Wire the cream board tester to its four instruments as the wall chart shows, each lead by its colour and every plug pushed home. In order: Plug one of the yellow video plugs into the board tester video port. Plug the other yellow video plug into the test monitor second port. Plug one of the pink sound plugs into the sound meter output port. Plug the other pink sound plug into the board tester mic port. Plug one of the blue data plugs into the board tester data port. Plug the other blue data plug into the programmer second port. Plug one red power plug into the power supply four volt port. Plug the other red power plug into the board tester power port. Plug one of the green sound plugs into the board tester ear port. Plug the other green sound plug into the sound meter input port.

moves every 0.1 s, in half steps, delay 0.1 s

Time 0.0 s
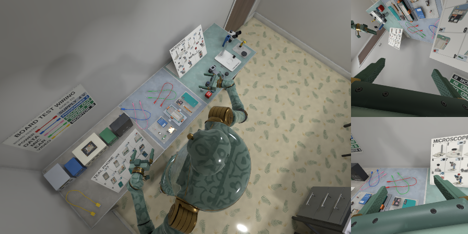C569 R570803443414534537539497592110e619763353 L469785301514536592407537499110e487768183

hold
L500498500
L497492500502498497500
L492482501508494493500
L487472500512490487500e505500494
L480460500516486482500e503498492
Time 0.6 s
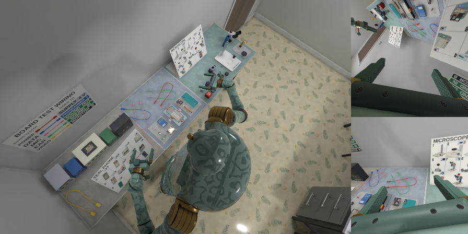C569 R570803443414534537539497592110e619763354 L467783301512532594409540498110e488768182

L471450498520482477500e508498493
L464440495526478472500e512500491
L456432489530476467500e514500488
L445424480533472463500e514500488
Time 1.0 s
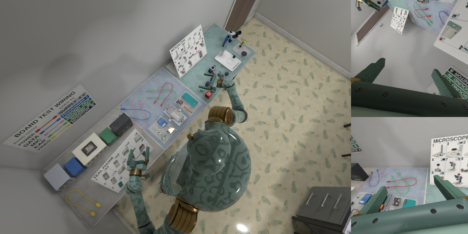C569 R570803443414534537539497592110e619763354 L462773301504518598417555494110e489768181

L432420471536468459500e516498485
L421420458538464453500e519498485
L413424446542462449500e522498484
L405430433544460445500e522500484
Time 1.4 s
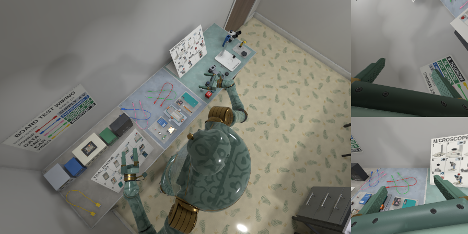C569 R570803443414534537539497592110e619763354 L448756294483494598439579494110e492767178

L399440418545458444500e525500484
L400452404548458441500e526498482
L403468393547458438500e526496482
L407484387547458435500e526496482
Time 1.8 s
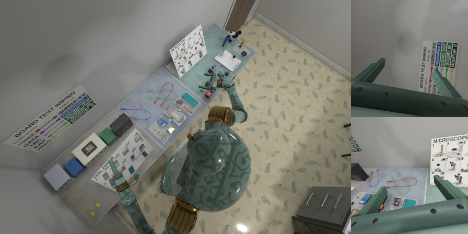C569 R570803443414534537539497592110e619763354 L424742274444477580482597515110e498765172

L418502383545458434500e525494484
L431520382542458434500e526494482
L444534385541460436500e523492483
L462544391540462435500e523492483
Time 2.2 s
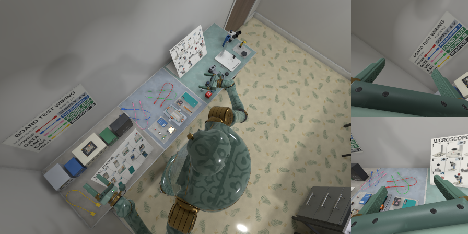C569 R570803443414534537539497592110e619763354 L409743252418488556515589542110e502764169

L478550400537466435500e522490484
L495554414534468438500e521490483
L510556424530472440500e519490485
L522556434526476442500e519490485
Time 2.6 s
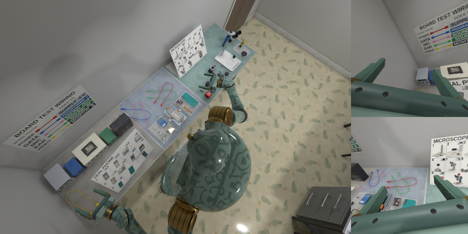C569 R570803443414534537538497592110e619763354 L404755229408521532538556574110e508761164

L531550446521478446500e516488485
L538546456519482449500e514486485
L544540465518484453500e512486487
L546534472514488458500e512488487
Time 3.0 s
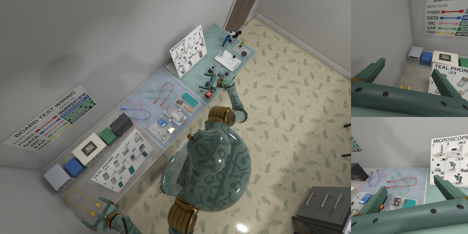C569 R570803443414534537539497592110e619763354 L410764219416548526543529586110e510758161

L545526477511492463500e508488489
L543520483507494468500e507488490
L540514487506494472500e504488491
L533512490505496476500e503490492
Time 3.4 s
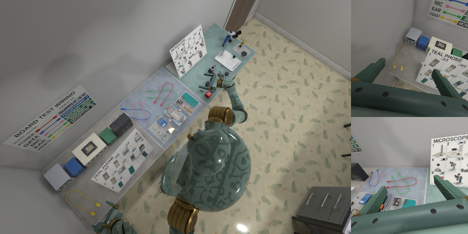C569 R570803443414534537539497592110e619763354 L420770214430567525542509590110e513756159

L526508492502498481500e500492493
L519506495501500486500e501494496
L512502497
L507502498
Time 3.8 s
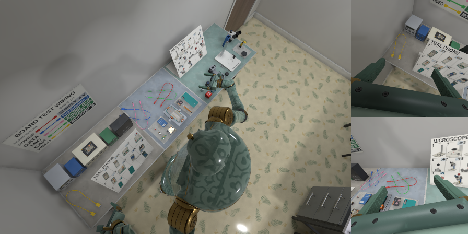C569 R570803443414534537539497592110e619763354 L426772212441576526541500591110e514754157

L503500500501498498500
hold
L499500502500500500500
hold
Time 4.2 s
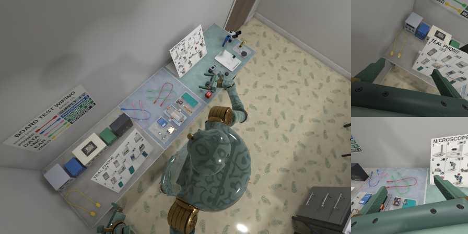C569 R570803443414534537539497592110e619763354 L427772212441577526540500592110e514754157

R500492500
R500480500
R501456498
R501432498
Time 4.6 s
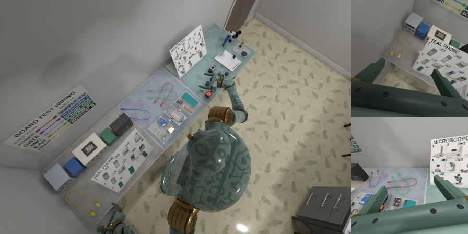C569 R570801443414534537539497592110e620762353 L427772212441577526540500592110e514754157

R500418500
R500414500
R500428500
R500452500
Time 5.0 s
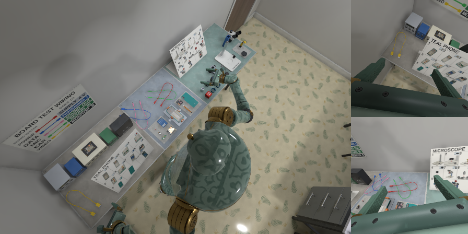C569 R570784443414535537539497592110e627756351 L427772212441577526540500592110e514754157

R500476500
R500492500
R500498500
hold
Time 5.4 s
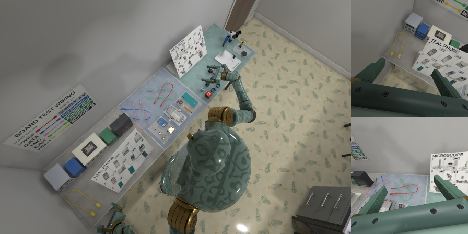C569 R570778443414534537538497592110e629754351 L427772212441577526540500591110e514754157

hold
R500504500 L500502500
R500512500e502510501 L500510500e497496488
R500522500e504520501 L500522500e496500482
R500532500e504528501 L501534498e495512484
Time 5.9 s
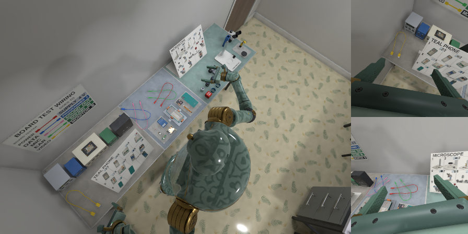C569 R570780443414534537538497592110e629755351 L427774212441577526540500591110e514754156

R500542500e503534502 L498542499e498522489
R500552500e499538502 L500550500e500528493
R500550500e499538502 L500550500e502530494
R500542500e500538500 L500544500e499532494
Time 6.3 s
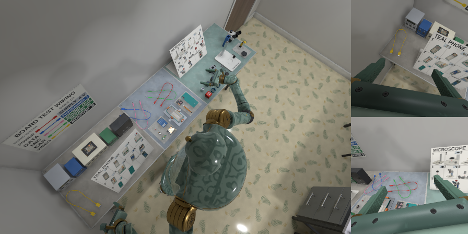C569 R570791443414534537538497592110e629764352 L427785212441577526540500591110e514760154

R500542500e500538500 L500542500e498534496
R500540500e500538500 L500540500e498534496
R500540500e500538500 L500540500e498534496
R500540500e500538500 L500542500e497536498
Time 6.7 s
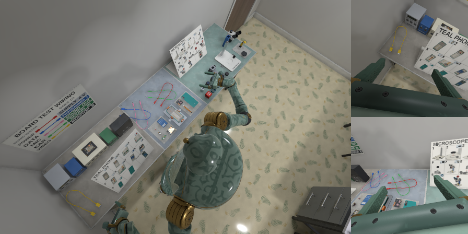C569 R570800443414534537538497592110e629772352 L427794212441577526540500592110e514767153

R500546500e499540502 L500546500e498538499
R500544500e499540502 L500544500e498538499
R500542500e499540502 L500542500e498538499
R500542500e497540500 L501542498e498538499
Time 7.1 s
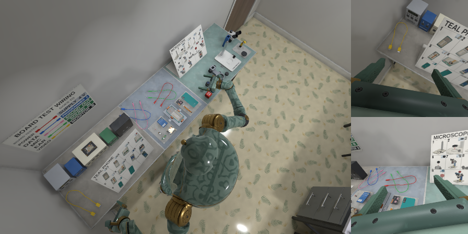C569 R570809443414534537538497592110e629779352 L427803212441577526540500591110e514774152

R500546500e497540500 L501546498e500538500
R500542500e497538500 L500544500e500538500
R500540500e497538500 L500542500e500536500
R500540500e497538500 L500540500e498536499
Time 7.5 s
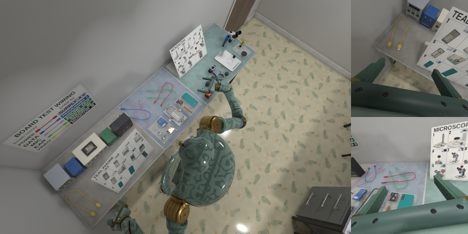C569 R570819443414534537538497592110e628790352 L427814212441577526540500591110e514784152

R500536500e498536499 L500534500e497534498
R500524500e501528498 L500522500e497526498
R500512500 L500512500
hold
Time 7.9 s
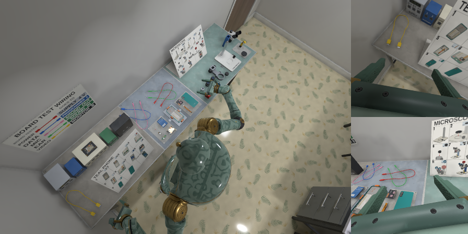C569 R570825443414534537538497592110e628795352 L427819212441577526540500591110e514789152

L501500498
hold
hold
R500500500
R494498495498498499460
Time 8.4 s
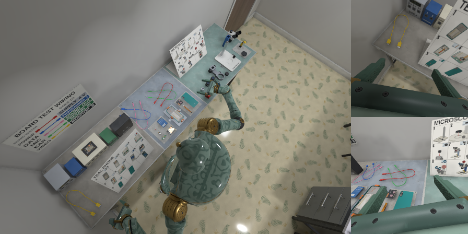C569 R570825443414534537538497592110e628795352 L427819212441576526540500591110e514789152

R482498484497494500460
R463498469496488499467
R444496455492484497500
R428492443490478497500
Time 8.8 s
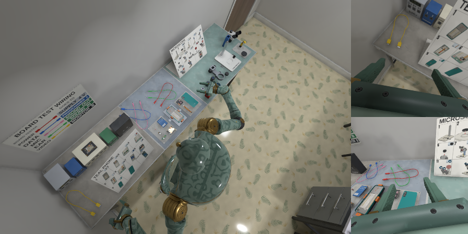C569 R566825440412535533534498594060e629795352 L427819212441577526540500591110e514789152

R418492433490474497500
R413492429488472496500e495504514
R412490428487472498500e490508520
R412490428487472498500e490498530
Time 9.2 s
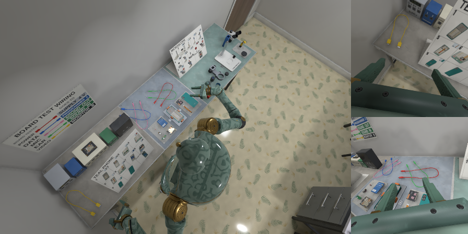C569 R549823426409540514517505598060e629793353 L427819212441577526540500592110e514790152

R413490426488470496500
R413490426488470496500
R412490428487472498500
R412488428487472498500
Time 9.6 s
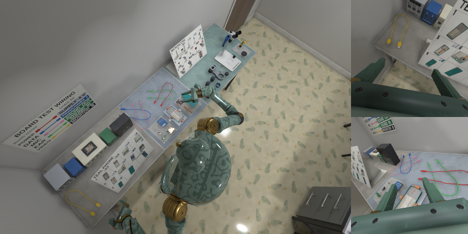C569 R527821408410542487493516599060e626792364 L427819212441577526540500591110e514789152

R414488427488472496500
R416488429488472496500
R415488430487472498500
R413488429487472498500
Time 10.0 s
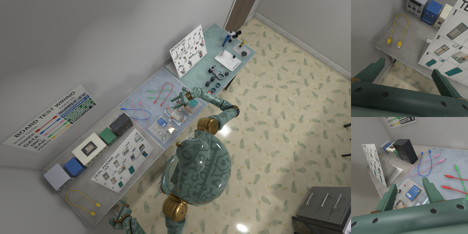C569 R508819392416542465474526593060e616791379 L427819212441577526540500592110e514789152

R413488429487472498500
R416488432487472498500
R420488434490472497500
R421488435490474497500
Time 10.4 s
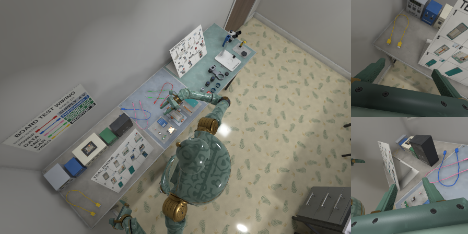C569 R490817376427539444456535582060e598790394 L427819212441577526540500592110e514789152

R420488437490474497500
R418488436488474496500
R417486434487474498500
R418486436488474499500
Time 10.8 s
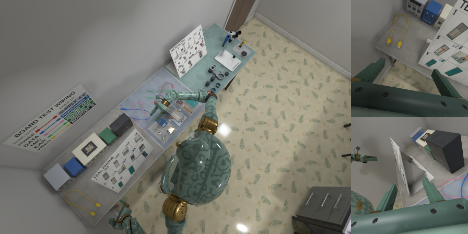C569 R473814362441536427442543569060e574798397 L427819212441577526540500592110e514789152

R426486439490476497500
R437488447492480497500
R453492462496486499500
R473494477497490500500
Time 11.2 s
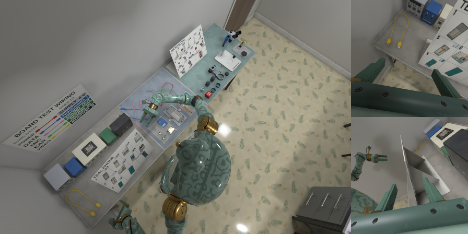C569 R458812349455531416432549554060e553802394 L427819212441577526540500592110e514789152

R490496490497496500500
hold
R500500500
hold
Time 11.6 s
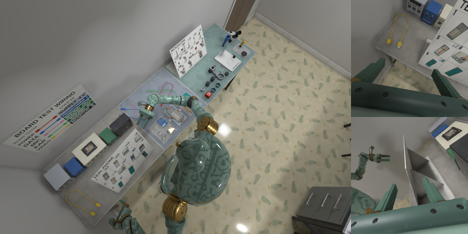C569 R456811347458530414430550552060e551802393 L427819212441577526540500591110e514789152

R498502496500500500486
R495504486
R488508473500500500486
R478512456
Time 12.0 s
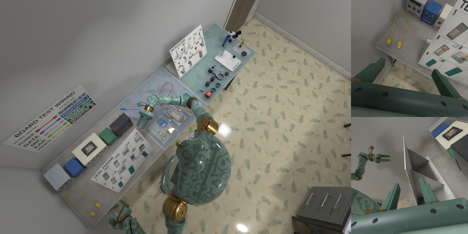C569 R455812345458530414430550552035e550803393 L427819212441577526540500591110e514789152

R472516441
R470518440502500501500
R472518444e470524470
R478516453
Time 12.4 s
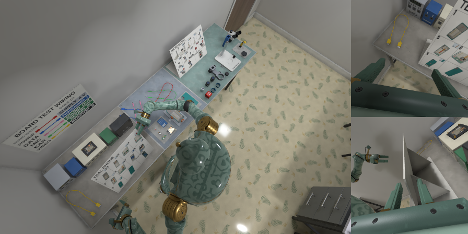C569 R449816333458530414430549552035e544806388 L427819212441577526540500592110e514789152

R482512461
R486508472
R490506480
hold
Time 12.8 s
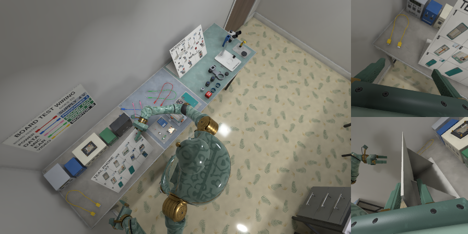C569 R445819325458530414430549552035e539809383 L427819212441577526540500591110e514790152

R500500497
R503500500500500500466
hold
hold
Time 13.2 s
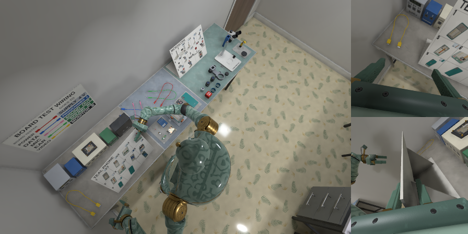C569 R445819325458530414430549552014e539810382 L427819212441577526540500591110e514790152

hold
hold
R500500500
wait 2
R500486500499500502500
R500470500496500505500
R504448505491500508500
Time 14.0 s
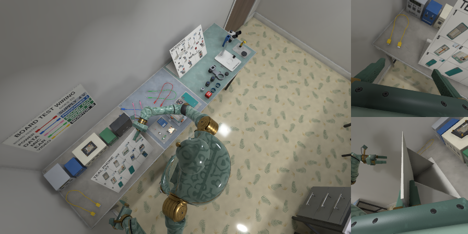C569 R445818325458530414430550552003e539810382 L427819212441577526540500591110e514790152

R513434512486500512500
R530432530482502517500
R544436548477502520500
R558440562472502524500
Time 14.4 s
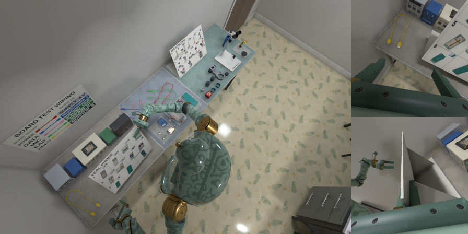C569 R447806328455520413427548549003e543809385 L427819212441577526540500591110e514790152

R565440570472502527500
R567442574472502527500e568516494
R567442574472502527500
R569444575471504528500
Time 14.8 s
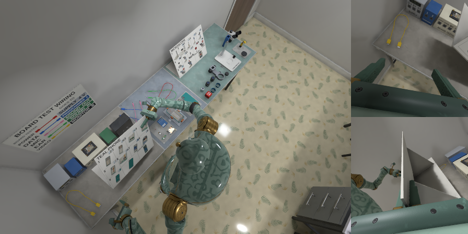C569 R463792345453490412418541540003e560812385 L427819212441577526540500591110e514790152

R570444576471504528500
R571444579471504528500
R571446579471504528500
R572448580473504529500
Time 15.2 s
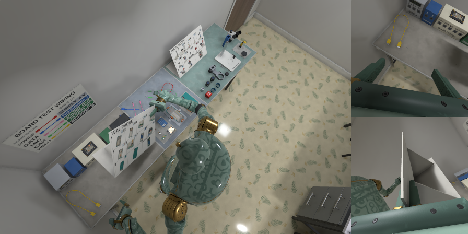C569 R478780362455463419412531535003e571814383 L427819212441577526540500591110e514790152

R574450581474504528500
R574452581474506528500
R574452581473506529500
R576454582473506529500
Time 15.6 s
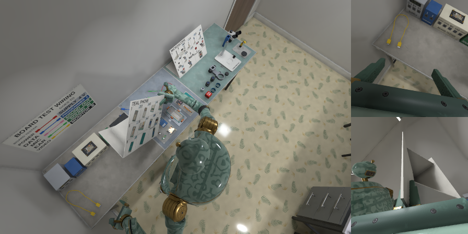C569 R494770379462441429408519534003e575815381 L427819212441577526540500591110e514790152

R576456582473508529500
R576458582473508529500
R577458584474506528500
R572460580477506527500
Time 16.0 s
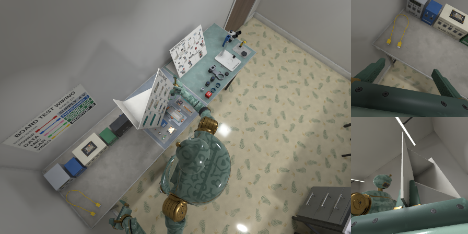C569 R508762395471424442407507537003e576817379 L427819212441577526540500591110e514790152

R562464570478506526500
R547474551483504519500
R529484532489502512500
R514492515494500505500
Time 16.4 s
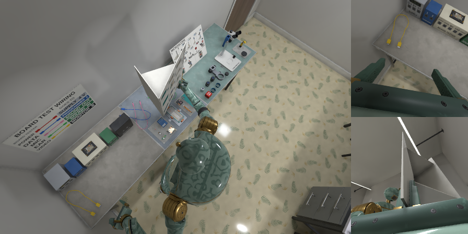C569 R522755410483413454409497540003e574817379 L427819212441577526540500591110e514790152

R504496505
R500498500496500502500
R500498500
hold
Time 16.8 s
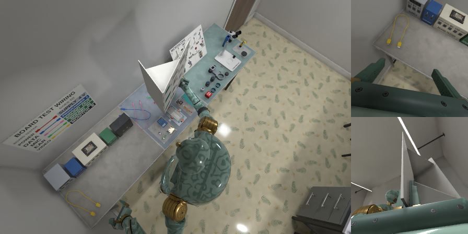C569 R523754412484412456409496541003e574817379 L427819212441577526540500591110e514790152

B504502494
B510506483
R497498500496500502500 B517509470
B524512460
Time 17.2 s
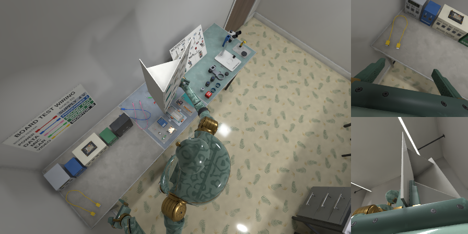C569 R525754412484411457410496543003e574817378 L424819215442576527542500591110e509790152

B529515453
B531516449
B532516447
B531516449
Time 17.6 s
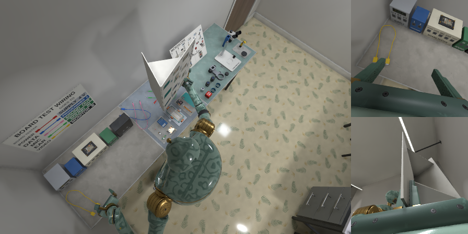C569 R530754414478411460416496554003e575817373 L404819232446577535554500584110e480790158

B528514454
B523512461
L503498500 B517509471
B510505483
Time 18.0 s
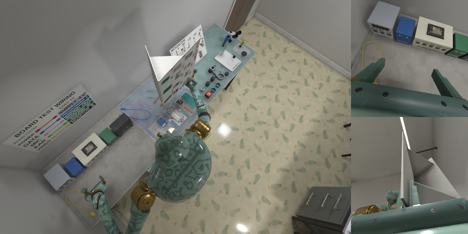C569 R537754415472411464425496567003e575817368 L384819255452577543566500575110e447789171

hold
hold
hold
hold
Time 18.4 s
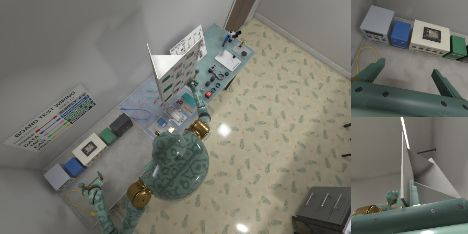C569 R538754415472411464427496568003e575817367 L383819257453577544568500574110e445790172

hold
hold
L501504498497502500500
L498514496493508500500e495502504
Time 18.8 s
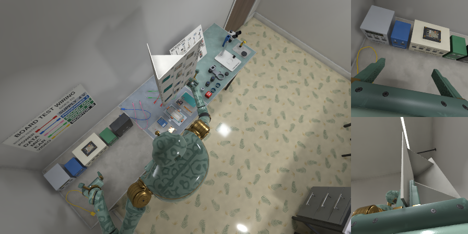C569 R538754415472411464427496568003e575817367 L382819257453577544568500574110e445790172

L496524492486514499500e491508508
L496536489480522497500e488512513
L496544489474530495500e482512514
L498554486469536494500e477512517
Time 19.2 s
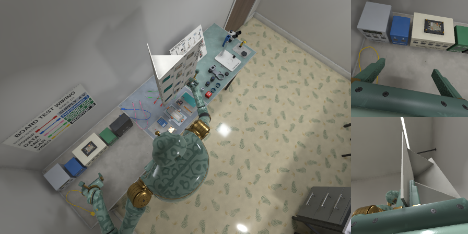C569 R538754415472411464427496568003e575817367 L382824256458581540575506566110e444791173

L499560482465544493500e474512518
L500564480464554491500e470512523
L504566478464564488500e468512526
L508566473465572486500e465510526
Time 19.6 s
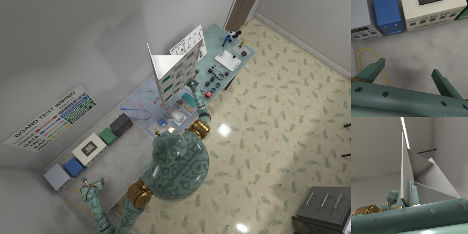C569 R538754415472411464427496568003e575817367 L381839252477593528595514528110e436795179

L509562472468580483500e464508528
L511556468471586478500e461506531
L511548466477590477500e461502531
L509542462482592474500e461498528
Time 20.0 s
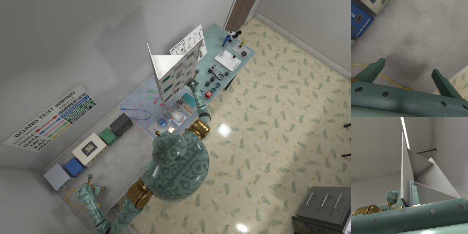C569 R538754415472411464427496568003e575817367 L384852245504599512594500466110e428796185

L507532458487592470500e463496529
L504522455494590468500e464494528
L501514453500586467500e466490525
L498506453505580466500e469490524
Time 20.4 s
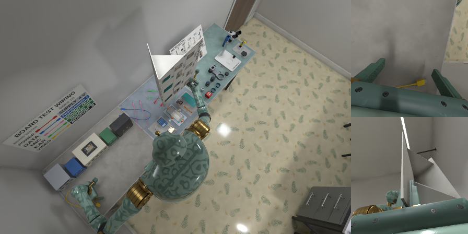C569 R538754415472411464427496568003e575817367 L385859236529596493549479415110e420795191

L495500454508576466500e472488524
L492494454511568466500e474486521
L493490457514560468500e474486518
L492490461515552471500e479486514
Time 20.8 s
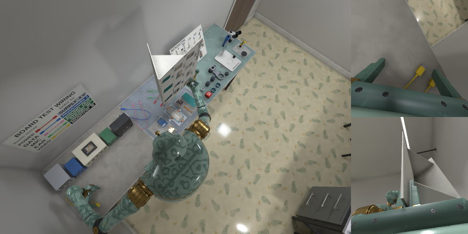C569 R538754415472411464427496568003e575817367 L384859227543588480498479402110e416793195

L491488466514544475500e483488512
L492488471513536480500e487490510
L494490475511528483500e490492507
L496492482507518488500
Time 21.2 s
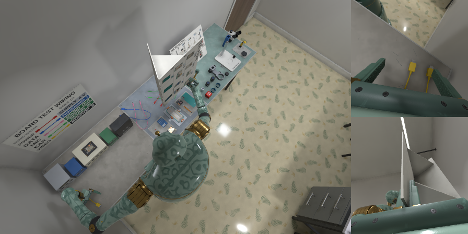C569 R538754415472411464427496568003e575817367 L382857220552581473462494408110e412790198

L497494490505510494500
hold
L501500498500502500500
L500500500
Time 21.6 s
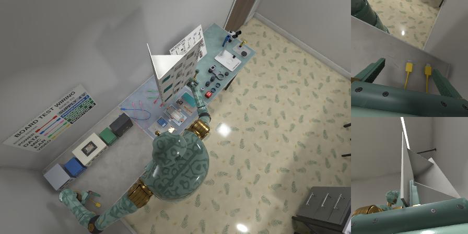C569 R538754415472411464427496568003e575817367 L381855217554579471453500412110e411789198

hold
L500500500500498500460
L502508497500498500460
L504520495500498500460
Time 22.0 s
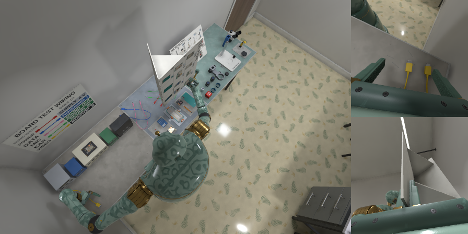C569 R538754415472411464427496568003e575817367 L381855217554579471453500412099e411790199

L506540492500496500465
L508556489500494500500
L507552490500494500500
L505538494500496500500
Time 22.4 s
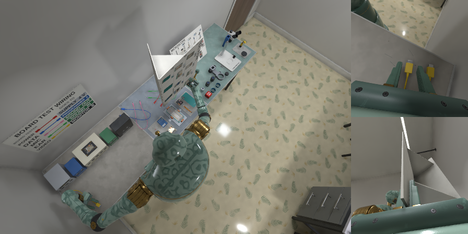C569 R538754415472411464427496568003e575817367 L383865215556578473457500410034e413797202

L502526497
L501520498
L500512500
hold
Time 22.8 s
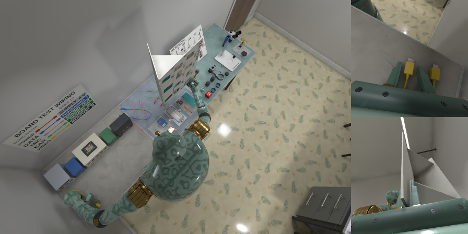C569 R538754415472411464427496568003e575817367 L383871215556578474458500409034e414799204

L500502500
hold
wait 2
L500500500502500501466
hold
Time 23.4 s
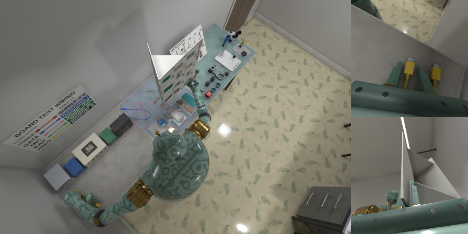C569 R538754415472411464427496568003e575817367 L383871215556578474458500409034e414799205

L500500500500500500500
hold
L500498500
L500490500
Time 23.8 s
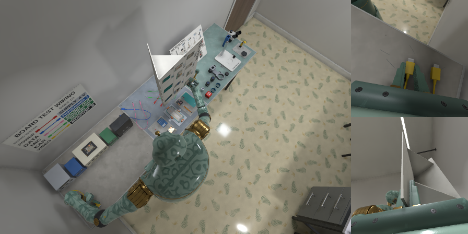C569 R538754415472411464427496568003e575817367 L383871215556579474458500409019e414799204

L500476500
L502460507500492500500
L507450518500484500500
L510458530501474498500
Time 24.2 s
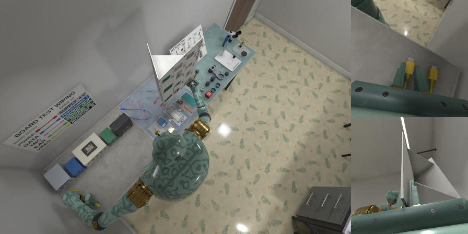C569 R538754415472411464427496568003e575817367 L383864216556579476461500408019e414796201

L513476540501466498500
L511486546501462498500
L511488546500462500500
L512486544500462500500
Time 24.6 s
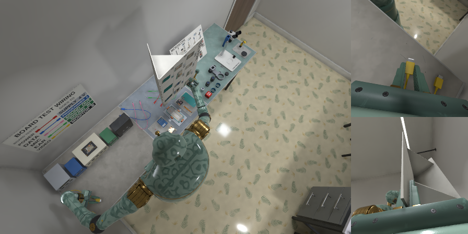C569 R538754415472411464427496568003e575817367 L386859226561579493489500401019e412791198

L512486544501462498500
L511488546501462498500
L511490546500462500500
L509490544500462500500
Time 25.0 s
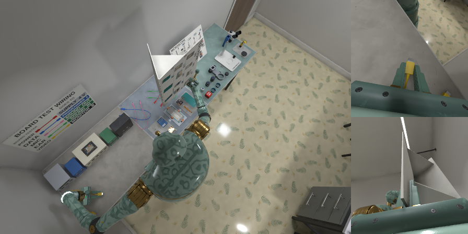C569 R538754415472411464427496568003e575817367 L388857236561579511517500401019e413789195

L509490544500462500500
L509492544501462498500
L507492543503462500500
L507494543502462501500
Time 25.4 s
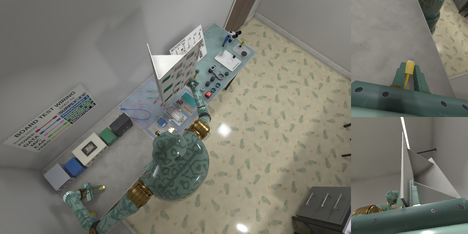C569 R538754415472411464427496568003e575817367 L390855245557578525541500409019e415788193

L507494543500462500500e515500484
L507494543500462500500
L507496543500462500500
L506496545501462498500
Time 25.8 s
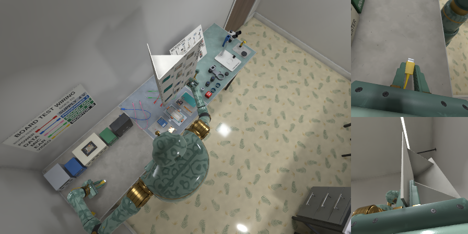C569 R538754415472411464427496568003e575817367 L391854256545579542568500427019e418787188

L506494545503462500500
L506494542502462501500
L506494542500462500500
L506494542500462500500
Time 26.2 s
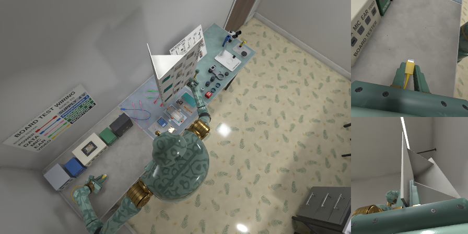C569 R538754415472411464427496568003e575817367 L392853264533579552584500446019e420787186

L504494541500464500500
L504494541500464500500
L506496542502462501500
L504496541502462501500
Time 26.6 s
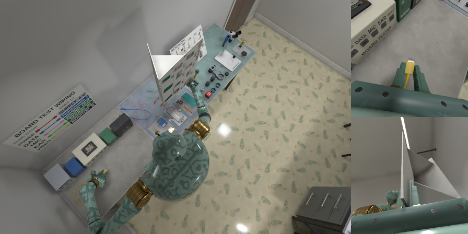C569 R538754415472411464427496568003e575817367 L393852275515579560597500475019e423787184

L505496539500462500500
L505496539500462500500
L503496540501462498500e514536511
L504498538501462498500e522550517
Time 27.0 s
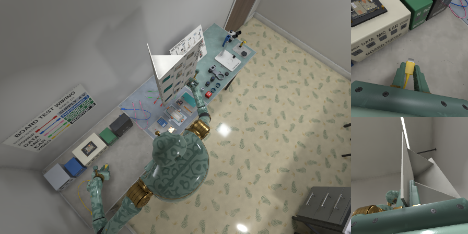C569 R538754415472411464427496568003e575817367 L394852282500578562600500500019e423789184

L504502538500462500500e529560522
L504504538499462502500
L504506538500462500500
L502506537502460501500
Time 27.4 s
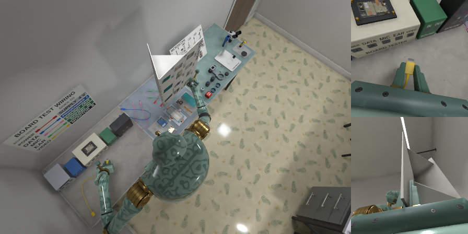C569 R538754415472411464427496568003e575817367 L395852291483578560596500528019e429801189

L503506535502460501500
L505506534500462500500
L506508535500462500500
L505510536500462500500
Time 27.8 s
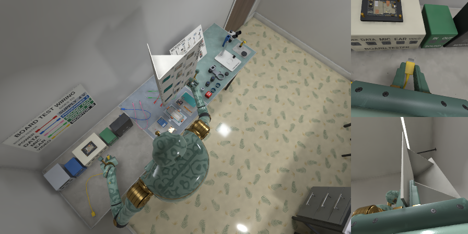C569 R538754415472411464427496568003e575817367 L396854299466578553584500554019e438816200

L505510534500464500500
L497512533500472500500
L487518533500480500500
L482520527
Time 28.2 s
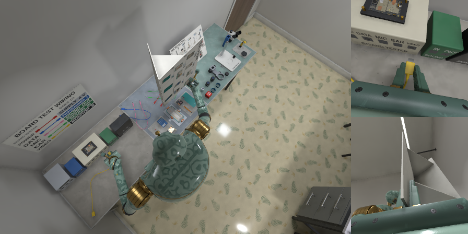C569 R538754415472411464427496568003e575817367 L396857307455578543569500572019e447827215

L483518519500496500500
L488510509
hold
hold
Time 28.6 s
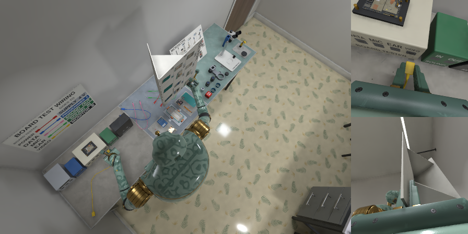C569 R538754415472411464427496568003e575817367 L392860310453578542567500575019e447828222

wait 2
L496498502
L492498504498502499500
L490498503
L490498503
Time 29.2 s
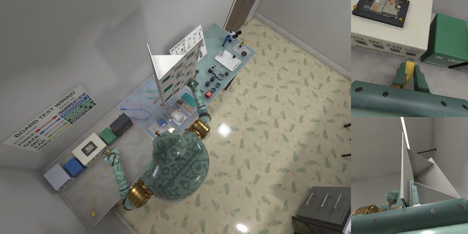C569 R538754415472411464427496568003e575817367 L391860311454578542567500574019e446828223

L492498504
L494498505
L496498505
L496498505
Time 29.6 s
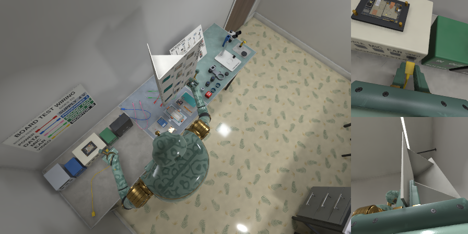C569 R538754415472411464427496568003e575817367 L390860312454579542567500574019e445828224

L494500505
L492500507
L492500507
hold
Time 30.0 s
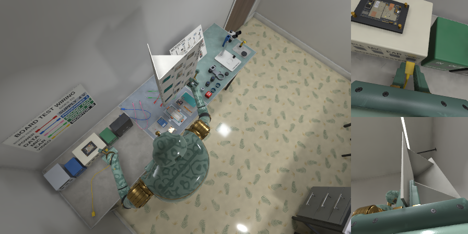C569 R538754415472411464427496568003e575817367 L389859312454579541567500574019e444828225

hold
L490500510
L488500513
L484500515
L482500517
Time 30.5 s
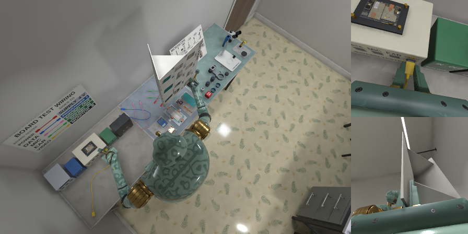C569 R538754415472411464427496568003e575817367 L388859313455579541567500574019e443828226

hold
L489500512
hold
hold
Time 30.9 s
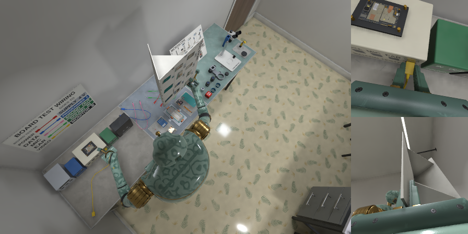C569 R538754415472411464427496568003e575817367 L388859313455580540567500574019e443828227

L488500513
L485500514
L484500515
L485500514
L489500512
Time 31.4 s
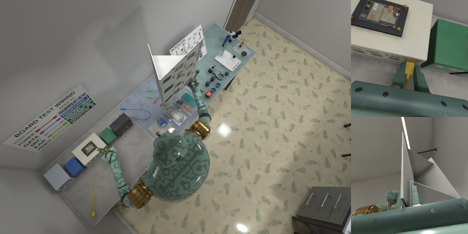C569 R539754414472411464427496568003e575817367 L388859313455580540567500574019e443828227

L492500507
L498500503
L500500500
hold
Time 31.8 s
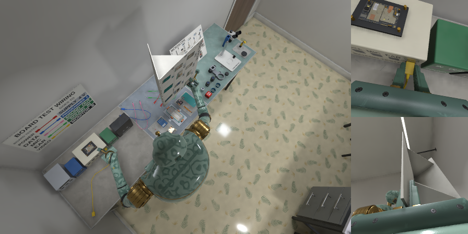C569 R538754415472411464427496568003e575817367 L388860313455579541567500574019e443828226

L502500501
hold
hold
L502500501500500500513
hold
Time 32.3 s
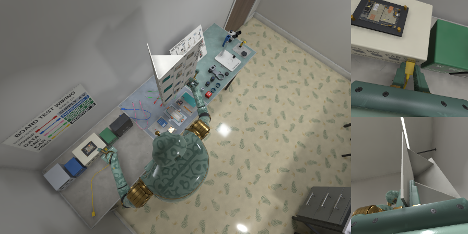C569 R538754415472411464427496568003e575817367 L388860313454579541567500574019e443828226

hold
hold
L502494494
L507484490
L518468483500504500500
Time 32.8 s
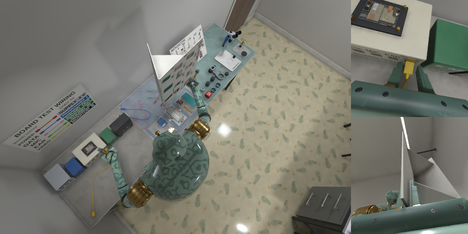C569 R538754415472411464427496568003e575817367 L388859313454579541567500574032e444828226

L529452475500508500500
L529454475500518500500
L522470484500528500500
L516484492502536501500
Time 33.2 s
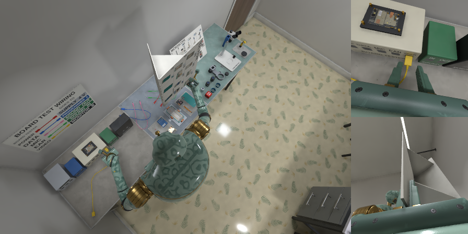C569 R538754415472411464427496568003e575817367 L394850309458578546574500567032e443826218

L514488495502538501500
L515488494500538500500
L515486494501538498500
L515488494503538500500
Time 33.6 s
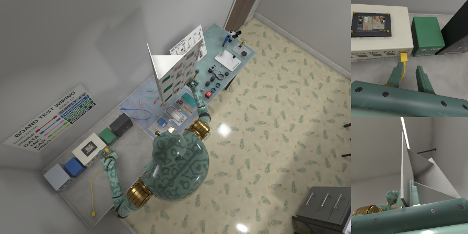C569 R538754415472411464427496568003e575817367 L397848308470578555588501547032e437821211

L515488494503538500500
L516488492500538500500
L516488492500538500500
L515488494503536500500
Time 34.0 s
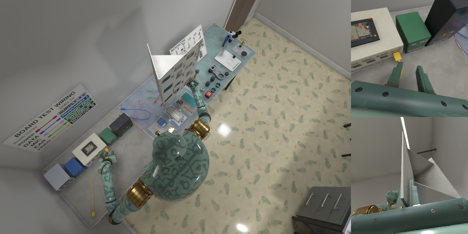C569 R538754415472411464427496568003e575817367 L400845306487578562598500520032e429813204

L516488492503536500500
L514488491502536501500
L513488492500534500500e482482497
L510492493500526500500e487488500
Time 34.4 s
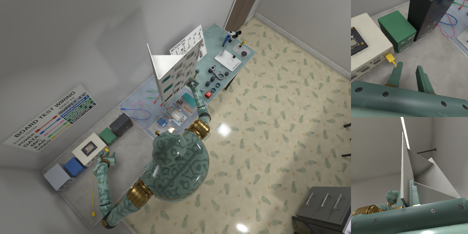C569 R538754415472411464427496568003e575817367 L403842304506577564599500490032e423806201

L508494496501518498500
L505496496500510500500
L502498497500504500500
L501500498
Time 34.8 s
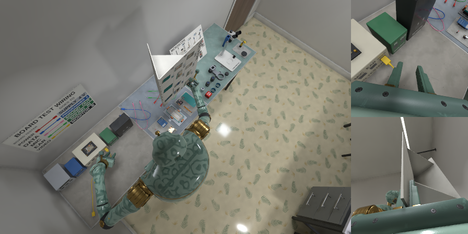C569 R538754415472411464427496568003e575817367 L405841304514577563598500479032e421804201

hold
hold
B500503500
B500513501
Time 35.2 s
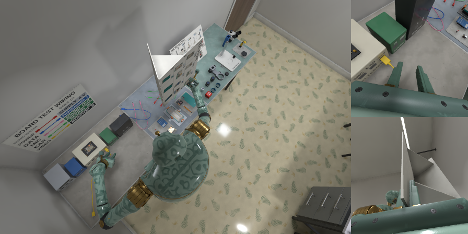C569 R538754415472411464427496568003e575817367 L405841304514577563598500478032e421804201

B500527503
B500536504
B500538503
B500534503
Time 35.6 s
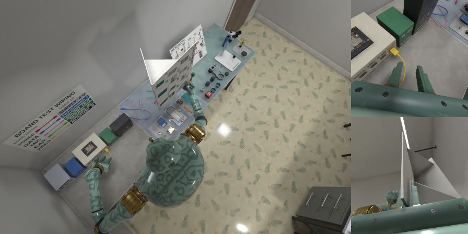C569 R528754406472411464426496567003e568817361 L396841293514576563598500479032e415804193

B500523502
hold
hold
hold
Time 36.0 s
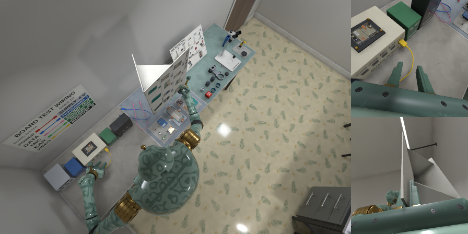C569 R522754400472411464426496567003e560817353 L391841287514576563598500479032e408804185

hold
hold
R498496496
hold
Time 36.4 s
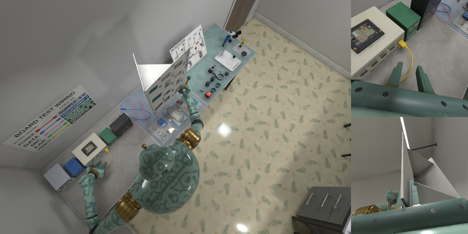C569 R523754401472411464426496567003e561817354 L391841287513576563598500479032e409804185

hold
hold
hold
L500500497499502502500
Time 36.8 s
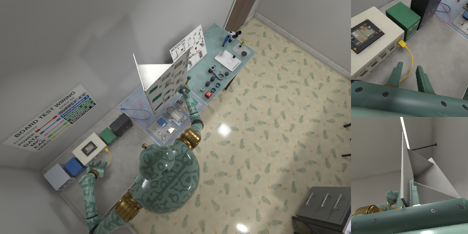C569 R523754401472411464426496567003e561817353 L391841287513577563598500479032e409804185

L500506490496508505500
L500518477492518511500e500498497
L501530463487530518500e502498497
L500538447480544523500e499496494
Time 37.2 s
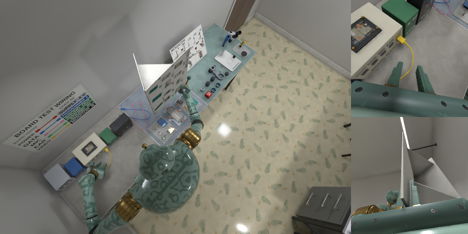C569 R523754401472411464426496567003e561817353 L391844284515580558595505470032e408804185

L496544432475556526500e496492495
L496546416471568528500e496490492
L494546402471582525500e496488492
L491544390469592521500e494488491
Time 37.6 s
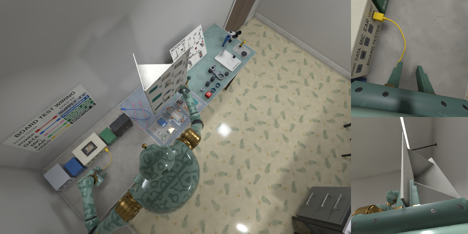C569 R523754401472411464426496567003e561817353 L390855265520593530563511423032e408802182

L488536383469600514500e494488491
L486526376470606507500e494486491
L483516374470610497500e494486491
L479506376471608488500e496486492
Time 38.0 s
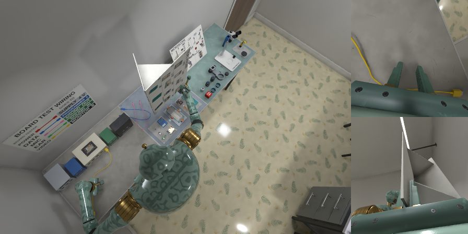C569 R523754401472411464426496567003e561817353 L388861243522597496501496400032e408800181

L474498382473604482500e496486492
L471490393475598476500e495486494
L473486404477590470500e494488495
L474484418480578470500e495490496
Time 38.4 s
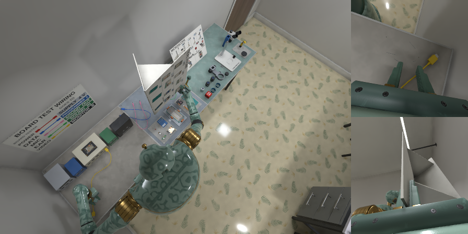C569 R523754401472411464426496567003e561817353 L382860218521590462430486430032e407797178

L476484432482564471500e495492496
L478484446485550476500e497492498
L485488464489536482500e497494498
L491492478494522488500
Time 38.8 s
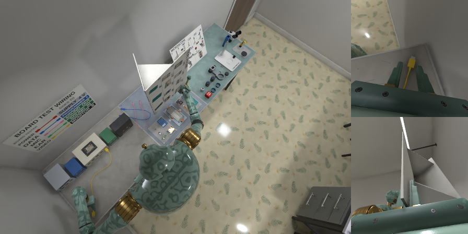C569 R523754401472411464426496567003e561817353 L377856205516581443405497468032e406795177

hold
hold
hold
L501510496499500502503
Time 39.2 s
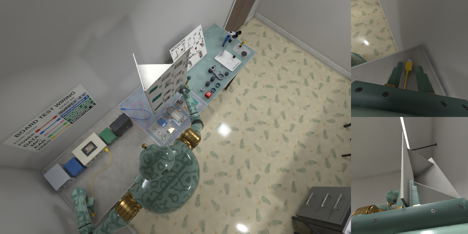C569 R523754401472411464426496567003e561817353 L377856203516579441403500474032e406794177

L499524492e509514504
L501542486500498500500e511518506
L501552483e510520507
L501548488e511522508
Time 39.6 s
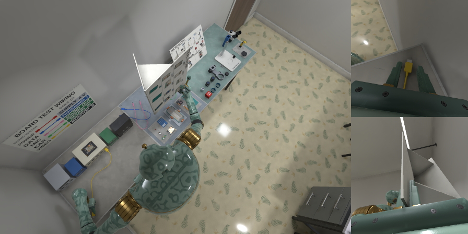C569 R523754401472411464426496567003e561817353 L377863201516579440404500473035e408797178

L499534494500500500500
L501524498
L501518498
L501510498
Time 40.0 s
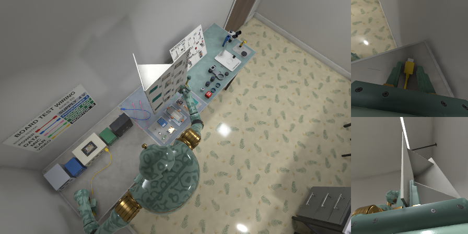C569 R523754401472411464426496567003e561817353 L377870200517578440404500473035e410801180

hold
L500500500
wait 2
L500504500
L500506500
hold
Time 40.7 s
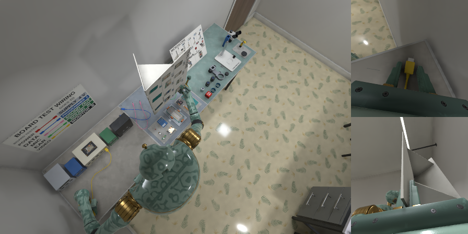C569 R523754401472411464426496567003e561817353 L377871200516578440404500474035e410802180

hold
L500504497502502501500
L501502496
L502500494500502500500
hold
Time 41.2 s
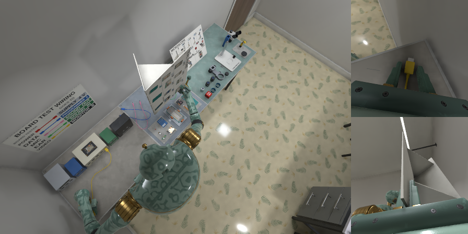C569 R523754401472411464426496567003e561817353 L377871200516579440403500474035e411802180

hold
hold
hold
L500500500500500500465
hold
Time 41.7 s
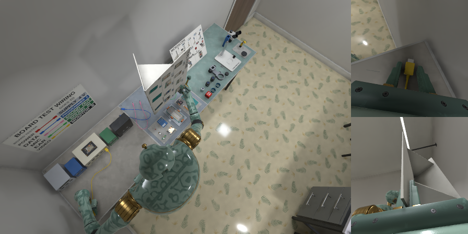C569 R523754401472411464426496567003e561817353 L377871199516578440403500475035e411802179

hold
hold
L500498500
L498488499
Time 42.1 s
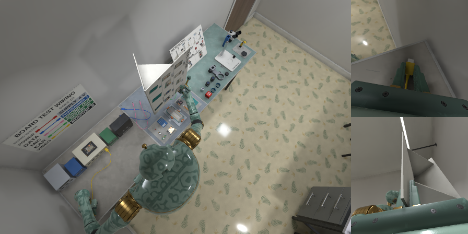C569 R523754401472411464426496567003e561817353 L377871199516578440403500475019e411802180

L500472500
L506456509500490500500
L510450520500480500500
L515460529500472500500e462460507
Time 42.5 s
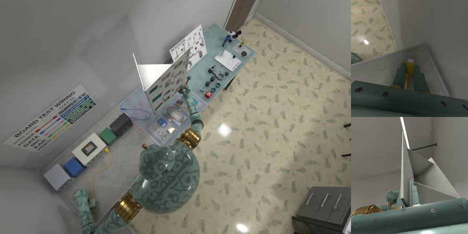C569 R523754401472411464426496567003e561817353 L378863202519579441405500468019e406795178

L519474537500464500500
L520480540500460500500
L520482543501460498500
L520482543501462498500
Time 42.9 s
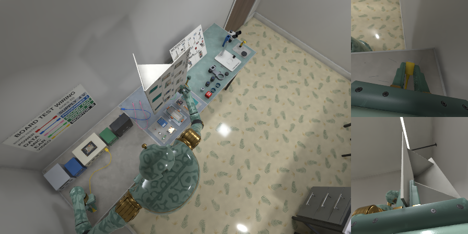C569 R523754401472411464426496567003e561817353 L382858209532579447415499447019e401791180

L520482543500462500500
L519482542500460500500
L517484543501462498500
L517484543501462498500
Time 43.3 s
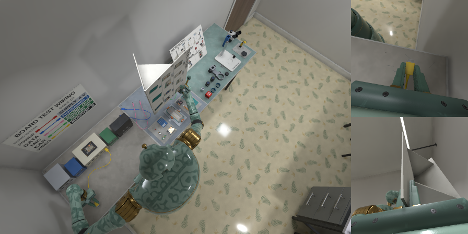C569 R523754401472411464426496567003e561817353 L386854218546579459435499424019e398789183

L519484545500462500500
L517482543500462500500
L517482543501462498500
L517484543501462498500
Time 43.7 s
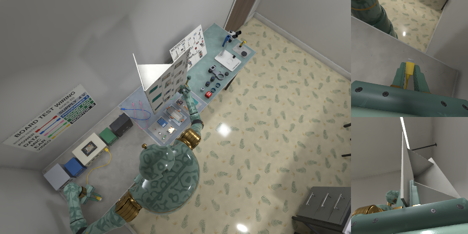C569 R523754401472411464426496567003e561817353 L389851228556579474459499409019e396788184

L516484545500462500500
L516484545500462500500
L516484545500460500500
L515486544500462500500
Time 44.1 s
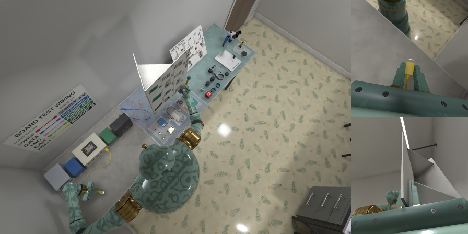C569 R523754401472411464426496567003e561817353 L393848238561579491486499401019e396787184

L515486544501462498500
L515484544501462498500e510508490
L513484545500462500500e513510490
L513486545500462500500e510504490
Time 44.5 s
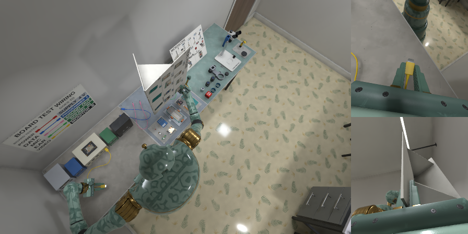C569 R523754401472411464426496567003e561817353 L396845248562578509515499401019e397787182

L512486544500462500500
L512484544502462501500
L512484544502462501500
L512484544501460498500
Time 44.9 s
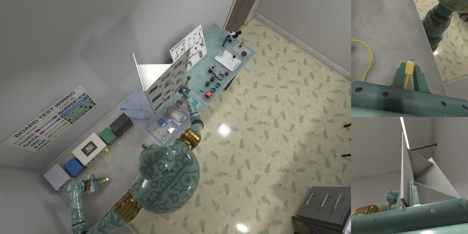C569 R523754401472411464426496567003e561817353 L398841258556579526543500410019e399787180

L512484544501460498500
L510484543500462500500
L510484543500462500500
L510484543502462501500
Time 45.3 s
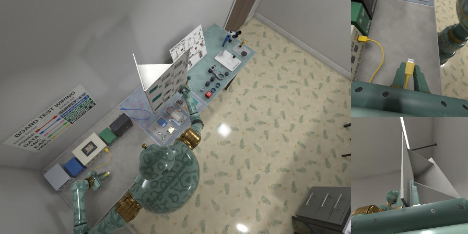C569 R523754401472411464426496567003e561817353 L401838269545579543570499428019e400786178

L510484543502462501500
L509484542501462498500
L509486542501462498500
L509484542500462500500
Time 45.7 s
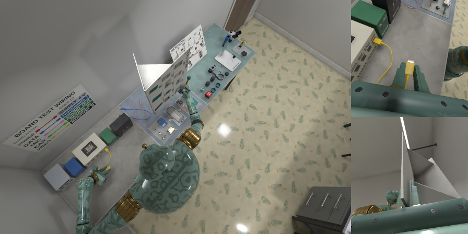C569 R523754401472411464426496567003e561817353 L402835277533578553586499448019e401787178

L509484542500462500500e505526514
L510486540502462501500
L510488540500462500500
L508490539500462500500
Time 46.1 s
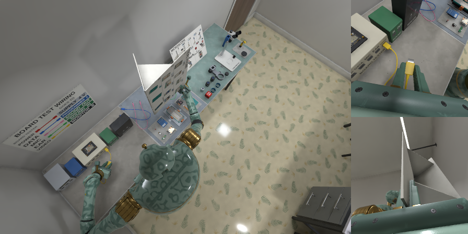C569 R523754401472411464426496567003e561817353 L404832286516578560597500474019e402792181

L507494540500460500500
L508496539500460500500
L508498539500462500500
L508502539500462500500
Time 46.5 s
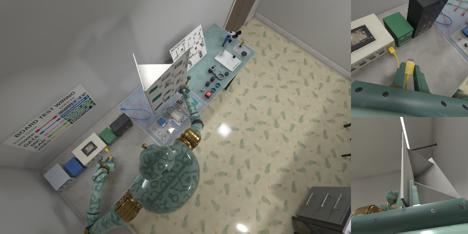C569 R523754401472411464426496567003e561817353 L406831295498578562600500503019e403801189

L508504539501460498500e530560563
L508504536501460498500e536560565
L509506534500462500500
L508506536500462500500
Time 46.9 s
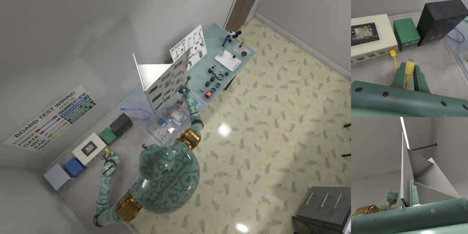C569 R523754401472411464426496567003e561817353 L408832303481578559595499532019e409814202

L509506537500460500500
L511506536500460500500
L509506534500462500500
L509506532500466500500
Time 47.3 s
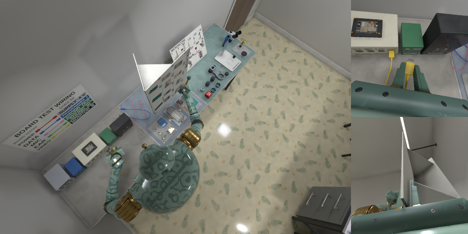C569 R523754401472411464426496567003e561817353 L410834313463578550579499561019e422825222

L509506527500470500500
L507504520500478500500
L504502511500486500500
L502500504500492500500
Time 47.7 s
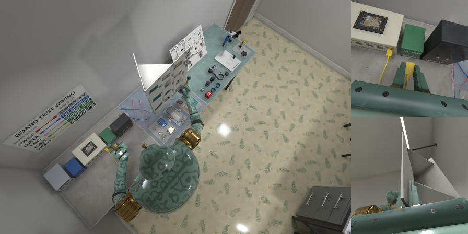C569 R523754401472411464426496567003e561817353 L411835317455578543568499573019e429828231

hold
hold
hold
B499498500
B497493500
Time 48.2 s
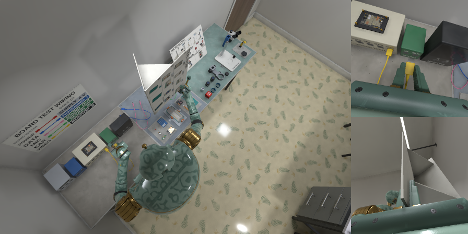C569 R523754401472411464426496567003e561817353 L411835318454578542567500575019e431828232

B494486500
B491479499
B489473499
B487468499
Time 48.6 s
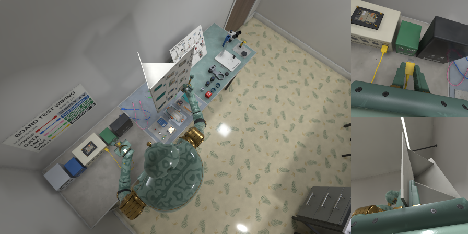C569 R530754404472411464426496567003e566817356 L418835321454578542567499574019e436828235

B486464500
B485462500
B485463499
B485465499
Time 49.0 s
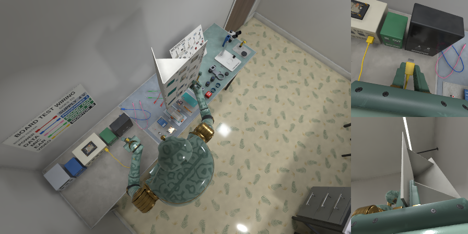C569 R547754412472411464426496567003e585817365 L436835330454578542567500574019e455828244

B486467499
B488472500
B491478500
B494485500
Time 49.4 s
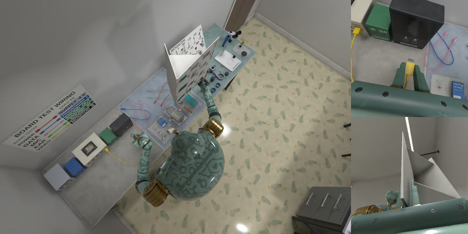C569 R559754418472411464426496567003e595817369 L447835335454578542567500574019e465828249

R495496496 B497492499
hold
hold
hold
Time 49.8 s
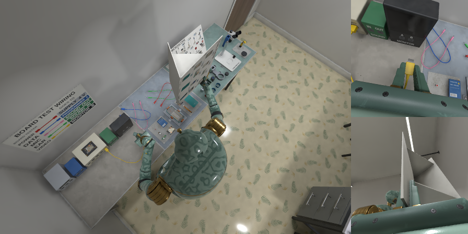C569 R562754419472411464426496567003e599817371 L450835336454578542567500574019e469828251

hold
L500498500
L494494505
L486492512
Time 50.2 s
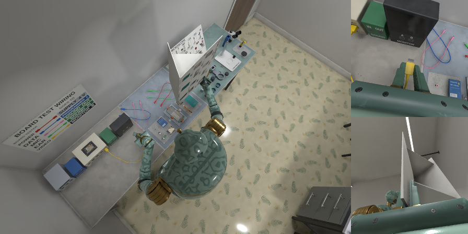C569 R562754419472411464426496567003e599817371 L449835337454578542567499574019e468828252

L475510523
L465534533
L461558535
L462574534e461484498
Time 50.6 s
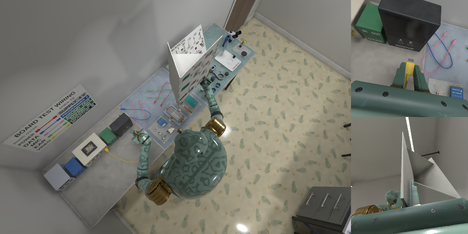C569 R562754419472411464426496567003e599817371 L443839342454579542567500574019e465826254

L461574531e466484502
L464566528e475486506
L468550526e482486511
L473536522
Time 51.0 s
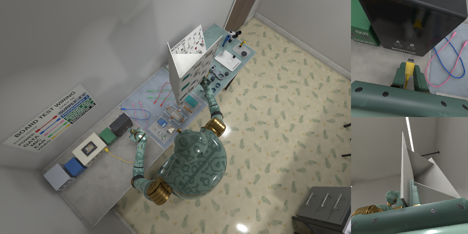C569 R562754419472411464426496567003e599817371 L435855349454579541567500574019e458823255

L477524517
L485516514
L491506508
hold
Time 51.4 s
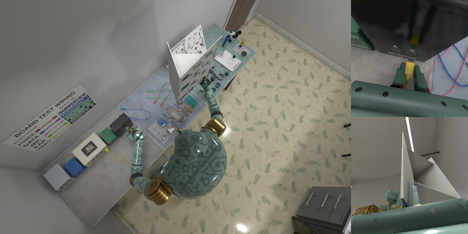C569 R562754419472411464426496567003e599817371 L430859353454578542567500574019e456821258

hold
hold
L501500498
hold
L501500498
L501500498
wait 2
L497498500499500502500
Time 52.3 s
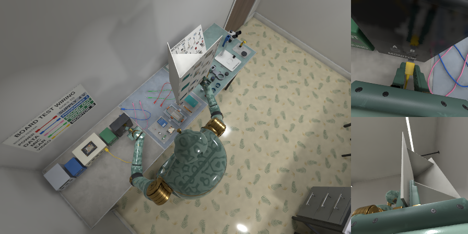C569 R562754419472411464426496567003e599817371 L430860353454578542567499574019e456821258

L493498502
L492500504
L492500504
L495498504
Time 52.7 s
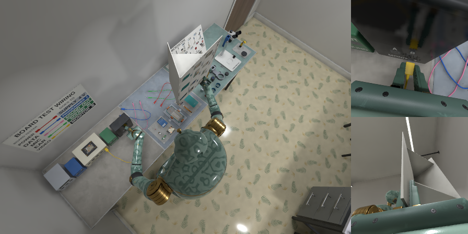C569 R562754419472411464426496567003e599817371 L429860354454578541567500574019e456821258

L495498504
L494498505
L494500505
L494500505
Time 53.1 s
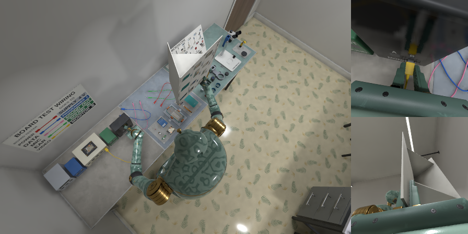C569 R562754419472411464426496567003e599817371 L428859355454578542567500574019e455820260

L494498505
hold
L496498505500500500500
hold
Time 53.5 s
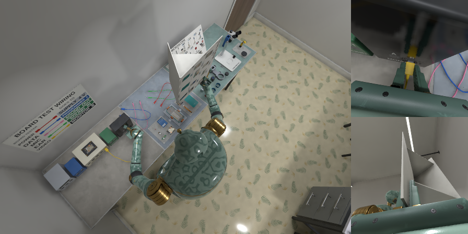C569 R562754418472411464426496567003e599817371 L427860355454579541567501574019e455820261

hold
L492500507
L490500510
L489498512
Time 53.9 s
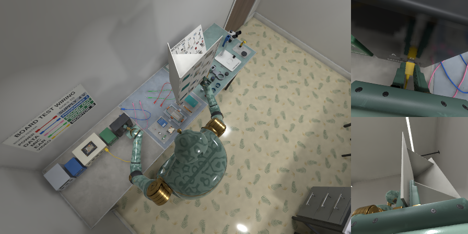C569 R562754418472411464426496567003e599817371 L427860356454579541567501574019e455819261

L488500513
L489500512
hold
hold
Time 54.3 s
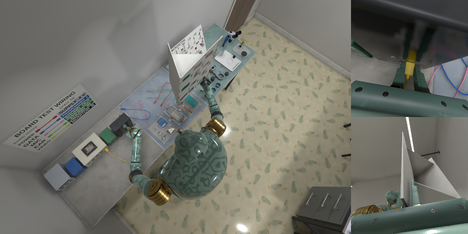C569 R562754418472411464426496567003e599817371 L426860356454579540567501574019e455819262

hold
L489498512
L486500512
L485500514
L486500512
R495500504 L490500510
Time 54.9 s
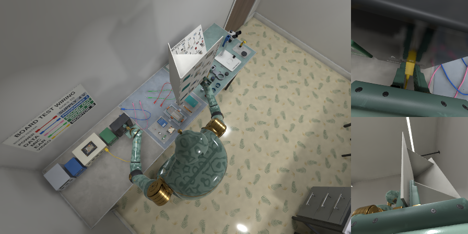C569 R562754418472411464426496567003e599817371 L426860356454579540567501574019e454819263

L495500504
L500498500
L504498498
L505498496
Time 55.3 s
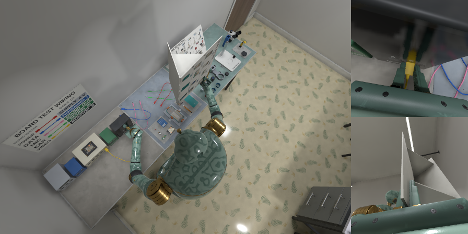C569 R562754419472411464426496567003e599817371 L426860356454579541567501574019e455819262

hold
hold
L505498496500500500513
hold
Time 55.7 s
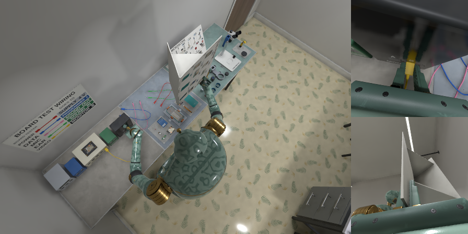C569 R561754419472411464426496567003e599817371 L426860356454578541567501574019e455819261

hold
hold
L502496497
L508486493
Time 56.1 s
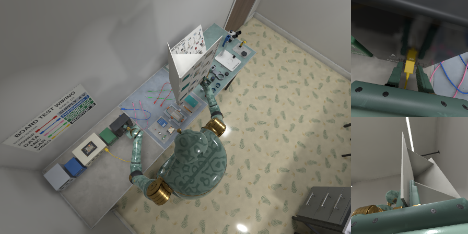C569 R562754419472411464426496567003e599817371 L427859356454578541567501574032e455820261

L519468482e498504486
L530450470
L539440462502500501500
L544438458503500502500
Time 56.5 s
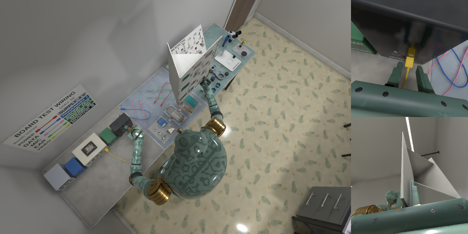C569 R561754419472411464426496567003e599817371 L430853352454578541567500574032e455821258

L539448462
L528466473502500501500
L515482486
L505492494
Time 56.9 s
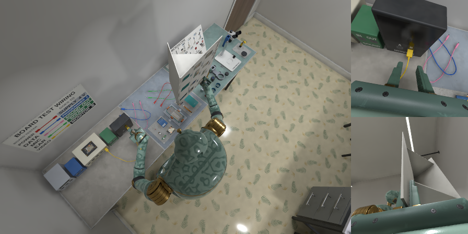C569 R562754418472411464426496567003e599817371 L439842345453577543567500574032e460824253

hold
hold
B500499500
B503492500
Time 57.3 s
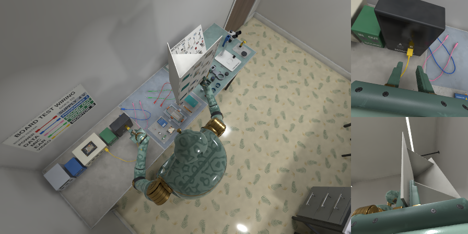C569 R562754419472411464426496567003e599817371 L439841344453577543567500574032e460825253

B508480500
B513466501
B517455501
B520448501
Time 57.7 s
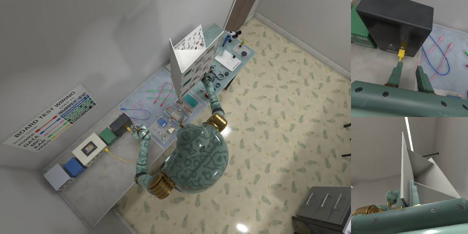C569 R566754432472411464426496567003e604817385 L444841357453577543567500574032e466825266

B521446501
B519449501
B517455501
B513466501
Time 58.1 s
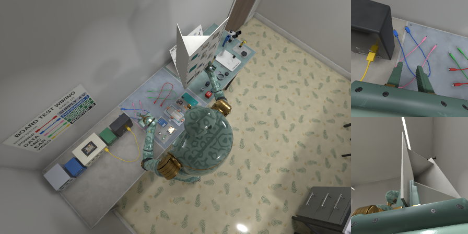C569 R574754452472411464426496567003e611817402 L452842377453577543567500574032e472825283

B508479500
hold
hold
hold
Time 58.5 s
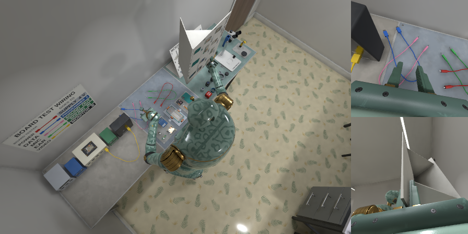C569 R577754460472411464426496567003e615817412 L455842385452577543567500574032e476825294

hold
hold
hold
hold
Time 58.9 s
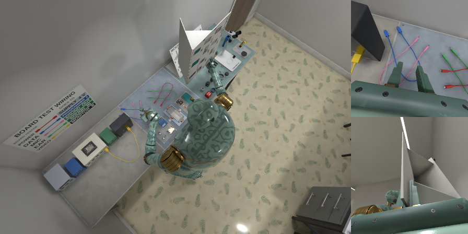C569 R577754459472411464426496567003e615817412 L455841384453577543567500574032e476825293

hold
hold
L498494509500504500497
L494490521500508500500
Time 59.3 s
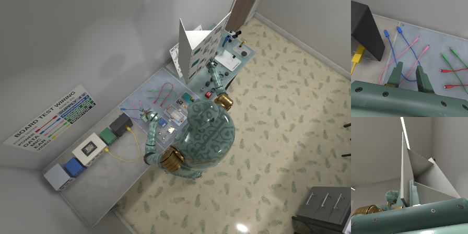C569 R577754459472411464426496567003e615817412 L455841385453577543567500574031e476825293

L488490539498516499500
L485496556498524499500
L482516569498532499500
L482538577500534500500
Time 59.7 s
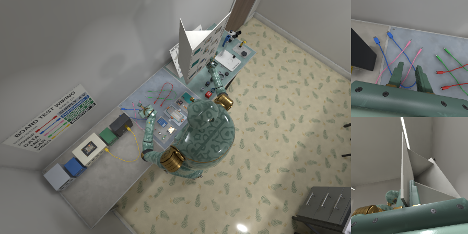C569 R577754459472411464426496567003e615817412 L451842397461578549579500561029e470819300

L481554578500536500500
L482560577498536499500
L485558566500532497500
L488552556501526498500
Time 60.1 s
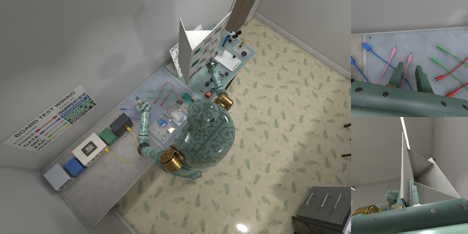C569 R577754459472411464426496567003e615817412 L447853411474579556591501542029e466814307

L491538538500518500500
L496524522500512500500
L498510509
L499502502
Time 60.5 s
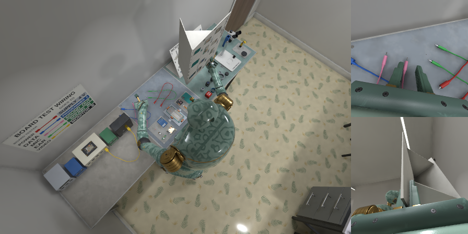C569 R577754459472411464426496567003e615817412 L445860419481579558595500531029e465810315

hold
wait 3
L500498497
hold
hold
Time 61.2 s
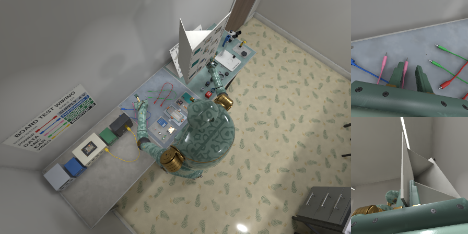C569 R577754459472411464426496567003e615817412 L445860419481579558595500531029e465810315

L500498500
hold
L500500500500500500496
L499508502
L495518504
L492530507
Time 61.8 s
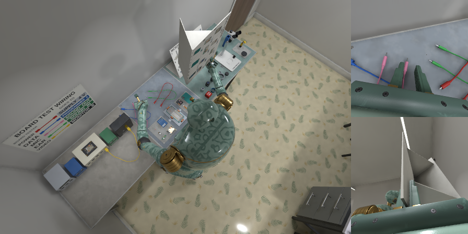C569 R577754459472411464426496567003e615817412 L445861419481579558595500531025e466809316

L491538508
L494534505
L496526502
L498520499
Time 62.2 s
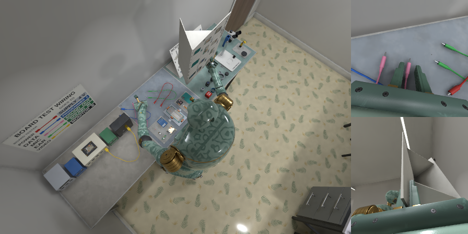C569 R577754459472411464426496567003e615817412 L443869421481579558595500531025e468809320

L498516499
hold
hold
L501502498
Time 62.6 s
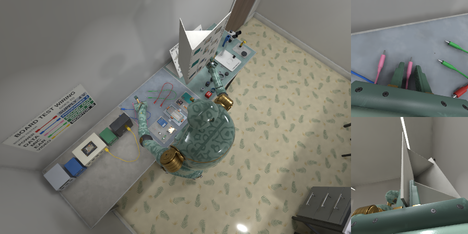C569 R577754459472411464426496567003e615817412 L443871421481579558595500531025e469809320

hold
hold
L502500501
L500498503500502500500
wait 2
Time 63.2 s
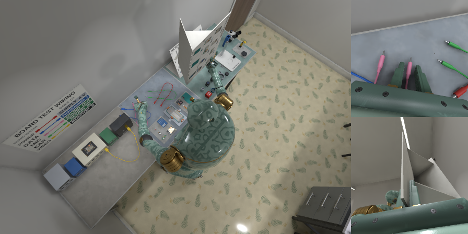C569 R577754459472411464426496567003e615817412 L443871421481579559595500530025e469809321

hold
L500498500500500500475
hold
hold
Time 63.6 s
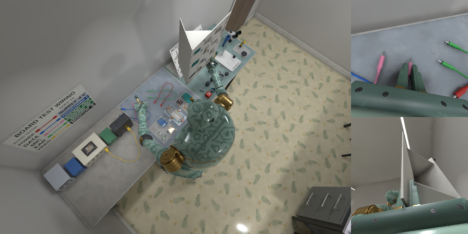C569 R577754459472411464426496567003e615817412 L443871421481579559595500530008e469809321

hold
L501496498
L501486498
L498472499
L498444499503500500500
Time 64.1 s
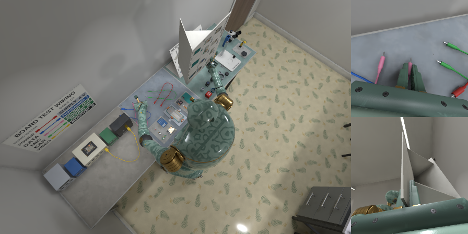C569 R577754459472411464426496567003e615817412 L443869421481579559595500530008e469809320

L501420498506500502500e471494473
L504402495510502503500
L505392494515504504500
L504388495519504505500
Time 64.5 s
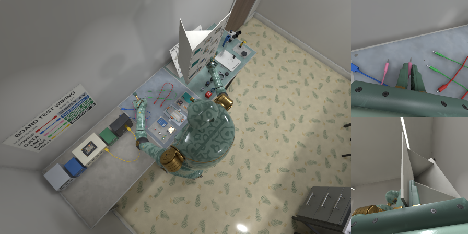C569 R577754459472411464426496567003e615817412 L443851421480575563596500530008e463808315

L504388495519502505500
L505386494519504505500
L506386495519504505500
L505388496516504505500
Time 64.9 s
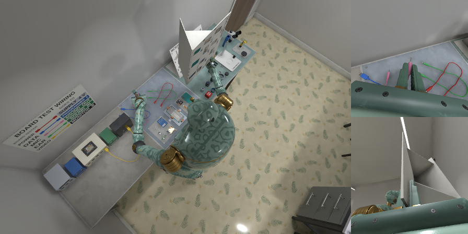C569 R577754459472411464426496567003e615817412 L445827419480565574596500527008e458806309

L504388495516504505500
L506388495516506505500
L506388495516506502500
L506388495514508501500
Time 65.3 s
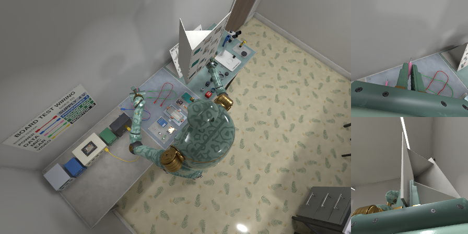C569 R577754459472411464426496567003e615817412 L446803419480554582597500523008e453802307

L506390495513508502500
L505388494513508502500
L506388495513508502500
L505388494513508502500
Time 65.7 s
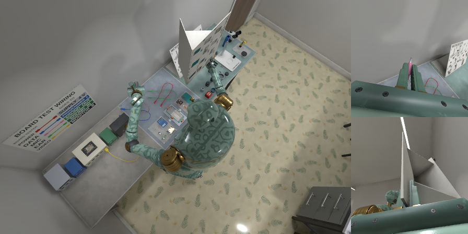C569 R577754459472411464426496567003e615817412 L447778418485546588598499518008e448794309

L506388495514508501500
L508388493514506501500
L508388493513506502500
L508388493513508502500
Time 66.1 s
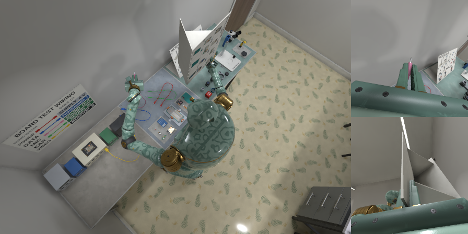C569 R577754459472411464426496567003e615817412 L448754417489536593599499513008e444784312

L505390494513508502500
L505398494513506502500
L505410494512506501500
L504434495509504502500
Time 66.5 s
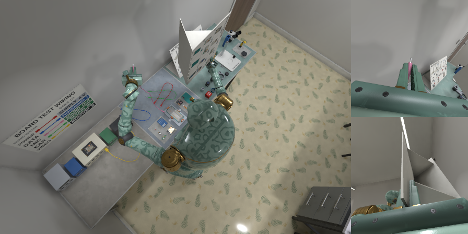C569 R577754459472411464426496567003e615817412 L450729415494527596600500507008e441769316

L504458498506504502500
L501480498
hold
hold
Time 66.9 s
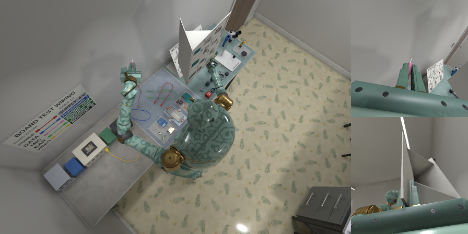C569 R577754459472411464426496567003e615817412 L450723415495524597600500505008e441766317

hold
hold
hold
hold
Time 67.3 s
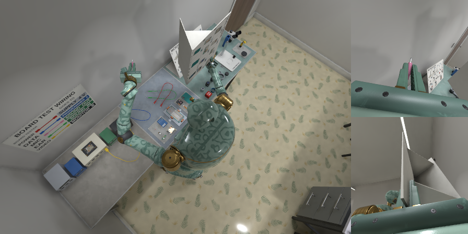C569 R577754459472411464426496567003e615817412 L450724415495524597600500505008e441766317

hold
hold
hold
L501498498
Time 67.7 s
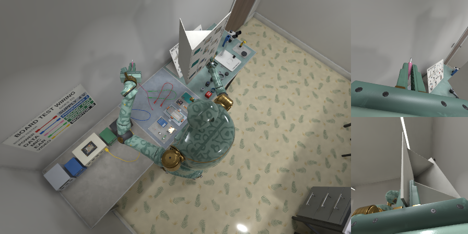C569 R577754459472411464426496567003e615817412 L450724415495524597600500505008e441766317

hold
hold
hold
hold
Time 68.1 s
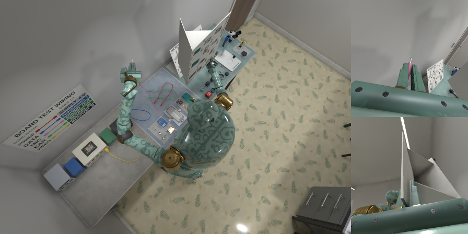C569 R577754459472411464426496567003e615817412 L450723415495524597600500505008e441766317

hold
hold
hold
hold
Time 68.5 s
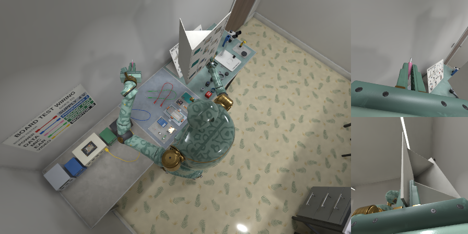C569 R577754459472411464426496567003e615817412 L450723415495524597600500505008e441766317

hold
hold
hold
hold
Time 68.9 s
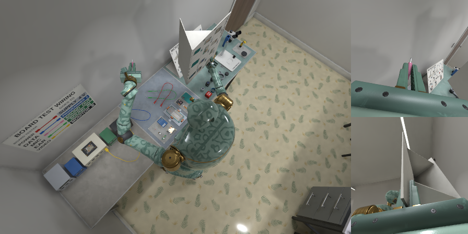C569 R577754459472411464426496567003e615817412 L450723415495524597600500505008e441766317

hold
hold
hold
hold
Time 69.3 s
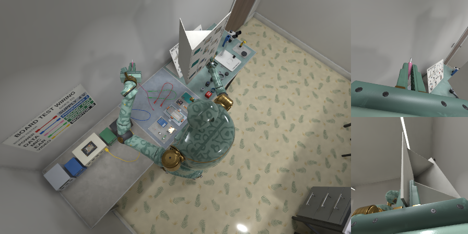C569 R577754459472411464426496567003e615817412 L450723415495524597600500505008e441766317

hold
hold
hold
hold
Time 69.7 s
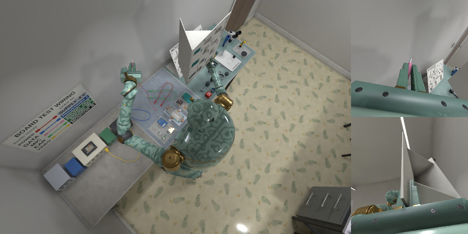C569 R577754459472411464426496567003e615817412 L450723415495524597600500505008e441766317

hold
hold
hold
hold
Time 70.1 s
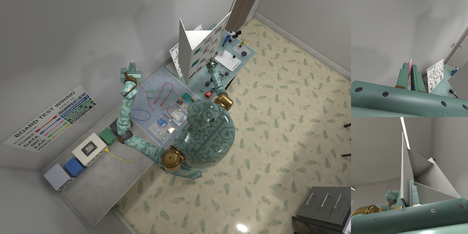C569 R577754459472411464426496567003e615817412 L450723415495524597600500505008e441766317

hold
hold
hold
hold
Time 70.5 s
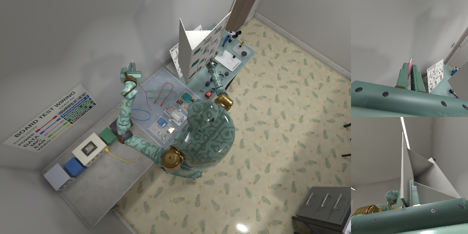C569 R577754459472411464426496567003e615817412 L450723415495524597600500505008e441766317

hold
hold
hold
hold
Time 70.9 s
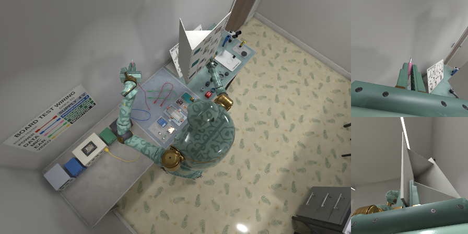C569 R577754459472411464426496567003e615817412 L450723415495524597600500505008e441766317

hold
hold
hold
hold
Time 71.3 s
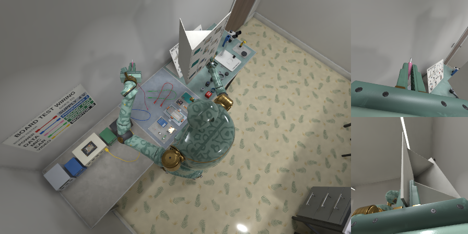C569 R577754459472411464426496567003e615817412 L450723415495524597600500505008e441766317

hold
hold
hold
hold
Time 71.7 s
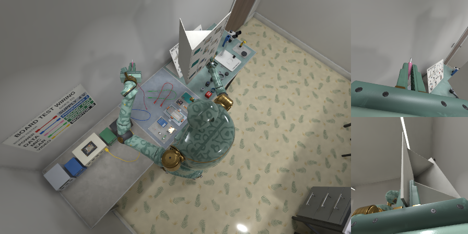C569 R577754459472411464426496567003e615817412 L450723415495524597600500505008e441766317

hold
hold
hold
hold
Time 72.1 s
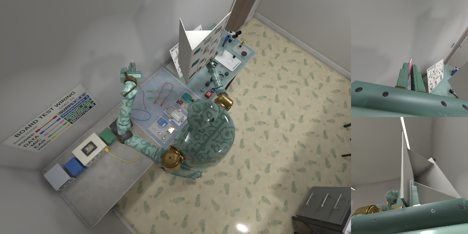C569 R577754459472411464426496567003e615817412 L450723415495524597600500505008e441766317

hold
hold
hold
hold
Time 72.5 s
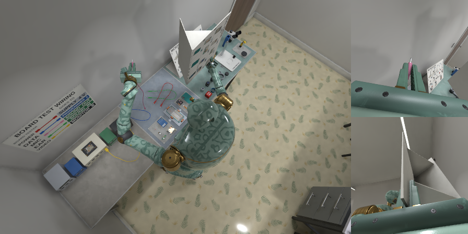C569 R577754459472411464426496567003e615817412 L450723415495524597600500505008e441766317

hold
hold
hold
hold
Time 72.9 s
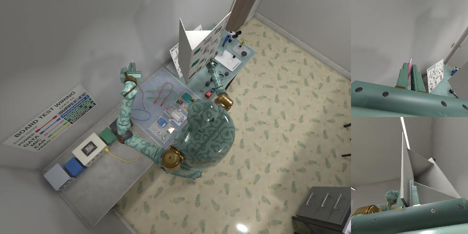C569 R577754459472411464426496567003e615817412 L450723415495524597600500505008e441766317

L495498486
L488498473
L477498450501500498500
L466496429503500500500
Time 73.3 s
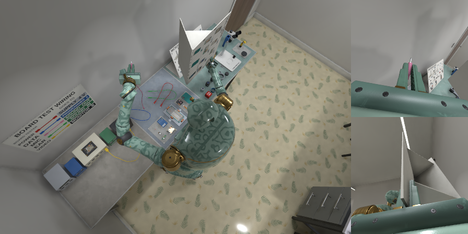C569 R577754459472411464426496567003e615817412 L447723410495524597600500505008e439767312

L458494413
L455494408
L454494405503500500500e483512419
L453494404e489518422
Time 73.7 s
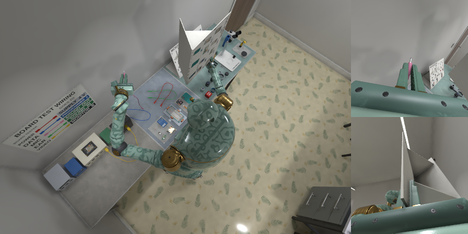C569 R577754459472411464426496567003e615817412 L438722390495522597600500505008e434769295

L453494404
L453494404502500501500
L451492403
L451494403
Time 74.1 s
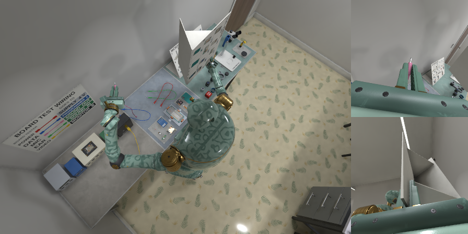C569 R577754459472411464426496567003e615817412 L428721369495520598600500505008e434771277

L453494404501500498500e509506429
L454496405503500500500
L457498412
L460498420
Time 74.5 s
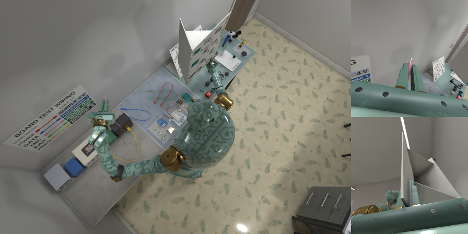C569 R577754459472411464426496567003e615817412 L418720349495519598600500505008e436773262

L471498443503500500500
L483498467
R500498500 L491500486500500500500
hold
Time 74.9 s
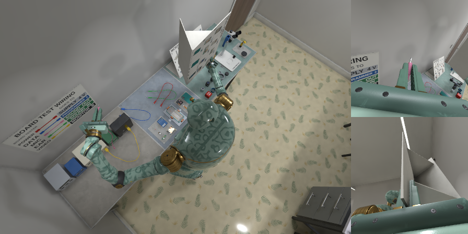C569 R577754459472411464426496567003e615817412 L414720341495518598600500505008e438773257

hold
L501498498
hold
B499502500
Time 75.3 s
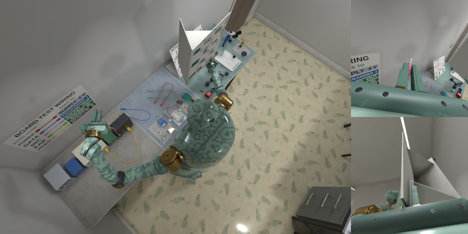C569 R577754459472411464426496567003e615817412 L414720340495518598600500505008e438773256

B497507500
B493513500
B490519500
B488525500
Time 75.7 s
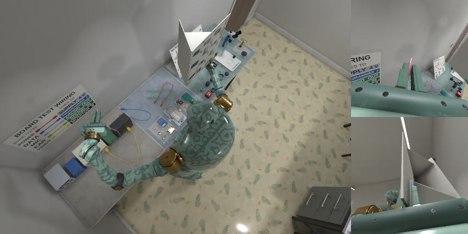C569 R575754454472411464426496567003e613817406 L412720335495518598600500505008e437773251

B485530500
B483535499
B481538499
B480540500
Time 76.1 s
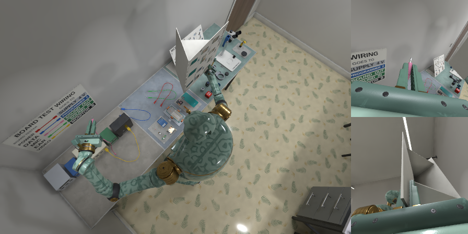C569 R571754438472411464426496567003e609817390 L408720320495518598600500505008e432773235

B479542500
B479543500
B479542500
B480541500
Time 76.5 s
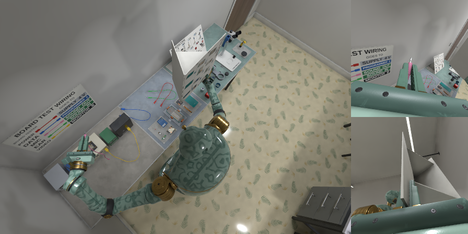C569 R565754418472411464426496567003e603817371 L402720299495518598600500505008e426773215

B481539499
B482536499
B484532500
B486527500
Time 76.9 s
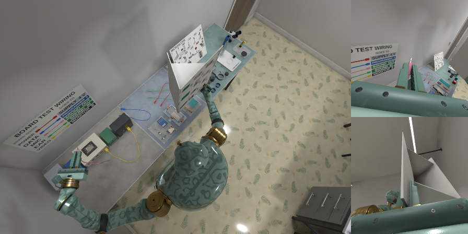C569 R561754402472411464426496567003e600817357 L398720284495518598600500505008e422773202

B489521500
B492516500
B495510500
hold
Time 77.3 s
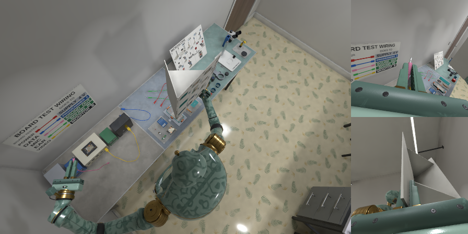C569 R559754393472411464426496567003e597817347 L395720275495518598600500505008e420773192

hold
hold
hold
hold
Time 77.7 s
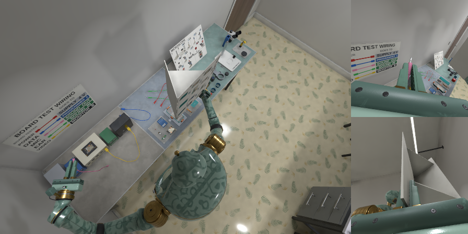C569 R559754393472411464426496567003e596817346 L395720275495518598600500505008e419773191

hold
hold
hold
hold
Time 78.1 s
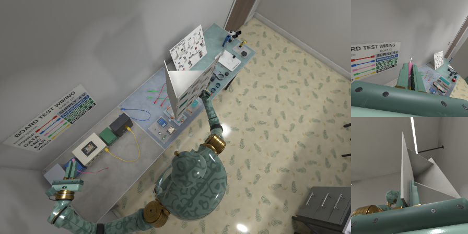C569 R559754393472411464426496567003e596817346 L395720275495518598600500505008e419773191

hold
hold
hold
hold
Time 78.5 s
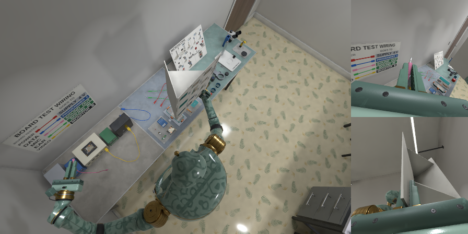C569 R558754393472411464426496567003e597817346 L395720275495518598600500505008e419773191

hold
hold
hold
hold
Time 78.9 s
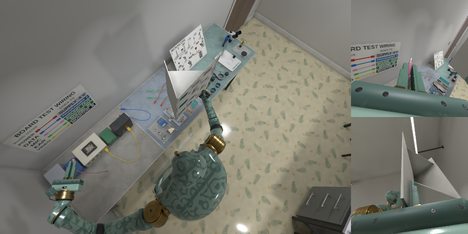C569 R558754393472411464426496567003e597817346 L395720275495518598600500505008e419773191

hold
hold
hold
hold
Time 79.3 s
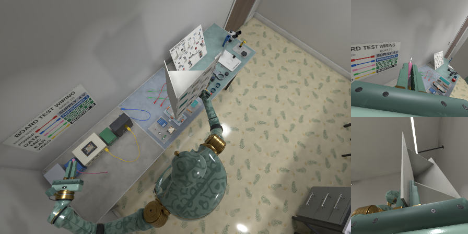C569 R558754393472411464426496567003e597817346 L395720275495518598600500505008e419773191

hold
hold
hold
hold
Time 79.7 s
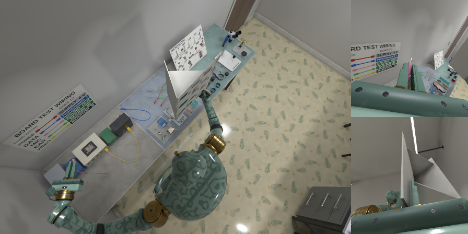C569 R558754393472411464426496567003e597817346 L395720275495518598600500505008e419773191

hold
hold
hold
hold
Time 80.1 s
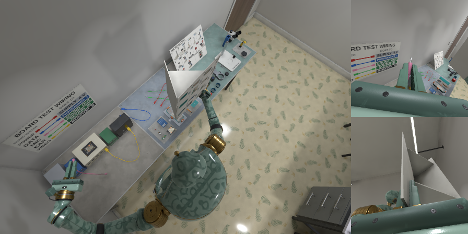C569 R558754393472411464426496567003e597817346 L395720275495518598600500505008e419773191

hold
hold
hold
hold
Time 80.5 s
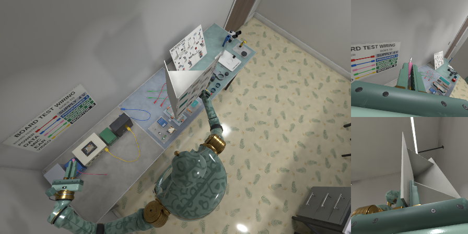C569 R558754393472411464426496567003e597817346 L395720275495518598600500505008e419773191

hold
L502510504
L503526510497500500500
L505550516494498501500
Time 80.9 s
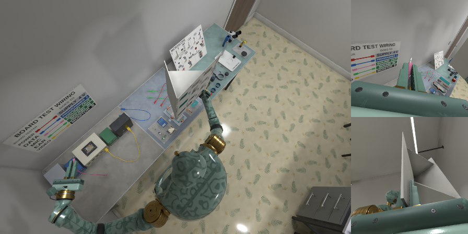C569 R559754393472411464426496567003e596817346 L395722276495518598600500505008e420773191

L505572524491498498500
L507590530490498497500
L509598534488498499500e518554506
L511600536487496500500e520556510
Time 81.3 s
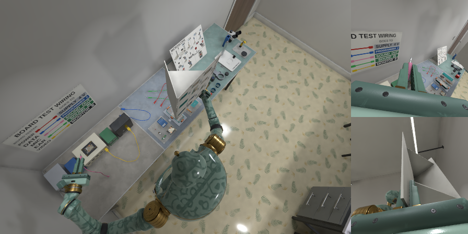C569 R558754393472411464426496567003e597817346 L396739281494525597600500507008e422781190

L515600536487494500500
R501498498 L523598535487490498500
L533594535487486498500e523544503
L542590537485482496500e521542509
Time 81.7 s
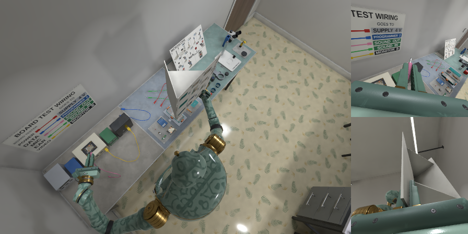C569 R558754393472411464426496567003e596817346 L400761290488534593599500513008e427792191

L548588536485478496500e520536513
L550586533485476496500e521536519
L549586527484476495500e522540527
L549588525484476495500e526544535
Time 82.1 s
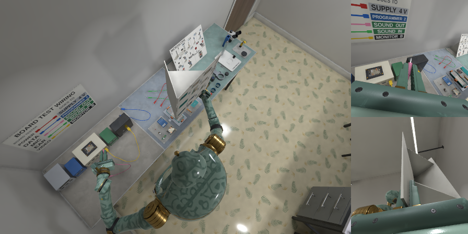C569 R558754393472411464426496567003e597818346 L411780298474544586596499529008e432801194

L549590522484474495500e531548539
L548592516483474492500e539552542
L549594512484474491500
L542596514484474491500
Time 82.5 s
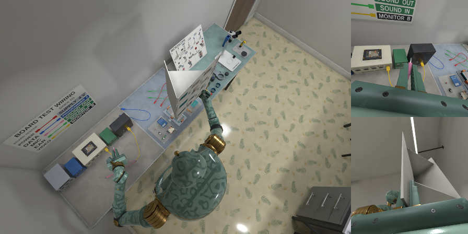C569 R558754393472411464426496567003e596818345 L421800302462555574588499547008e439811202

L534598518484474491500
L521600526484476491500
L506600532484480491500
L491596538487484490500
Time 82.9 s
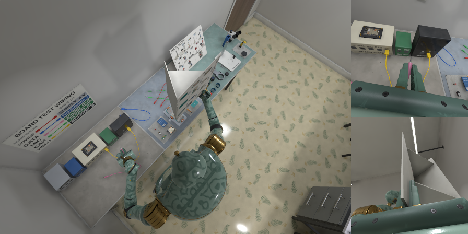C569 R559754393472411464426496567003e596818346 L427822307453566559578500562008e451822211

L477592543492486491500
L467588547493488492500e498496539
L464586548492490494500e490492543
L459578544493492492500
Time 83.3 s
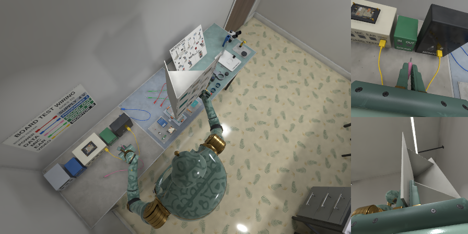C569 R558754393472411464426496567003e596818346 L421845318452574547570501571008e454823223

L455570539493492492500
L457552533496494495500
L464536528
L470524520
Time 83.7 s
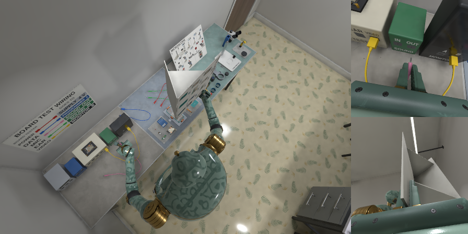C569 R558754393472411464426496567003e597818346 L412857326452577543567501574008e452821231

L478514516
L487506508500500500500
hold
hold
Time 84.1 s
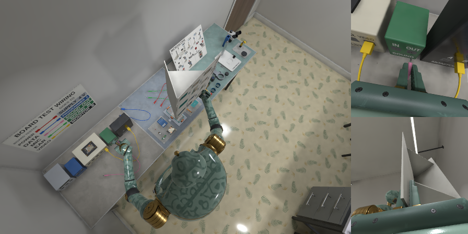C569 R558754393472411464426496567003e597818346 L409860328452577543567501574008e451820234

hold
L496498502
L494498505502500501500
L491498506
L491500506500500503500
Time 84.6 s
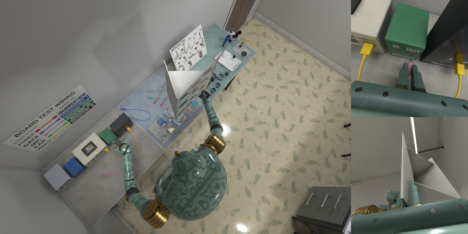C569 R558754393472411464426496567003e597818346 L408859328452577543567500574008e451819234

L494498505
L494498505
L495498504
L495500504
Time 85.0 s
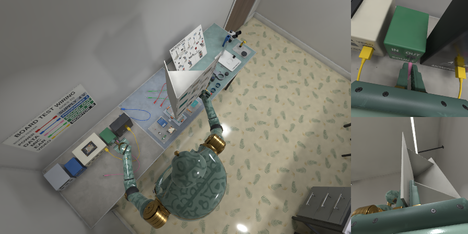C569 R558754393472411464426496567003e597818346 L406859330451576543567501574008e450818236

L495500506
L492498507
hold
hold
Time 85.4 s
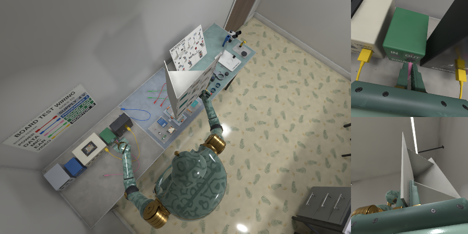C569 R559754393472411464426496567003e597818346 L406859331451576543567501574008e450818237

hold
L494500505
L487500510
L485500514
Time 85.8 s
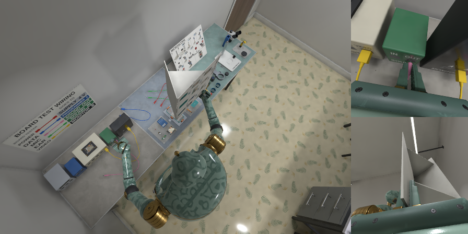C569 R559754393472411464426496567003e597818346 L405859331451576543567501574008e450817238

L484500515
hold
hold
hold
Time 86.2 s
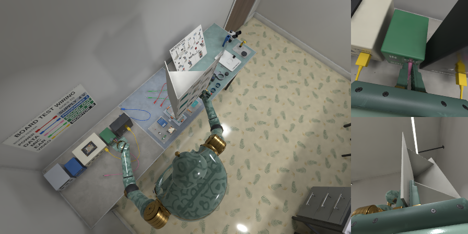C569 R559754392472411464426496567003e597818345 L404859332452577542567501574008e449816240

hold
L485500514
L484500515
hold
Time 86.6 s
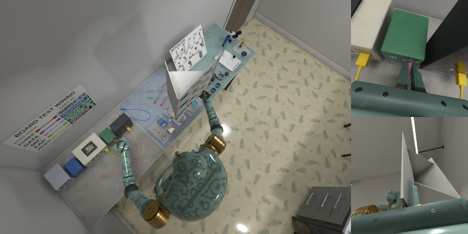C569 R559754392472411464426496567003e597818346 L404859332452577542567502574008e449816240

hold
L487500510
L494498505
L497498500
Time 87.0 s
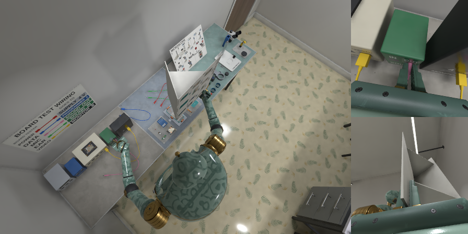C569 R559754392472411464426496567003e597818346 L404859332452577542567502574008e449816240

L502498497
L502498497503500502500
hold
hold
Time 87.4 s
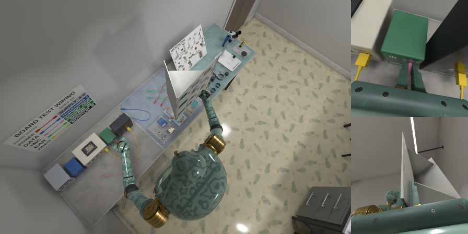C569 R558754393472411464426496567003e597818346 L404860332451576543567501574008e450817239

L502498497500500500513
hold
hold
hold
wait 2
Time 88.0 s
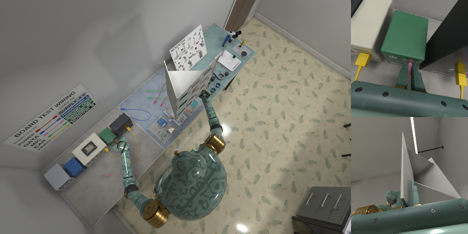C569 R558754393472411464426496567003e597818346 L404860332451576543567501574019e450817239

hold
hold
L502496497
L509486492
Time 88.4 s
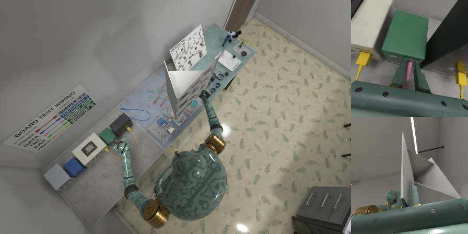C569 R558754393472411464426496567003e597818346 L404859332451576543567501574021e450817238

L517470478500498500508e499506479
L522452461500494500500
L514450442500486500500
L495462424498472499500
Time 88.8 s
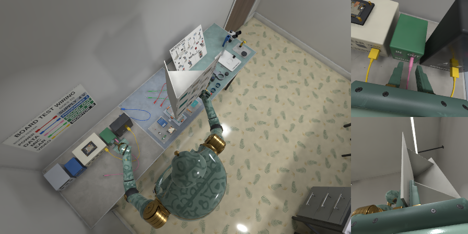C569 R558754393472411464426496567003e597818346 L408851324449576541563501577029e451820232

L480476414500464497500
L475490411500462497500
L473504409498462499500e519514465
L473512409498462499500e517512465
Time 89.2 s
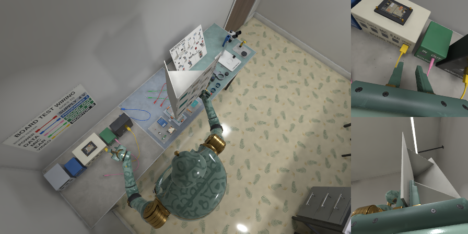C569 R558754393472411464426496567003e597818346 L404848308443577528544500590029e455823226

L473516409498462499500
L475520411500462497500
L477522412500462497500
L478528410498462499500
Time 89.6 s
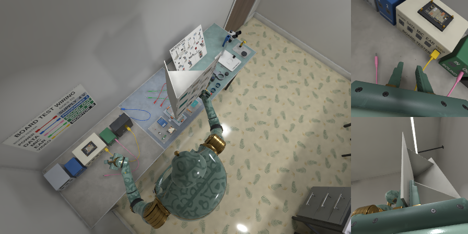C569 R558754393472411464426496567003e596817345 L399852289438578511517499598029e459826218

L480530414498464499500e515506471
L481532423498468499500
L484526438498474499500
L490518460500482500500
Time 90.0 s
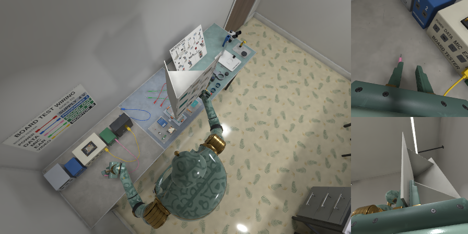C569 R558754393472411464426496567003e597817345 L394858271438579495492500600029e463828212

L496510479500492500500
hold
L500500497
hold
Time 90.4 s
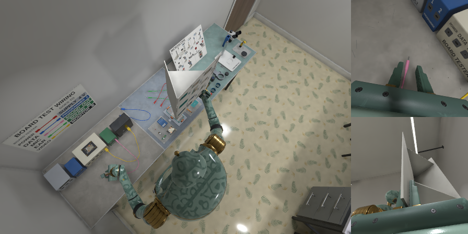C569 R558754393472411464426496567003e596817346 L393860267439579492487500599029e464828210

hold
L497508498500500500495
L491518496
L486530495
L484538495
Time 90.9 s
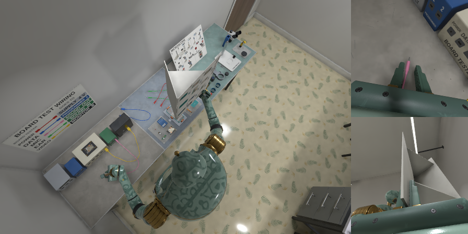C569 R558754393472411464426496567003e596817346 L392864266439579491487500599024e463828210

L486534495
L492526497
L498520499
L501516498
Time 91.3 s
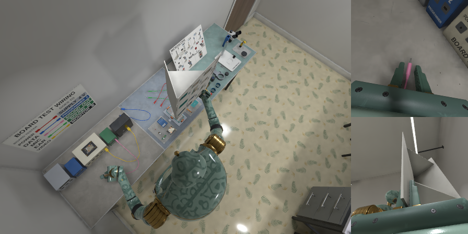C569 R558754393472411464426496567003e596817346 L390870266439579491487500599024e462827209

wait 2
L500504500
L500504500501500498500
hold
L500502500
L500500500501500498475
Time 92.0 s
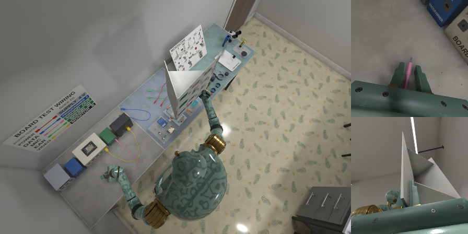C569 R559754393472411464426496567003e596817345 L390871266439579492487500599025e462827209

hold
L500500500
hold
L501498498e494498495
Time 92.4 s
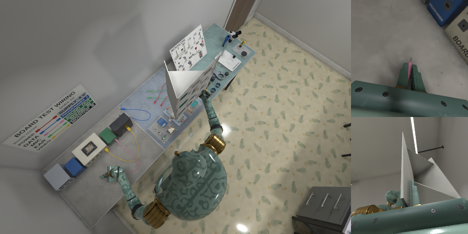C569 R559754393472411464426496567003e596818346 L390871266439579492487500599008e462827209

L501486498
L499470502500502500500
L497454510499510502500
L495446519499520502500
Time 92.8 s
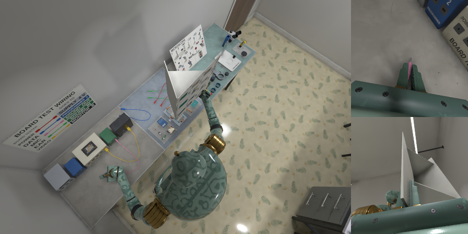C569 R558754393472411464426496567003e597818346 L390867266439579493488500599008e461827208

L492454527500528500500
L492470534500536500500
L491480538500538500500e462478481
L491482541501538498500
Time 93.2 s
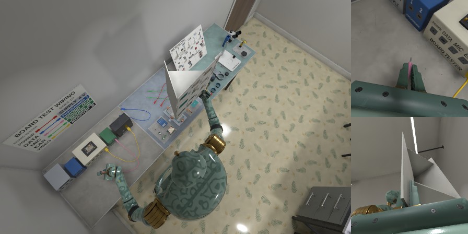C569 R558754393472411464426496567003e597818346 L388858273439579506511500599008e457825207

L493484540501540498500
L493484540500540500500
L492488537500538500500
L492490537500538500500
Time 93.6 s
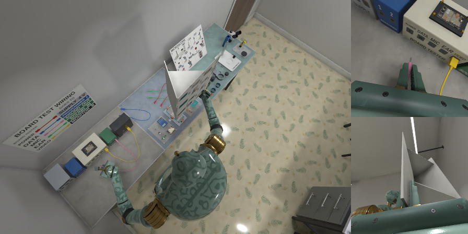C569 R558754393472411464426496567003e597818346 L386855283444579525542501591008e448819204

L491498536501538498500
L489504534503536500500
L483512532502528501500
L477518530500520500500
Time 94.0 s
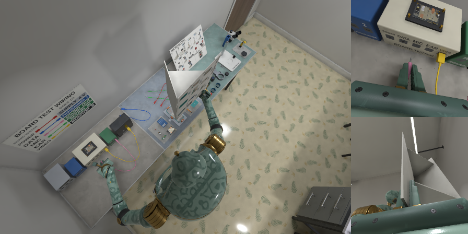C569 R558754393472411464426496567003e597818346 L384855289452579538562500578008e443815203

L478520526
L483516519
L491508508
L497502500
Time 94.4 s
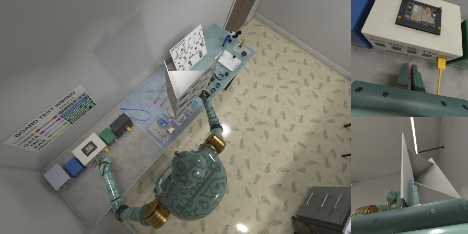C569 R558754393472411464426496567003e596818346 L379859294455579541567500574008e440814209

L500498500
hold
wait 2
L497500500
L494500505
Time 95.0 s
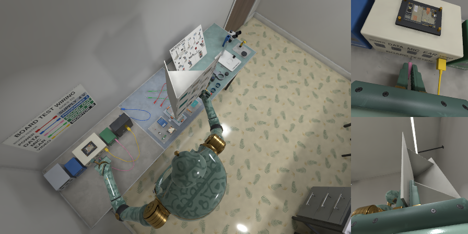C569 R558754393472411464426496567003e597818346 L379859295455579541567500574008e440814210

L492500507498502499500
L494500505497502500500
L494498505
L495498504
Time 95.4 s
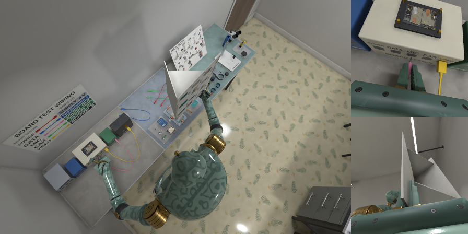C569 R558754393472411464426496567003e597818346 L378860296455580540568501574008e439813211

L495500504
L494500505
L494498505
L491500508
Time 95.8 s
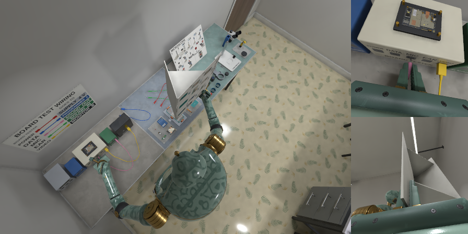C569 R559754393472411464426496567003e597818346 L376859297455580540568501574008e439813213

hold
hold
hold
L492500507
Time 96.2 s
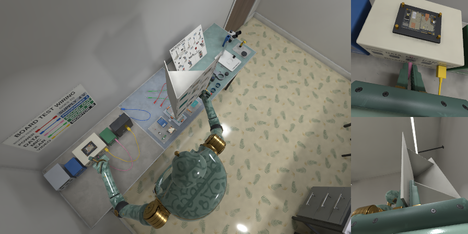C569 R559754393472411464426496567003e597818346 L375859298455580540568501574008e439813214

L487500510
L485500514
L481502515
L484502515
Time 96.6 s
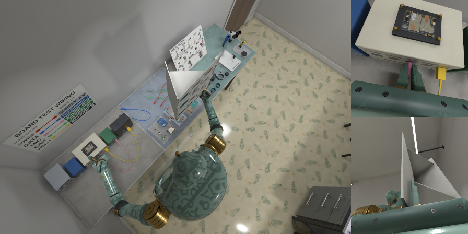C569 R559754392472411464426496567003e596818346 L374859299455580540568501574008e438812216

hold
hold
hold
L485500514
L482500517
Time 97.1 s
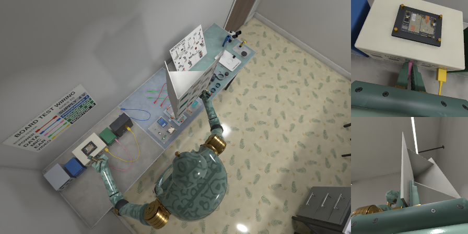C569 R559754392472411464426496567003e596818346 L374859299456581539567501574008e438812217

hold
L484500515
L490500510
L494500505
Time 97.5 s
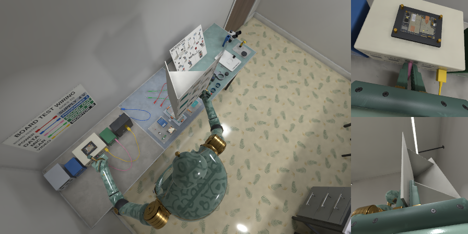C569 R559754392472411464426496567003e596818346 L374859299456581539568502574008e437811218

L499500502
L504500498
L504500498
hold
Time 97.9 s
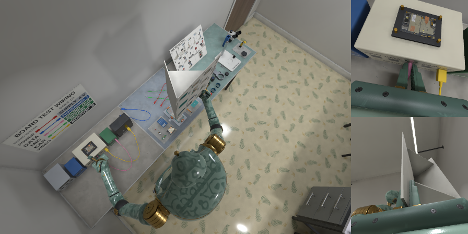C569 R558754393472411464426496567003e597818346 L374859299455580540567501574008e438812216

hold
L504500498500500500513
hold
hold
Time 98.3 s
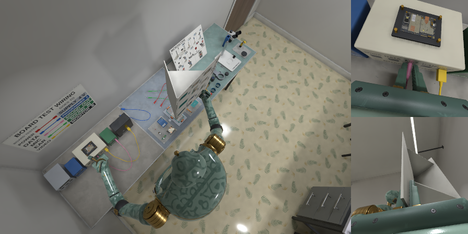C569 R558754393472411464426496567003e597818346 L374860299455580540567501574022e438812216

L501498498
L502494497
L509486492
L518470483500498500500
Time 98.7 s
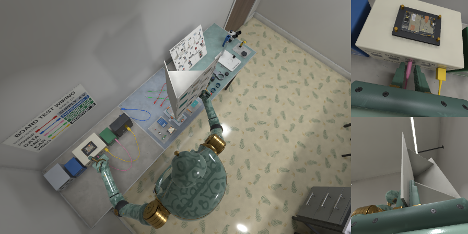C569 R558754393472411464426496567003e597818346 L375859298454579540567501574021e438812215

L525450474500496500500
L523438473502488501500
L521436476502476501500e502500487
L514438478502466501500
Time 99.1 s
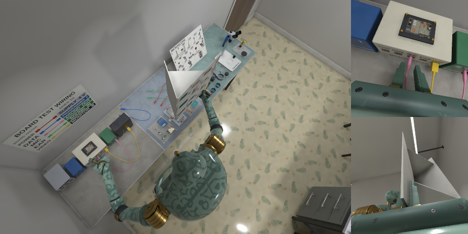C569 R558754393472411464426496567003e597818346 L380846293450579536560501580021e439813209

L510442480502464501500
L509444482502464501500
L511442483500464503500
L512442481500462503500
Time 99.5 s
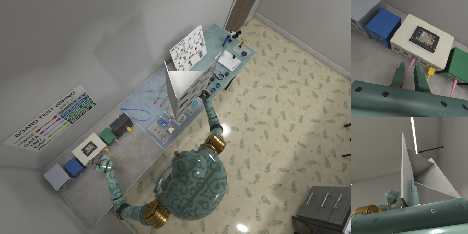C569 R558754393472411464426496567003e596817345 L383834289441578523537501593021e441815213

L512444481502462501500
L511448483502466501500
L509452484499470502500
L508460486499474502500e514504548
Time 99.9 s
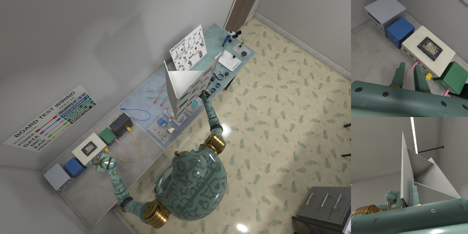C569 R558754393472411464426496567003e596817345 L385824286437577510516500599021e444817221

L507474490499482502500
L504486495500490500500
hold
hold
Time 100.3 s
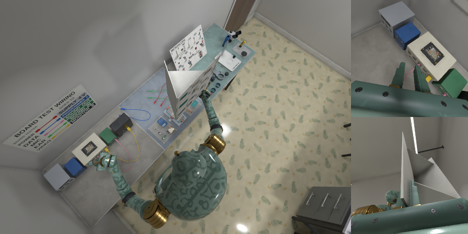C569 R558754393472411464426496567003e596818346 L386819284436577503504500600021e447818228

L501498498
hold
hold
B501498497
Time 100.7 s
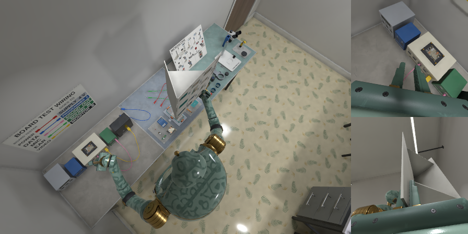C569 R558754393472411464426496567003e596818346 L386819284436577503504500600021e447818229

B505491488
B510482476
B515473464
B519465453
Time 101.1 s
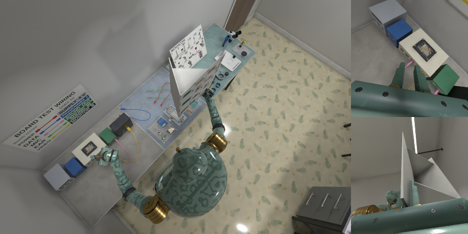C569 R569754399469411466431496572003e604818349 L390819302437577507511500599021e448818243

B522458444
B524454437
B525451433
B525449433
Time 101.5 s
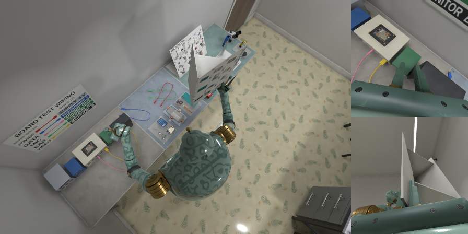C569 R602754412464411472445496584003e628818357 L408819350439577518529500596021e454818281

B525450434
L501498498 B524454438
B521459445
B518466454
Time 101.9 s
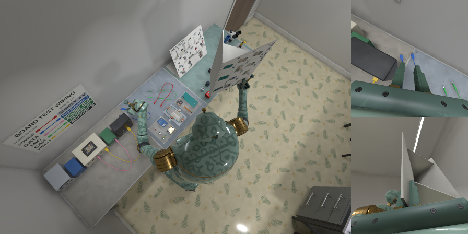C569 R635754420460411479460496592003e647818360 L433819391443577528545500589021e464818311

B514474464
B510482476
B505492489
hold
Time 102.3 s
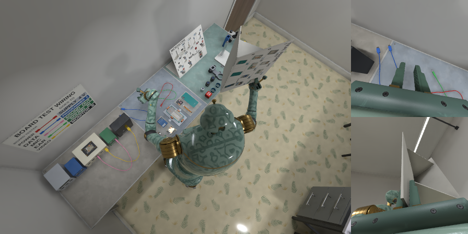C569 R654754421458411483469496595003e662818361 L450819412445577534553501585021e475818332

hold
hold
hold
L491492498500496500515
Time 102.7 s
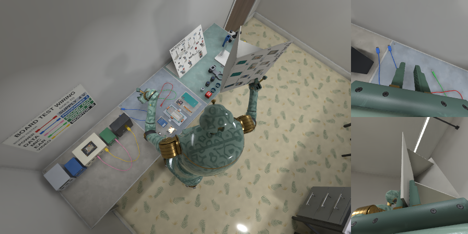C569 R653754420458411482469496595003e662818361 L449819411446577534553500585021e475818333

L472490494500490500500
R497496498 L449498491500484500500
L433516489498476499500
L428546488500474497500e468490486
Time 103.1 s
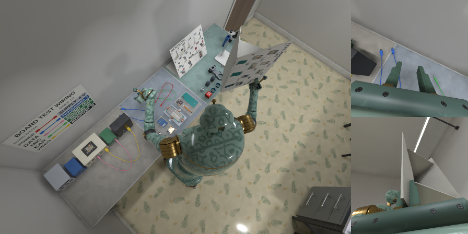C569 R653754420458411483469496595003e662818361 L439819410442577527543501590036e473816334

L433572489501474498500e464492475
L437588487500476500500e471494475
L441592488500478500500e478494483
L446594489501478498500e482494491
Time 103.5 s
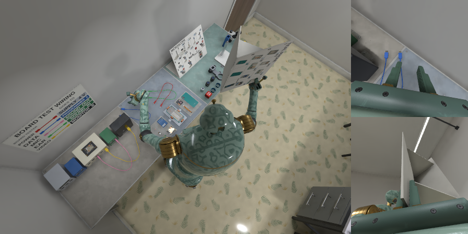C569 R652754420458411482469496595003e662818361 L427835408440578517527500596036e468815331

L446592489501478498500e487492500
L449586491501480498500e491488508
L454576491500482500500e494486515
R501498498 L468556493500488500500
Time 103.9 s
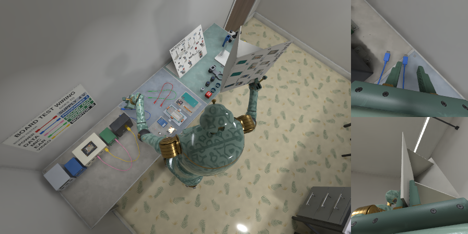C569 R653754420458411482469496595003e662817361 L415854406438579507511500599036e465813331

L481532495501494498500
L492514497501496498500
hold
hold
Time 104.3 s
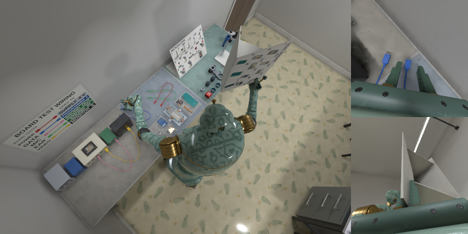C569 R653754420458411483469496595003e662818361 L411860405439579503505500600036e464811333

L500500500
L500500500
L500500500500500500495
L496506499
L488516499
L482528497
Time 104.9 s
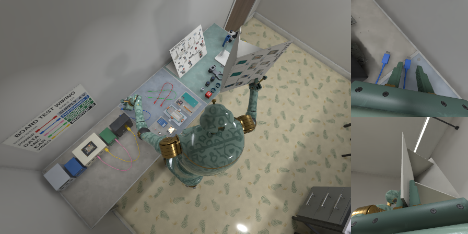C569 R653754420458411483469496595003e662818361 L411861405439579503505500600031e464811333

L481538498
L484534498
L491524498
L498520499
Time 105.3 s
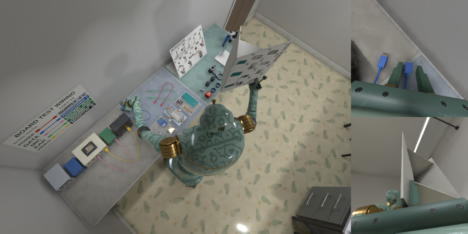C569 R653754420458411483469496595003e662818361 L407868405439579503505500600031e464809336

L500516500
L500508500
L500504500
L500504500500500500500
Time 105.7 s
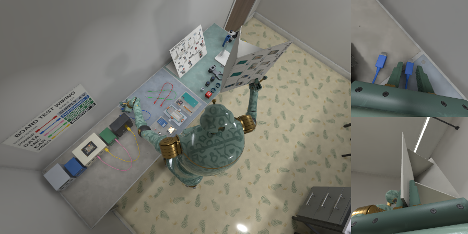C569 R653754420458411482469496595003e662817361 L407871404438579503505500600032e465809337

hold
hold
L500502500
L500500500501500498468
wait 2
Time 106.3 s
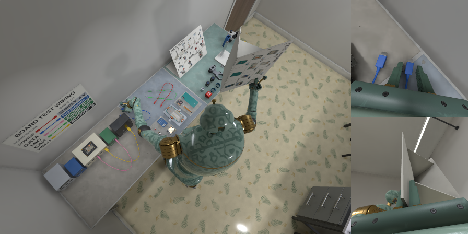C569 R653754420458411483469496595003e662818361 L407871404438579503505500600021e465809337

hold
L500498500
L500486500
L500468500
L502442497500502503500
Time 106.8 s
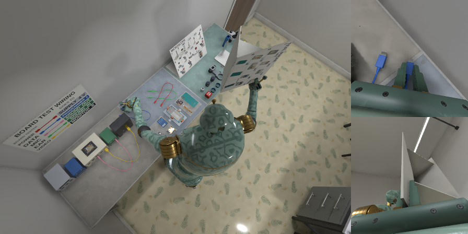C569 R653754421458411483469496595003e662818361 L407870405439579503505500600015e464809337

L506416495500504507500
L512398494503510512500e483510462
L518392493502514517500e481510458
L519388492503516520500e485508464
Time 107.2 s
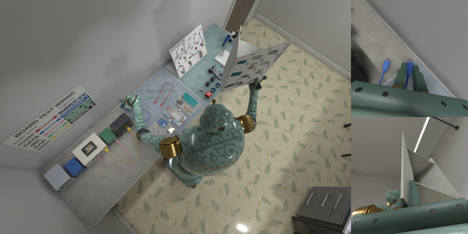C569 R653754421458411483469496595003e662817361 L409853404435576507510499600015e462811330

L520388493503518520500e489504472
L522386494505520519500e488498476
L522386494505520519500e486494479
L521386496505524516500e481490483
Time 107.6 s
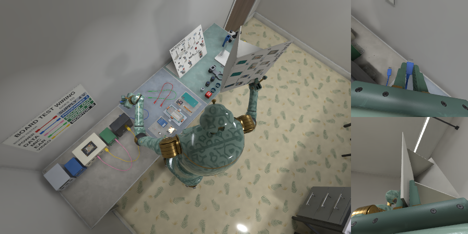C569 R653754420458411482469496595003e662817361 L413829403427566519524498597015e459812323

L521386496506526515500e475486483
L522386497509530514500e471480483
L523386500510532513500e468474483
L523390500509534512500e466470485
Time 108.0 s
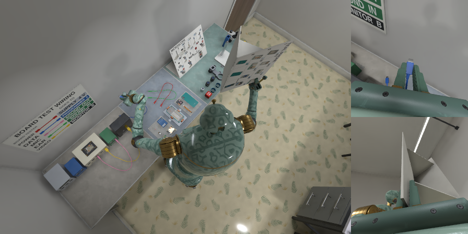C569 R653754421458411483469496595003e662818361 L418805402426556537543497590015e454809319

L523394500510536510500e464466485
L523396500511536508500e462462484
L524396501511536508500
L524396501511538508500
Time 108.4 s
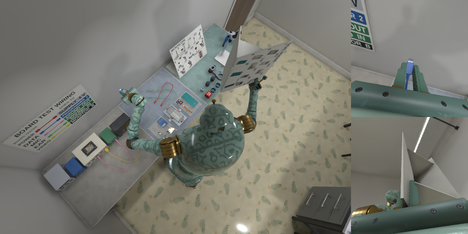C569 R653754420458411483469496595003e663818361 L424779403436546562567495574015e445800315

L524398498511538508500
L524398498510536507500
L527398498510536507500
L527398498511536508500
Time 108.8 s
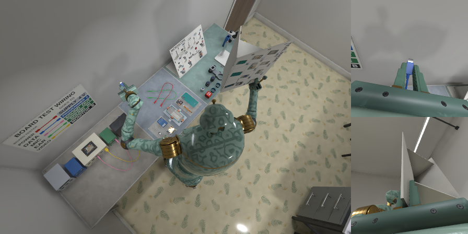C569 R653754420458411483469496595003e662818361 L430757403453537580585495552015e438790314

L528398496511538508500
L529398492511538508500e484456511
L534402485510536507500e488458513
L551416469509534504500
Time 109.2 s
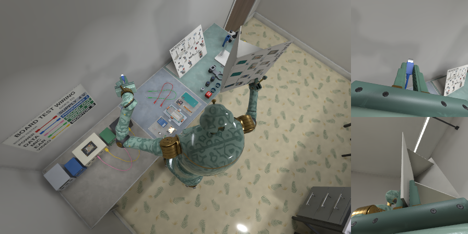C569 R653754420458411483469496595003e662818361 L435737402473529592596498529015e435782315

L567434451509530504500
L575458431505524504500
L570478418502520501500e486484449
L543490407503518500500e496508449
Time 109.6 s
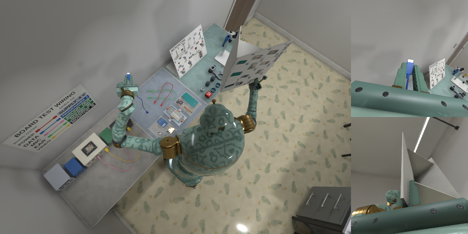C569 R653754421458411483469496595003e662817361 L449723392492523597600500508015e432774311

L508496400501518498500e502528451
L469500401500518500500e508536463
L443500409500516500500e509534474
L429500416498514499500e508524476
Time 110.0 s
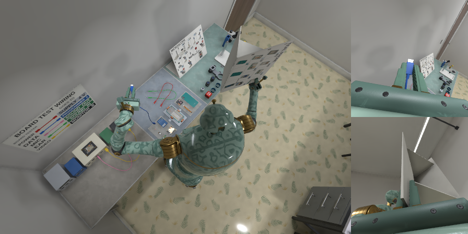C569 R653754420458411483469496595003e663818361 L452721371506521598600500494015e432778302

L423500419498512499500e505512474
L422500421500512500500e502504471
L422500421500510500500e499494469
L426500426498510499500
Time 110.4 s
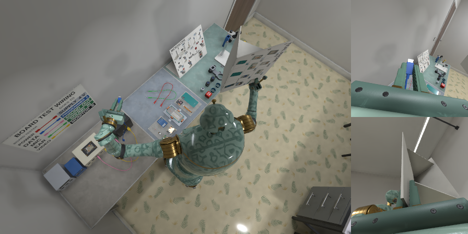C569 R653754420458411483469496595003e662817361 L437720353517520596598500482015e433782297

L434502435498510499500
L452502451498506499500
L469502471498502499500
L484502488
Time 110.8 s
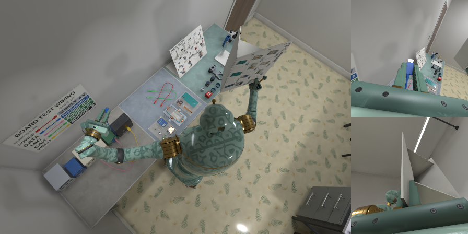C569 R653754420458411482469496595003e662817361 L424720339525519595597500474015e433778290

L495502496500500500500
L498500499
hold
hold
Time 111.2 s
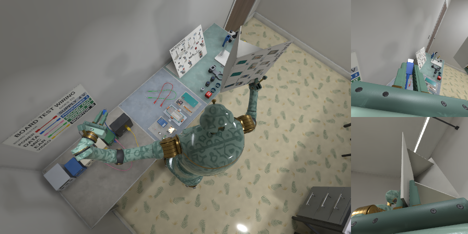C569 R653754420458411483469496595003e662818361 L422720337525519595597500474015e433778289

B499503505
B496509515
B492516528
B488522539
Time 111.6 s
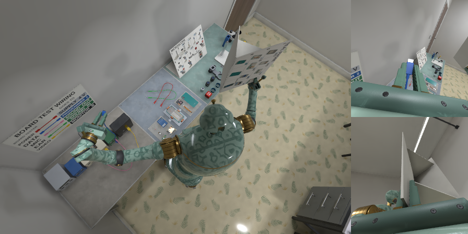C569 R650754422458411482467496594003e660818361 L421720334523520595597500476015e432778285

B485527549
B482532557
B480535563
B479536566
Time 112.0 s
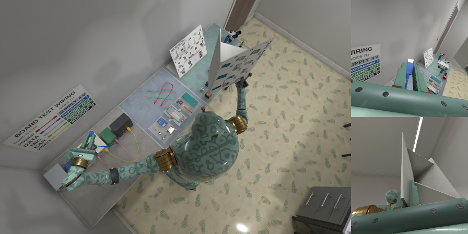C569 R619754422462411475452496588003e637818364 L408720297507520598600500492015e427778246

B479537567
B480536565
B481533561
B484529554
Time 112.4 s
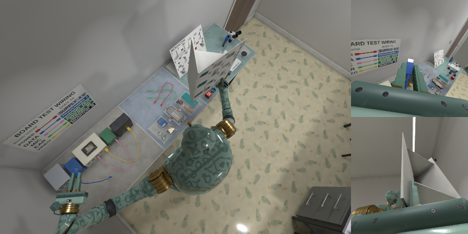C569 R588754416467411469437496578003e618818364 L401720257490519598599500510015e429778215

B487525545
B490520534
B493513522
B497505510
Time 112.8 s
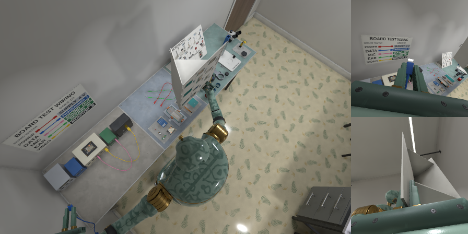C569 R564754408471411464427496568003e602818361 L402720224477519595597500524015e435778187

hold
hold
hold
hold
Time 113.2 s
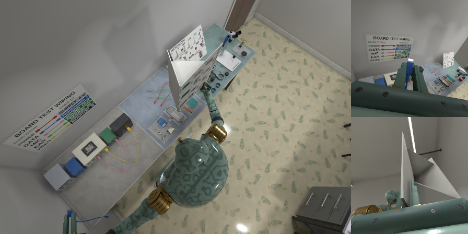C569 R562754408472411464426496567003e600818361 L402720222475520595597500526015e436778184

hold
hold
hold
L492500507
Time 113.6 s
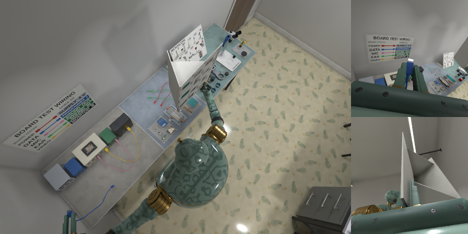C569 R561754408472411464426496567003e600818361 L402720221475519595597500525015e436778184

L482502514
L471504525
R500498500 L463504535
L461504538
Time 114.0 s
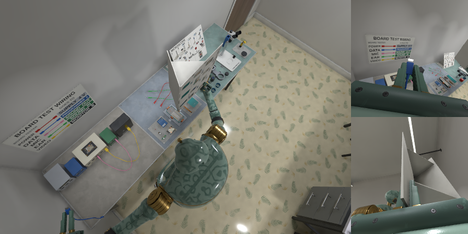C569 R561754407472411464426496567003e600818361 L399721224475520595597500525015e435777186

L459504537
L461504535e482498527
L461504535
L461504538
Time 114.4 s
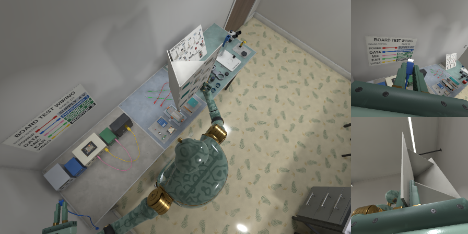C569 R561754407472411464426496567003e600818360 L390722232475520595597500525015e432777190

L461506538
L461504535
L461504535
L459504537e481494535
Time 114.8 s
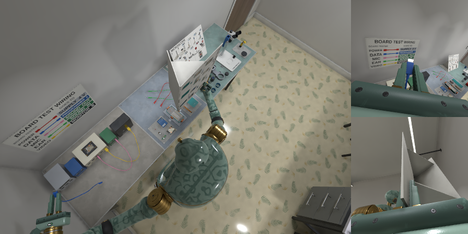C569 R561754408472411464426496567003e600817360 L381723241475520595597500525015e428776195

L462502537
L470502530
L478502519
L490500507
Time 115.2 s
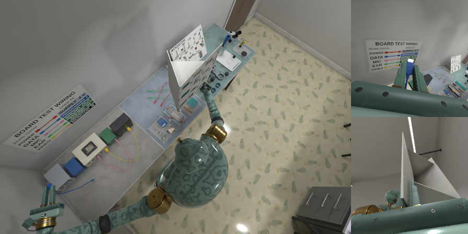C569 R561754408472411464426496567003e600818360 L373724248475520595597500525015e425774202

hold
hold
hold
hold
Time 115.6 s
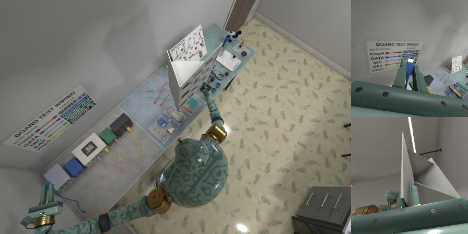C569 R561754408472411464426496567003e600818361 L371724249475520595597500526015e424774203

hold
hold
hold
hold
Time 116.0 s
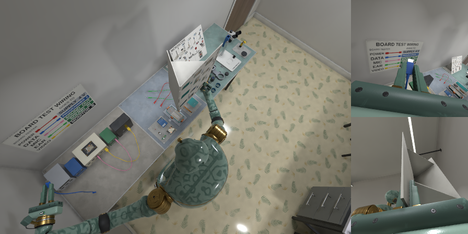C569 R561754408472411464426496567003e600818361 L371724249475520595597500526015e424774203

hold
hold
hold
hold
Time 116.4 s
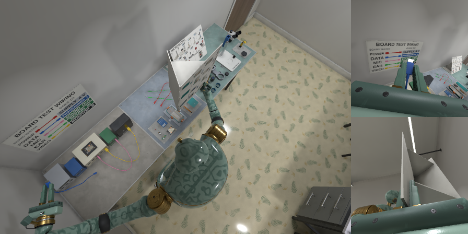C569 R561754408472411464426496567003e600818361 L371724249475520595597500526015e424774203

hold
hold
hold
hold
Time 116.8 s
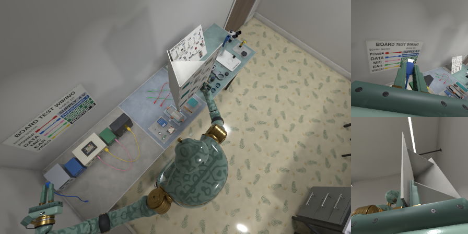C569 R561754408472411464426496567003e600818361 L371724249475520595597500526015e424774203

hold
hold
hold
hold
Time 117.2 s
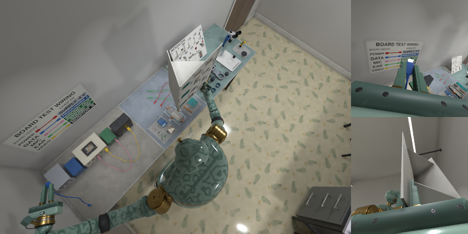C569 R561754408472411464426496567003e600818361 L371724249475520595597500526015e424774203

hold
hold
hold
hold
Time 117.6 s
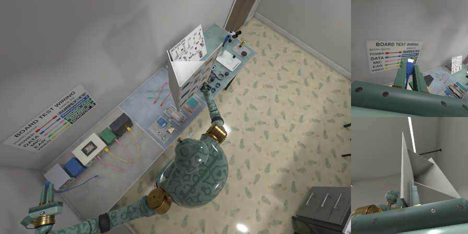C569 R561754408472411464426496567003e600818361 L371724249475520595597500526015e424774203

hold
hold
hold
hold
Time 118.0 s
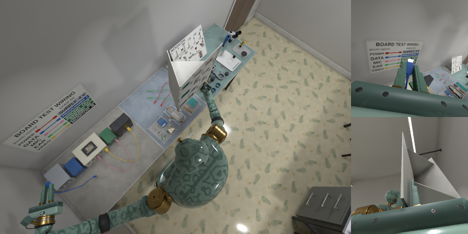C569 R561754408472411464426496567003e600818361 L371724249475520595597500526015e424774203

hold
hold
hold
hold
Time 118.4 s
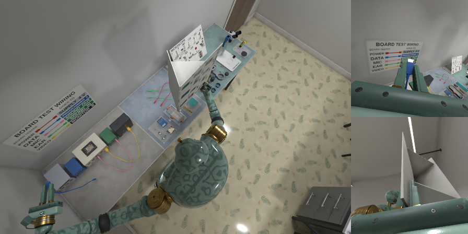C569 R561754408472411464426496567003e600818361 L371724249475520595597500526015e424774203

hold
hold
hold
hold
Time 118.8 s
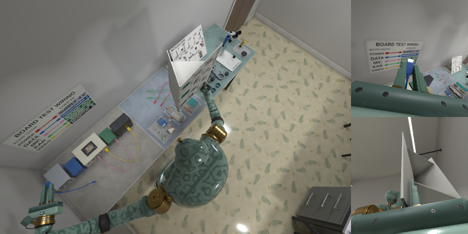C569 R561754408472411464426496567003e600818361 L371724249475520595597500526015e424774203

hold
hold
hold
hold
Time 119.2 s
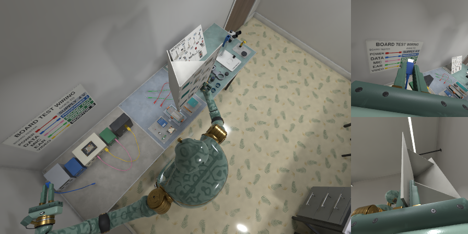C569 R561754408472411464426496567003e600818361 L371724249475520595597500526015e424774203

hold
hold
hold
hold
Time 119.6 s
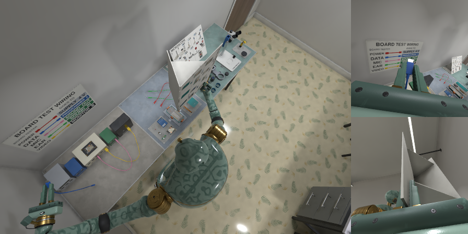C569 R561754408472411464426496567003e600818361 L371724249475520595597500526015e424774203

hold
hold
hold
hold
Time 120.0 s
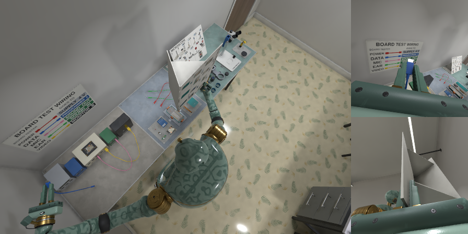C569 R561754408472411464426496567003e600818361 L371724249475520595597500526015e424774203

hold
hold
hold
hold
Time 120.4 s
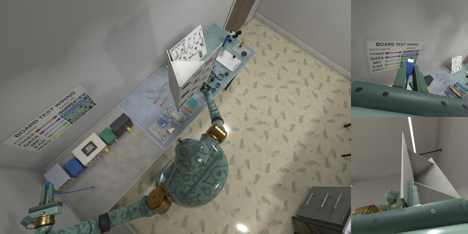C569 R561754408472411464426496567003e600818361 L371724249475520595597500526015e424774203

hold
hold
hold
hold
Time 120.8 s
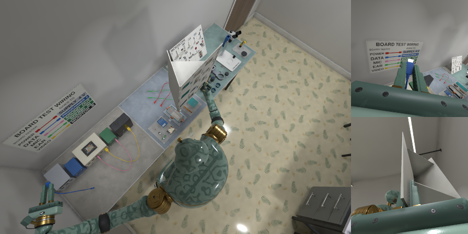C569 R561754408472411464426496567003e600818361 L371724249475520595597500526015e424774203

hold
hold
hold
L500512503498500499500
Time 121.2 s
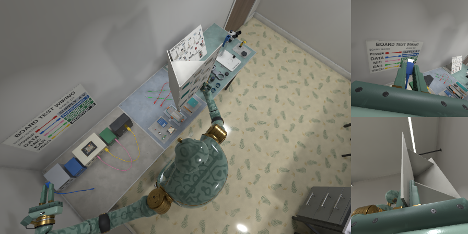C569 R561754408472411464426496567003e600818361 L371724249475520595597500526015e424774203

L501528506496500499500
L500552513494500498500
L500574520491498498500e512550514
L499592527488498496500e516562522
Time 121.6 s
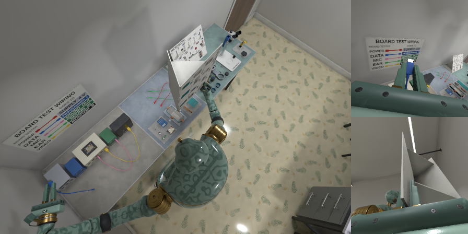C569 R561754408472411464426496567003e600818361 L371730251475522594597500526015e425778203

L501602528486498495500e520564523
L507606528485496496500e527566521
L512604527485492496500e535568519
L522602524485488494500e544570515
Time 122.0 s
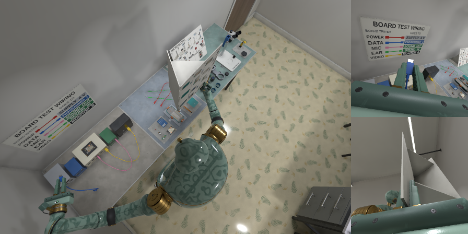C569 R561754408472411464426496567003e600818361 L371752257473531591596500528015e430793208

L532600524485484494500e550570513
L537598521482482494500e556570512
L539598517483482492500e560566513
L540600513484482491500e565562514
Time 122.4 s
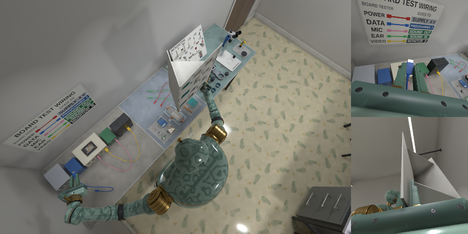C569 R561754408472411464426496567003e600818360 L377774263464543583592500539015e441808212

L541600509483480489500e569558515
L542600504483480489500e574552516
L542600501483480489500e575548520
L535602504483480489500e577542528
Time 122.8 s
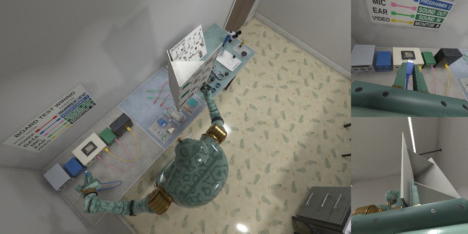C569 R561754408472411464426496567003e600818361 L386796265456555571585499553015e456821216

L527604508484482488500e572536537
L512604517484484488500e563526546
L498604526486484489500e549518547
L483598535487486490500e531512546
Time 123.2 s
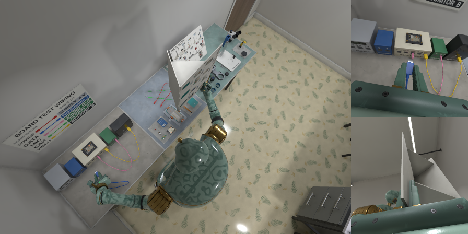C569 R561754408472411464426496567003e600817360 L391822268452567556576499565015e475830226

L471592541489490492500e511506541
L461588545490492493500e497498538
L458584546492492494500
L455578543494492495500
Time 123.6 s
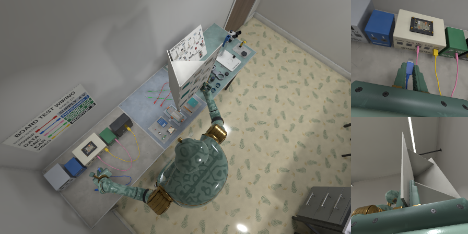C569 R561754408472411464426496567003e600818360 L386840276453574548571500570015e475831233

L453568539495492494500
L457552533
L462536527498498499500
L470524520
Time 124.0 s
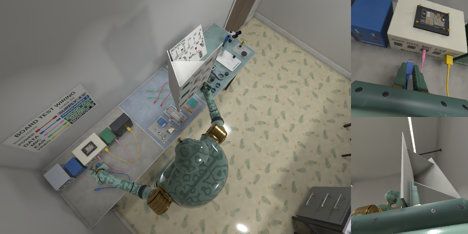C569 R561754408472411464426496567003e600817360 L377855284454578542568500574015e469828239

L478514516500498500500
L488504509
L496500502
hold
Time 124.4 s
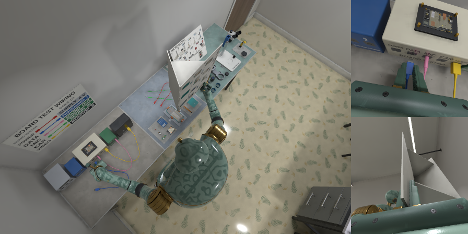C569 R561754408472411464426496567003e600817360 L372859288454579541567500574015e465826241

hold
hold
L496498502
L494496505
L494496505
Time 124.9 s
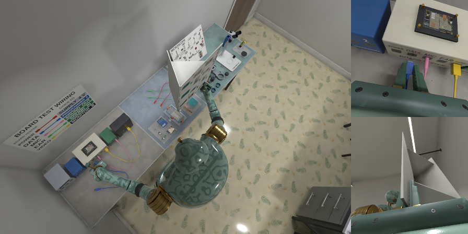C569 R561754408472411464426496567003e600817360 L371859288454578542567500574015e465826241

L495498504498502499500
L495500504
L494500505500500500500
L494498505
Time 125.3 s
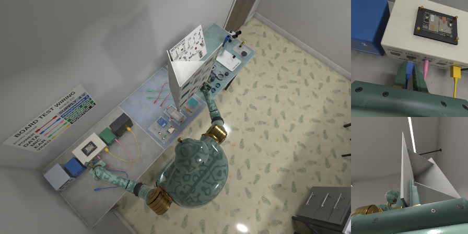C569 R561754408472411464426496567003e600817360 L370859290455579541568500574015e463825242

L494498505
L494498505
L492498507
hold
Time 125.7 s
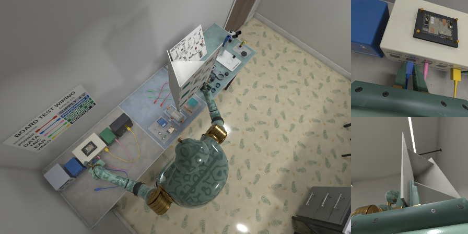C569 R561754407472411464426496567003e600817360 L369859291455579541567500574015e461824243

hold
hold
L491498508
L486498512
L484498515
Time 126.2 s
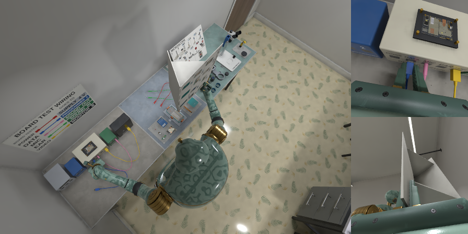C569 R562754407472411464426496567003e600817360 L369859291455579541567500574015e461824243

L484498515
L485498514
hold
hold
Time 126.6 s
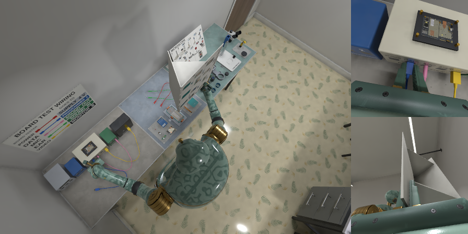C569 R562754407472411464426496567003e600817360 L368859292456580540567500574015e459823244

L484498515
L481498515
hold
hold
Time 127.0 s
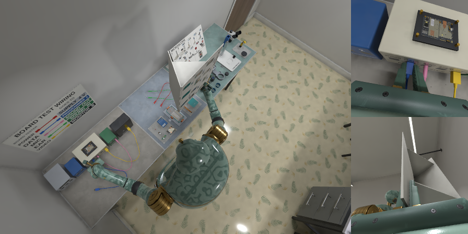C569 R562754407472411464426496567003e600817360 L368859292456580540567500574015e459823244

L486498512
L492498507
L496498502
L501498498
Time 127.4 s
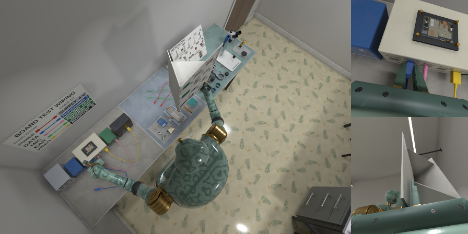C569 R561754407472411464426496567003e600817360 L368859292455580541567500574015e460823244

hold
hold
hold
L501498498502500501513
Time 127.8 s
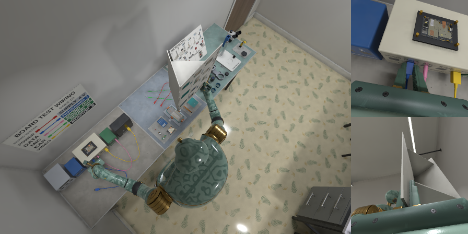C569 R561754408472411464426496567003e600817361 L368859292455579541567500574015e460824243

hold
L501498498
hold
L504494498
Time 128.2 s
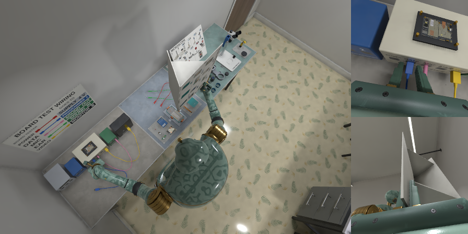C569 R561754408472411464426496567003e600817360 L368859291454578542567500574028e461824243

L509484492
L519468479500498500508
L529450462500492500500e528514499
L527450448500482500500
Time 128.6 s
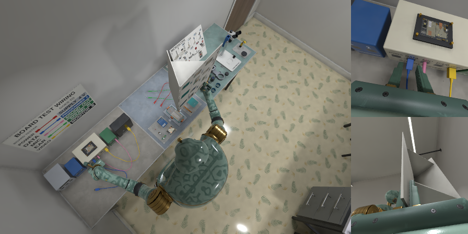C569 R561754408472411464426496567003e600817360 L371854288453578541566500575036e463825242

L519464439498470499500
L511482436498464499500
L510498434500462500500
L508508436500460500500
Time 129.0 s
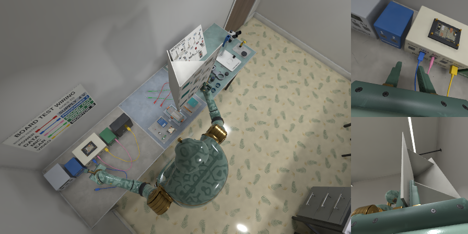C569 R561754408472411464426496567003e600818361 L375847274445578528545500589036e472829242

L510514434500460500500
L510518434500462500500
L510522434498462499500
L511524436498462499500
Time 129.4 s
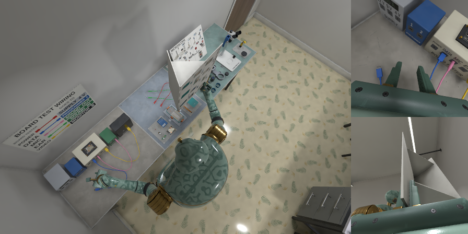C569 R561754408472411464426496567003e600818361 L377850262439579513521500598036e477830242

L511528436500462500500
L512528438500464500500
L511530443500466500500
L511526456500472500500
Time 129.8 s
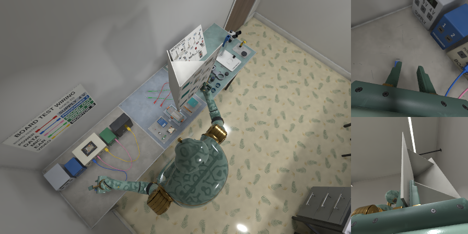C569 R561754408472411464426496567003e600818361 L379856248439579496494500600036e482831243

L506518469500480500500
L502508484500490500500
L502502494
hold
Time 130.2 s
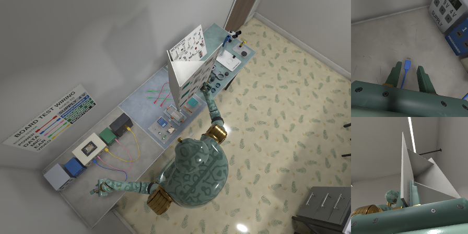C569 R561754408472411464426496567003e600818361 L380860242439579489481499598036e485831243

hold
hold
L494508498500500500495
L489520494
L483532492
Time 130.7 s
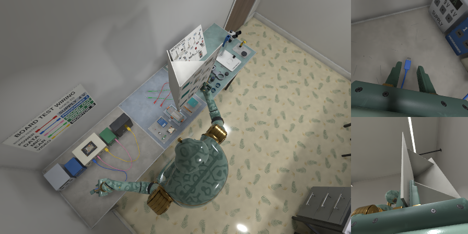C569 R561754408472411464426496567003e600818361 L380861242440579489481500598032e484831243

L479540491498500499500
L482536494
L490526497
L496520499
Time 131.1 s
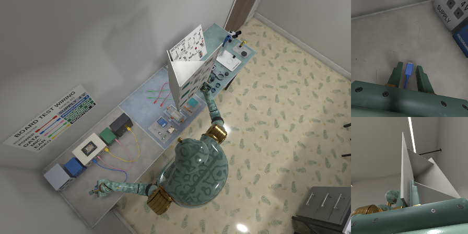C569 R561754408472411464426496567003e600818361 L376868241440579488481501598031e481831240

L500516500
L501510498
L501510498500502500500
hold
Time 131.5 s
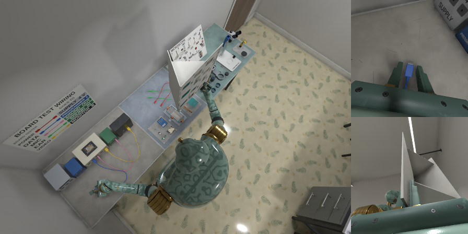C569 R562754408472411464426496567003e600817361 L375871241439579488481500598031e481831239

hold
L504504501
L507500500500502497500
L509500502
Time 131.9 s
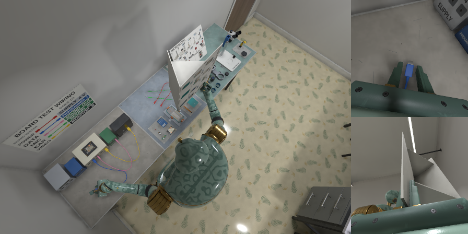C569 R561754408472411464426496567003e600818360 L376871241439578488482500598031e481831239

hold
hold
L501500498500502500469
hold
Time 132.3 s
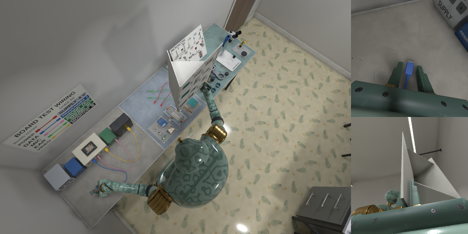C569 R561754408472411464426496567003e600818361 L376871241439579489483500599020e482832239

L500500497500500500500
hold
L498498499
L500488500
L499474502
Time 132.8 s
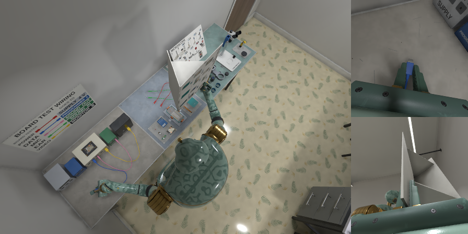C569 R561754408472411464426496567003e600818361 L376871241439579489483500599015e482832239

L495456506500506500500
L490444513500516500500
L483454522500526500500
L479470531500532500500
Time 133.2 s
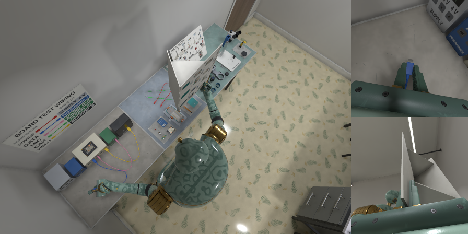C569 R561754408472411464426496567003e600818361 L375861243438579494491501600015e479831240

L476480535502536501500
L476482535502536501500
L477484533502536501500
L477486533500536500500
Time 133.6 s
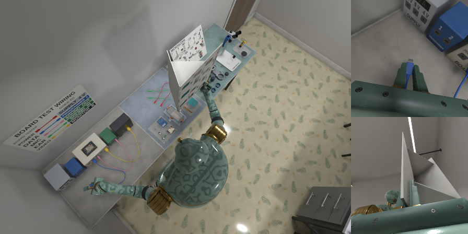C569 R561754408472411464426496567003e600818361 L370857250438578508514501599015e475830236

L477486533500536500500
L479488534502536501500
L479492534503536500500
L477494533503536500500
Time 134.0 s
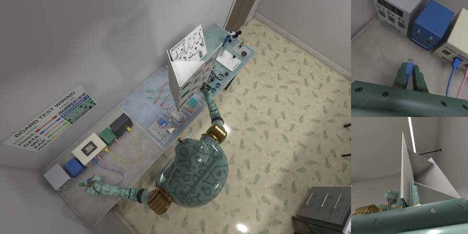C569 R561754408472411464426496567003e600818361 L365854258443578526543501590015e465827231

L476500532500534500500
L475506529502532501500
L474514528502524501500
L474518528500514500500
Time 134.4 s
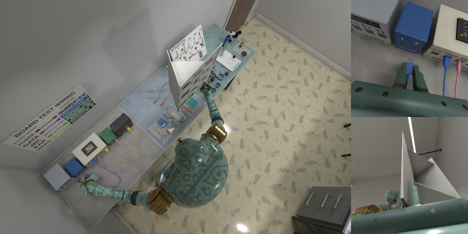C569 R561754408472411464426496567003e600818361 L359855265452578540564500577015e455822229

L477518523500506500500
L484514515
L491506508
hold
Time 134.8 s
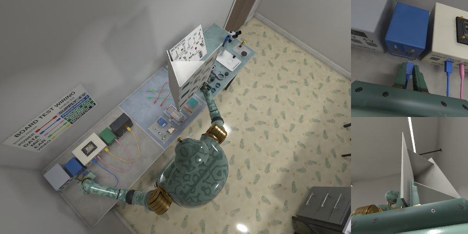C569 R561754408472411464426496567003e600818361 L355859270454578542567500574015e451820231

hold
L501500498
hold
L500500500498500499500
L497500500497500498500
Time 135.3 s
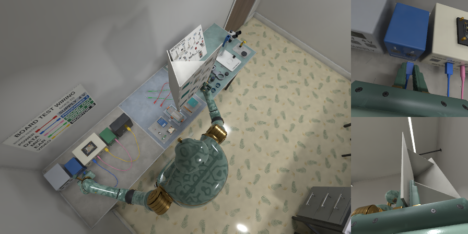C569 R561754408472411464426496567003e600818361 L355859270454578542567500574015e451820231

L495500504495500494500
L494500505493500492500
L495500504493500492500
L496498502
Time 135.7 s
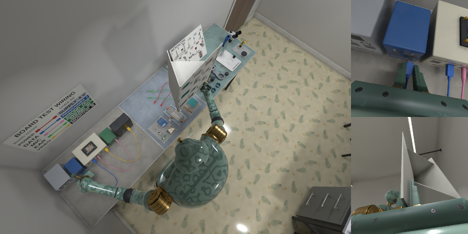C569 R561754408472411464426496567003e600818361 L353859271458582538567500574015e447817233

L496498502497500498500
L495498504498500499500
L494500505
L494500505
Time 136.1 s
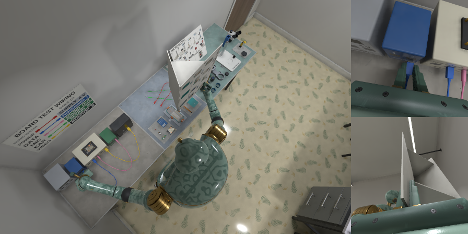C569 R561754408472411464426496567003e600818361 L352859271459583537567500574015e446815235

L492500507
L491500508
L492500507
hold
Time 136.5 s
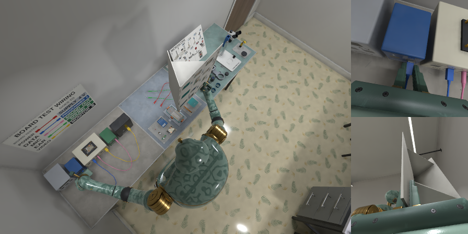C569 R562754407472411464426496567003e600818361 L352859272459584537567500574015e445814235

hold
L490502510
L485502514
L484502515
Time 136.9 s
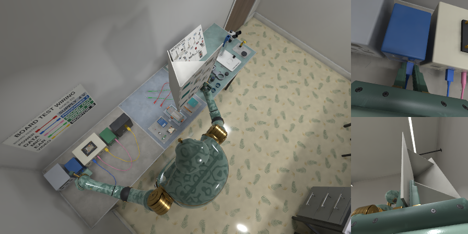C569 R562754407472411464426496567003e600818360 L351859272459584537567500574015e444814236

L484500515
L484500515
hold
hold
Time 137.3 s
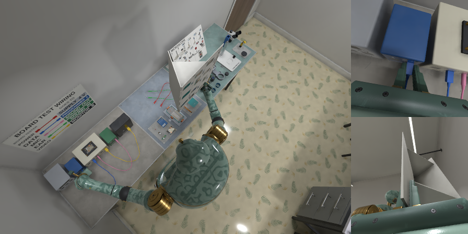C569 R562754407472411464426496567003e600818361 L351859273460584536567500574015e443812237

L482500517
L481500518
hold
hold
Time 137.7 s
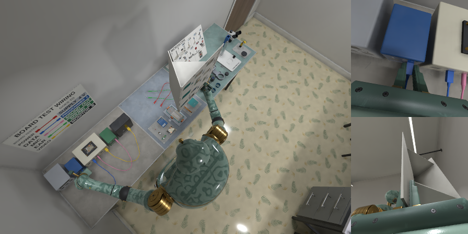C569 R562754407472411464426496567003e600818361 L351859273461585536567500574015e442812237

L485500514
L491500508
L496500505
L502500501
L502500501
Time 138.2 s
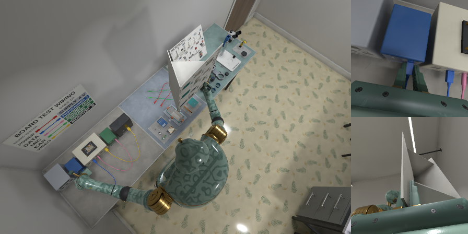C569 R561754407472411464426496567003e600818360 L351859273459584537567500574015e444814236

hold
hold
L502500501502500501513
hold
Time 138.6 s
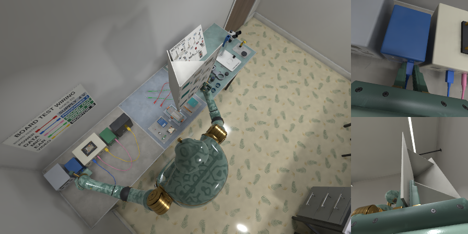C569 R561754408472411464426496567003e600818361 L351859273458583537567500574015e444814236

hold
hold
hold
hold
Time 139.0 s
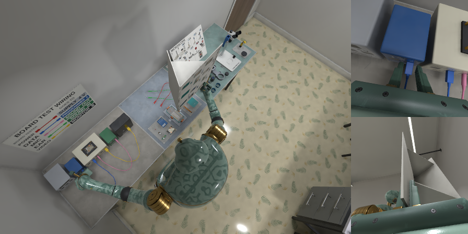C569 R561754408472411464426496567003e600818361 L351859273458583537567500574028e445815235

L504494495
L509484492
L516466485500498500500
L524444475500492500500
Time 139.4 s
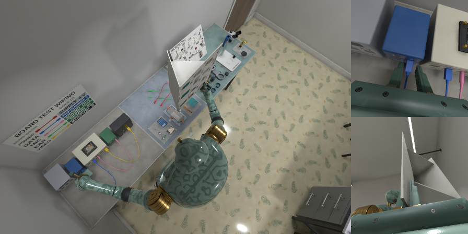C569 R561754408472411464426496567003e600818361 L352857272458583537567500574028e446815235

L523438473500482500500
L517448478500472503500
L509458484500466503500
L506462485500462503500
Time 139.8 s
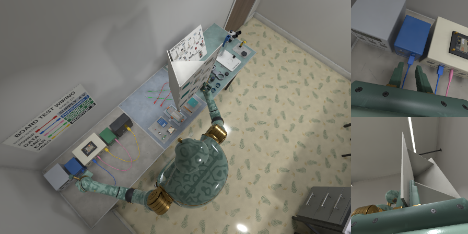C569 R561754407472411464426496567003e600818360 L357845267451582530554501584028e451819233

L506460485502462504500
L509462484502462504500
L508462483500462503500
L506462485500464503500
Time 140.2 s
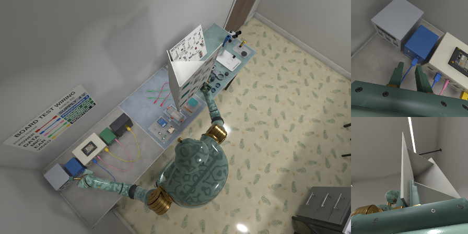C569 R561754408472411464426496567003e600818361 L358837263443580516528501596028e455821239

L508462486499464504500
L509460484499462504500
L509460484500462503500
L509462484500464503500
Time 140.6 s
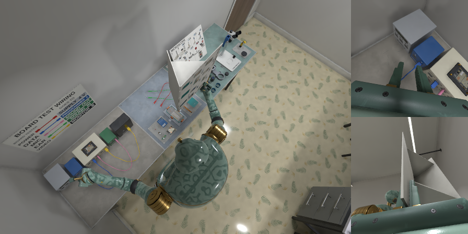C569 R561754408472411464426496567003e600818360 L360828260438579500501501600028e456821247

L511464486500464503500
L511466486499466504500
L508472489499474504500
L505482494500484503500
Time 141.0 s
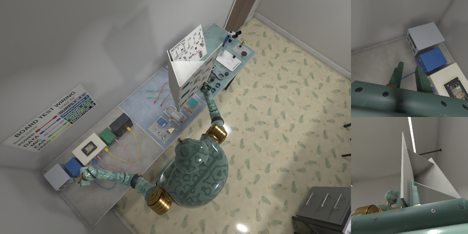C569 R561754408472411464426496567003e600818360 L362821257438577484475500597028e456818255

L502490494500490500500
hold
hold
hold
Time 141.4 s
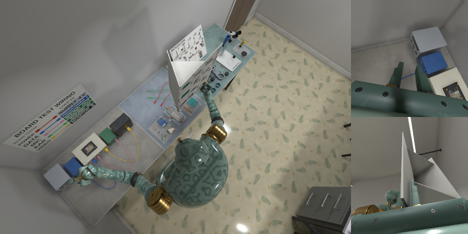C569 R561754408472411464426496567003e600818361 L363819257439577480469500595028e456817258

hold
B502495496
B504487490
B507478483
B510468476
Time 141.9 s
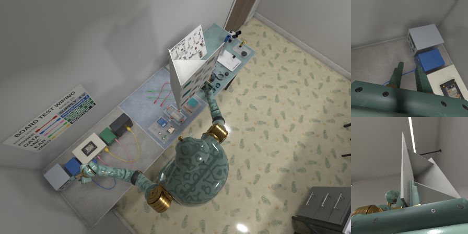C569 R567754411471411464428496569003e604818364 L364819266439577482472500596028e458817265

B513460469
B515453464
B517447459
B518442455
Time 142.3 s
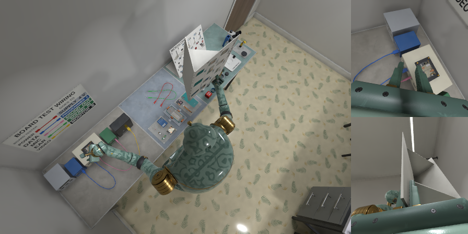C569 R591754427467411468436496576003e623818376 L374819304437577489482500598028e467817293

B519438452
B519435451
B519434450
B519435450
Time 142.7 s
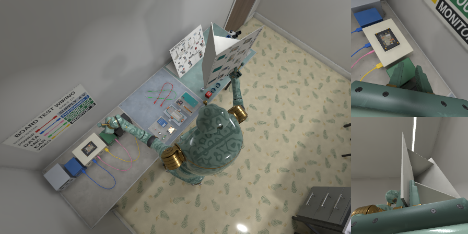C569 R623754443463411472446496584003e644818386 L392819349436577497495500600028e480817321

B519437452
B518441455
B517446458
B515451462
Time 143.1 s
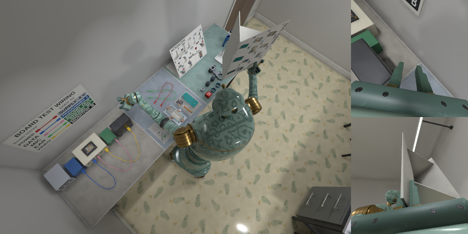C569 R660754455460411478459496591003e673818395 L418819395436577506509500600028e501817355

B513458467
B511466474
B509475481
B506483487
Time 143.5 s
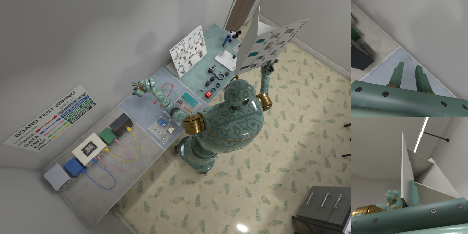C569 R685754459458411482467496594003e694817399 L438819422437577512519501598028e519817376

hold
hold
hold
hold
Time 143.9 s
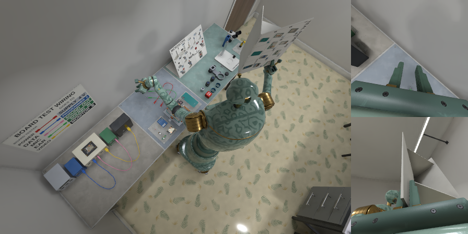C569 R689754460458411482469496595003e699818400 L441819426437577513520500598028e523817381

hold
hold
hold
hold
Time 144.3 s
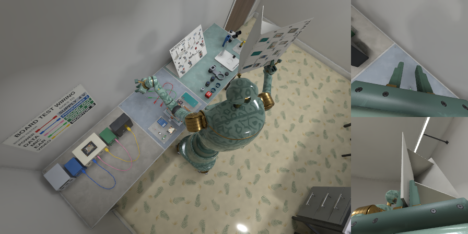C569 R689754460458411482469496595003e699818400 L441819426437577513520500598028e523817381

hold
L504506501500496497500
L509520502503488492500e505498504
L518534503504478488500e506498505
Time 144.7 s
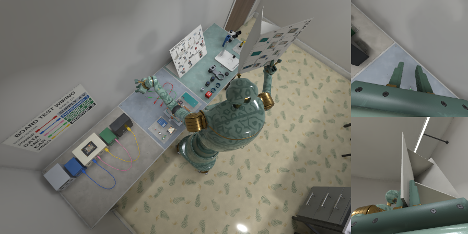C569 R689754460458411482469496595003e699818400 L442820426438578511518500598028e523817381

L525548504503470482500e508496509
L534556505503462480500e512494514
L542562504502456481500e516494515
L549566502501450483500e518494516
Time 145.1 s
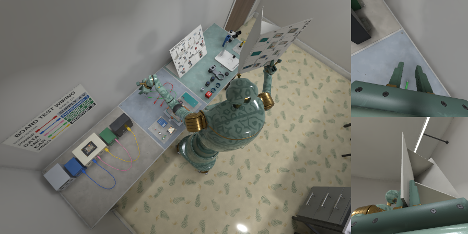C569 R689754460458411482469496595003e699818400 L449833428449586497488496599028e526816384

L556566500498444486500e518492516
L560562498494442491500e519490517
L564554496492444497500e519490517
L562548494490446503500e519490517
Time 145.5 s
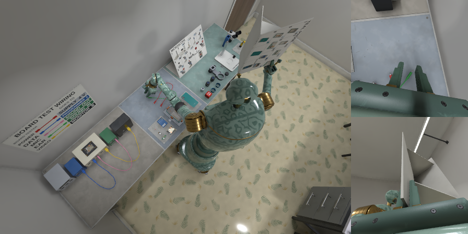C569 R689754460458411482469496595003e699818400 L460845427459589478453501588028e529814387

L559540492490450507500e519490517
L553530493490456510500e518490516
L548522493490464513500e513490512
L539516495490472513500e513492510
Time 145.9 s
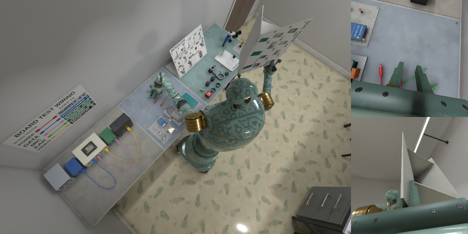C569 R689754460458411482469496595003e699817400 L474854426466583455423503564028e534812391

L529510495493478512500e508494509
L518506496496486509500
L510502497498492503500
hold
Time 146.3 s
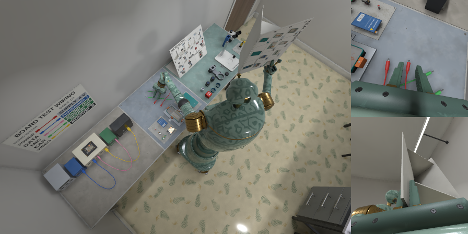C569 R689754460458411482469496595003e699818400 L478856425466579448416500555028e535811392

hold
L497512498
L494526495502502501500
L490544490
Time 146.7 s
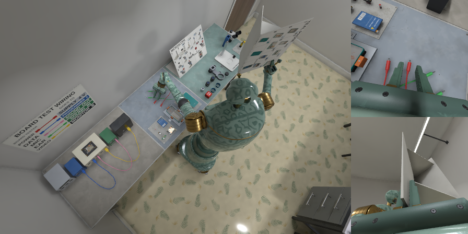C569 R689754460458411482469496595003e699817400 L478858425467579448416500554028e535811392

L487554488
L488548489501502498500
L492536494
L497526498
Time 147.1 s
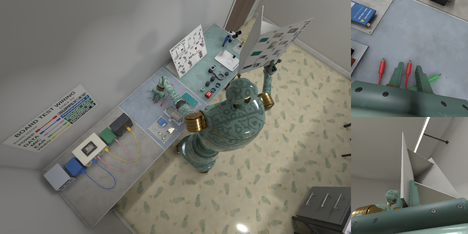C569 R689754460458411482469496595003e699818400 L476868423466579449417500555028e531812390

L500518500
L500510500
hold
hold
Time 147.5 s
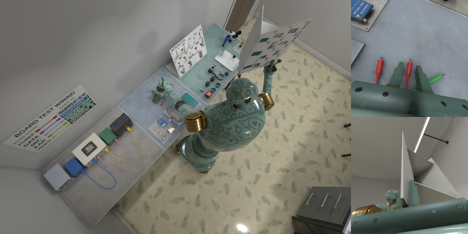C569 R689754460458411482469496595003e699817400 L476871423466579449417500555028e530812389

hold
L501502498
L500500500500500500471
hold
hold
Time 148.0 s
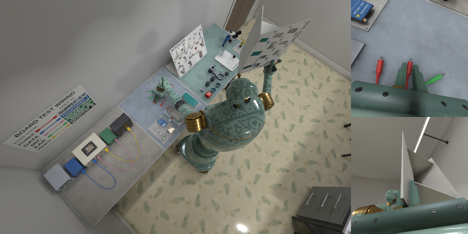C569 R689754460458411482469496595003e699818400 L476871423466579449417500555010e530812390

hold
L500498497
L500488497
L501472498
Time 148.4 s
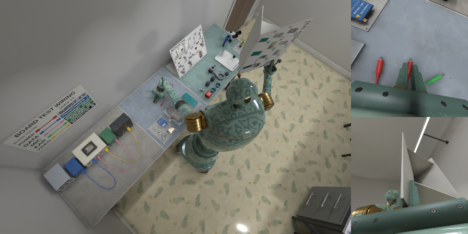C569 R689754460458411482469496595003e699818400 L475871423466579449417500555010e530812389

L502446501499502502500
L505420504496504505500
L510404510491510508500e529494512
L515396516487514510500e528490516
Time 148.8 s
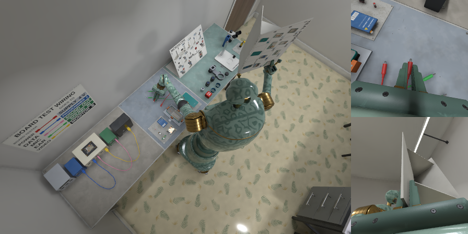C569 R689754460458411482469496595003e699818400 L476857424463578449418499558010e535813390

L518392519486516512500e530484520
L518390519485518514500
L517390521485518514500
L517390521488520513500
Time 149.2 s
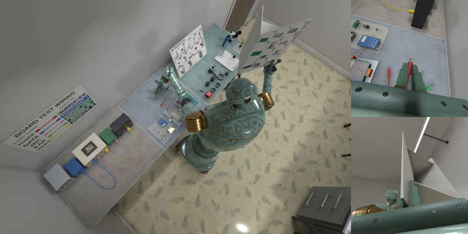C569 R689754460458411482469496595003e699817400 L480834428450568447427499568010e541810393

L514390521489522514500
L514390521489524514500
L514390521491526516500
L516390522492530514500
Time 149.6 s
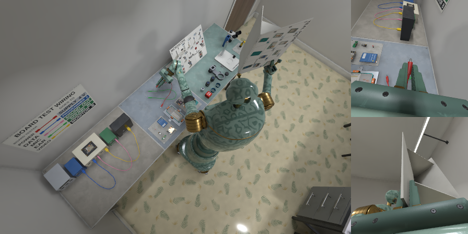C569 R689754460458411482469496595003e699817400 L484808433433557453442497581010e546806397

L513392522495532514500
L513396522496534515500
L511400521498534513500
L511400521498534513500
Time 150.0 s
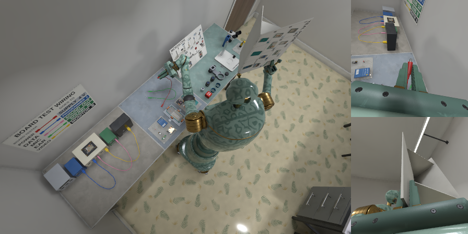C569 R689754460458411482469496595003e699817400 L487788438419550468461496592010e544805398

L513400522498536513500
L513402522498536513500
L513402522499534512500
L513402522499534512500
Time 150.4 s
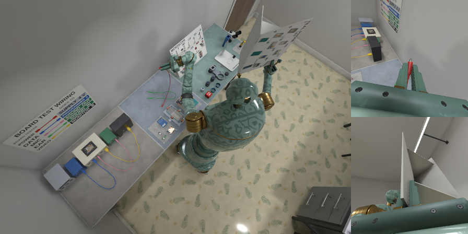C569 R689754460458411482469496595003e699817400 L490764443409540493491495599010e538799403

L515402524500536513500
L516402522500536513500
L516402522498536513500
L516402522498534513500
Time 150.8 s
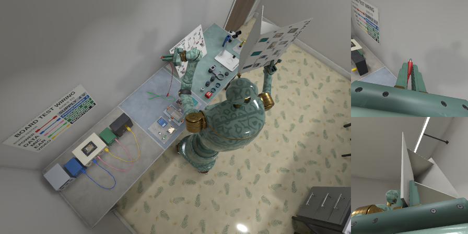C569 R689754460458411482469496595003e699817400 L493745448407533515514496599010e535792406

L517410521499532512500
L517420518500528510500
L510440513501522508500
L505464506501514506500
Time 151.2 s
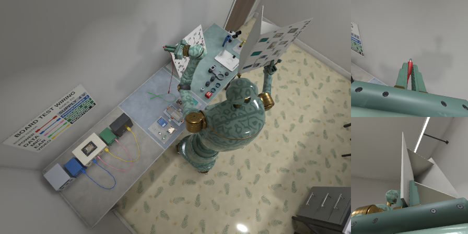C569 R689754460458411482469496595003e699817400 L497727452410526535536500593010e532781411

L502484501
hold
hold
hold
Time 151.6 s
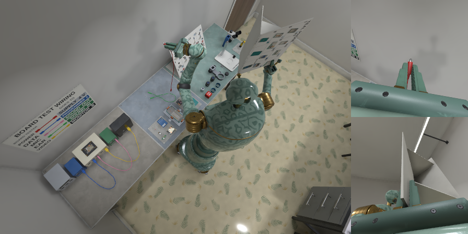C569 R689754460458411482469496595003e699817400 L497724453411524539540500592010e531778412

hold
hold
L500498500
hold
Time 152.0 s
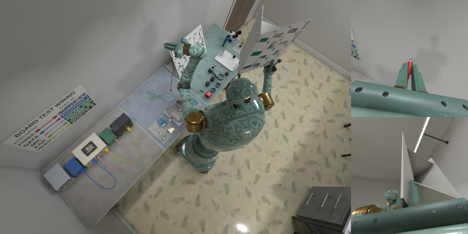C569 R689754460458411482469496595003e699817400 L497724453411524539540500592010e531778412

hold
hold
hold
hold
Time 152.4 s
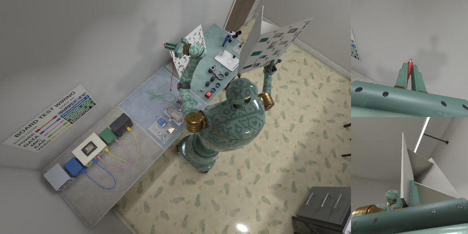C569 R689754460458411482469496595003e699817400 L497723453411524539540500592010e531778412

hold
hold
hold
L493500490e487502498
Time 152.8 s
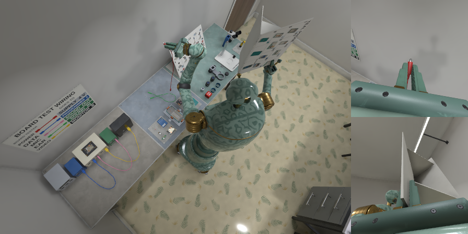C569 R689754460458411482469496595003e699817400 L497723453411524539540500592010e531778412

L483498479
L467496465502502501500
L455496451
L442494438500502503500
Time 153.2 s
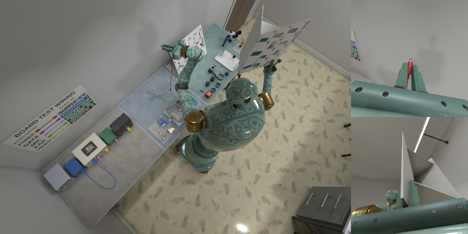C569 R689754460458411482469496595003e699818400 L491723446411524540541500591010e526780410

L435494430500502503500e465514486
L433494426502502504500
L433492426502502504500
L433492426
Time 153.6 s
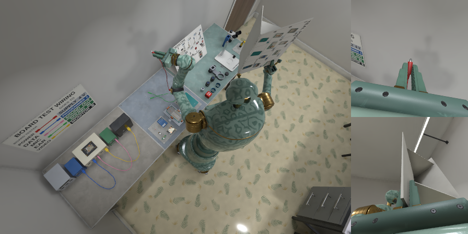C569 R689754460458411482469496595003e699818400 L477722431412521543544500590010e518782407

L434494428500502503500
L440496434502502504500e454502478
L448496443e459500479
L463498459502500501500
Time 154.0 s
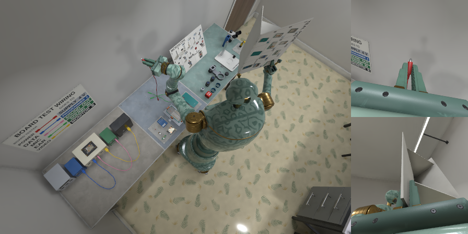C569 R689754460458411482469496595003e699818400 L465721419412519544545500589010e511782403

L478498476
L491500488
hold
hold
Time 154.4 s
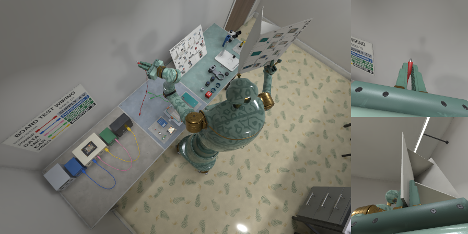C569 R689754460458411482469496595003e699817400 L461721414412518544545500589010e507782401

hold
B500501501
B499504503
B497510507
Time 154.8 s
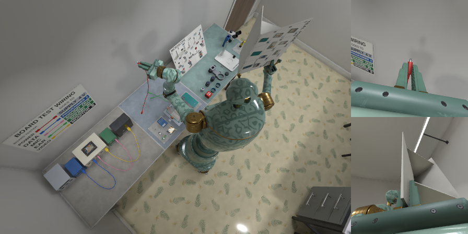C569 R688754460458411482468496595003e699817400 L461721414412518544545500589010e507782401

B495517512
B494523516
B493528520
B491532524
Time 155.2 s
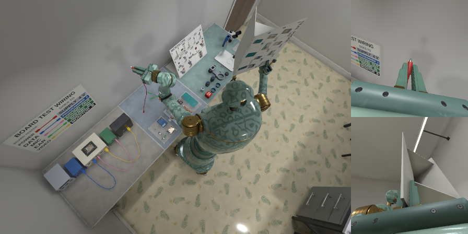C569 R677754458459411481465496593003e691817399 L451721403410518540541500591010e499782394

B489537528
B488541531
B487545533
B486548535
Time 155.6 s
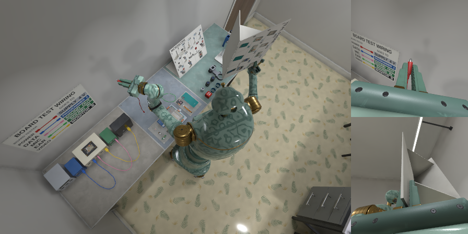C569 R653754454460411477457496590003e673817397 L433721380407518532533500594010e482782376

B486550537
B485551538
B485553539
B485553539
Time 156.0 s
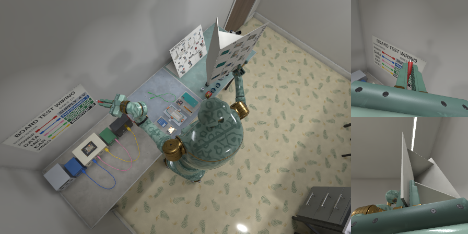C569 R618754444464411472446496584003e643817389 L409721342404518520521500598010e456782341

L500498497 B485552539
B485550537
B486549536
B486546534
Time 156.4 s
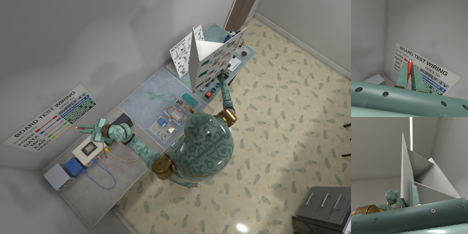C569 R591754433467411469437496578003e624817382 L393721311402518511511500599010e443782318

B487543532
B489539529
B491535525
B492530522
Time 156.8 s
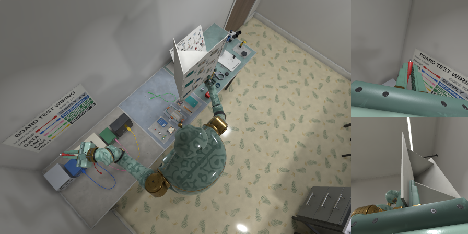C569 R567754420470411466430496572003e605817372 L382721280402518501501500600010e431782291

B493524518
R503498500 B495518514
B497513509
B498507505
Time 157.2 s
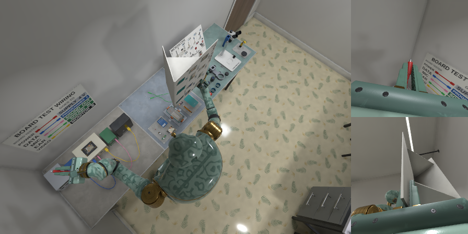C569 R555754412472411464427496568003e593817365 L377721262402518496496500600010e424782273

hold
hold
hold
hold
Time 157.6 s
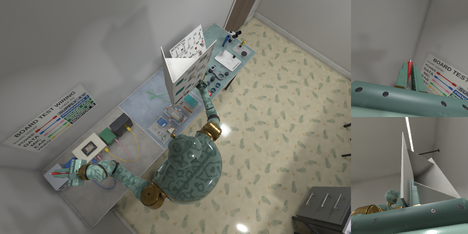C569 R554754412472411464426496568003e592817364 L378721262402518496496500600010e424782273

hold
hold
hold
hold
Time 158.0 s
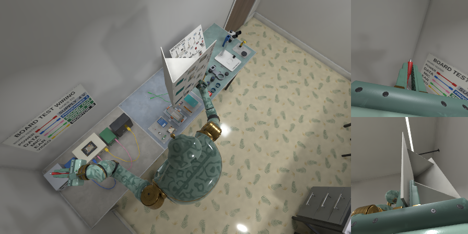C569 R554754412472411464426496568003e592817364 L377721261402518496496500600010e424782273

hold
hold
hold
hold
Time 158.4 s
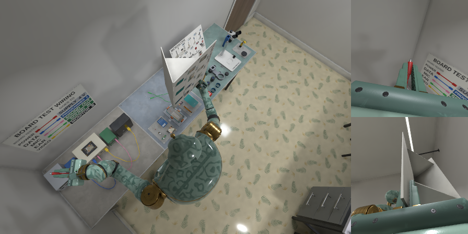C569 R554754412472411464426496568003e592817364 L377721261402518496496500600010e424782273

hold
hold
hold
hold
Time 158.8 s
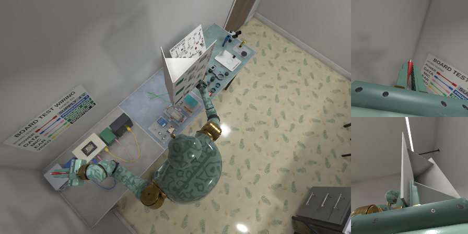C569 R554754412472411464426496568003e592817364 L377721261402518496496500600010e424782273

hold
hold
hold
hold
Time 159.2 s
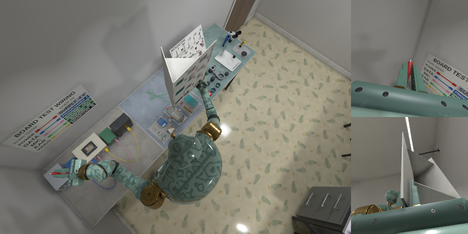C569 R554754412472411464426496568003e592817364 L377721261402518496496500600010e424782273

hold
hold
hold
hold
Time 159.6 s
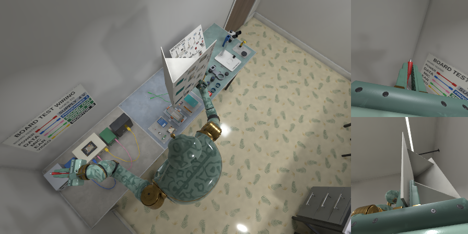C569 R554754412472411464426496568003e592817364 L377721261402518496496500600010e424782273

hold
hold
hold
hold
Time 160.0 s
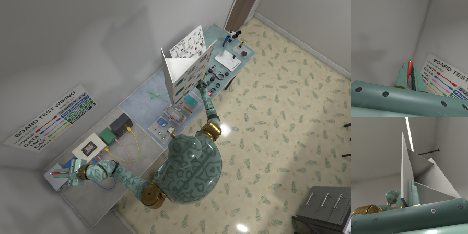C569 R554754412472411464426496568003e592817364 L377721261402518496496500600010e424782273

hold
hold
hold
hold
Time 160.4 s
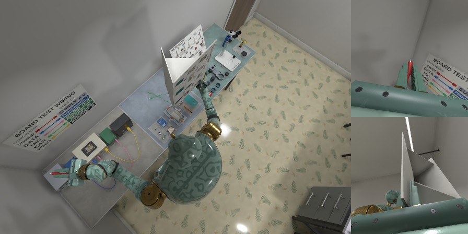C569 R554754412472411464426496568003e592817364 L377721261402518496496500600010e424782273

hold
hold
L498512499
L494530498500500497500
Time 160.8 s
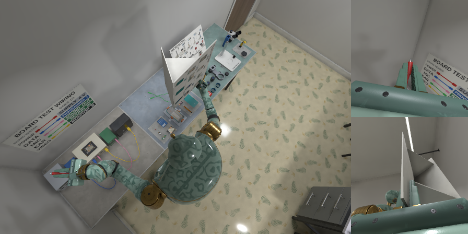C569 R554754412472411464426496568003e592817364 L377721261402518496496500600010e424782273

L488556496500502493500
L484578495502502491500
L479594494500502490500e525580454
L478604493500502487500e530584440
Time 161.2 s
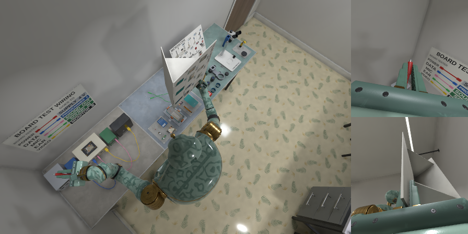C569 R554754412472411464426496568003e592818364 L374738261403524497497500600010e428797265

L477608490501504486500
L476608485501508486500
L478604476498514486500
L478602466498518483500e541556426
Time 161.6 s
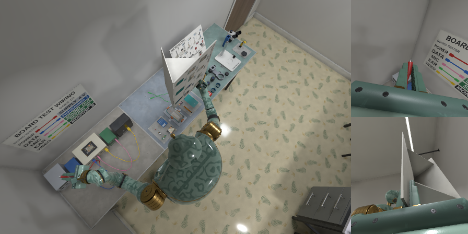C569 R554754412472411464426496568003e592817364 L369758259405533502502500600010e435809255

L479600459498522483500e538546423
L481598455498526483500e540538427
L485598456496528482500
L490598457496528482500
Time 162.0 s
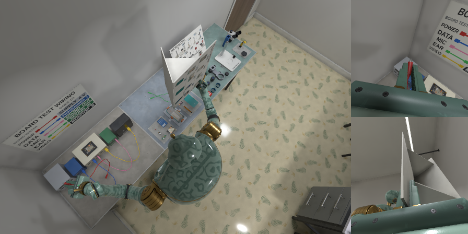C569 R554754412472411464426496568003e592818364 L364780250412544517519501598010e444820239

L494600455495526481500
L498600456493526482500
L499602459492528481500e535510451
L497604465492528481500e526506462
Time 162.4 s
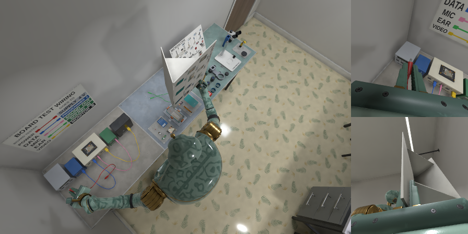C569 R554754412472411464426496568003e592817364 L363802241424557532539501592010e453825225

L490606477491524483500e517502475
L481606488492522484500e505500486
L469602504492518487500e492498501
L462600517491516488500e479494511
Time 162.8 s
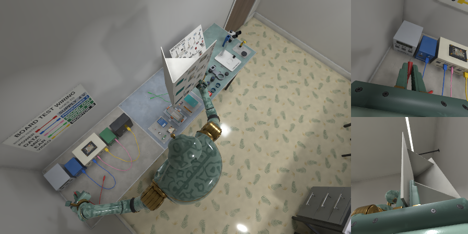C569 R554754412472411464426496568003e592817364 L360825237439567541556500583010e456825220

L455594526492512491500e471490518
L453588532492510491500e463484522
L451582535492510491500e455480523
L451574535493510492500e449474524
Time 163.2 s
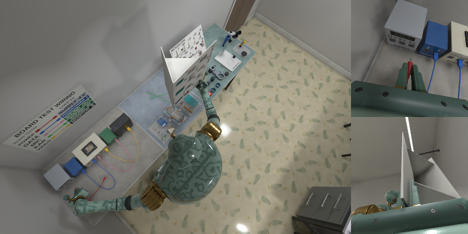C569 R554754412472411464426496568003e592817364 L350846242448574543564499577010e450823223

L455556533495506496500
L463536529496504499500
R501498498 L472522524
L480514520
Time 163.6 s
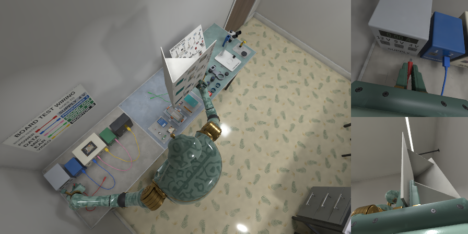C569 R554754412472411464426496568003e592817364 L341858249453577543567500574010e440817227

L489506512
hold
hold
L500498500
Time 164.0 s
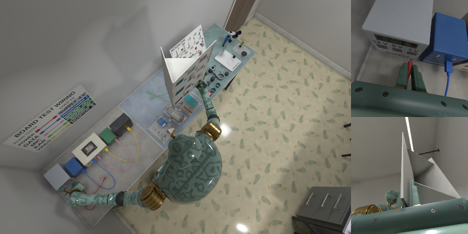C569 R554754412472411464426496568003e592818364 L339859251453577543567500574010e438815229

hold
L496500502
L494500505502500501500
L492500507
L492500507500498503500
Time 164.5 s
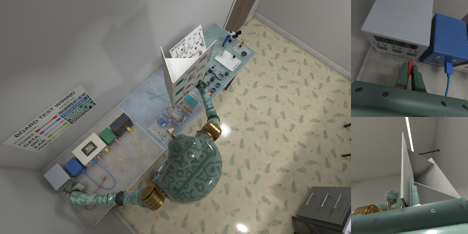C569 R554754412472411464426496568003e592818364 L338859252453577543567500574010e437815229

L494500505
L494498505
L494498505
L494498505
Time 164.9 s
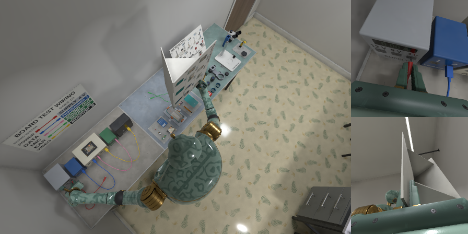C569 R554754412472411464426496568003e592818364 L337859253451576543567501575010e436814230

L494500505
L491500508
hold
hold
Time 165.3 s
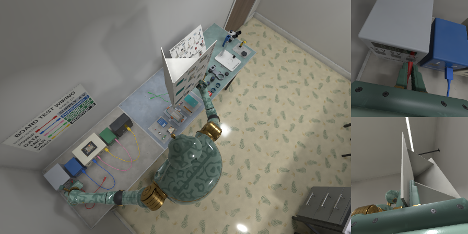C569 R554754411472411464426496568003e592818364 L336859254452576543567501575010e435813231

hold
L488500509
L485500514
L479500517502500501500
L477500520
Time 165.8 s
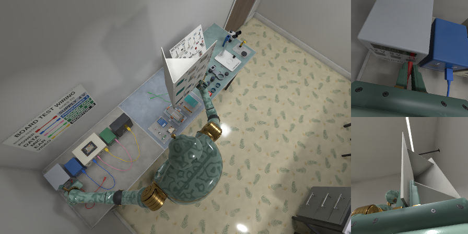C569 R555754411472411464426496568003e592818364 L335859254452577542567501574010e434812231

hold
L484500515
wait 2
L482500517
L480500520
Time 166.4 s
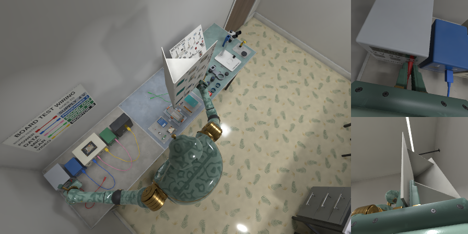C569 R555754411472411464426496568003e592818364 L335859255453578542567500574010e432811232

hold
L481500518
L485500514
L491500508
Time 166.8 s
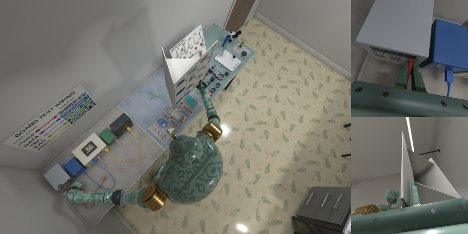C569 R555754411472411464426496568003e592818364 L335859255453578542567501574010e432810232

L496500505
L502500501
hold
hold
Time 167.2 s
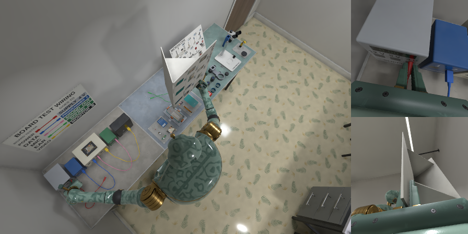C569 R554754412472411464427496568003e592818364 L335859255452577542567501574010e434812231

hold
L502500501502500501513
hold
hold
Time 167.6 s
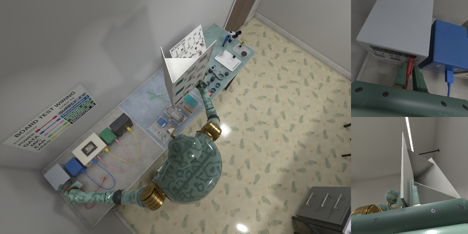C569 R554754412472411464426496568003e592818364 L335860255451576543567501575023e434812231

hold
L502494497
L509484492
L522470484500504500509
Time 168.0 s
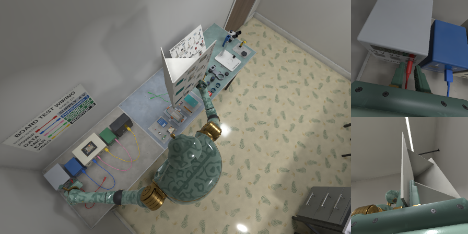C569 R554754412472411464426496568003e592818364 L336858254451576543567501575023e435813230

L538452476500508500500
L549450482500516500500
L554464496500528497500e519512485
L554480508500538497500
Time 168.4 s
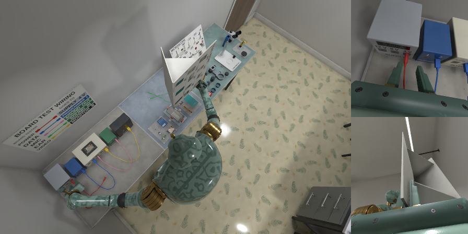C569 R554754412472411464426496568003e592818364 L345849251457576548575501566032e441817226

L553490513501540498500
L553498510500538500500
L553504510498538499500
L554508511498540499500
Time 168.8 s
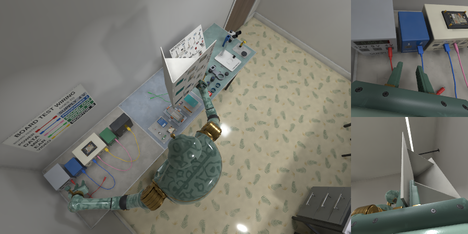C569 R554754412472411464426496568003e592818364 L357848253472577557591501542032e443819223

L554510511500540497500
L554514508500538497500
L554514508500538500500
L554516508500540500500e506504495
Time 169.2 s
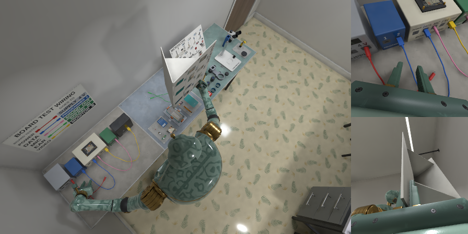C569 R554754412472411464426496568003e592818364 L367851255488578562598500518032e445819220

L554518508498538499500
L554520508498538499500
L552522507498538499500
L549522505500536500500
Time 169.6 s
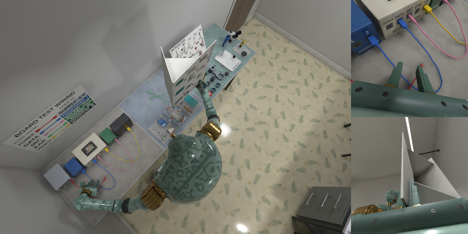C569 R554754412472411464426496568003e592818364 L380855257508579561599500486032e447820218

L546524505500534500500
L538520503498528499500
L524512501498518499500
L513506500500508500500
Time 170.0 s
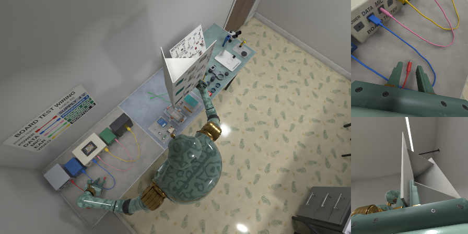C569 R554754412472411464426496568003e592818364 L387859258520579558595500467032e448820217

L506502499501504498500
hold
L500500500500500500500
hold
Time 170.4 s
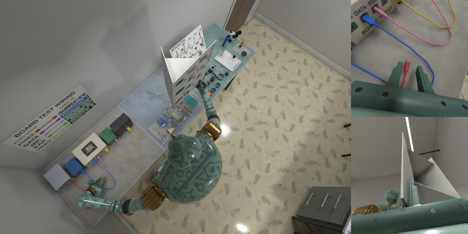C569 R554754412472411464426496568003e592818364 L388860258522579558594500465032e448820216

L500498500
hold
hold
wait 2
L500508503500500500495e502504514
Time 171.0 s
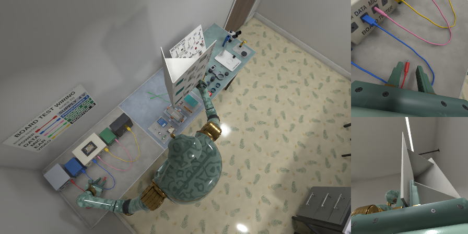C569 R554754412472411464426496568003e592818364 L388860258522579558594500465032e448820216

L501518506
L500530510
L500538510
L501534508
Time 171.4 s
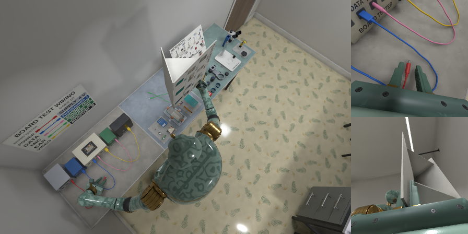C569 R554754412472411464426496568003e592818364 L388865260522579558594500465027e448821220

L501524506
L502518501
L501516498
L500510500
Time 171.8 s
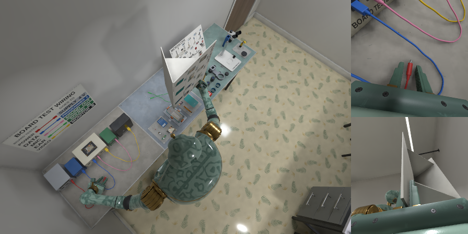C569 R554754412472411464426496568003e592818364 L388871261522579558594500465026e449822223

hold
hold
hold
L500502500
L500498500500498500473
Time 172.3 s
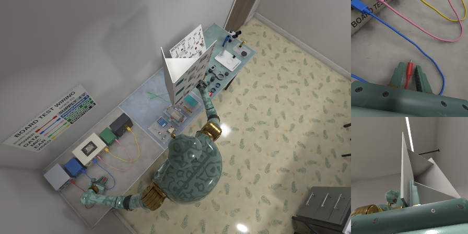C569 R554754412472411464426496568003e592818364 L388871261522579558594500465027e449822223

hold
hold
hold
L501498498
L501488498
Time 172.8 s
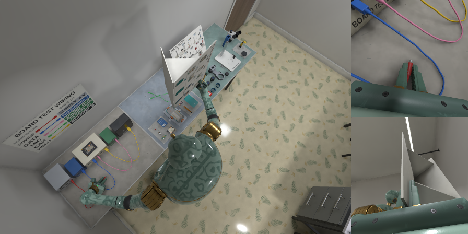C569 R554754412472411464426496568003e592818364 L388871261521579558594500466010e449822222

L500474500
L496458502500494500500e504500495
L492448507500484500500
L488458513503474500500
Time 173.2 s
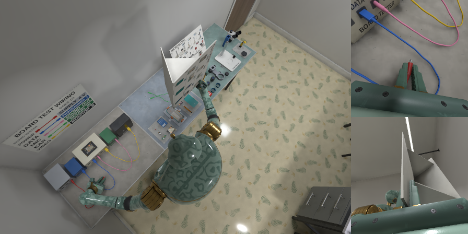C569 R554754412472411464426496568003e592818364 L388864261519579559595500469010e449822221

L484476518503468500500
L483486519503466500500
L481488518503464500500
L481488518503464500500
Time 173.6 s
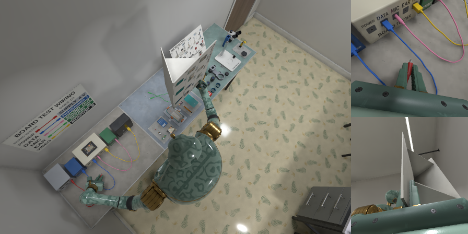C569 R554754412472411464426496568003e592818364 L384859265505578563600500492010e453824222

L482488517503464500500e522514527
L482490517502464501500
L482490517502464501500
L482492517502464501500
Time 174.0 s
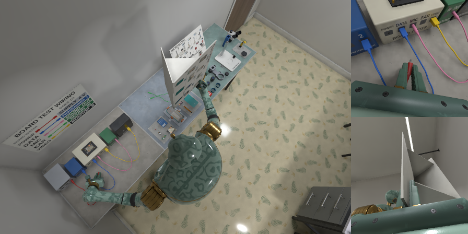C569 R554754412472411464426496568003e592818364 L380856270485577562597500523010e459828228

L482492517502464501500
L481492515502464501500
L481492515502464501500e519508537
L481496515503464502500e521506541
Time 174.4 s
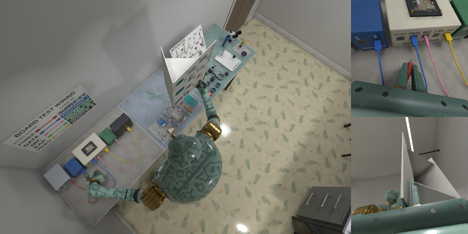C569 R554754412472411464426496568003e592818364 L376855273470576558589500545010e462829232

L482498514503464502500e520504540
L482500511502466501500
L480504513502468501500
L477510517502476501500
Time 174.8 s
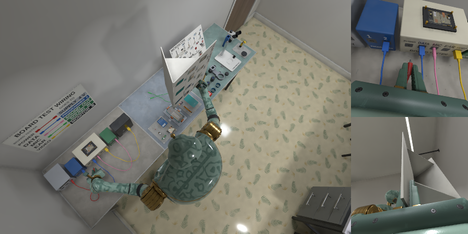C569 R554754412472411464426496568003e592817364 L372855276455575550574500567010e466830241

L473518522500484500500
L477518520
L482514514
L491508506
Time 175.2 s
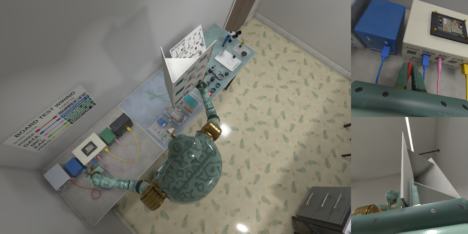C569 R554754412472411464426496568003e592817364 L366858280451574545567500574010e465829246

L498502503
hold
hold
hold
hold
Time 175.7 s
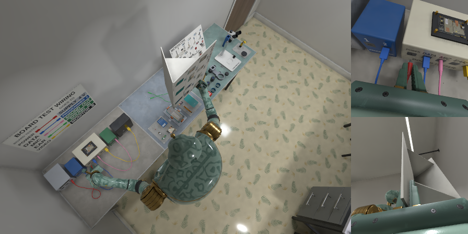C569 R554754412472411464426496568003e592817364 L366859281451574545567500574010e464829246

L501500498
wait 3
L499500502
L494500505
L491500506500500503500
L494500505
L495500504
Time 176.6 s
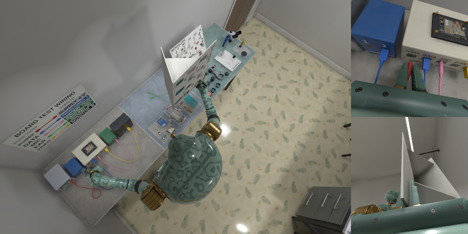C569 R554754412472411464426496568003e592817364 L364859282450574545567500574010e463828246

L494498505
L494500505
L495500504
L494498505
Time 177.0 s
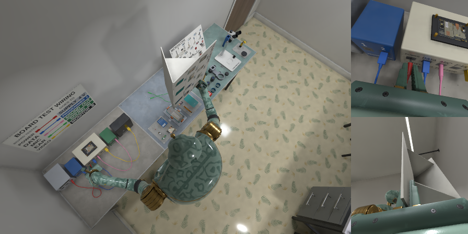C569 R554754412472411464426496568003e592817364 L363860283450574545567501574010e462828247

L492498507
hold
hold
hold
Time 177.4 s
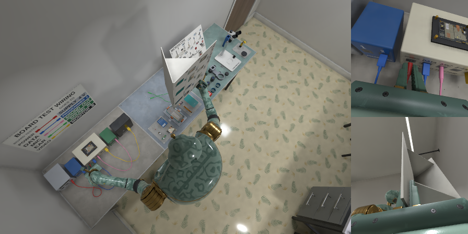C569 R554754412472411464426496568003e592817364 L362859284450574545567501574010e461827247

L492500507
L489500512
L485500514
L482500517
L484500515
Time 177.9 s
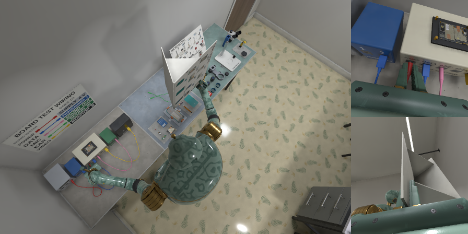C569 R555754411472411464426496568003e592817364 L361859284450574545567501574010e460827248

hold
hold
hold
L485500514
L484500515
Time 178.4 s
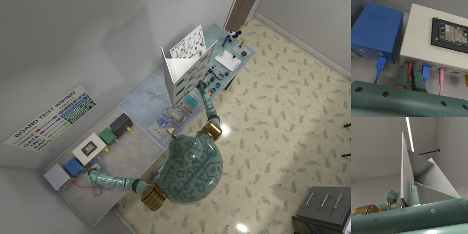C569 R555754411472411464426496568003e592817364 L361859285451575544567501574010e459826248

L482500517
L484500515
L487500510
L492498507
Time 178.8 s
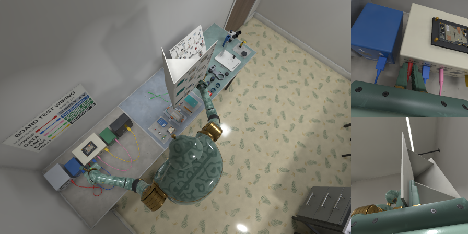C569 R555754411472411464426496568003e592817364 L361859285451575544567501574010e459826248

L499498502
L501498498
L503498500
L503498500
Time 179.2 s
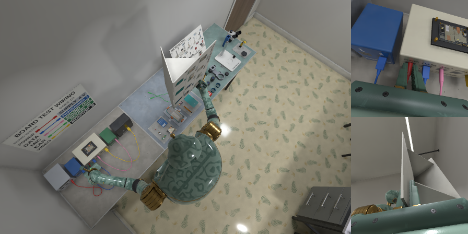C569 R554754412472411464427496568003e592817364 L361859285450574545567501574010e460827248

hold
hold
L503498500500500500513
hold
hold
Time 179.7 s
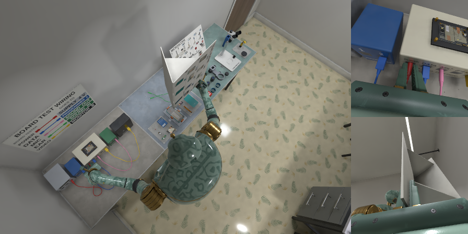C569 R554754412472411464426496568003e592817364 L361859285450574545567501574023e460827248

hold
L504496495
L509488492
L518472483500498500500e516506505
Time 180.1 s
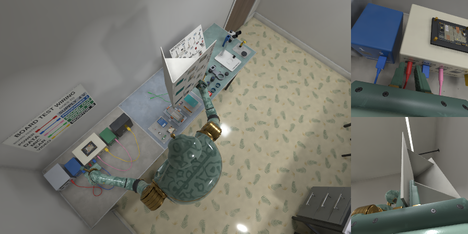C569 R554754412472411464426496568003e592817364 L362859284450574545567501574023e460827248

L528454473500496500500e524508505
L529434469501492498500e523506510
L526416469500482497500e513498525
L522408471498474496500e507492540
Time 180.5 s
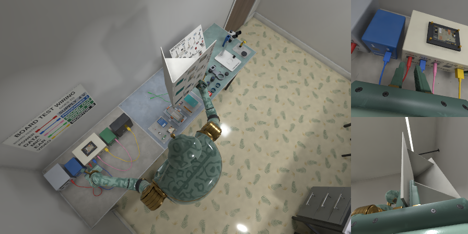C569 R554754412472411464426496568003e592818364 L367849280448574544565500576023e465829249

L521404476498472496500e497486550
L518408476498472496500e489480557
L515416476498474496500
L513434482500480497500
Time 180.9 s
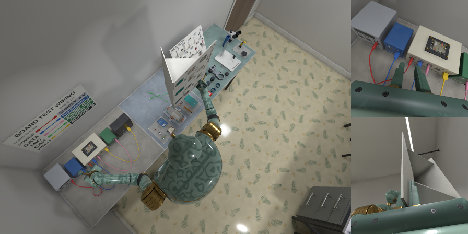C569 R554754412472411464426496568003e592818364 L372827274442576531547500589023e464825262

L508454489498486499500
L505474494498492499500
hold
L500498497
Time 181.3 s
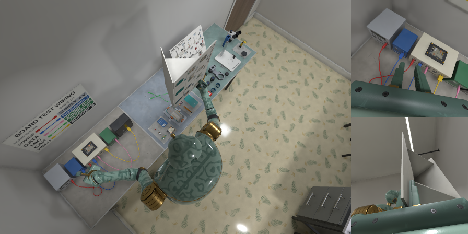C569 R554754412472411464426496568003e592818364 L374819272440576525539500592023e463822267

hold
hold
B501498497
B505490487
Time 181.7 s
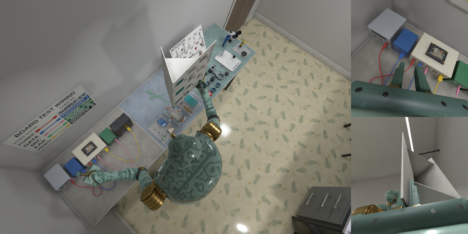C569 R554754412472411464426496568003e592818364 L373819272441577525539500592023e462822267

B510480472
B515470458
B519461447
L503498502 B522453438
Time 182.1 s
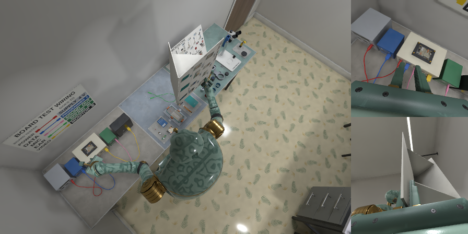C569 R567754418469411466432496573003e602818368 L376819292443576530546500589023e465822281

B523449431
B524446428
B524446428
B524449431
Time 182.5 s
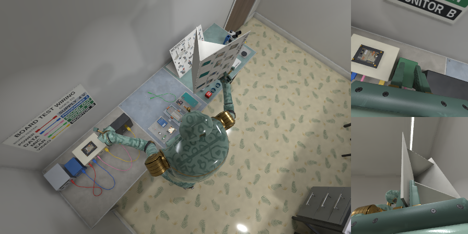C569 R604754431463411473448496585003e628818375 L392819346450577540562500578023e476822317

B522453436
B519460445
B515468457
B510478471
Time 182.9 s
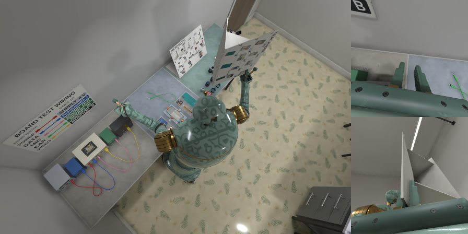C569 R645754437458411482467496594003e658817377 L419819398459577550577500563023e497822354

B505489485
hold
hold
hold
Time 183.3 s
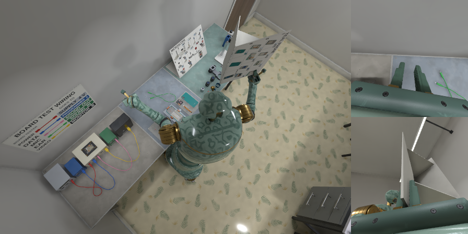C569 R652754436457411483471496596003e661818376 L426819407461577551580500560023e500822357

hold
hold
hold
hold
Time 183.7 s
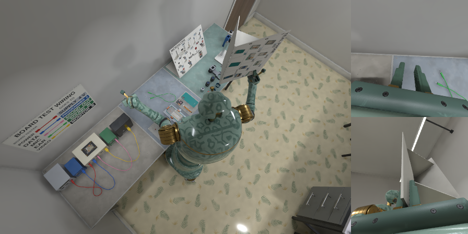C569 R652754437458411483471496595003e661818376 L426819407461576551580500560023e500822357

hold
hold
hold
L504502508500498497500
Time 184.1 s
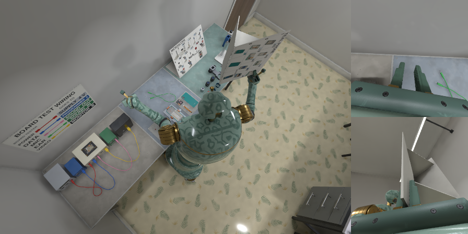C569 R652754436457411483471496595003e661818376 L426819407461576551580500560023e500822357

L512506527500496493500e498498503
L526512555501494488500e494498501
L540520576499490484500e492498504
L557528591498484483500e492496507
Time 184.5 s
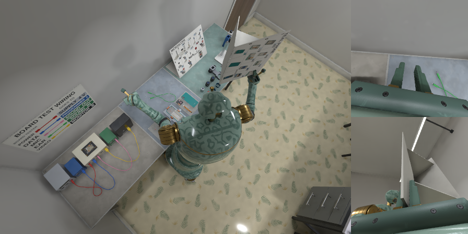C569 R652754436457411483471496595003e661817376 L428821413464578551578496562023e499822358

L572540597495478484500e494494508
L583550596492476487500e493492510
L589560585492472491500e491494508
L589570568491470498500e492496507
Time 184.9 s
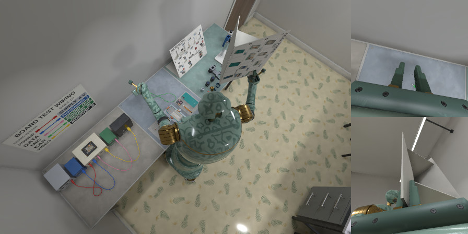C569 R652754436457411483471496595003e661817376 L445831436465585540565491576023e497820360

L583574550494470505500e494496505
L569572532496470512500e492496504
L554568518499474514500e493498502
L538560506502478514500e494500501
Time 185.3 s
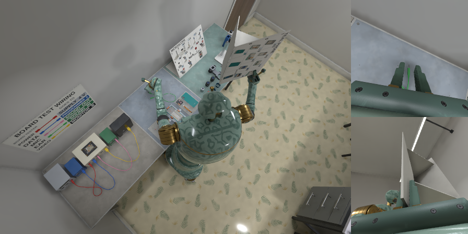C569 R652754436457411483471496595003e661817376 L460845445455585527548497588023e496819361

L524546501503484512500e496500499
L514528498503490510500e498500499
L507514498e498500499
L503504500502500501500
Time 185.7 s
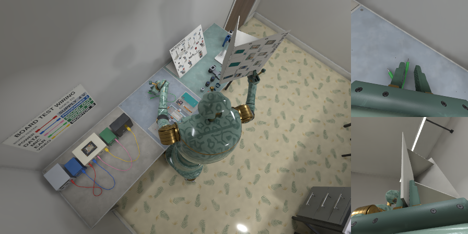C569 R652754436457411483471496595003e661818376 L466855446443579522536500593023e496819362

hold
L500498500500500500500
hold
L498504499
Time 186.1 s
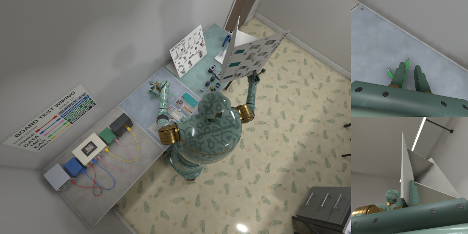C569 R652754436457411483471496595003e661818376 L466856446442579522536500593023e496819362

L494516501
L489532502500498500500
L483548502
L482554504500498500500
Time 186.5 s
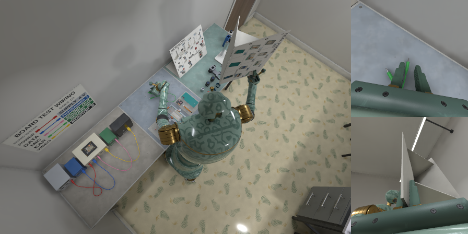C569 R652754436457411483471496595003e661818376 L464861446442579521535500594023e494818362

L488544503
L494532501
L498524499
L500516497
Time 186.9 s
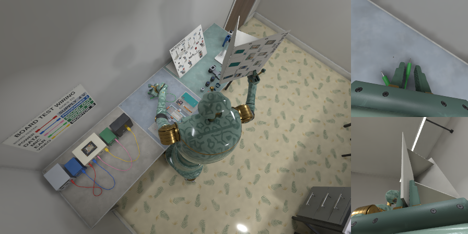C569 R652754436457411483471496595003e661818376 L462870447442579521534501594023e493817364

hold
hold
L500502500
L500500500501498498476
hold
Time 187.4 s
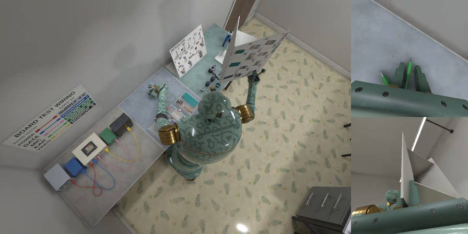C569 R652754436457411483471496595003e661818376 L462871447442579521534500594024e493817364

L500500500500500500500
hold
L500498497
L500488497
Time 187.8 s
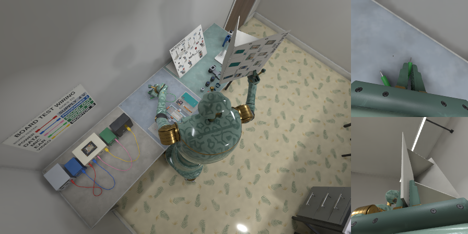C569 R652754436457411483471496595003e661818376 L462871447442579521534500594008e493817364

L498470499
L500442500502500501500e496502495
L501418498502500504500
L501402496504500511500
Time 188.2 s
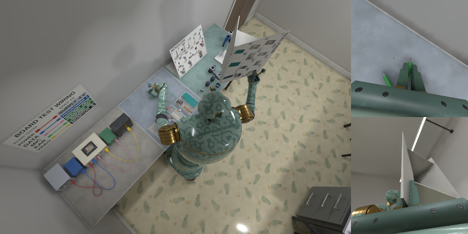C569 R652754436457411483471496595003e661817376 L462862447442578522534499594008e493818362

L502392494505500516500
L505388494505502519500
L504386495505502519500e510498507
L504386495507500520500e506492512
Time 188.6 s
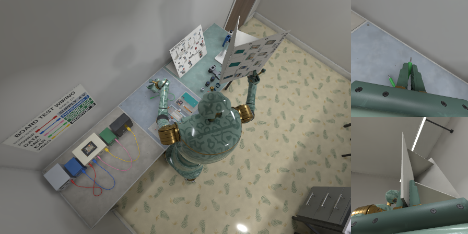C569 R652754436457411483471496595003e661817376 L463842446435572525535500594008e496819362

L504386495508500519500e508490516
L506386495507502518500e510486520
L505388494505502516500e509482524
L504386495506502515500e507478528
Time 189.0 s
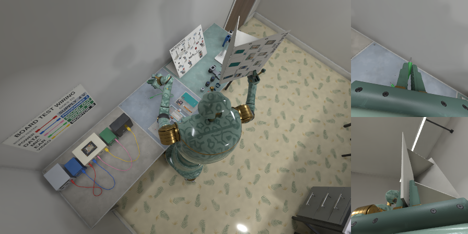C569 R652754436457411483471496595003e661817376 L464814445425560530537500593008e498816366

L504388495506502515500
L504388495506502515500
L505388496506504515500
L506388495506504512500e499462537
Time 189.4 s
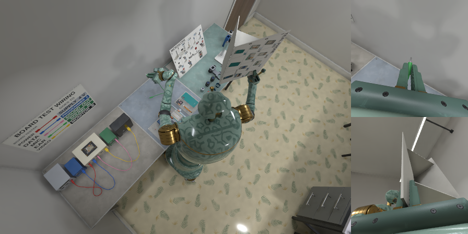C569 R652754436457411483471496595003e661818376 L465790444420550534539499592008e500810373

L505388494506504512500e495456539
L505388496506504512500e498452539
L505388496505504514500e500448540
L506388495505504514500e498446539
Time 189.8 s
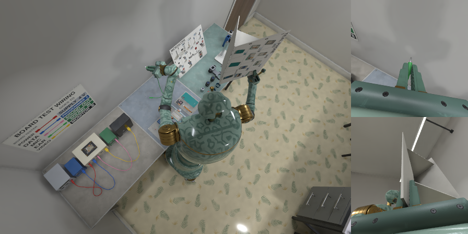C569 R652754436457411483471496595003e661817376 L467769443418542538542499591008e499802380

L506388495508504513500e497442538
L505388496508504513500e496436535
L506388495506504512500e496432532
L507388490506504512500e494430528
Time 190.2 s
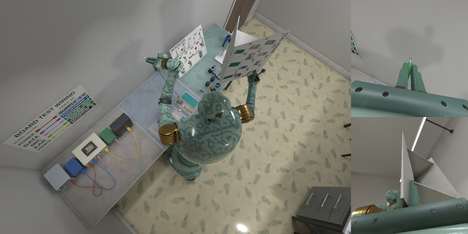C569 R652754436457411483471496595003e661817376 L468741443415532542545500590008e499786390

L511394483506504512500
L517422461506502509500
L524454438504500508500
L521478443
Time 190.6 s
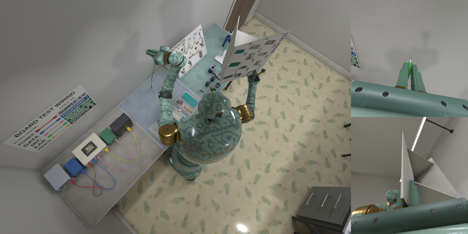C569 R652754437457411483471496595003e661817376 L472722437414524546547500588008e501777393

L513494462
L506500482
L501500496500500500500
L498500499
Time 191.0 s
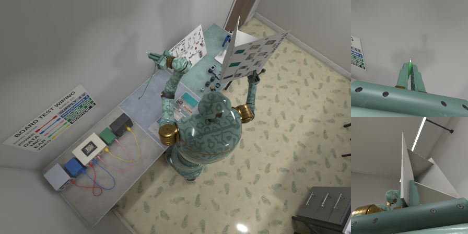C569 R652754436457411483471496595003e661817376 L474720430414522545547500589008e504777393

hold
hold
hold
B499501502
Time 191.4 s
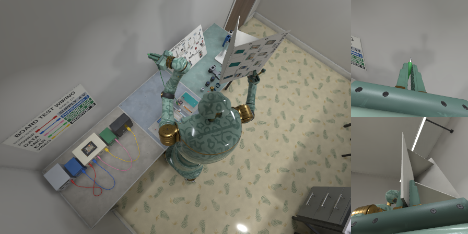C569 R652754436457411483471496595003e661817376 L474720430414522546547500588008e504777393

B495504511
B487509524
B480515538
B473520551
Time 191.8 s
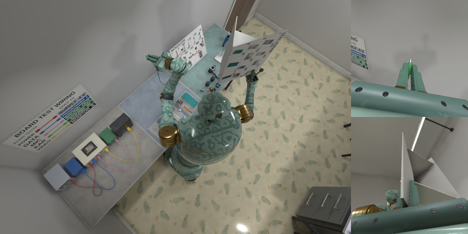C569 R648755437458411482467496594003e658817377 L470721425412522542544501590008e500777388

L496498492 B468523561
R498496496 B464525568
B462526572
B461526573
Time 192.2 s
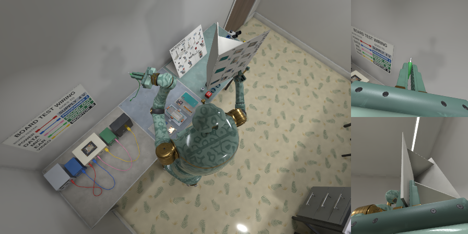C569 R618754433463411474449496586003e638817376 L446721384405522524525500597008e482777350

B462526572
B465525567
B469522559
B474518548
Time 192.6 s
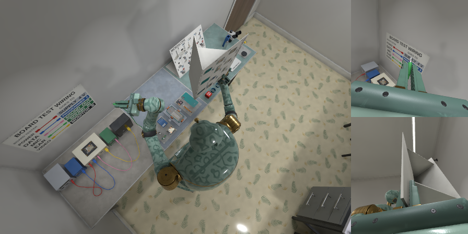C569 R592754423468411467434496575003e625817373 L433720343403522506506500600008e475777322

B481514536
B489509523
hold
hold
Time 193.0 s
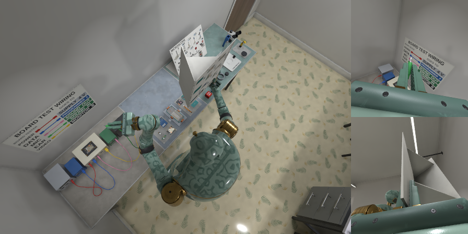C569 R577754415472411463425496566003e616817369 L429720317403522495495500600008e473777301

hold
hold
hold
hold
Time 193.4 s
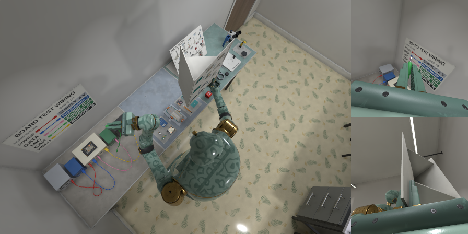C569 R577754416472411464425496566003e616817369 L428720318403522494494500600008e473777301

hold
hold
hold
hold
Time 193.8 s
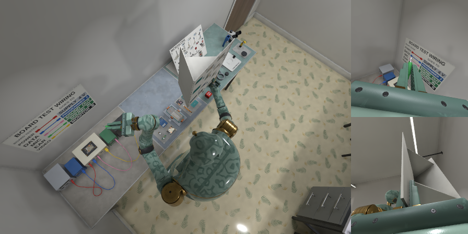C569 R577754416472411464425496566003e616817369 L428720318403522494494500600008e473777301

hold
hold
hold
hold
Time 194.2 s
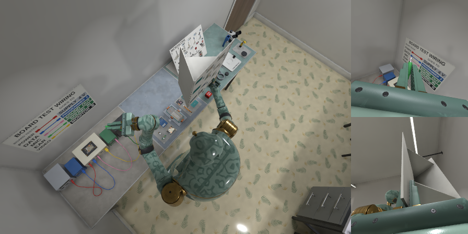C569 R577754416472411464425496566003e616817369 L428720318403522494494500600008e473777301

hold
hold
hold
hold
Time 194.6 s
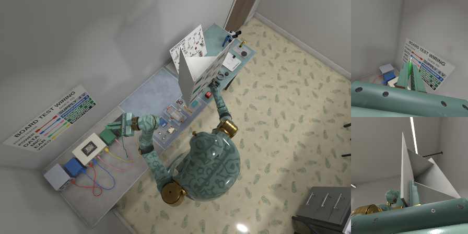C569 R577754416472411464425496566003e616817369 L428720318403522494494500600008e473777301

hold
hold
hold
hold
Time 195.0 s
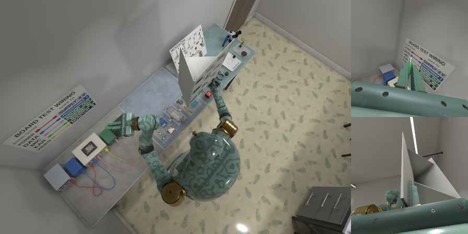C569 R577754416472411464425496566003e616817369 L428720318403522494494500600008e473777301

hold
hold
hold
hold
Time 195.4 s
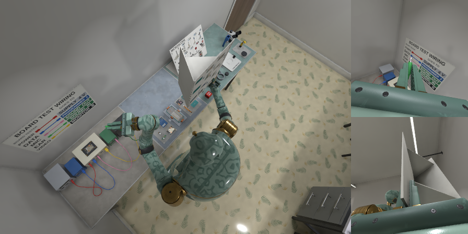C569 R577754416472411464425496566003e616817369 L428720318403522494494500600008e473777301

hold
hold
hold
hold
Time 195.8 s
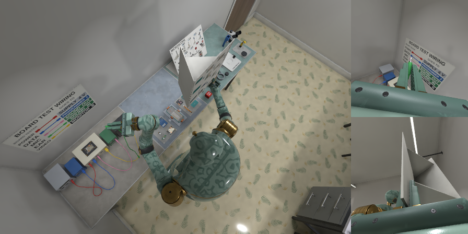C569 R577754416472411464425496566003e616817369 L428720318403522494494500600008e473777301

hold
hold
hold
hold
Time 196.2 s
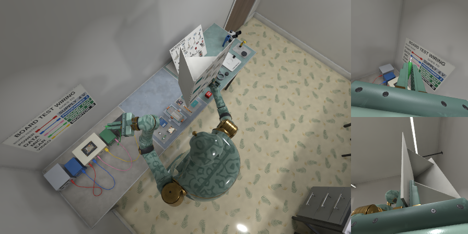C569 R577754416472411464425496566003e616817369 L428720318403522494494500600008e473777301

hold
hold
hold
L497512498
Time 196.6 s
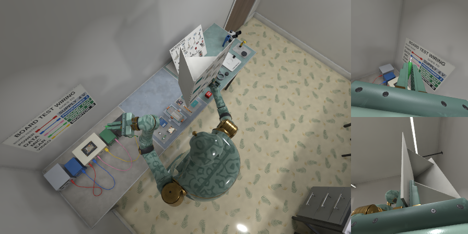C569 R577754416472411464425496566003e616817369 L428720318403522494494500600008e473777301

L491528498500500497500
L484554498500502493500
L477578497502502491500
L472596497500502490500
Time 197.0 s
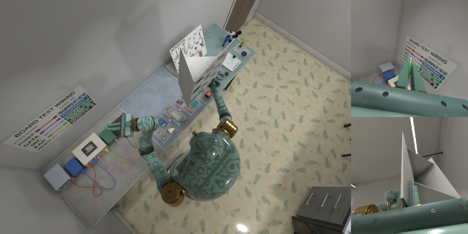C569 R577754416472411464425496566003e616817369 L426729318403525495495500600008e473786298

L469604494501504488500e498572453
L470606490501506486500e498570446
L469604484501508486500
L469602474499514484500
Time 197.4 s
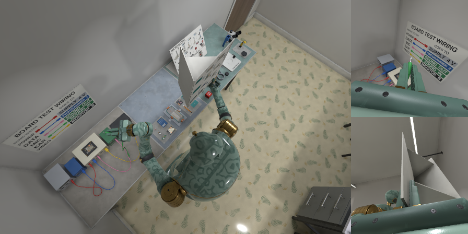C569 R577754416472411464425496566003e616817369 L420749317405532498498500600008e473798289

L472600464498518486500
L474596455498522483500e500562417
L475594451498524483500e501556410
L477594450496526482500e509552406
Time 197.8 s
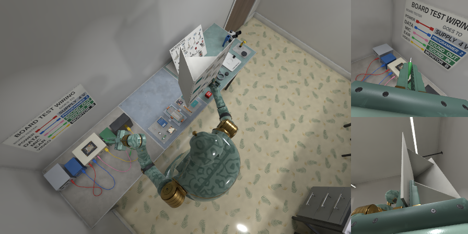C569 R577754416472411464425496566003e616817369 L414771310410543510511501599008e474812273

L483596449496526482500e514546402
R501498498 L487596450496528482500e517540395
L492598451493528482500e518532391
L494600455492528481500
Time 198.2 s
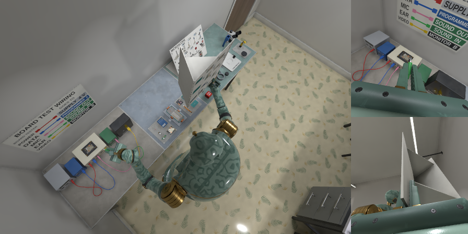C569 R577754416472411464425496566003e616817369 L409795298422556528534501594008e477824245

L494602458492526481500
L490604467492524484500
L481606478492524484500
L473606492492520487500
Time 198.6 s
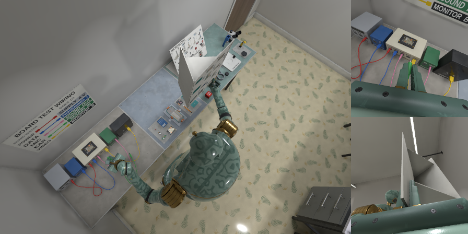C569 R577754415472411464425496566003e616818369 L408815291434566537549501587008e481826229

L465604506492516487500
L459600517493514490500
L456596525492514491500
L454588531493512492500
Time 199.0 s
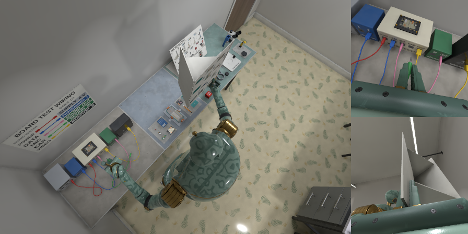C569 R577754415472411464425496566003e616818369 L399840292448575541561500579008e478823224

L455578533493510492500
L457558533495508494500
L466538532
L474524528498502499500
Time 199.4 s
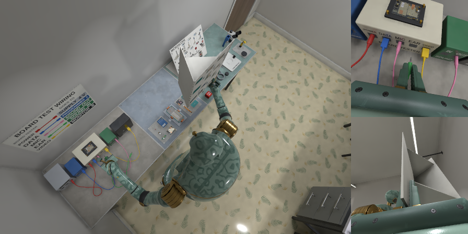C569 R577754415472411464425496566003e616818369 L389856298455579541567499575008e470820232

L481516521
L490506513
L496500505
hold
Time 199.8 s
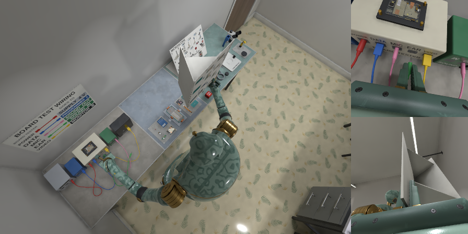C569 R577754415472411464425496566003e616818369 L386859301455580541567499574008e468819235

hold
L498498503
L495500506499500502500
L495500506
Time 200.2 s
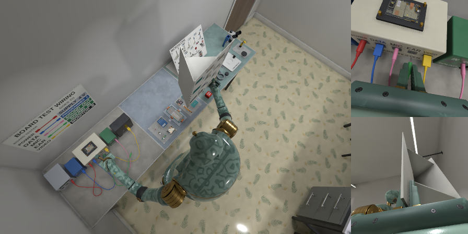C569 R577754415472411464425496566003e616818369 L385859302455579541567500574008e468819236

L495500506
L495500506
L494500505
L495498504
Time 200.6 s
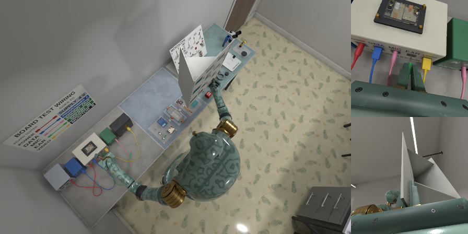C569 R577754415472411464425496566003e616818369 L384859303455579540567500574008e467818238

L495498504
L494498505
L492498507
hold
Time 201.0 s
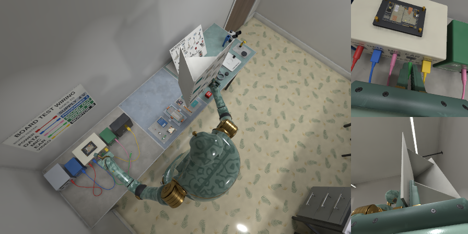C569 R577754415472411464425496566003e616818369 L383859304455579540567500574008e466818239

hold
hold
L495498506
L490498510
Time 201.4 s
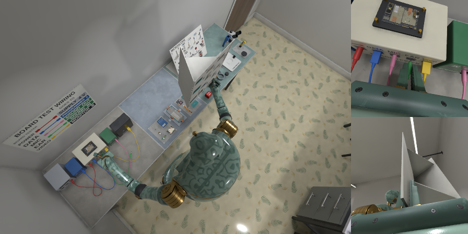C569 R577754415472411464425496566003e616818369 L382859305455580540567501574008e466817240

L488500513
L486500515
L484500515
L482500517
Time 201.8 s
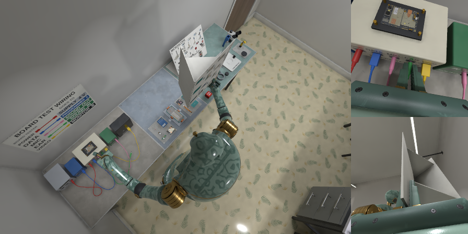C569 R577754415472411463425496566003e616818369 L381859306455580540567501574008e464816242

L488498513
hold
hold
L484498515
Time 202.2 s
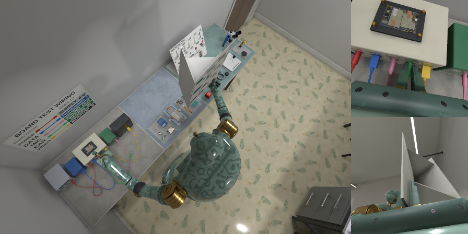C569 R577754415472411463425496566003e616818369 L381859306456581539567501574008e464815243

hold
L482498517
hold
L489498512
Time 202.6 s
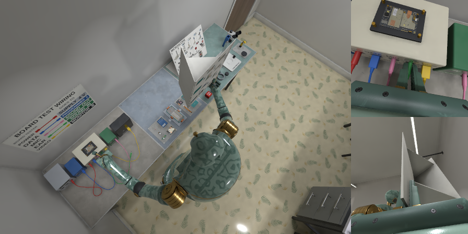C569 R578754415473411463425496566003e616818369 L381859306456581539567501574008e463815243

L495498506
L500498503
L504498498
L506498499502502501500
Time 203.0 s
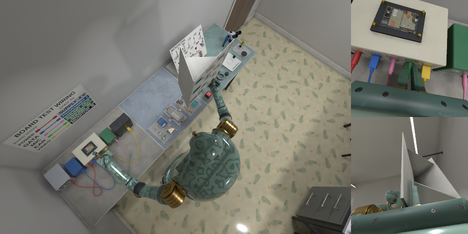C569 R577754415472411464425496567003e616818369 L381859306455580540567501574008e464816242

L506498499
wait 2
L506498499500500500513
hold
L505498496
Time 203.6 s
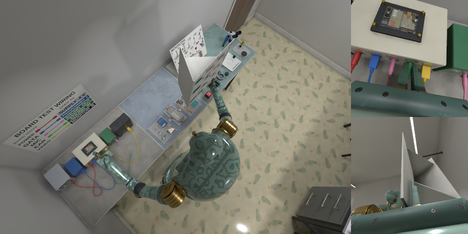C569 R577754416472411464425496566003e616818369 L381859306454579540567501574021e465817241

hold
L501496496
L507484490
L522468484500504500509
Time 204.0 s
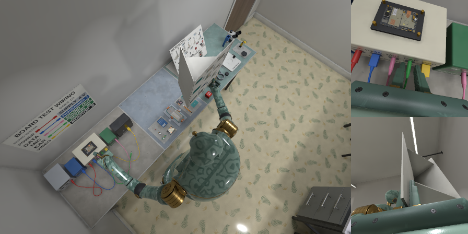C569 R577754415472411464425496566003e616818369 L382858306455579540567501574021e465817240

L540450477500508500500
L555448481501516498500
L562460492501528498500
L567480501500536500500
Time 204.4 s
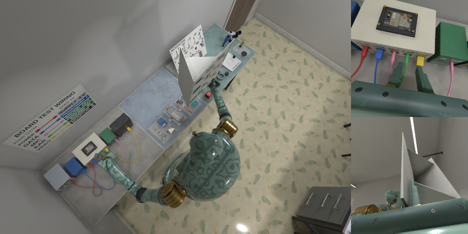C569 R577754415472411464425496566003e616818369 L391849302458579544573501568030e469819230

L569496505500540500500
L569508505501540498500
L569514505501538498500e519506472
L570518503501538498500
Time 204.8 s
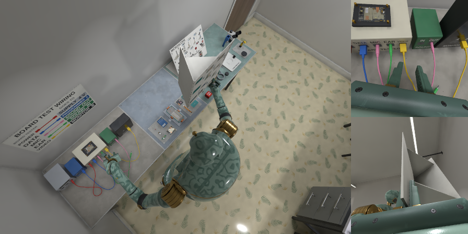C569 R577754415472411464425496566003e616818369 L404848303471579553588501548030e471819224

L570522503500538500500
L569526502500538500500
L569528502501540498500
L566530502501538498500
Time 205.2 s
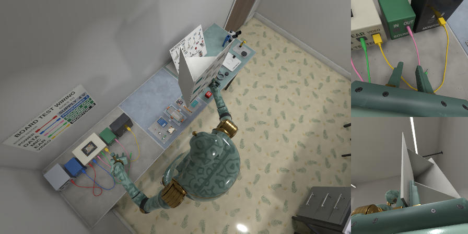C569 R577754415472411464425496566003e616818369 L419853303487579559598501521030e475820218

L559530502501534498500
L550526500501526498500
L533518500500518500500
L518510499500510500500e509504502
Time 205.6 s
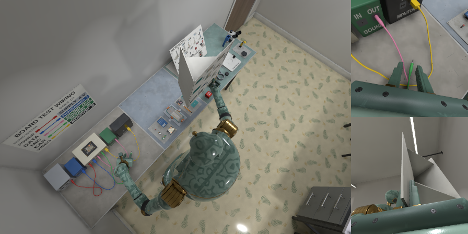C569 R577754415472411464425496566003e616818369 L431859304502579561600500496030e477820215

hold
hold
hold
hold
L500506503500500500495
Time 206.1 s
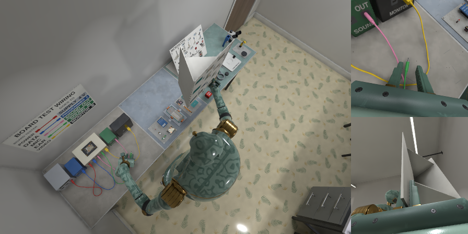C569 R577754415472411464425496566003e616817369 L434861304505579561600500492030e478821215

L500516507
L499528512
L498536513500498500500
L498532509
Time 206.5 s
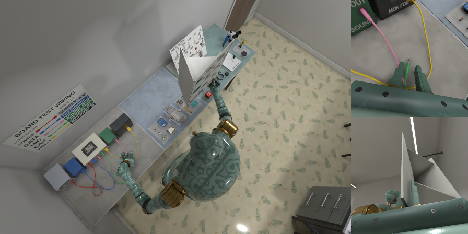C569 R577754415472411464425496566003e616817369 L433866306505579561600500492025e479822219

L499524504
L500518500
L500516497
hold
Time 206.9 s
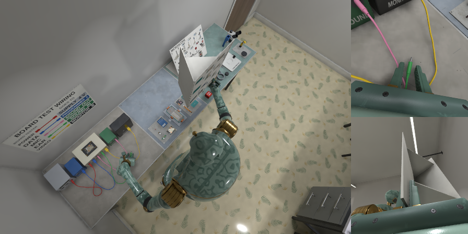C569 R577754415472411464425496566003e616817369 L433870307505579561600500493025e480823220

L501506498500500500500
hold
hold
L501502498
L501500498498500499475
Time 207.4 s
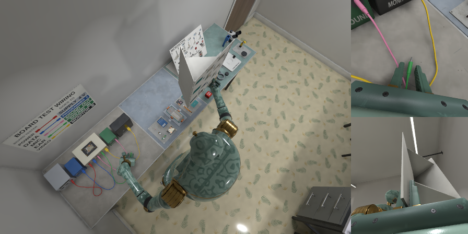C569 R577754415472411464425496566003e616817369 L433870307504578562600501493025e480823220

hold
hold
hold
L500498500
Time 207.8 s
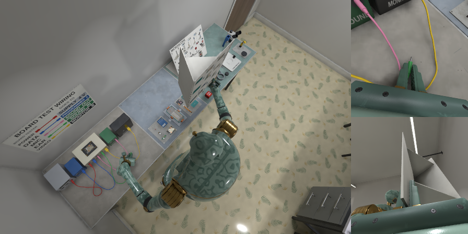C569 R577754415472411464425496566003e616817369 L433870307504579562600500493008e480823220

L500488500
L500474500500498500500
L493456502500492500500e496498495
L486446505503486500500e496498499
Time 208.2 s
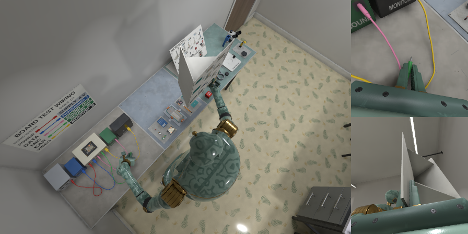C569 R577754415472411464425496566003e616817369 L433865307503579561600500495008e479823219

L477454510503476500500
L468470513503468500500
L465480516503464500500
L466482515502464501500
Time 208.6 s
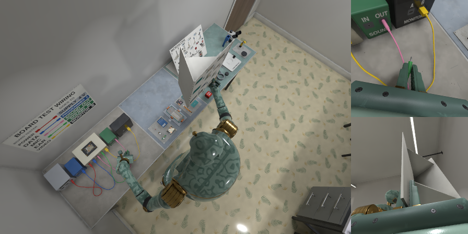C569 R577754415472411464425496566003e616817369 L427858309492578562599500513008e479823220

L468484513502464501500
L466486512502464501500
L465488513502464501500
L465490513502464501500
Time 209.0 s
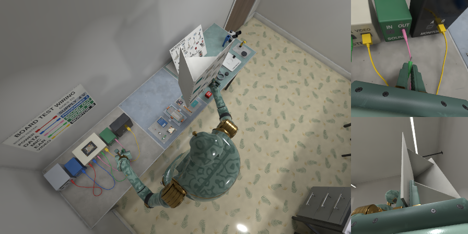C569 R577754415472411464425496566003e616817369 L419855313473577558590500543008e481826228

L466492512502464501500
L464494511502464501500e517510548
L464500508502464501500
L466506509500468503500
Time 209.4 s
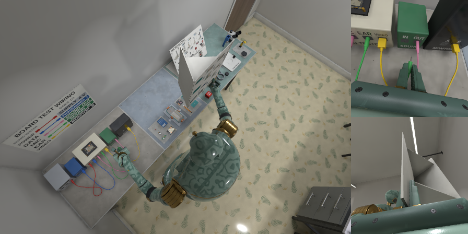C569 R577754415472411464425496566003e616817369 L412854315460576551578499563008e483827235

L466514515500476503500
L467520520502486501500
L473518519500494500500
L482514514
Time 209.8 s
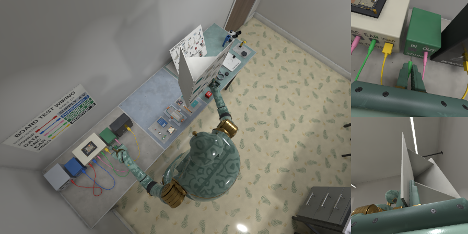C569 R577754415472411464425496566003e616817369 L404857319452575544567500574008e483827244

L492508507
hold
hold
L496498505500500503500
L493498510502500504500
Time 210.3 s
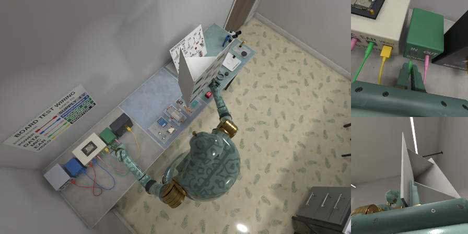C569 R577754415472411464425496566003e616817369 L403859320451576544567500574008e481826246

L493498510
L495500506
L496498505
L495498504
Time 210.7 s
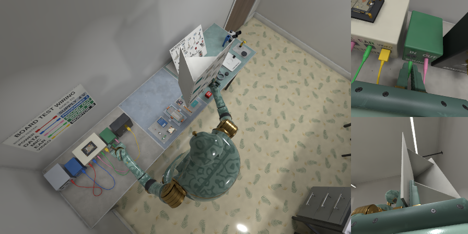C569 R577754415472411464425496566003e616817369 L401859322450574545567501574008e481825247

L494500505
L492500507
hold
hold
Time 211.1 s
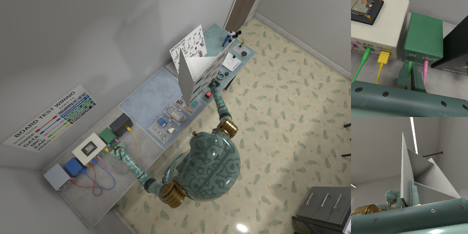C569 R577754415472411464425496566003e616817369 L400859323450575544567501574008e479825249

hold
L494498508
L490498510
L488500513
L486500515
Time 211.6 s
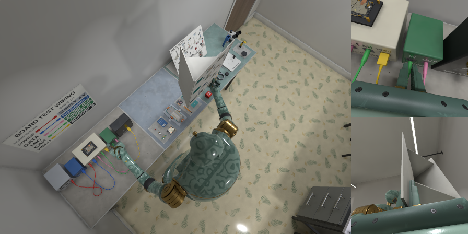C569 R577754415472411464425496566003e616817369 L399859324450575544567501574008e479824250

L482498517
L481498518
hold
L486498512
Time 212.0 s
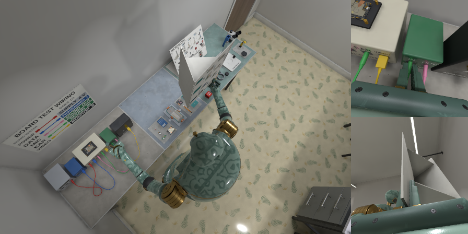C569 R577754415472411463425496566003e616817369 L398859325451576543567501574008e477823251

hold
hold
L484498515
L482498517
hold
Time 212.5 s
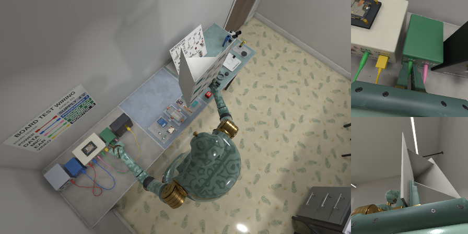C569 R578754415473411463425496566003e616817369 L398859325452576543567501574008e477823252

L484498515
L489498512
L494498505
L499498502
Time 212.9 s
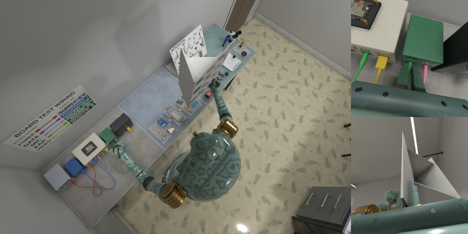C569 R577754415472411463425496566003e616817369 L398859325451576543567501574008e477823252

R499498502 L504498498
L504498498
L504498498
hold
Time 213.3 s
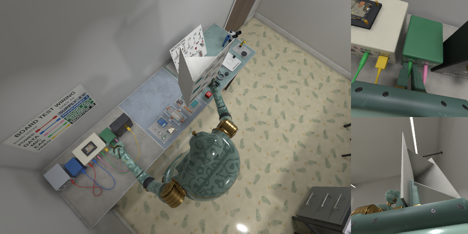C569 R577754416472411464425496566003e616817369 L398859325450574545567501574008e478824250

hold
L504498498500500500513
hold
hold
hold
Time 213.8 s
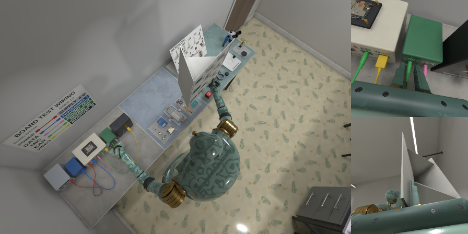C569 R577754415472411464425496566003e616817369 L399859325450574544567501574021e478824250

L504496495
L510486490
L519468479
L529450465
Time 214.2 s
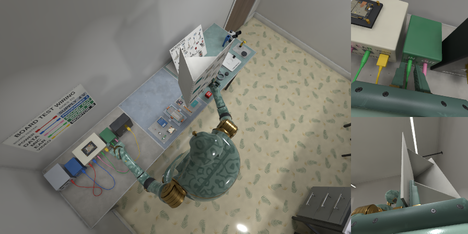C569 R577754416472411464425496566003e616817369 L400857324450574544567501574021e479824249

L532436449498500499500
L528430433497500498500
L524428423498500496500
L520430417496500495500
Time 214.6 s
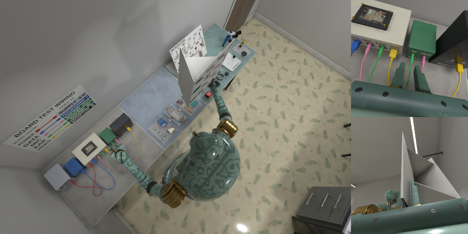C569 R577754416472411464425496566003e616817369 L406845313451575544567501574021e483827243

L519430419
L519430419496500495500
L520430417496498495500
L521432416495498496500
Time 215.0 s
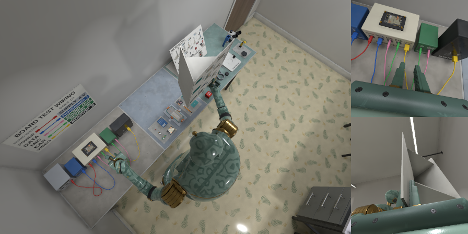C569 R577754415472411464425496566003e616817369 L410829296453577543567500574021e484827235

L521438413495500496500
L523446407496500495500
L523466407496500495500
L523492410496500495500e516492436
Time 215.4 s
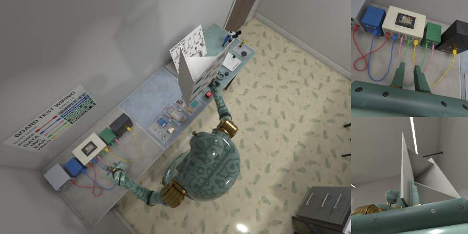C569 R577754416472411464425496566003e616817369 L415816277455579540567500575021e481825227

L518510426496500495500e528500453
L513512450e525502471
L506508472
L501504488498500499500
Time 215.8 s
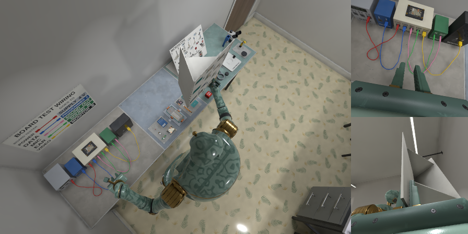C569 R577754415472411464425496566003e616818369 L420816262457581539567500575021e486825216

hold
hold
hold
B499500503
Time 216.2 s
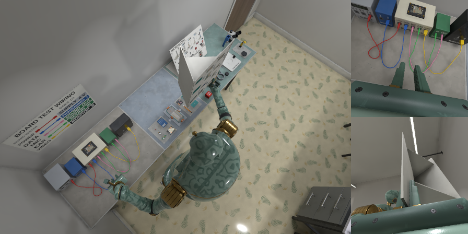C569 R577754415472411464425496566003e616818369 L420817261457582538567500575021e486825215

B496499513
B492498528
B488496543
B485495554
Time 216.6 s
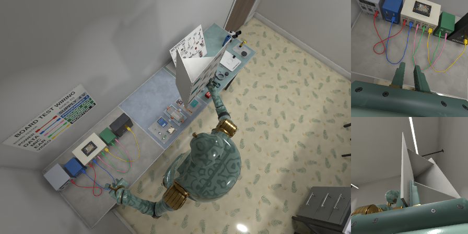C569 R571754415474411462422496562003e614818370 L423817252455582536562500578021e490825211

B483494563
B481494569
B480493573
B480493572
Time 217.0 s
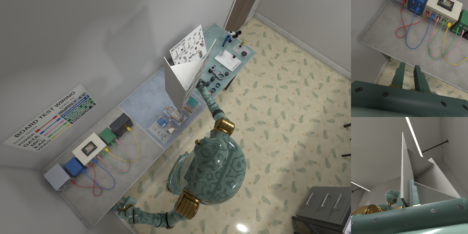C569 R551754411482411458411496546003e602818375 L438817222449582526546500589021e511825197

B481494569
B483495562
B486495553
B489496541
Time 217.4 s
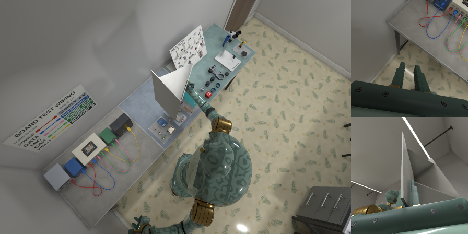C569 R532754404491411455404496527003e589818379 L459817196445582516527500596021e536825185

B492498528
B496499513
hold
hold
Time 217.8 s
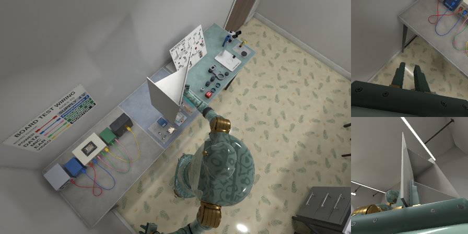C569 R526754400494411455402496520003e583818379 L468817187444582512520500598021e548825182

hold
hold
hold
hold
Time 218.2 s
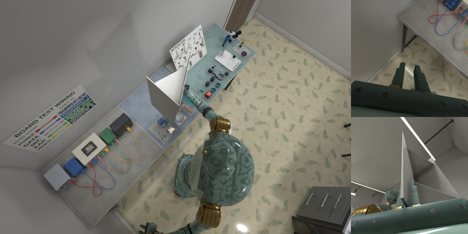C569 R526754400494411455402496520003e583818379 L467817188444582512520500598021e548825182

hold
R494500488501500498500
R485504474504500495500
R471512453510500490500
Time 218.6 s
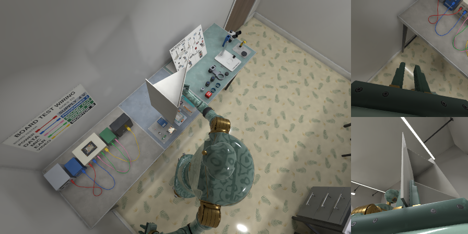C569 R525754399493412453402497520003e583818379 L467817188444582512520500598021e548825182

R460518434516500485500
R452522418520500480500
R448524410523500477500
R446526406524500478500
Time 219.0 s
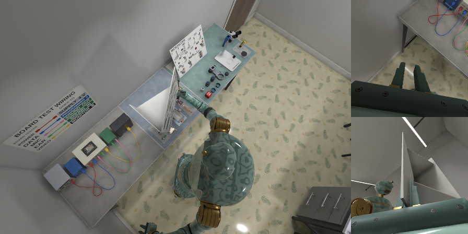C569 R516759383481422440403508521003e586818379 L467817188444582512520500598021e548825182

R444528405524498478500
R446530406523498477500
R451532405523500477500e504488515
R457536405523500480500e504488515
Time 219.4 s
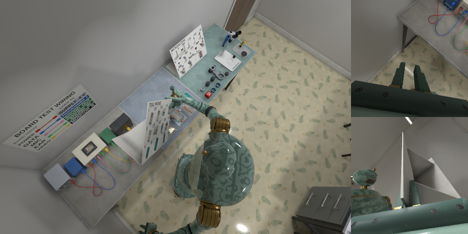C569 R503766363468441426405522524003e587816381 L467817188444582512520500598021e548825182

R463538404523498480500e496490512
R465542403524498478500e493492510
R471546403521498479500e490492510
R475546403520498480500e486492509
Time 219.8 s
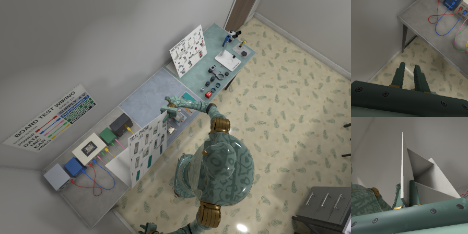C569 R495775342459465416411533530003e588813385 L467817188444582512520500598021e548825182

R480548404521498479500e480492510
R484552405521500479500e476490512
R489554406520498480500e470490510
R491554406519498482500e458490509
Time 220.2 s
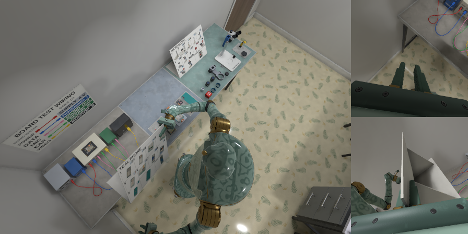C569 R490787321454489412418542538003e584809389 L467817188444582512520500598021e548825182

R493554407519498482500e448490506
R495556408519498482500e438492498
R495554408519498482500e432500486
R495548414516498482500e435514470
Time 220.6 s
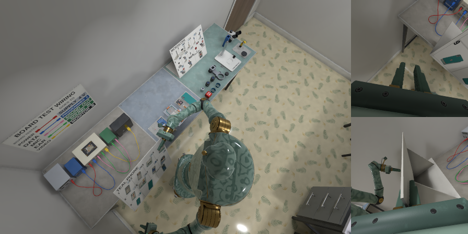C569 R488802299454516413426547548003e569804392 L467817188444582512520500598021e548825181

R496538422512498484500e443524459
R500526440507498490500e461522463
R502516461504498495500e476516472
R502506484e490508487
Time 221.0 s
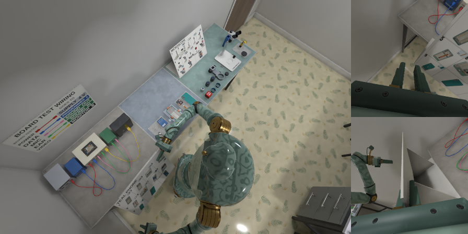C569 R488809287457529414430549552003e561807386 L467817188444582512520500598021e548825182

R501498496e499504494
hold
hold
hold
hold
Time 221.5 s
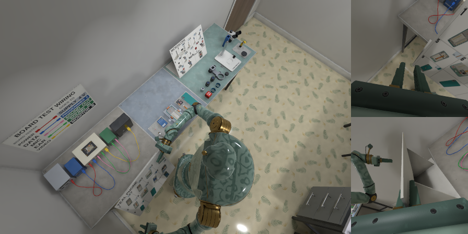C569 R488809286458530414430549552003e559808384 L467817188444582512520500598021e548825182

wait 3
R496504505
R490514510
R484524515497500500500
R480530520
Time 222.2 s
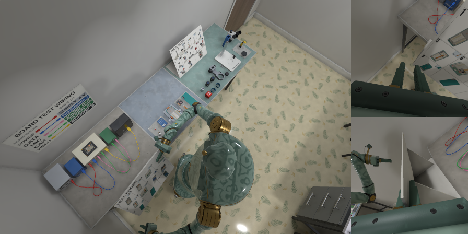C569 R485813288458529414430550551003e560808385 L467817188444582512520500598021e548825182

R479532521
R479530521
R469518527
R461508535
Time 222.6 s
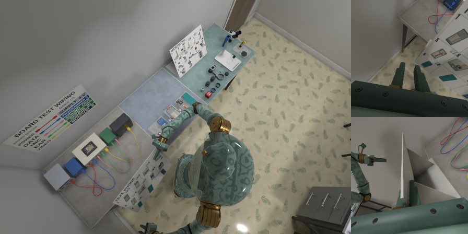C569 R481819292458529414430550551003e560808385 L467817188444582512520500598021e548825182

R455504543
R452504547
R449504547
R451504545
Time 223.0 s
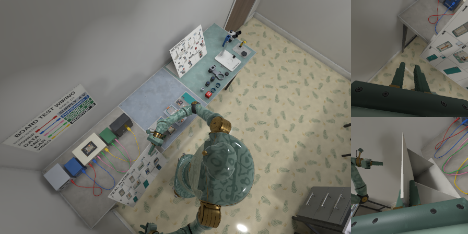C569 R471819301458529414429550550003e557806385 L467817188444582512520500598021e548825182

R448504546
R448504546
R448504548
R449504547
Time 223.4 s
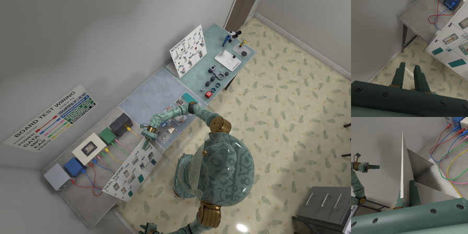C569 R459819312459529413429550550003e550804383 L467817188444582512520500598021e548825182

R454504541
R461504535
R467504530
R471502528
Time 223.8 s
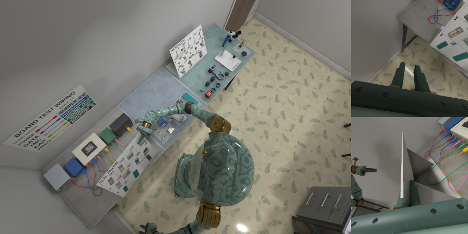C569 R452819319459529413429550550003e545802382 L467817188444582512520500598021e548825182

R472502527
R472502524
R474502521
R478502519
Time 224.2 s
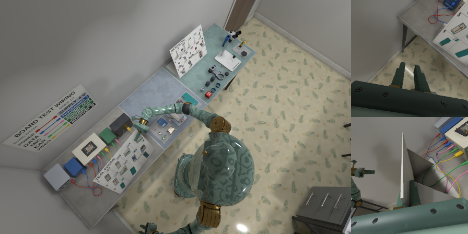C569 R446819324459529413429550550003e541800380 L467817188444582512520500598021e548825182

R489502512
R496502505
R499502502
hold
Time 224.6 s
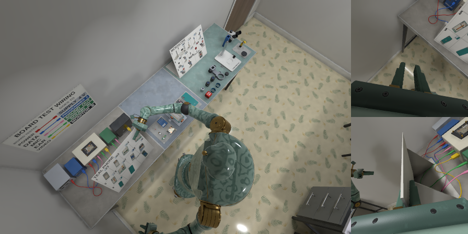C569 R444819326458529414430550551003e539799379 L467817188444582512520500598021e548825182

R499502502503502500532
hold
hold
hold
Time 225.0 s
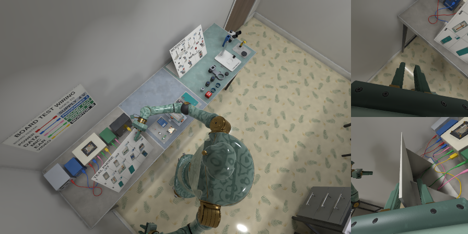C569 R444819326458530414430549552035e539799380 L467817188444582512520500598021e548825182

hold
R506496509
R511492521
R521486539
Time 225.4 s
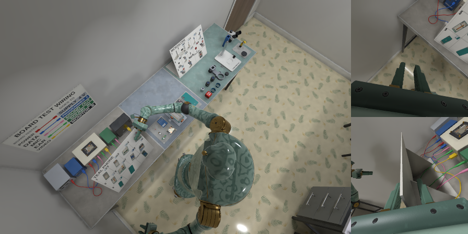C569 R445818328458530414430549552035e540798381 L467817188444582512520500598021e548825182

R529480557
R538476566
R543474565
R560472543
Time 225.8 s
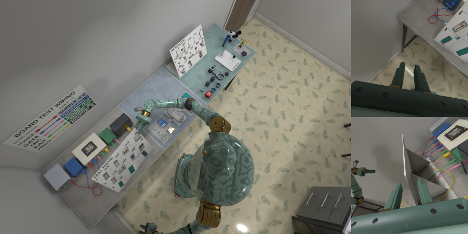C569 R451815340457530415430549552035e546796387 L467817188444582512520500598021e548825182

R580468513
R592468495
R591468486
R569478485498498499500
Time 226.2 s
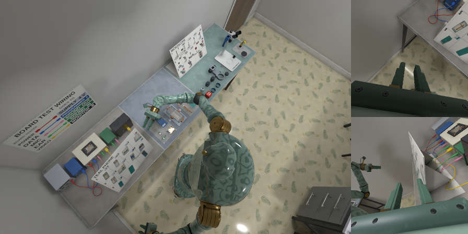C569 R471807342457530415430549552035e566792399 L467817188444582512520500598021e548825182

R543486490
R521492496
hold
hold
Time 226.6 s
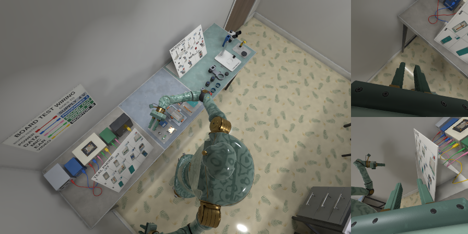C569 R476805341458530414430550552035e571790401 L467817188444582512520500598021e548825182

hold
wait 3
R502502501
hold
hold
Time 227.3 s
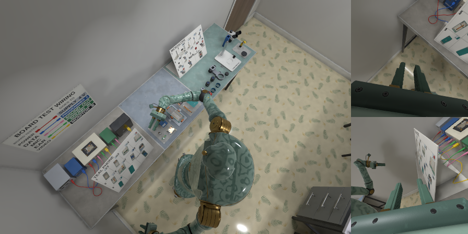C569 R476806341458530414430550551035e571790401 L467817188444582512520500598021e548825182

hold
hold
hold
hold
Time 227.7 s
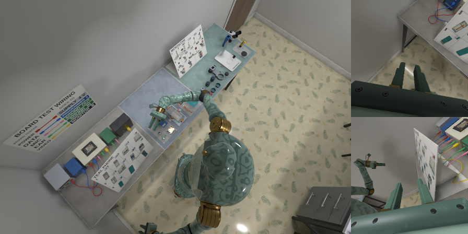C569 R476806341458530414430550551035e571790401 L467817188444582512520500598021e548825182

hold
hold
hold
hold
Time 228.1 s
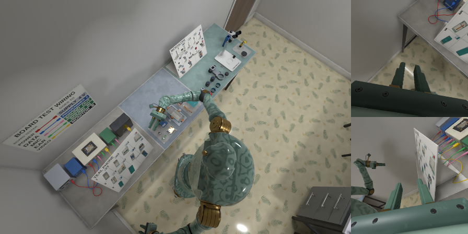C569 R476806341458530414430550551035e571790401 L467817188444582512520500598021e548825182

done
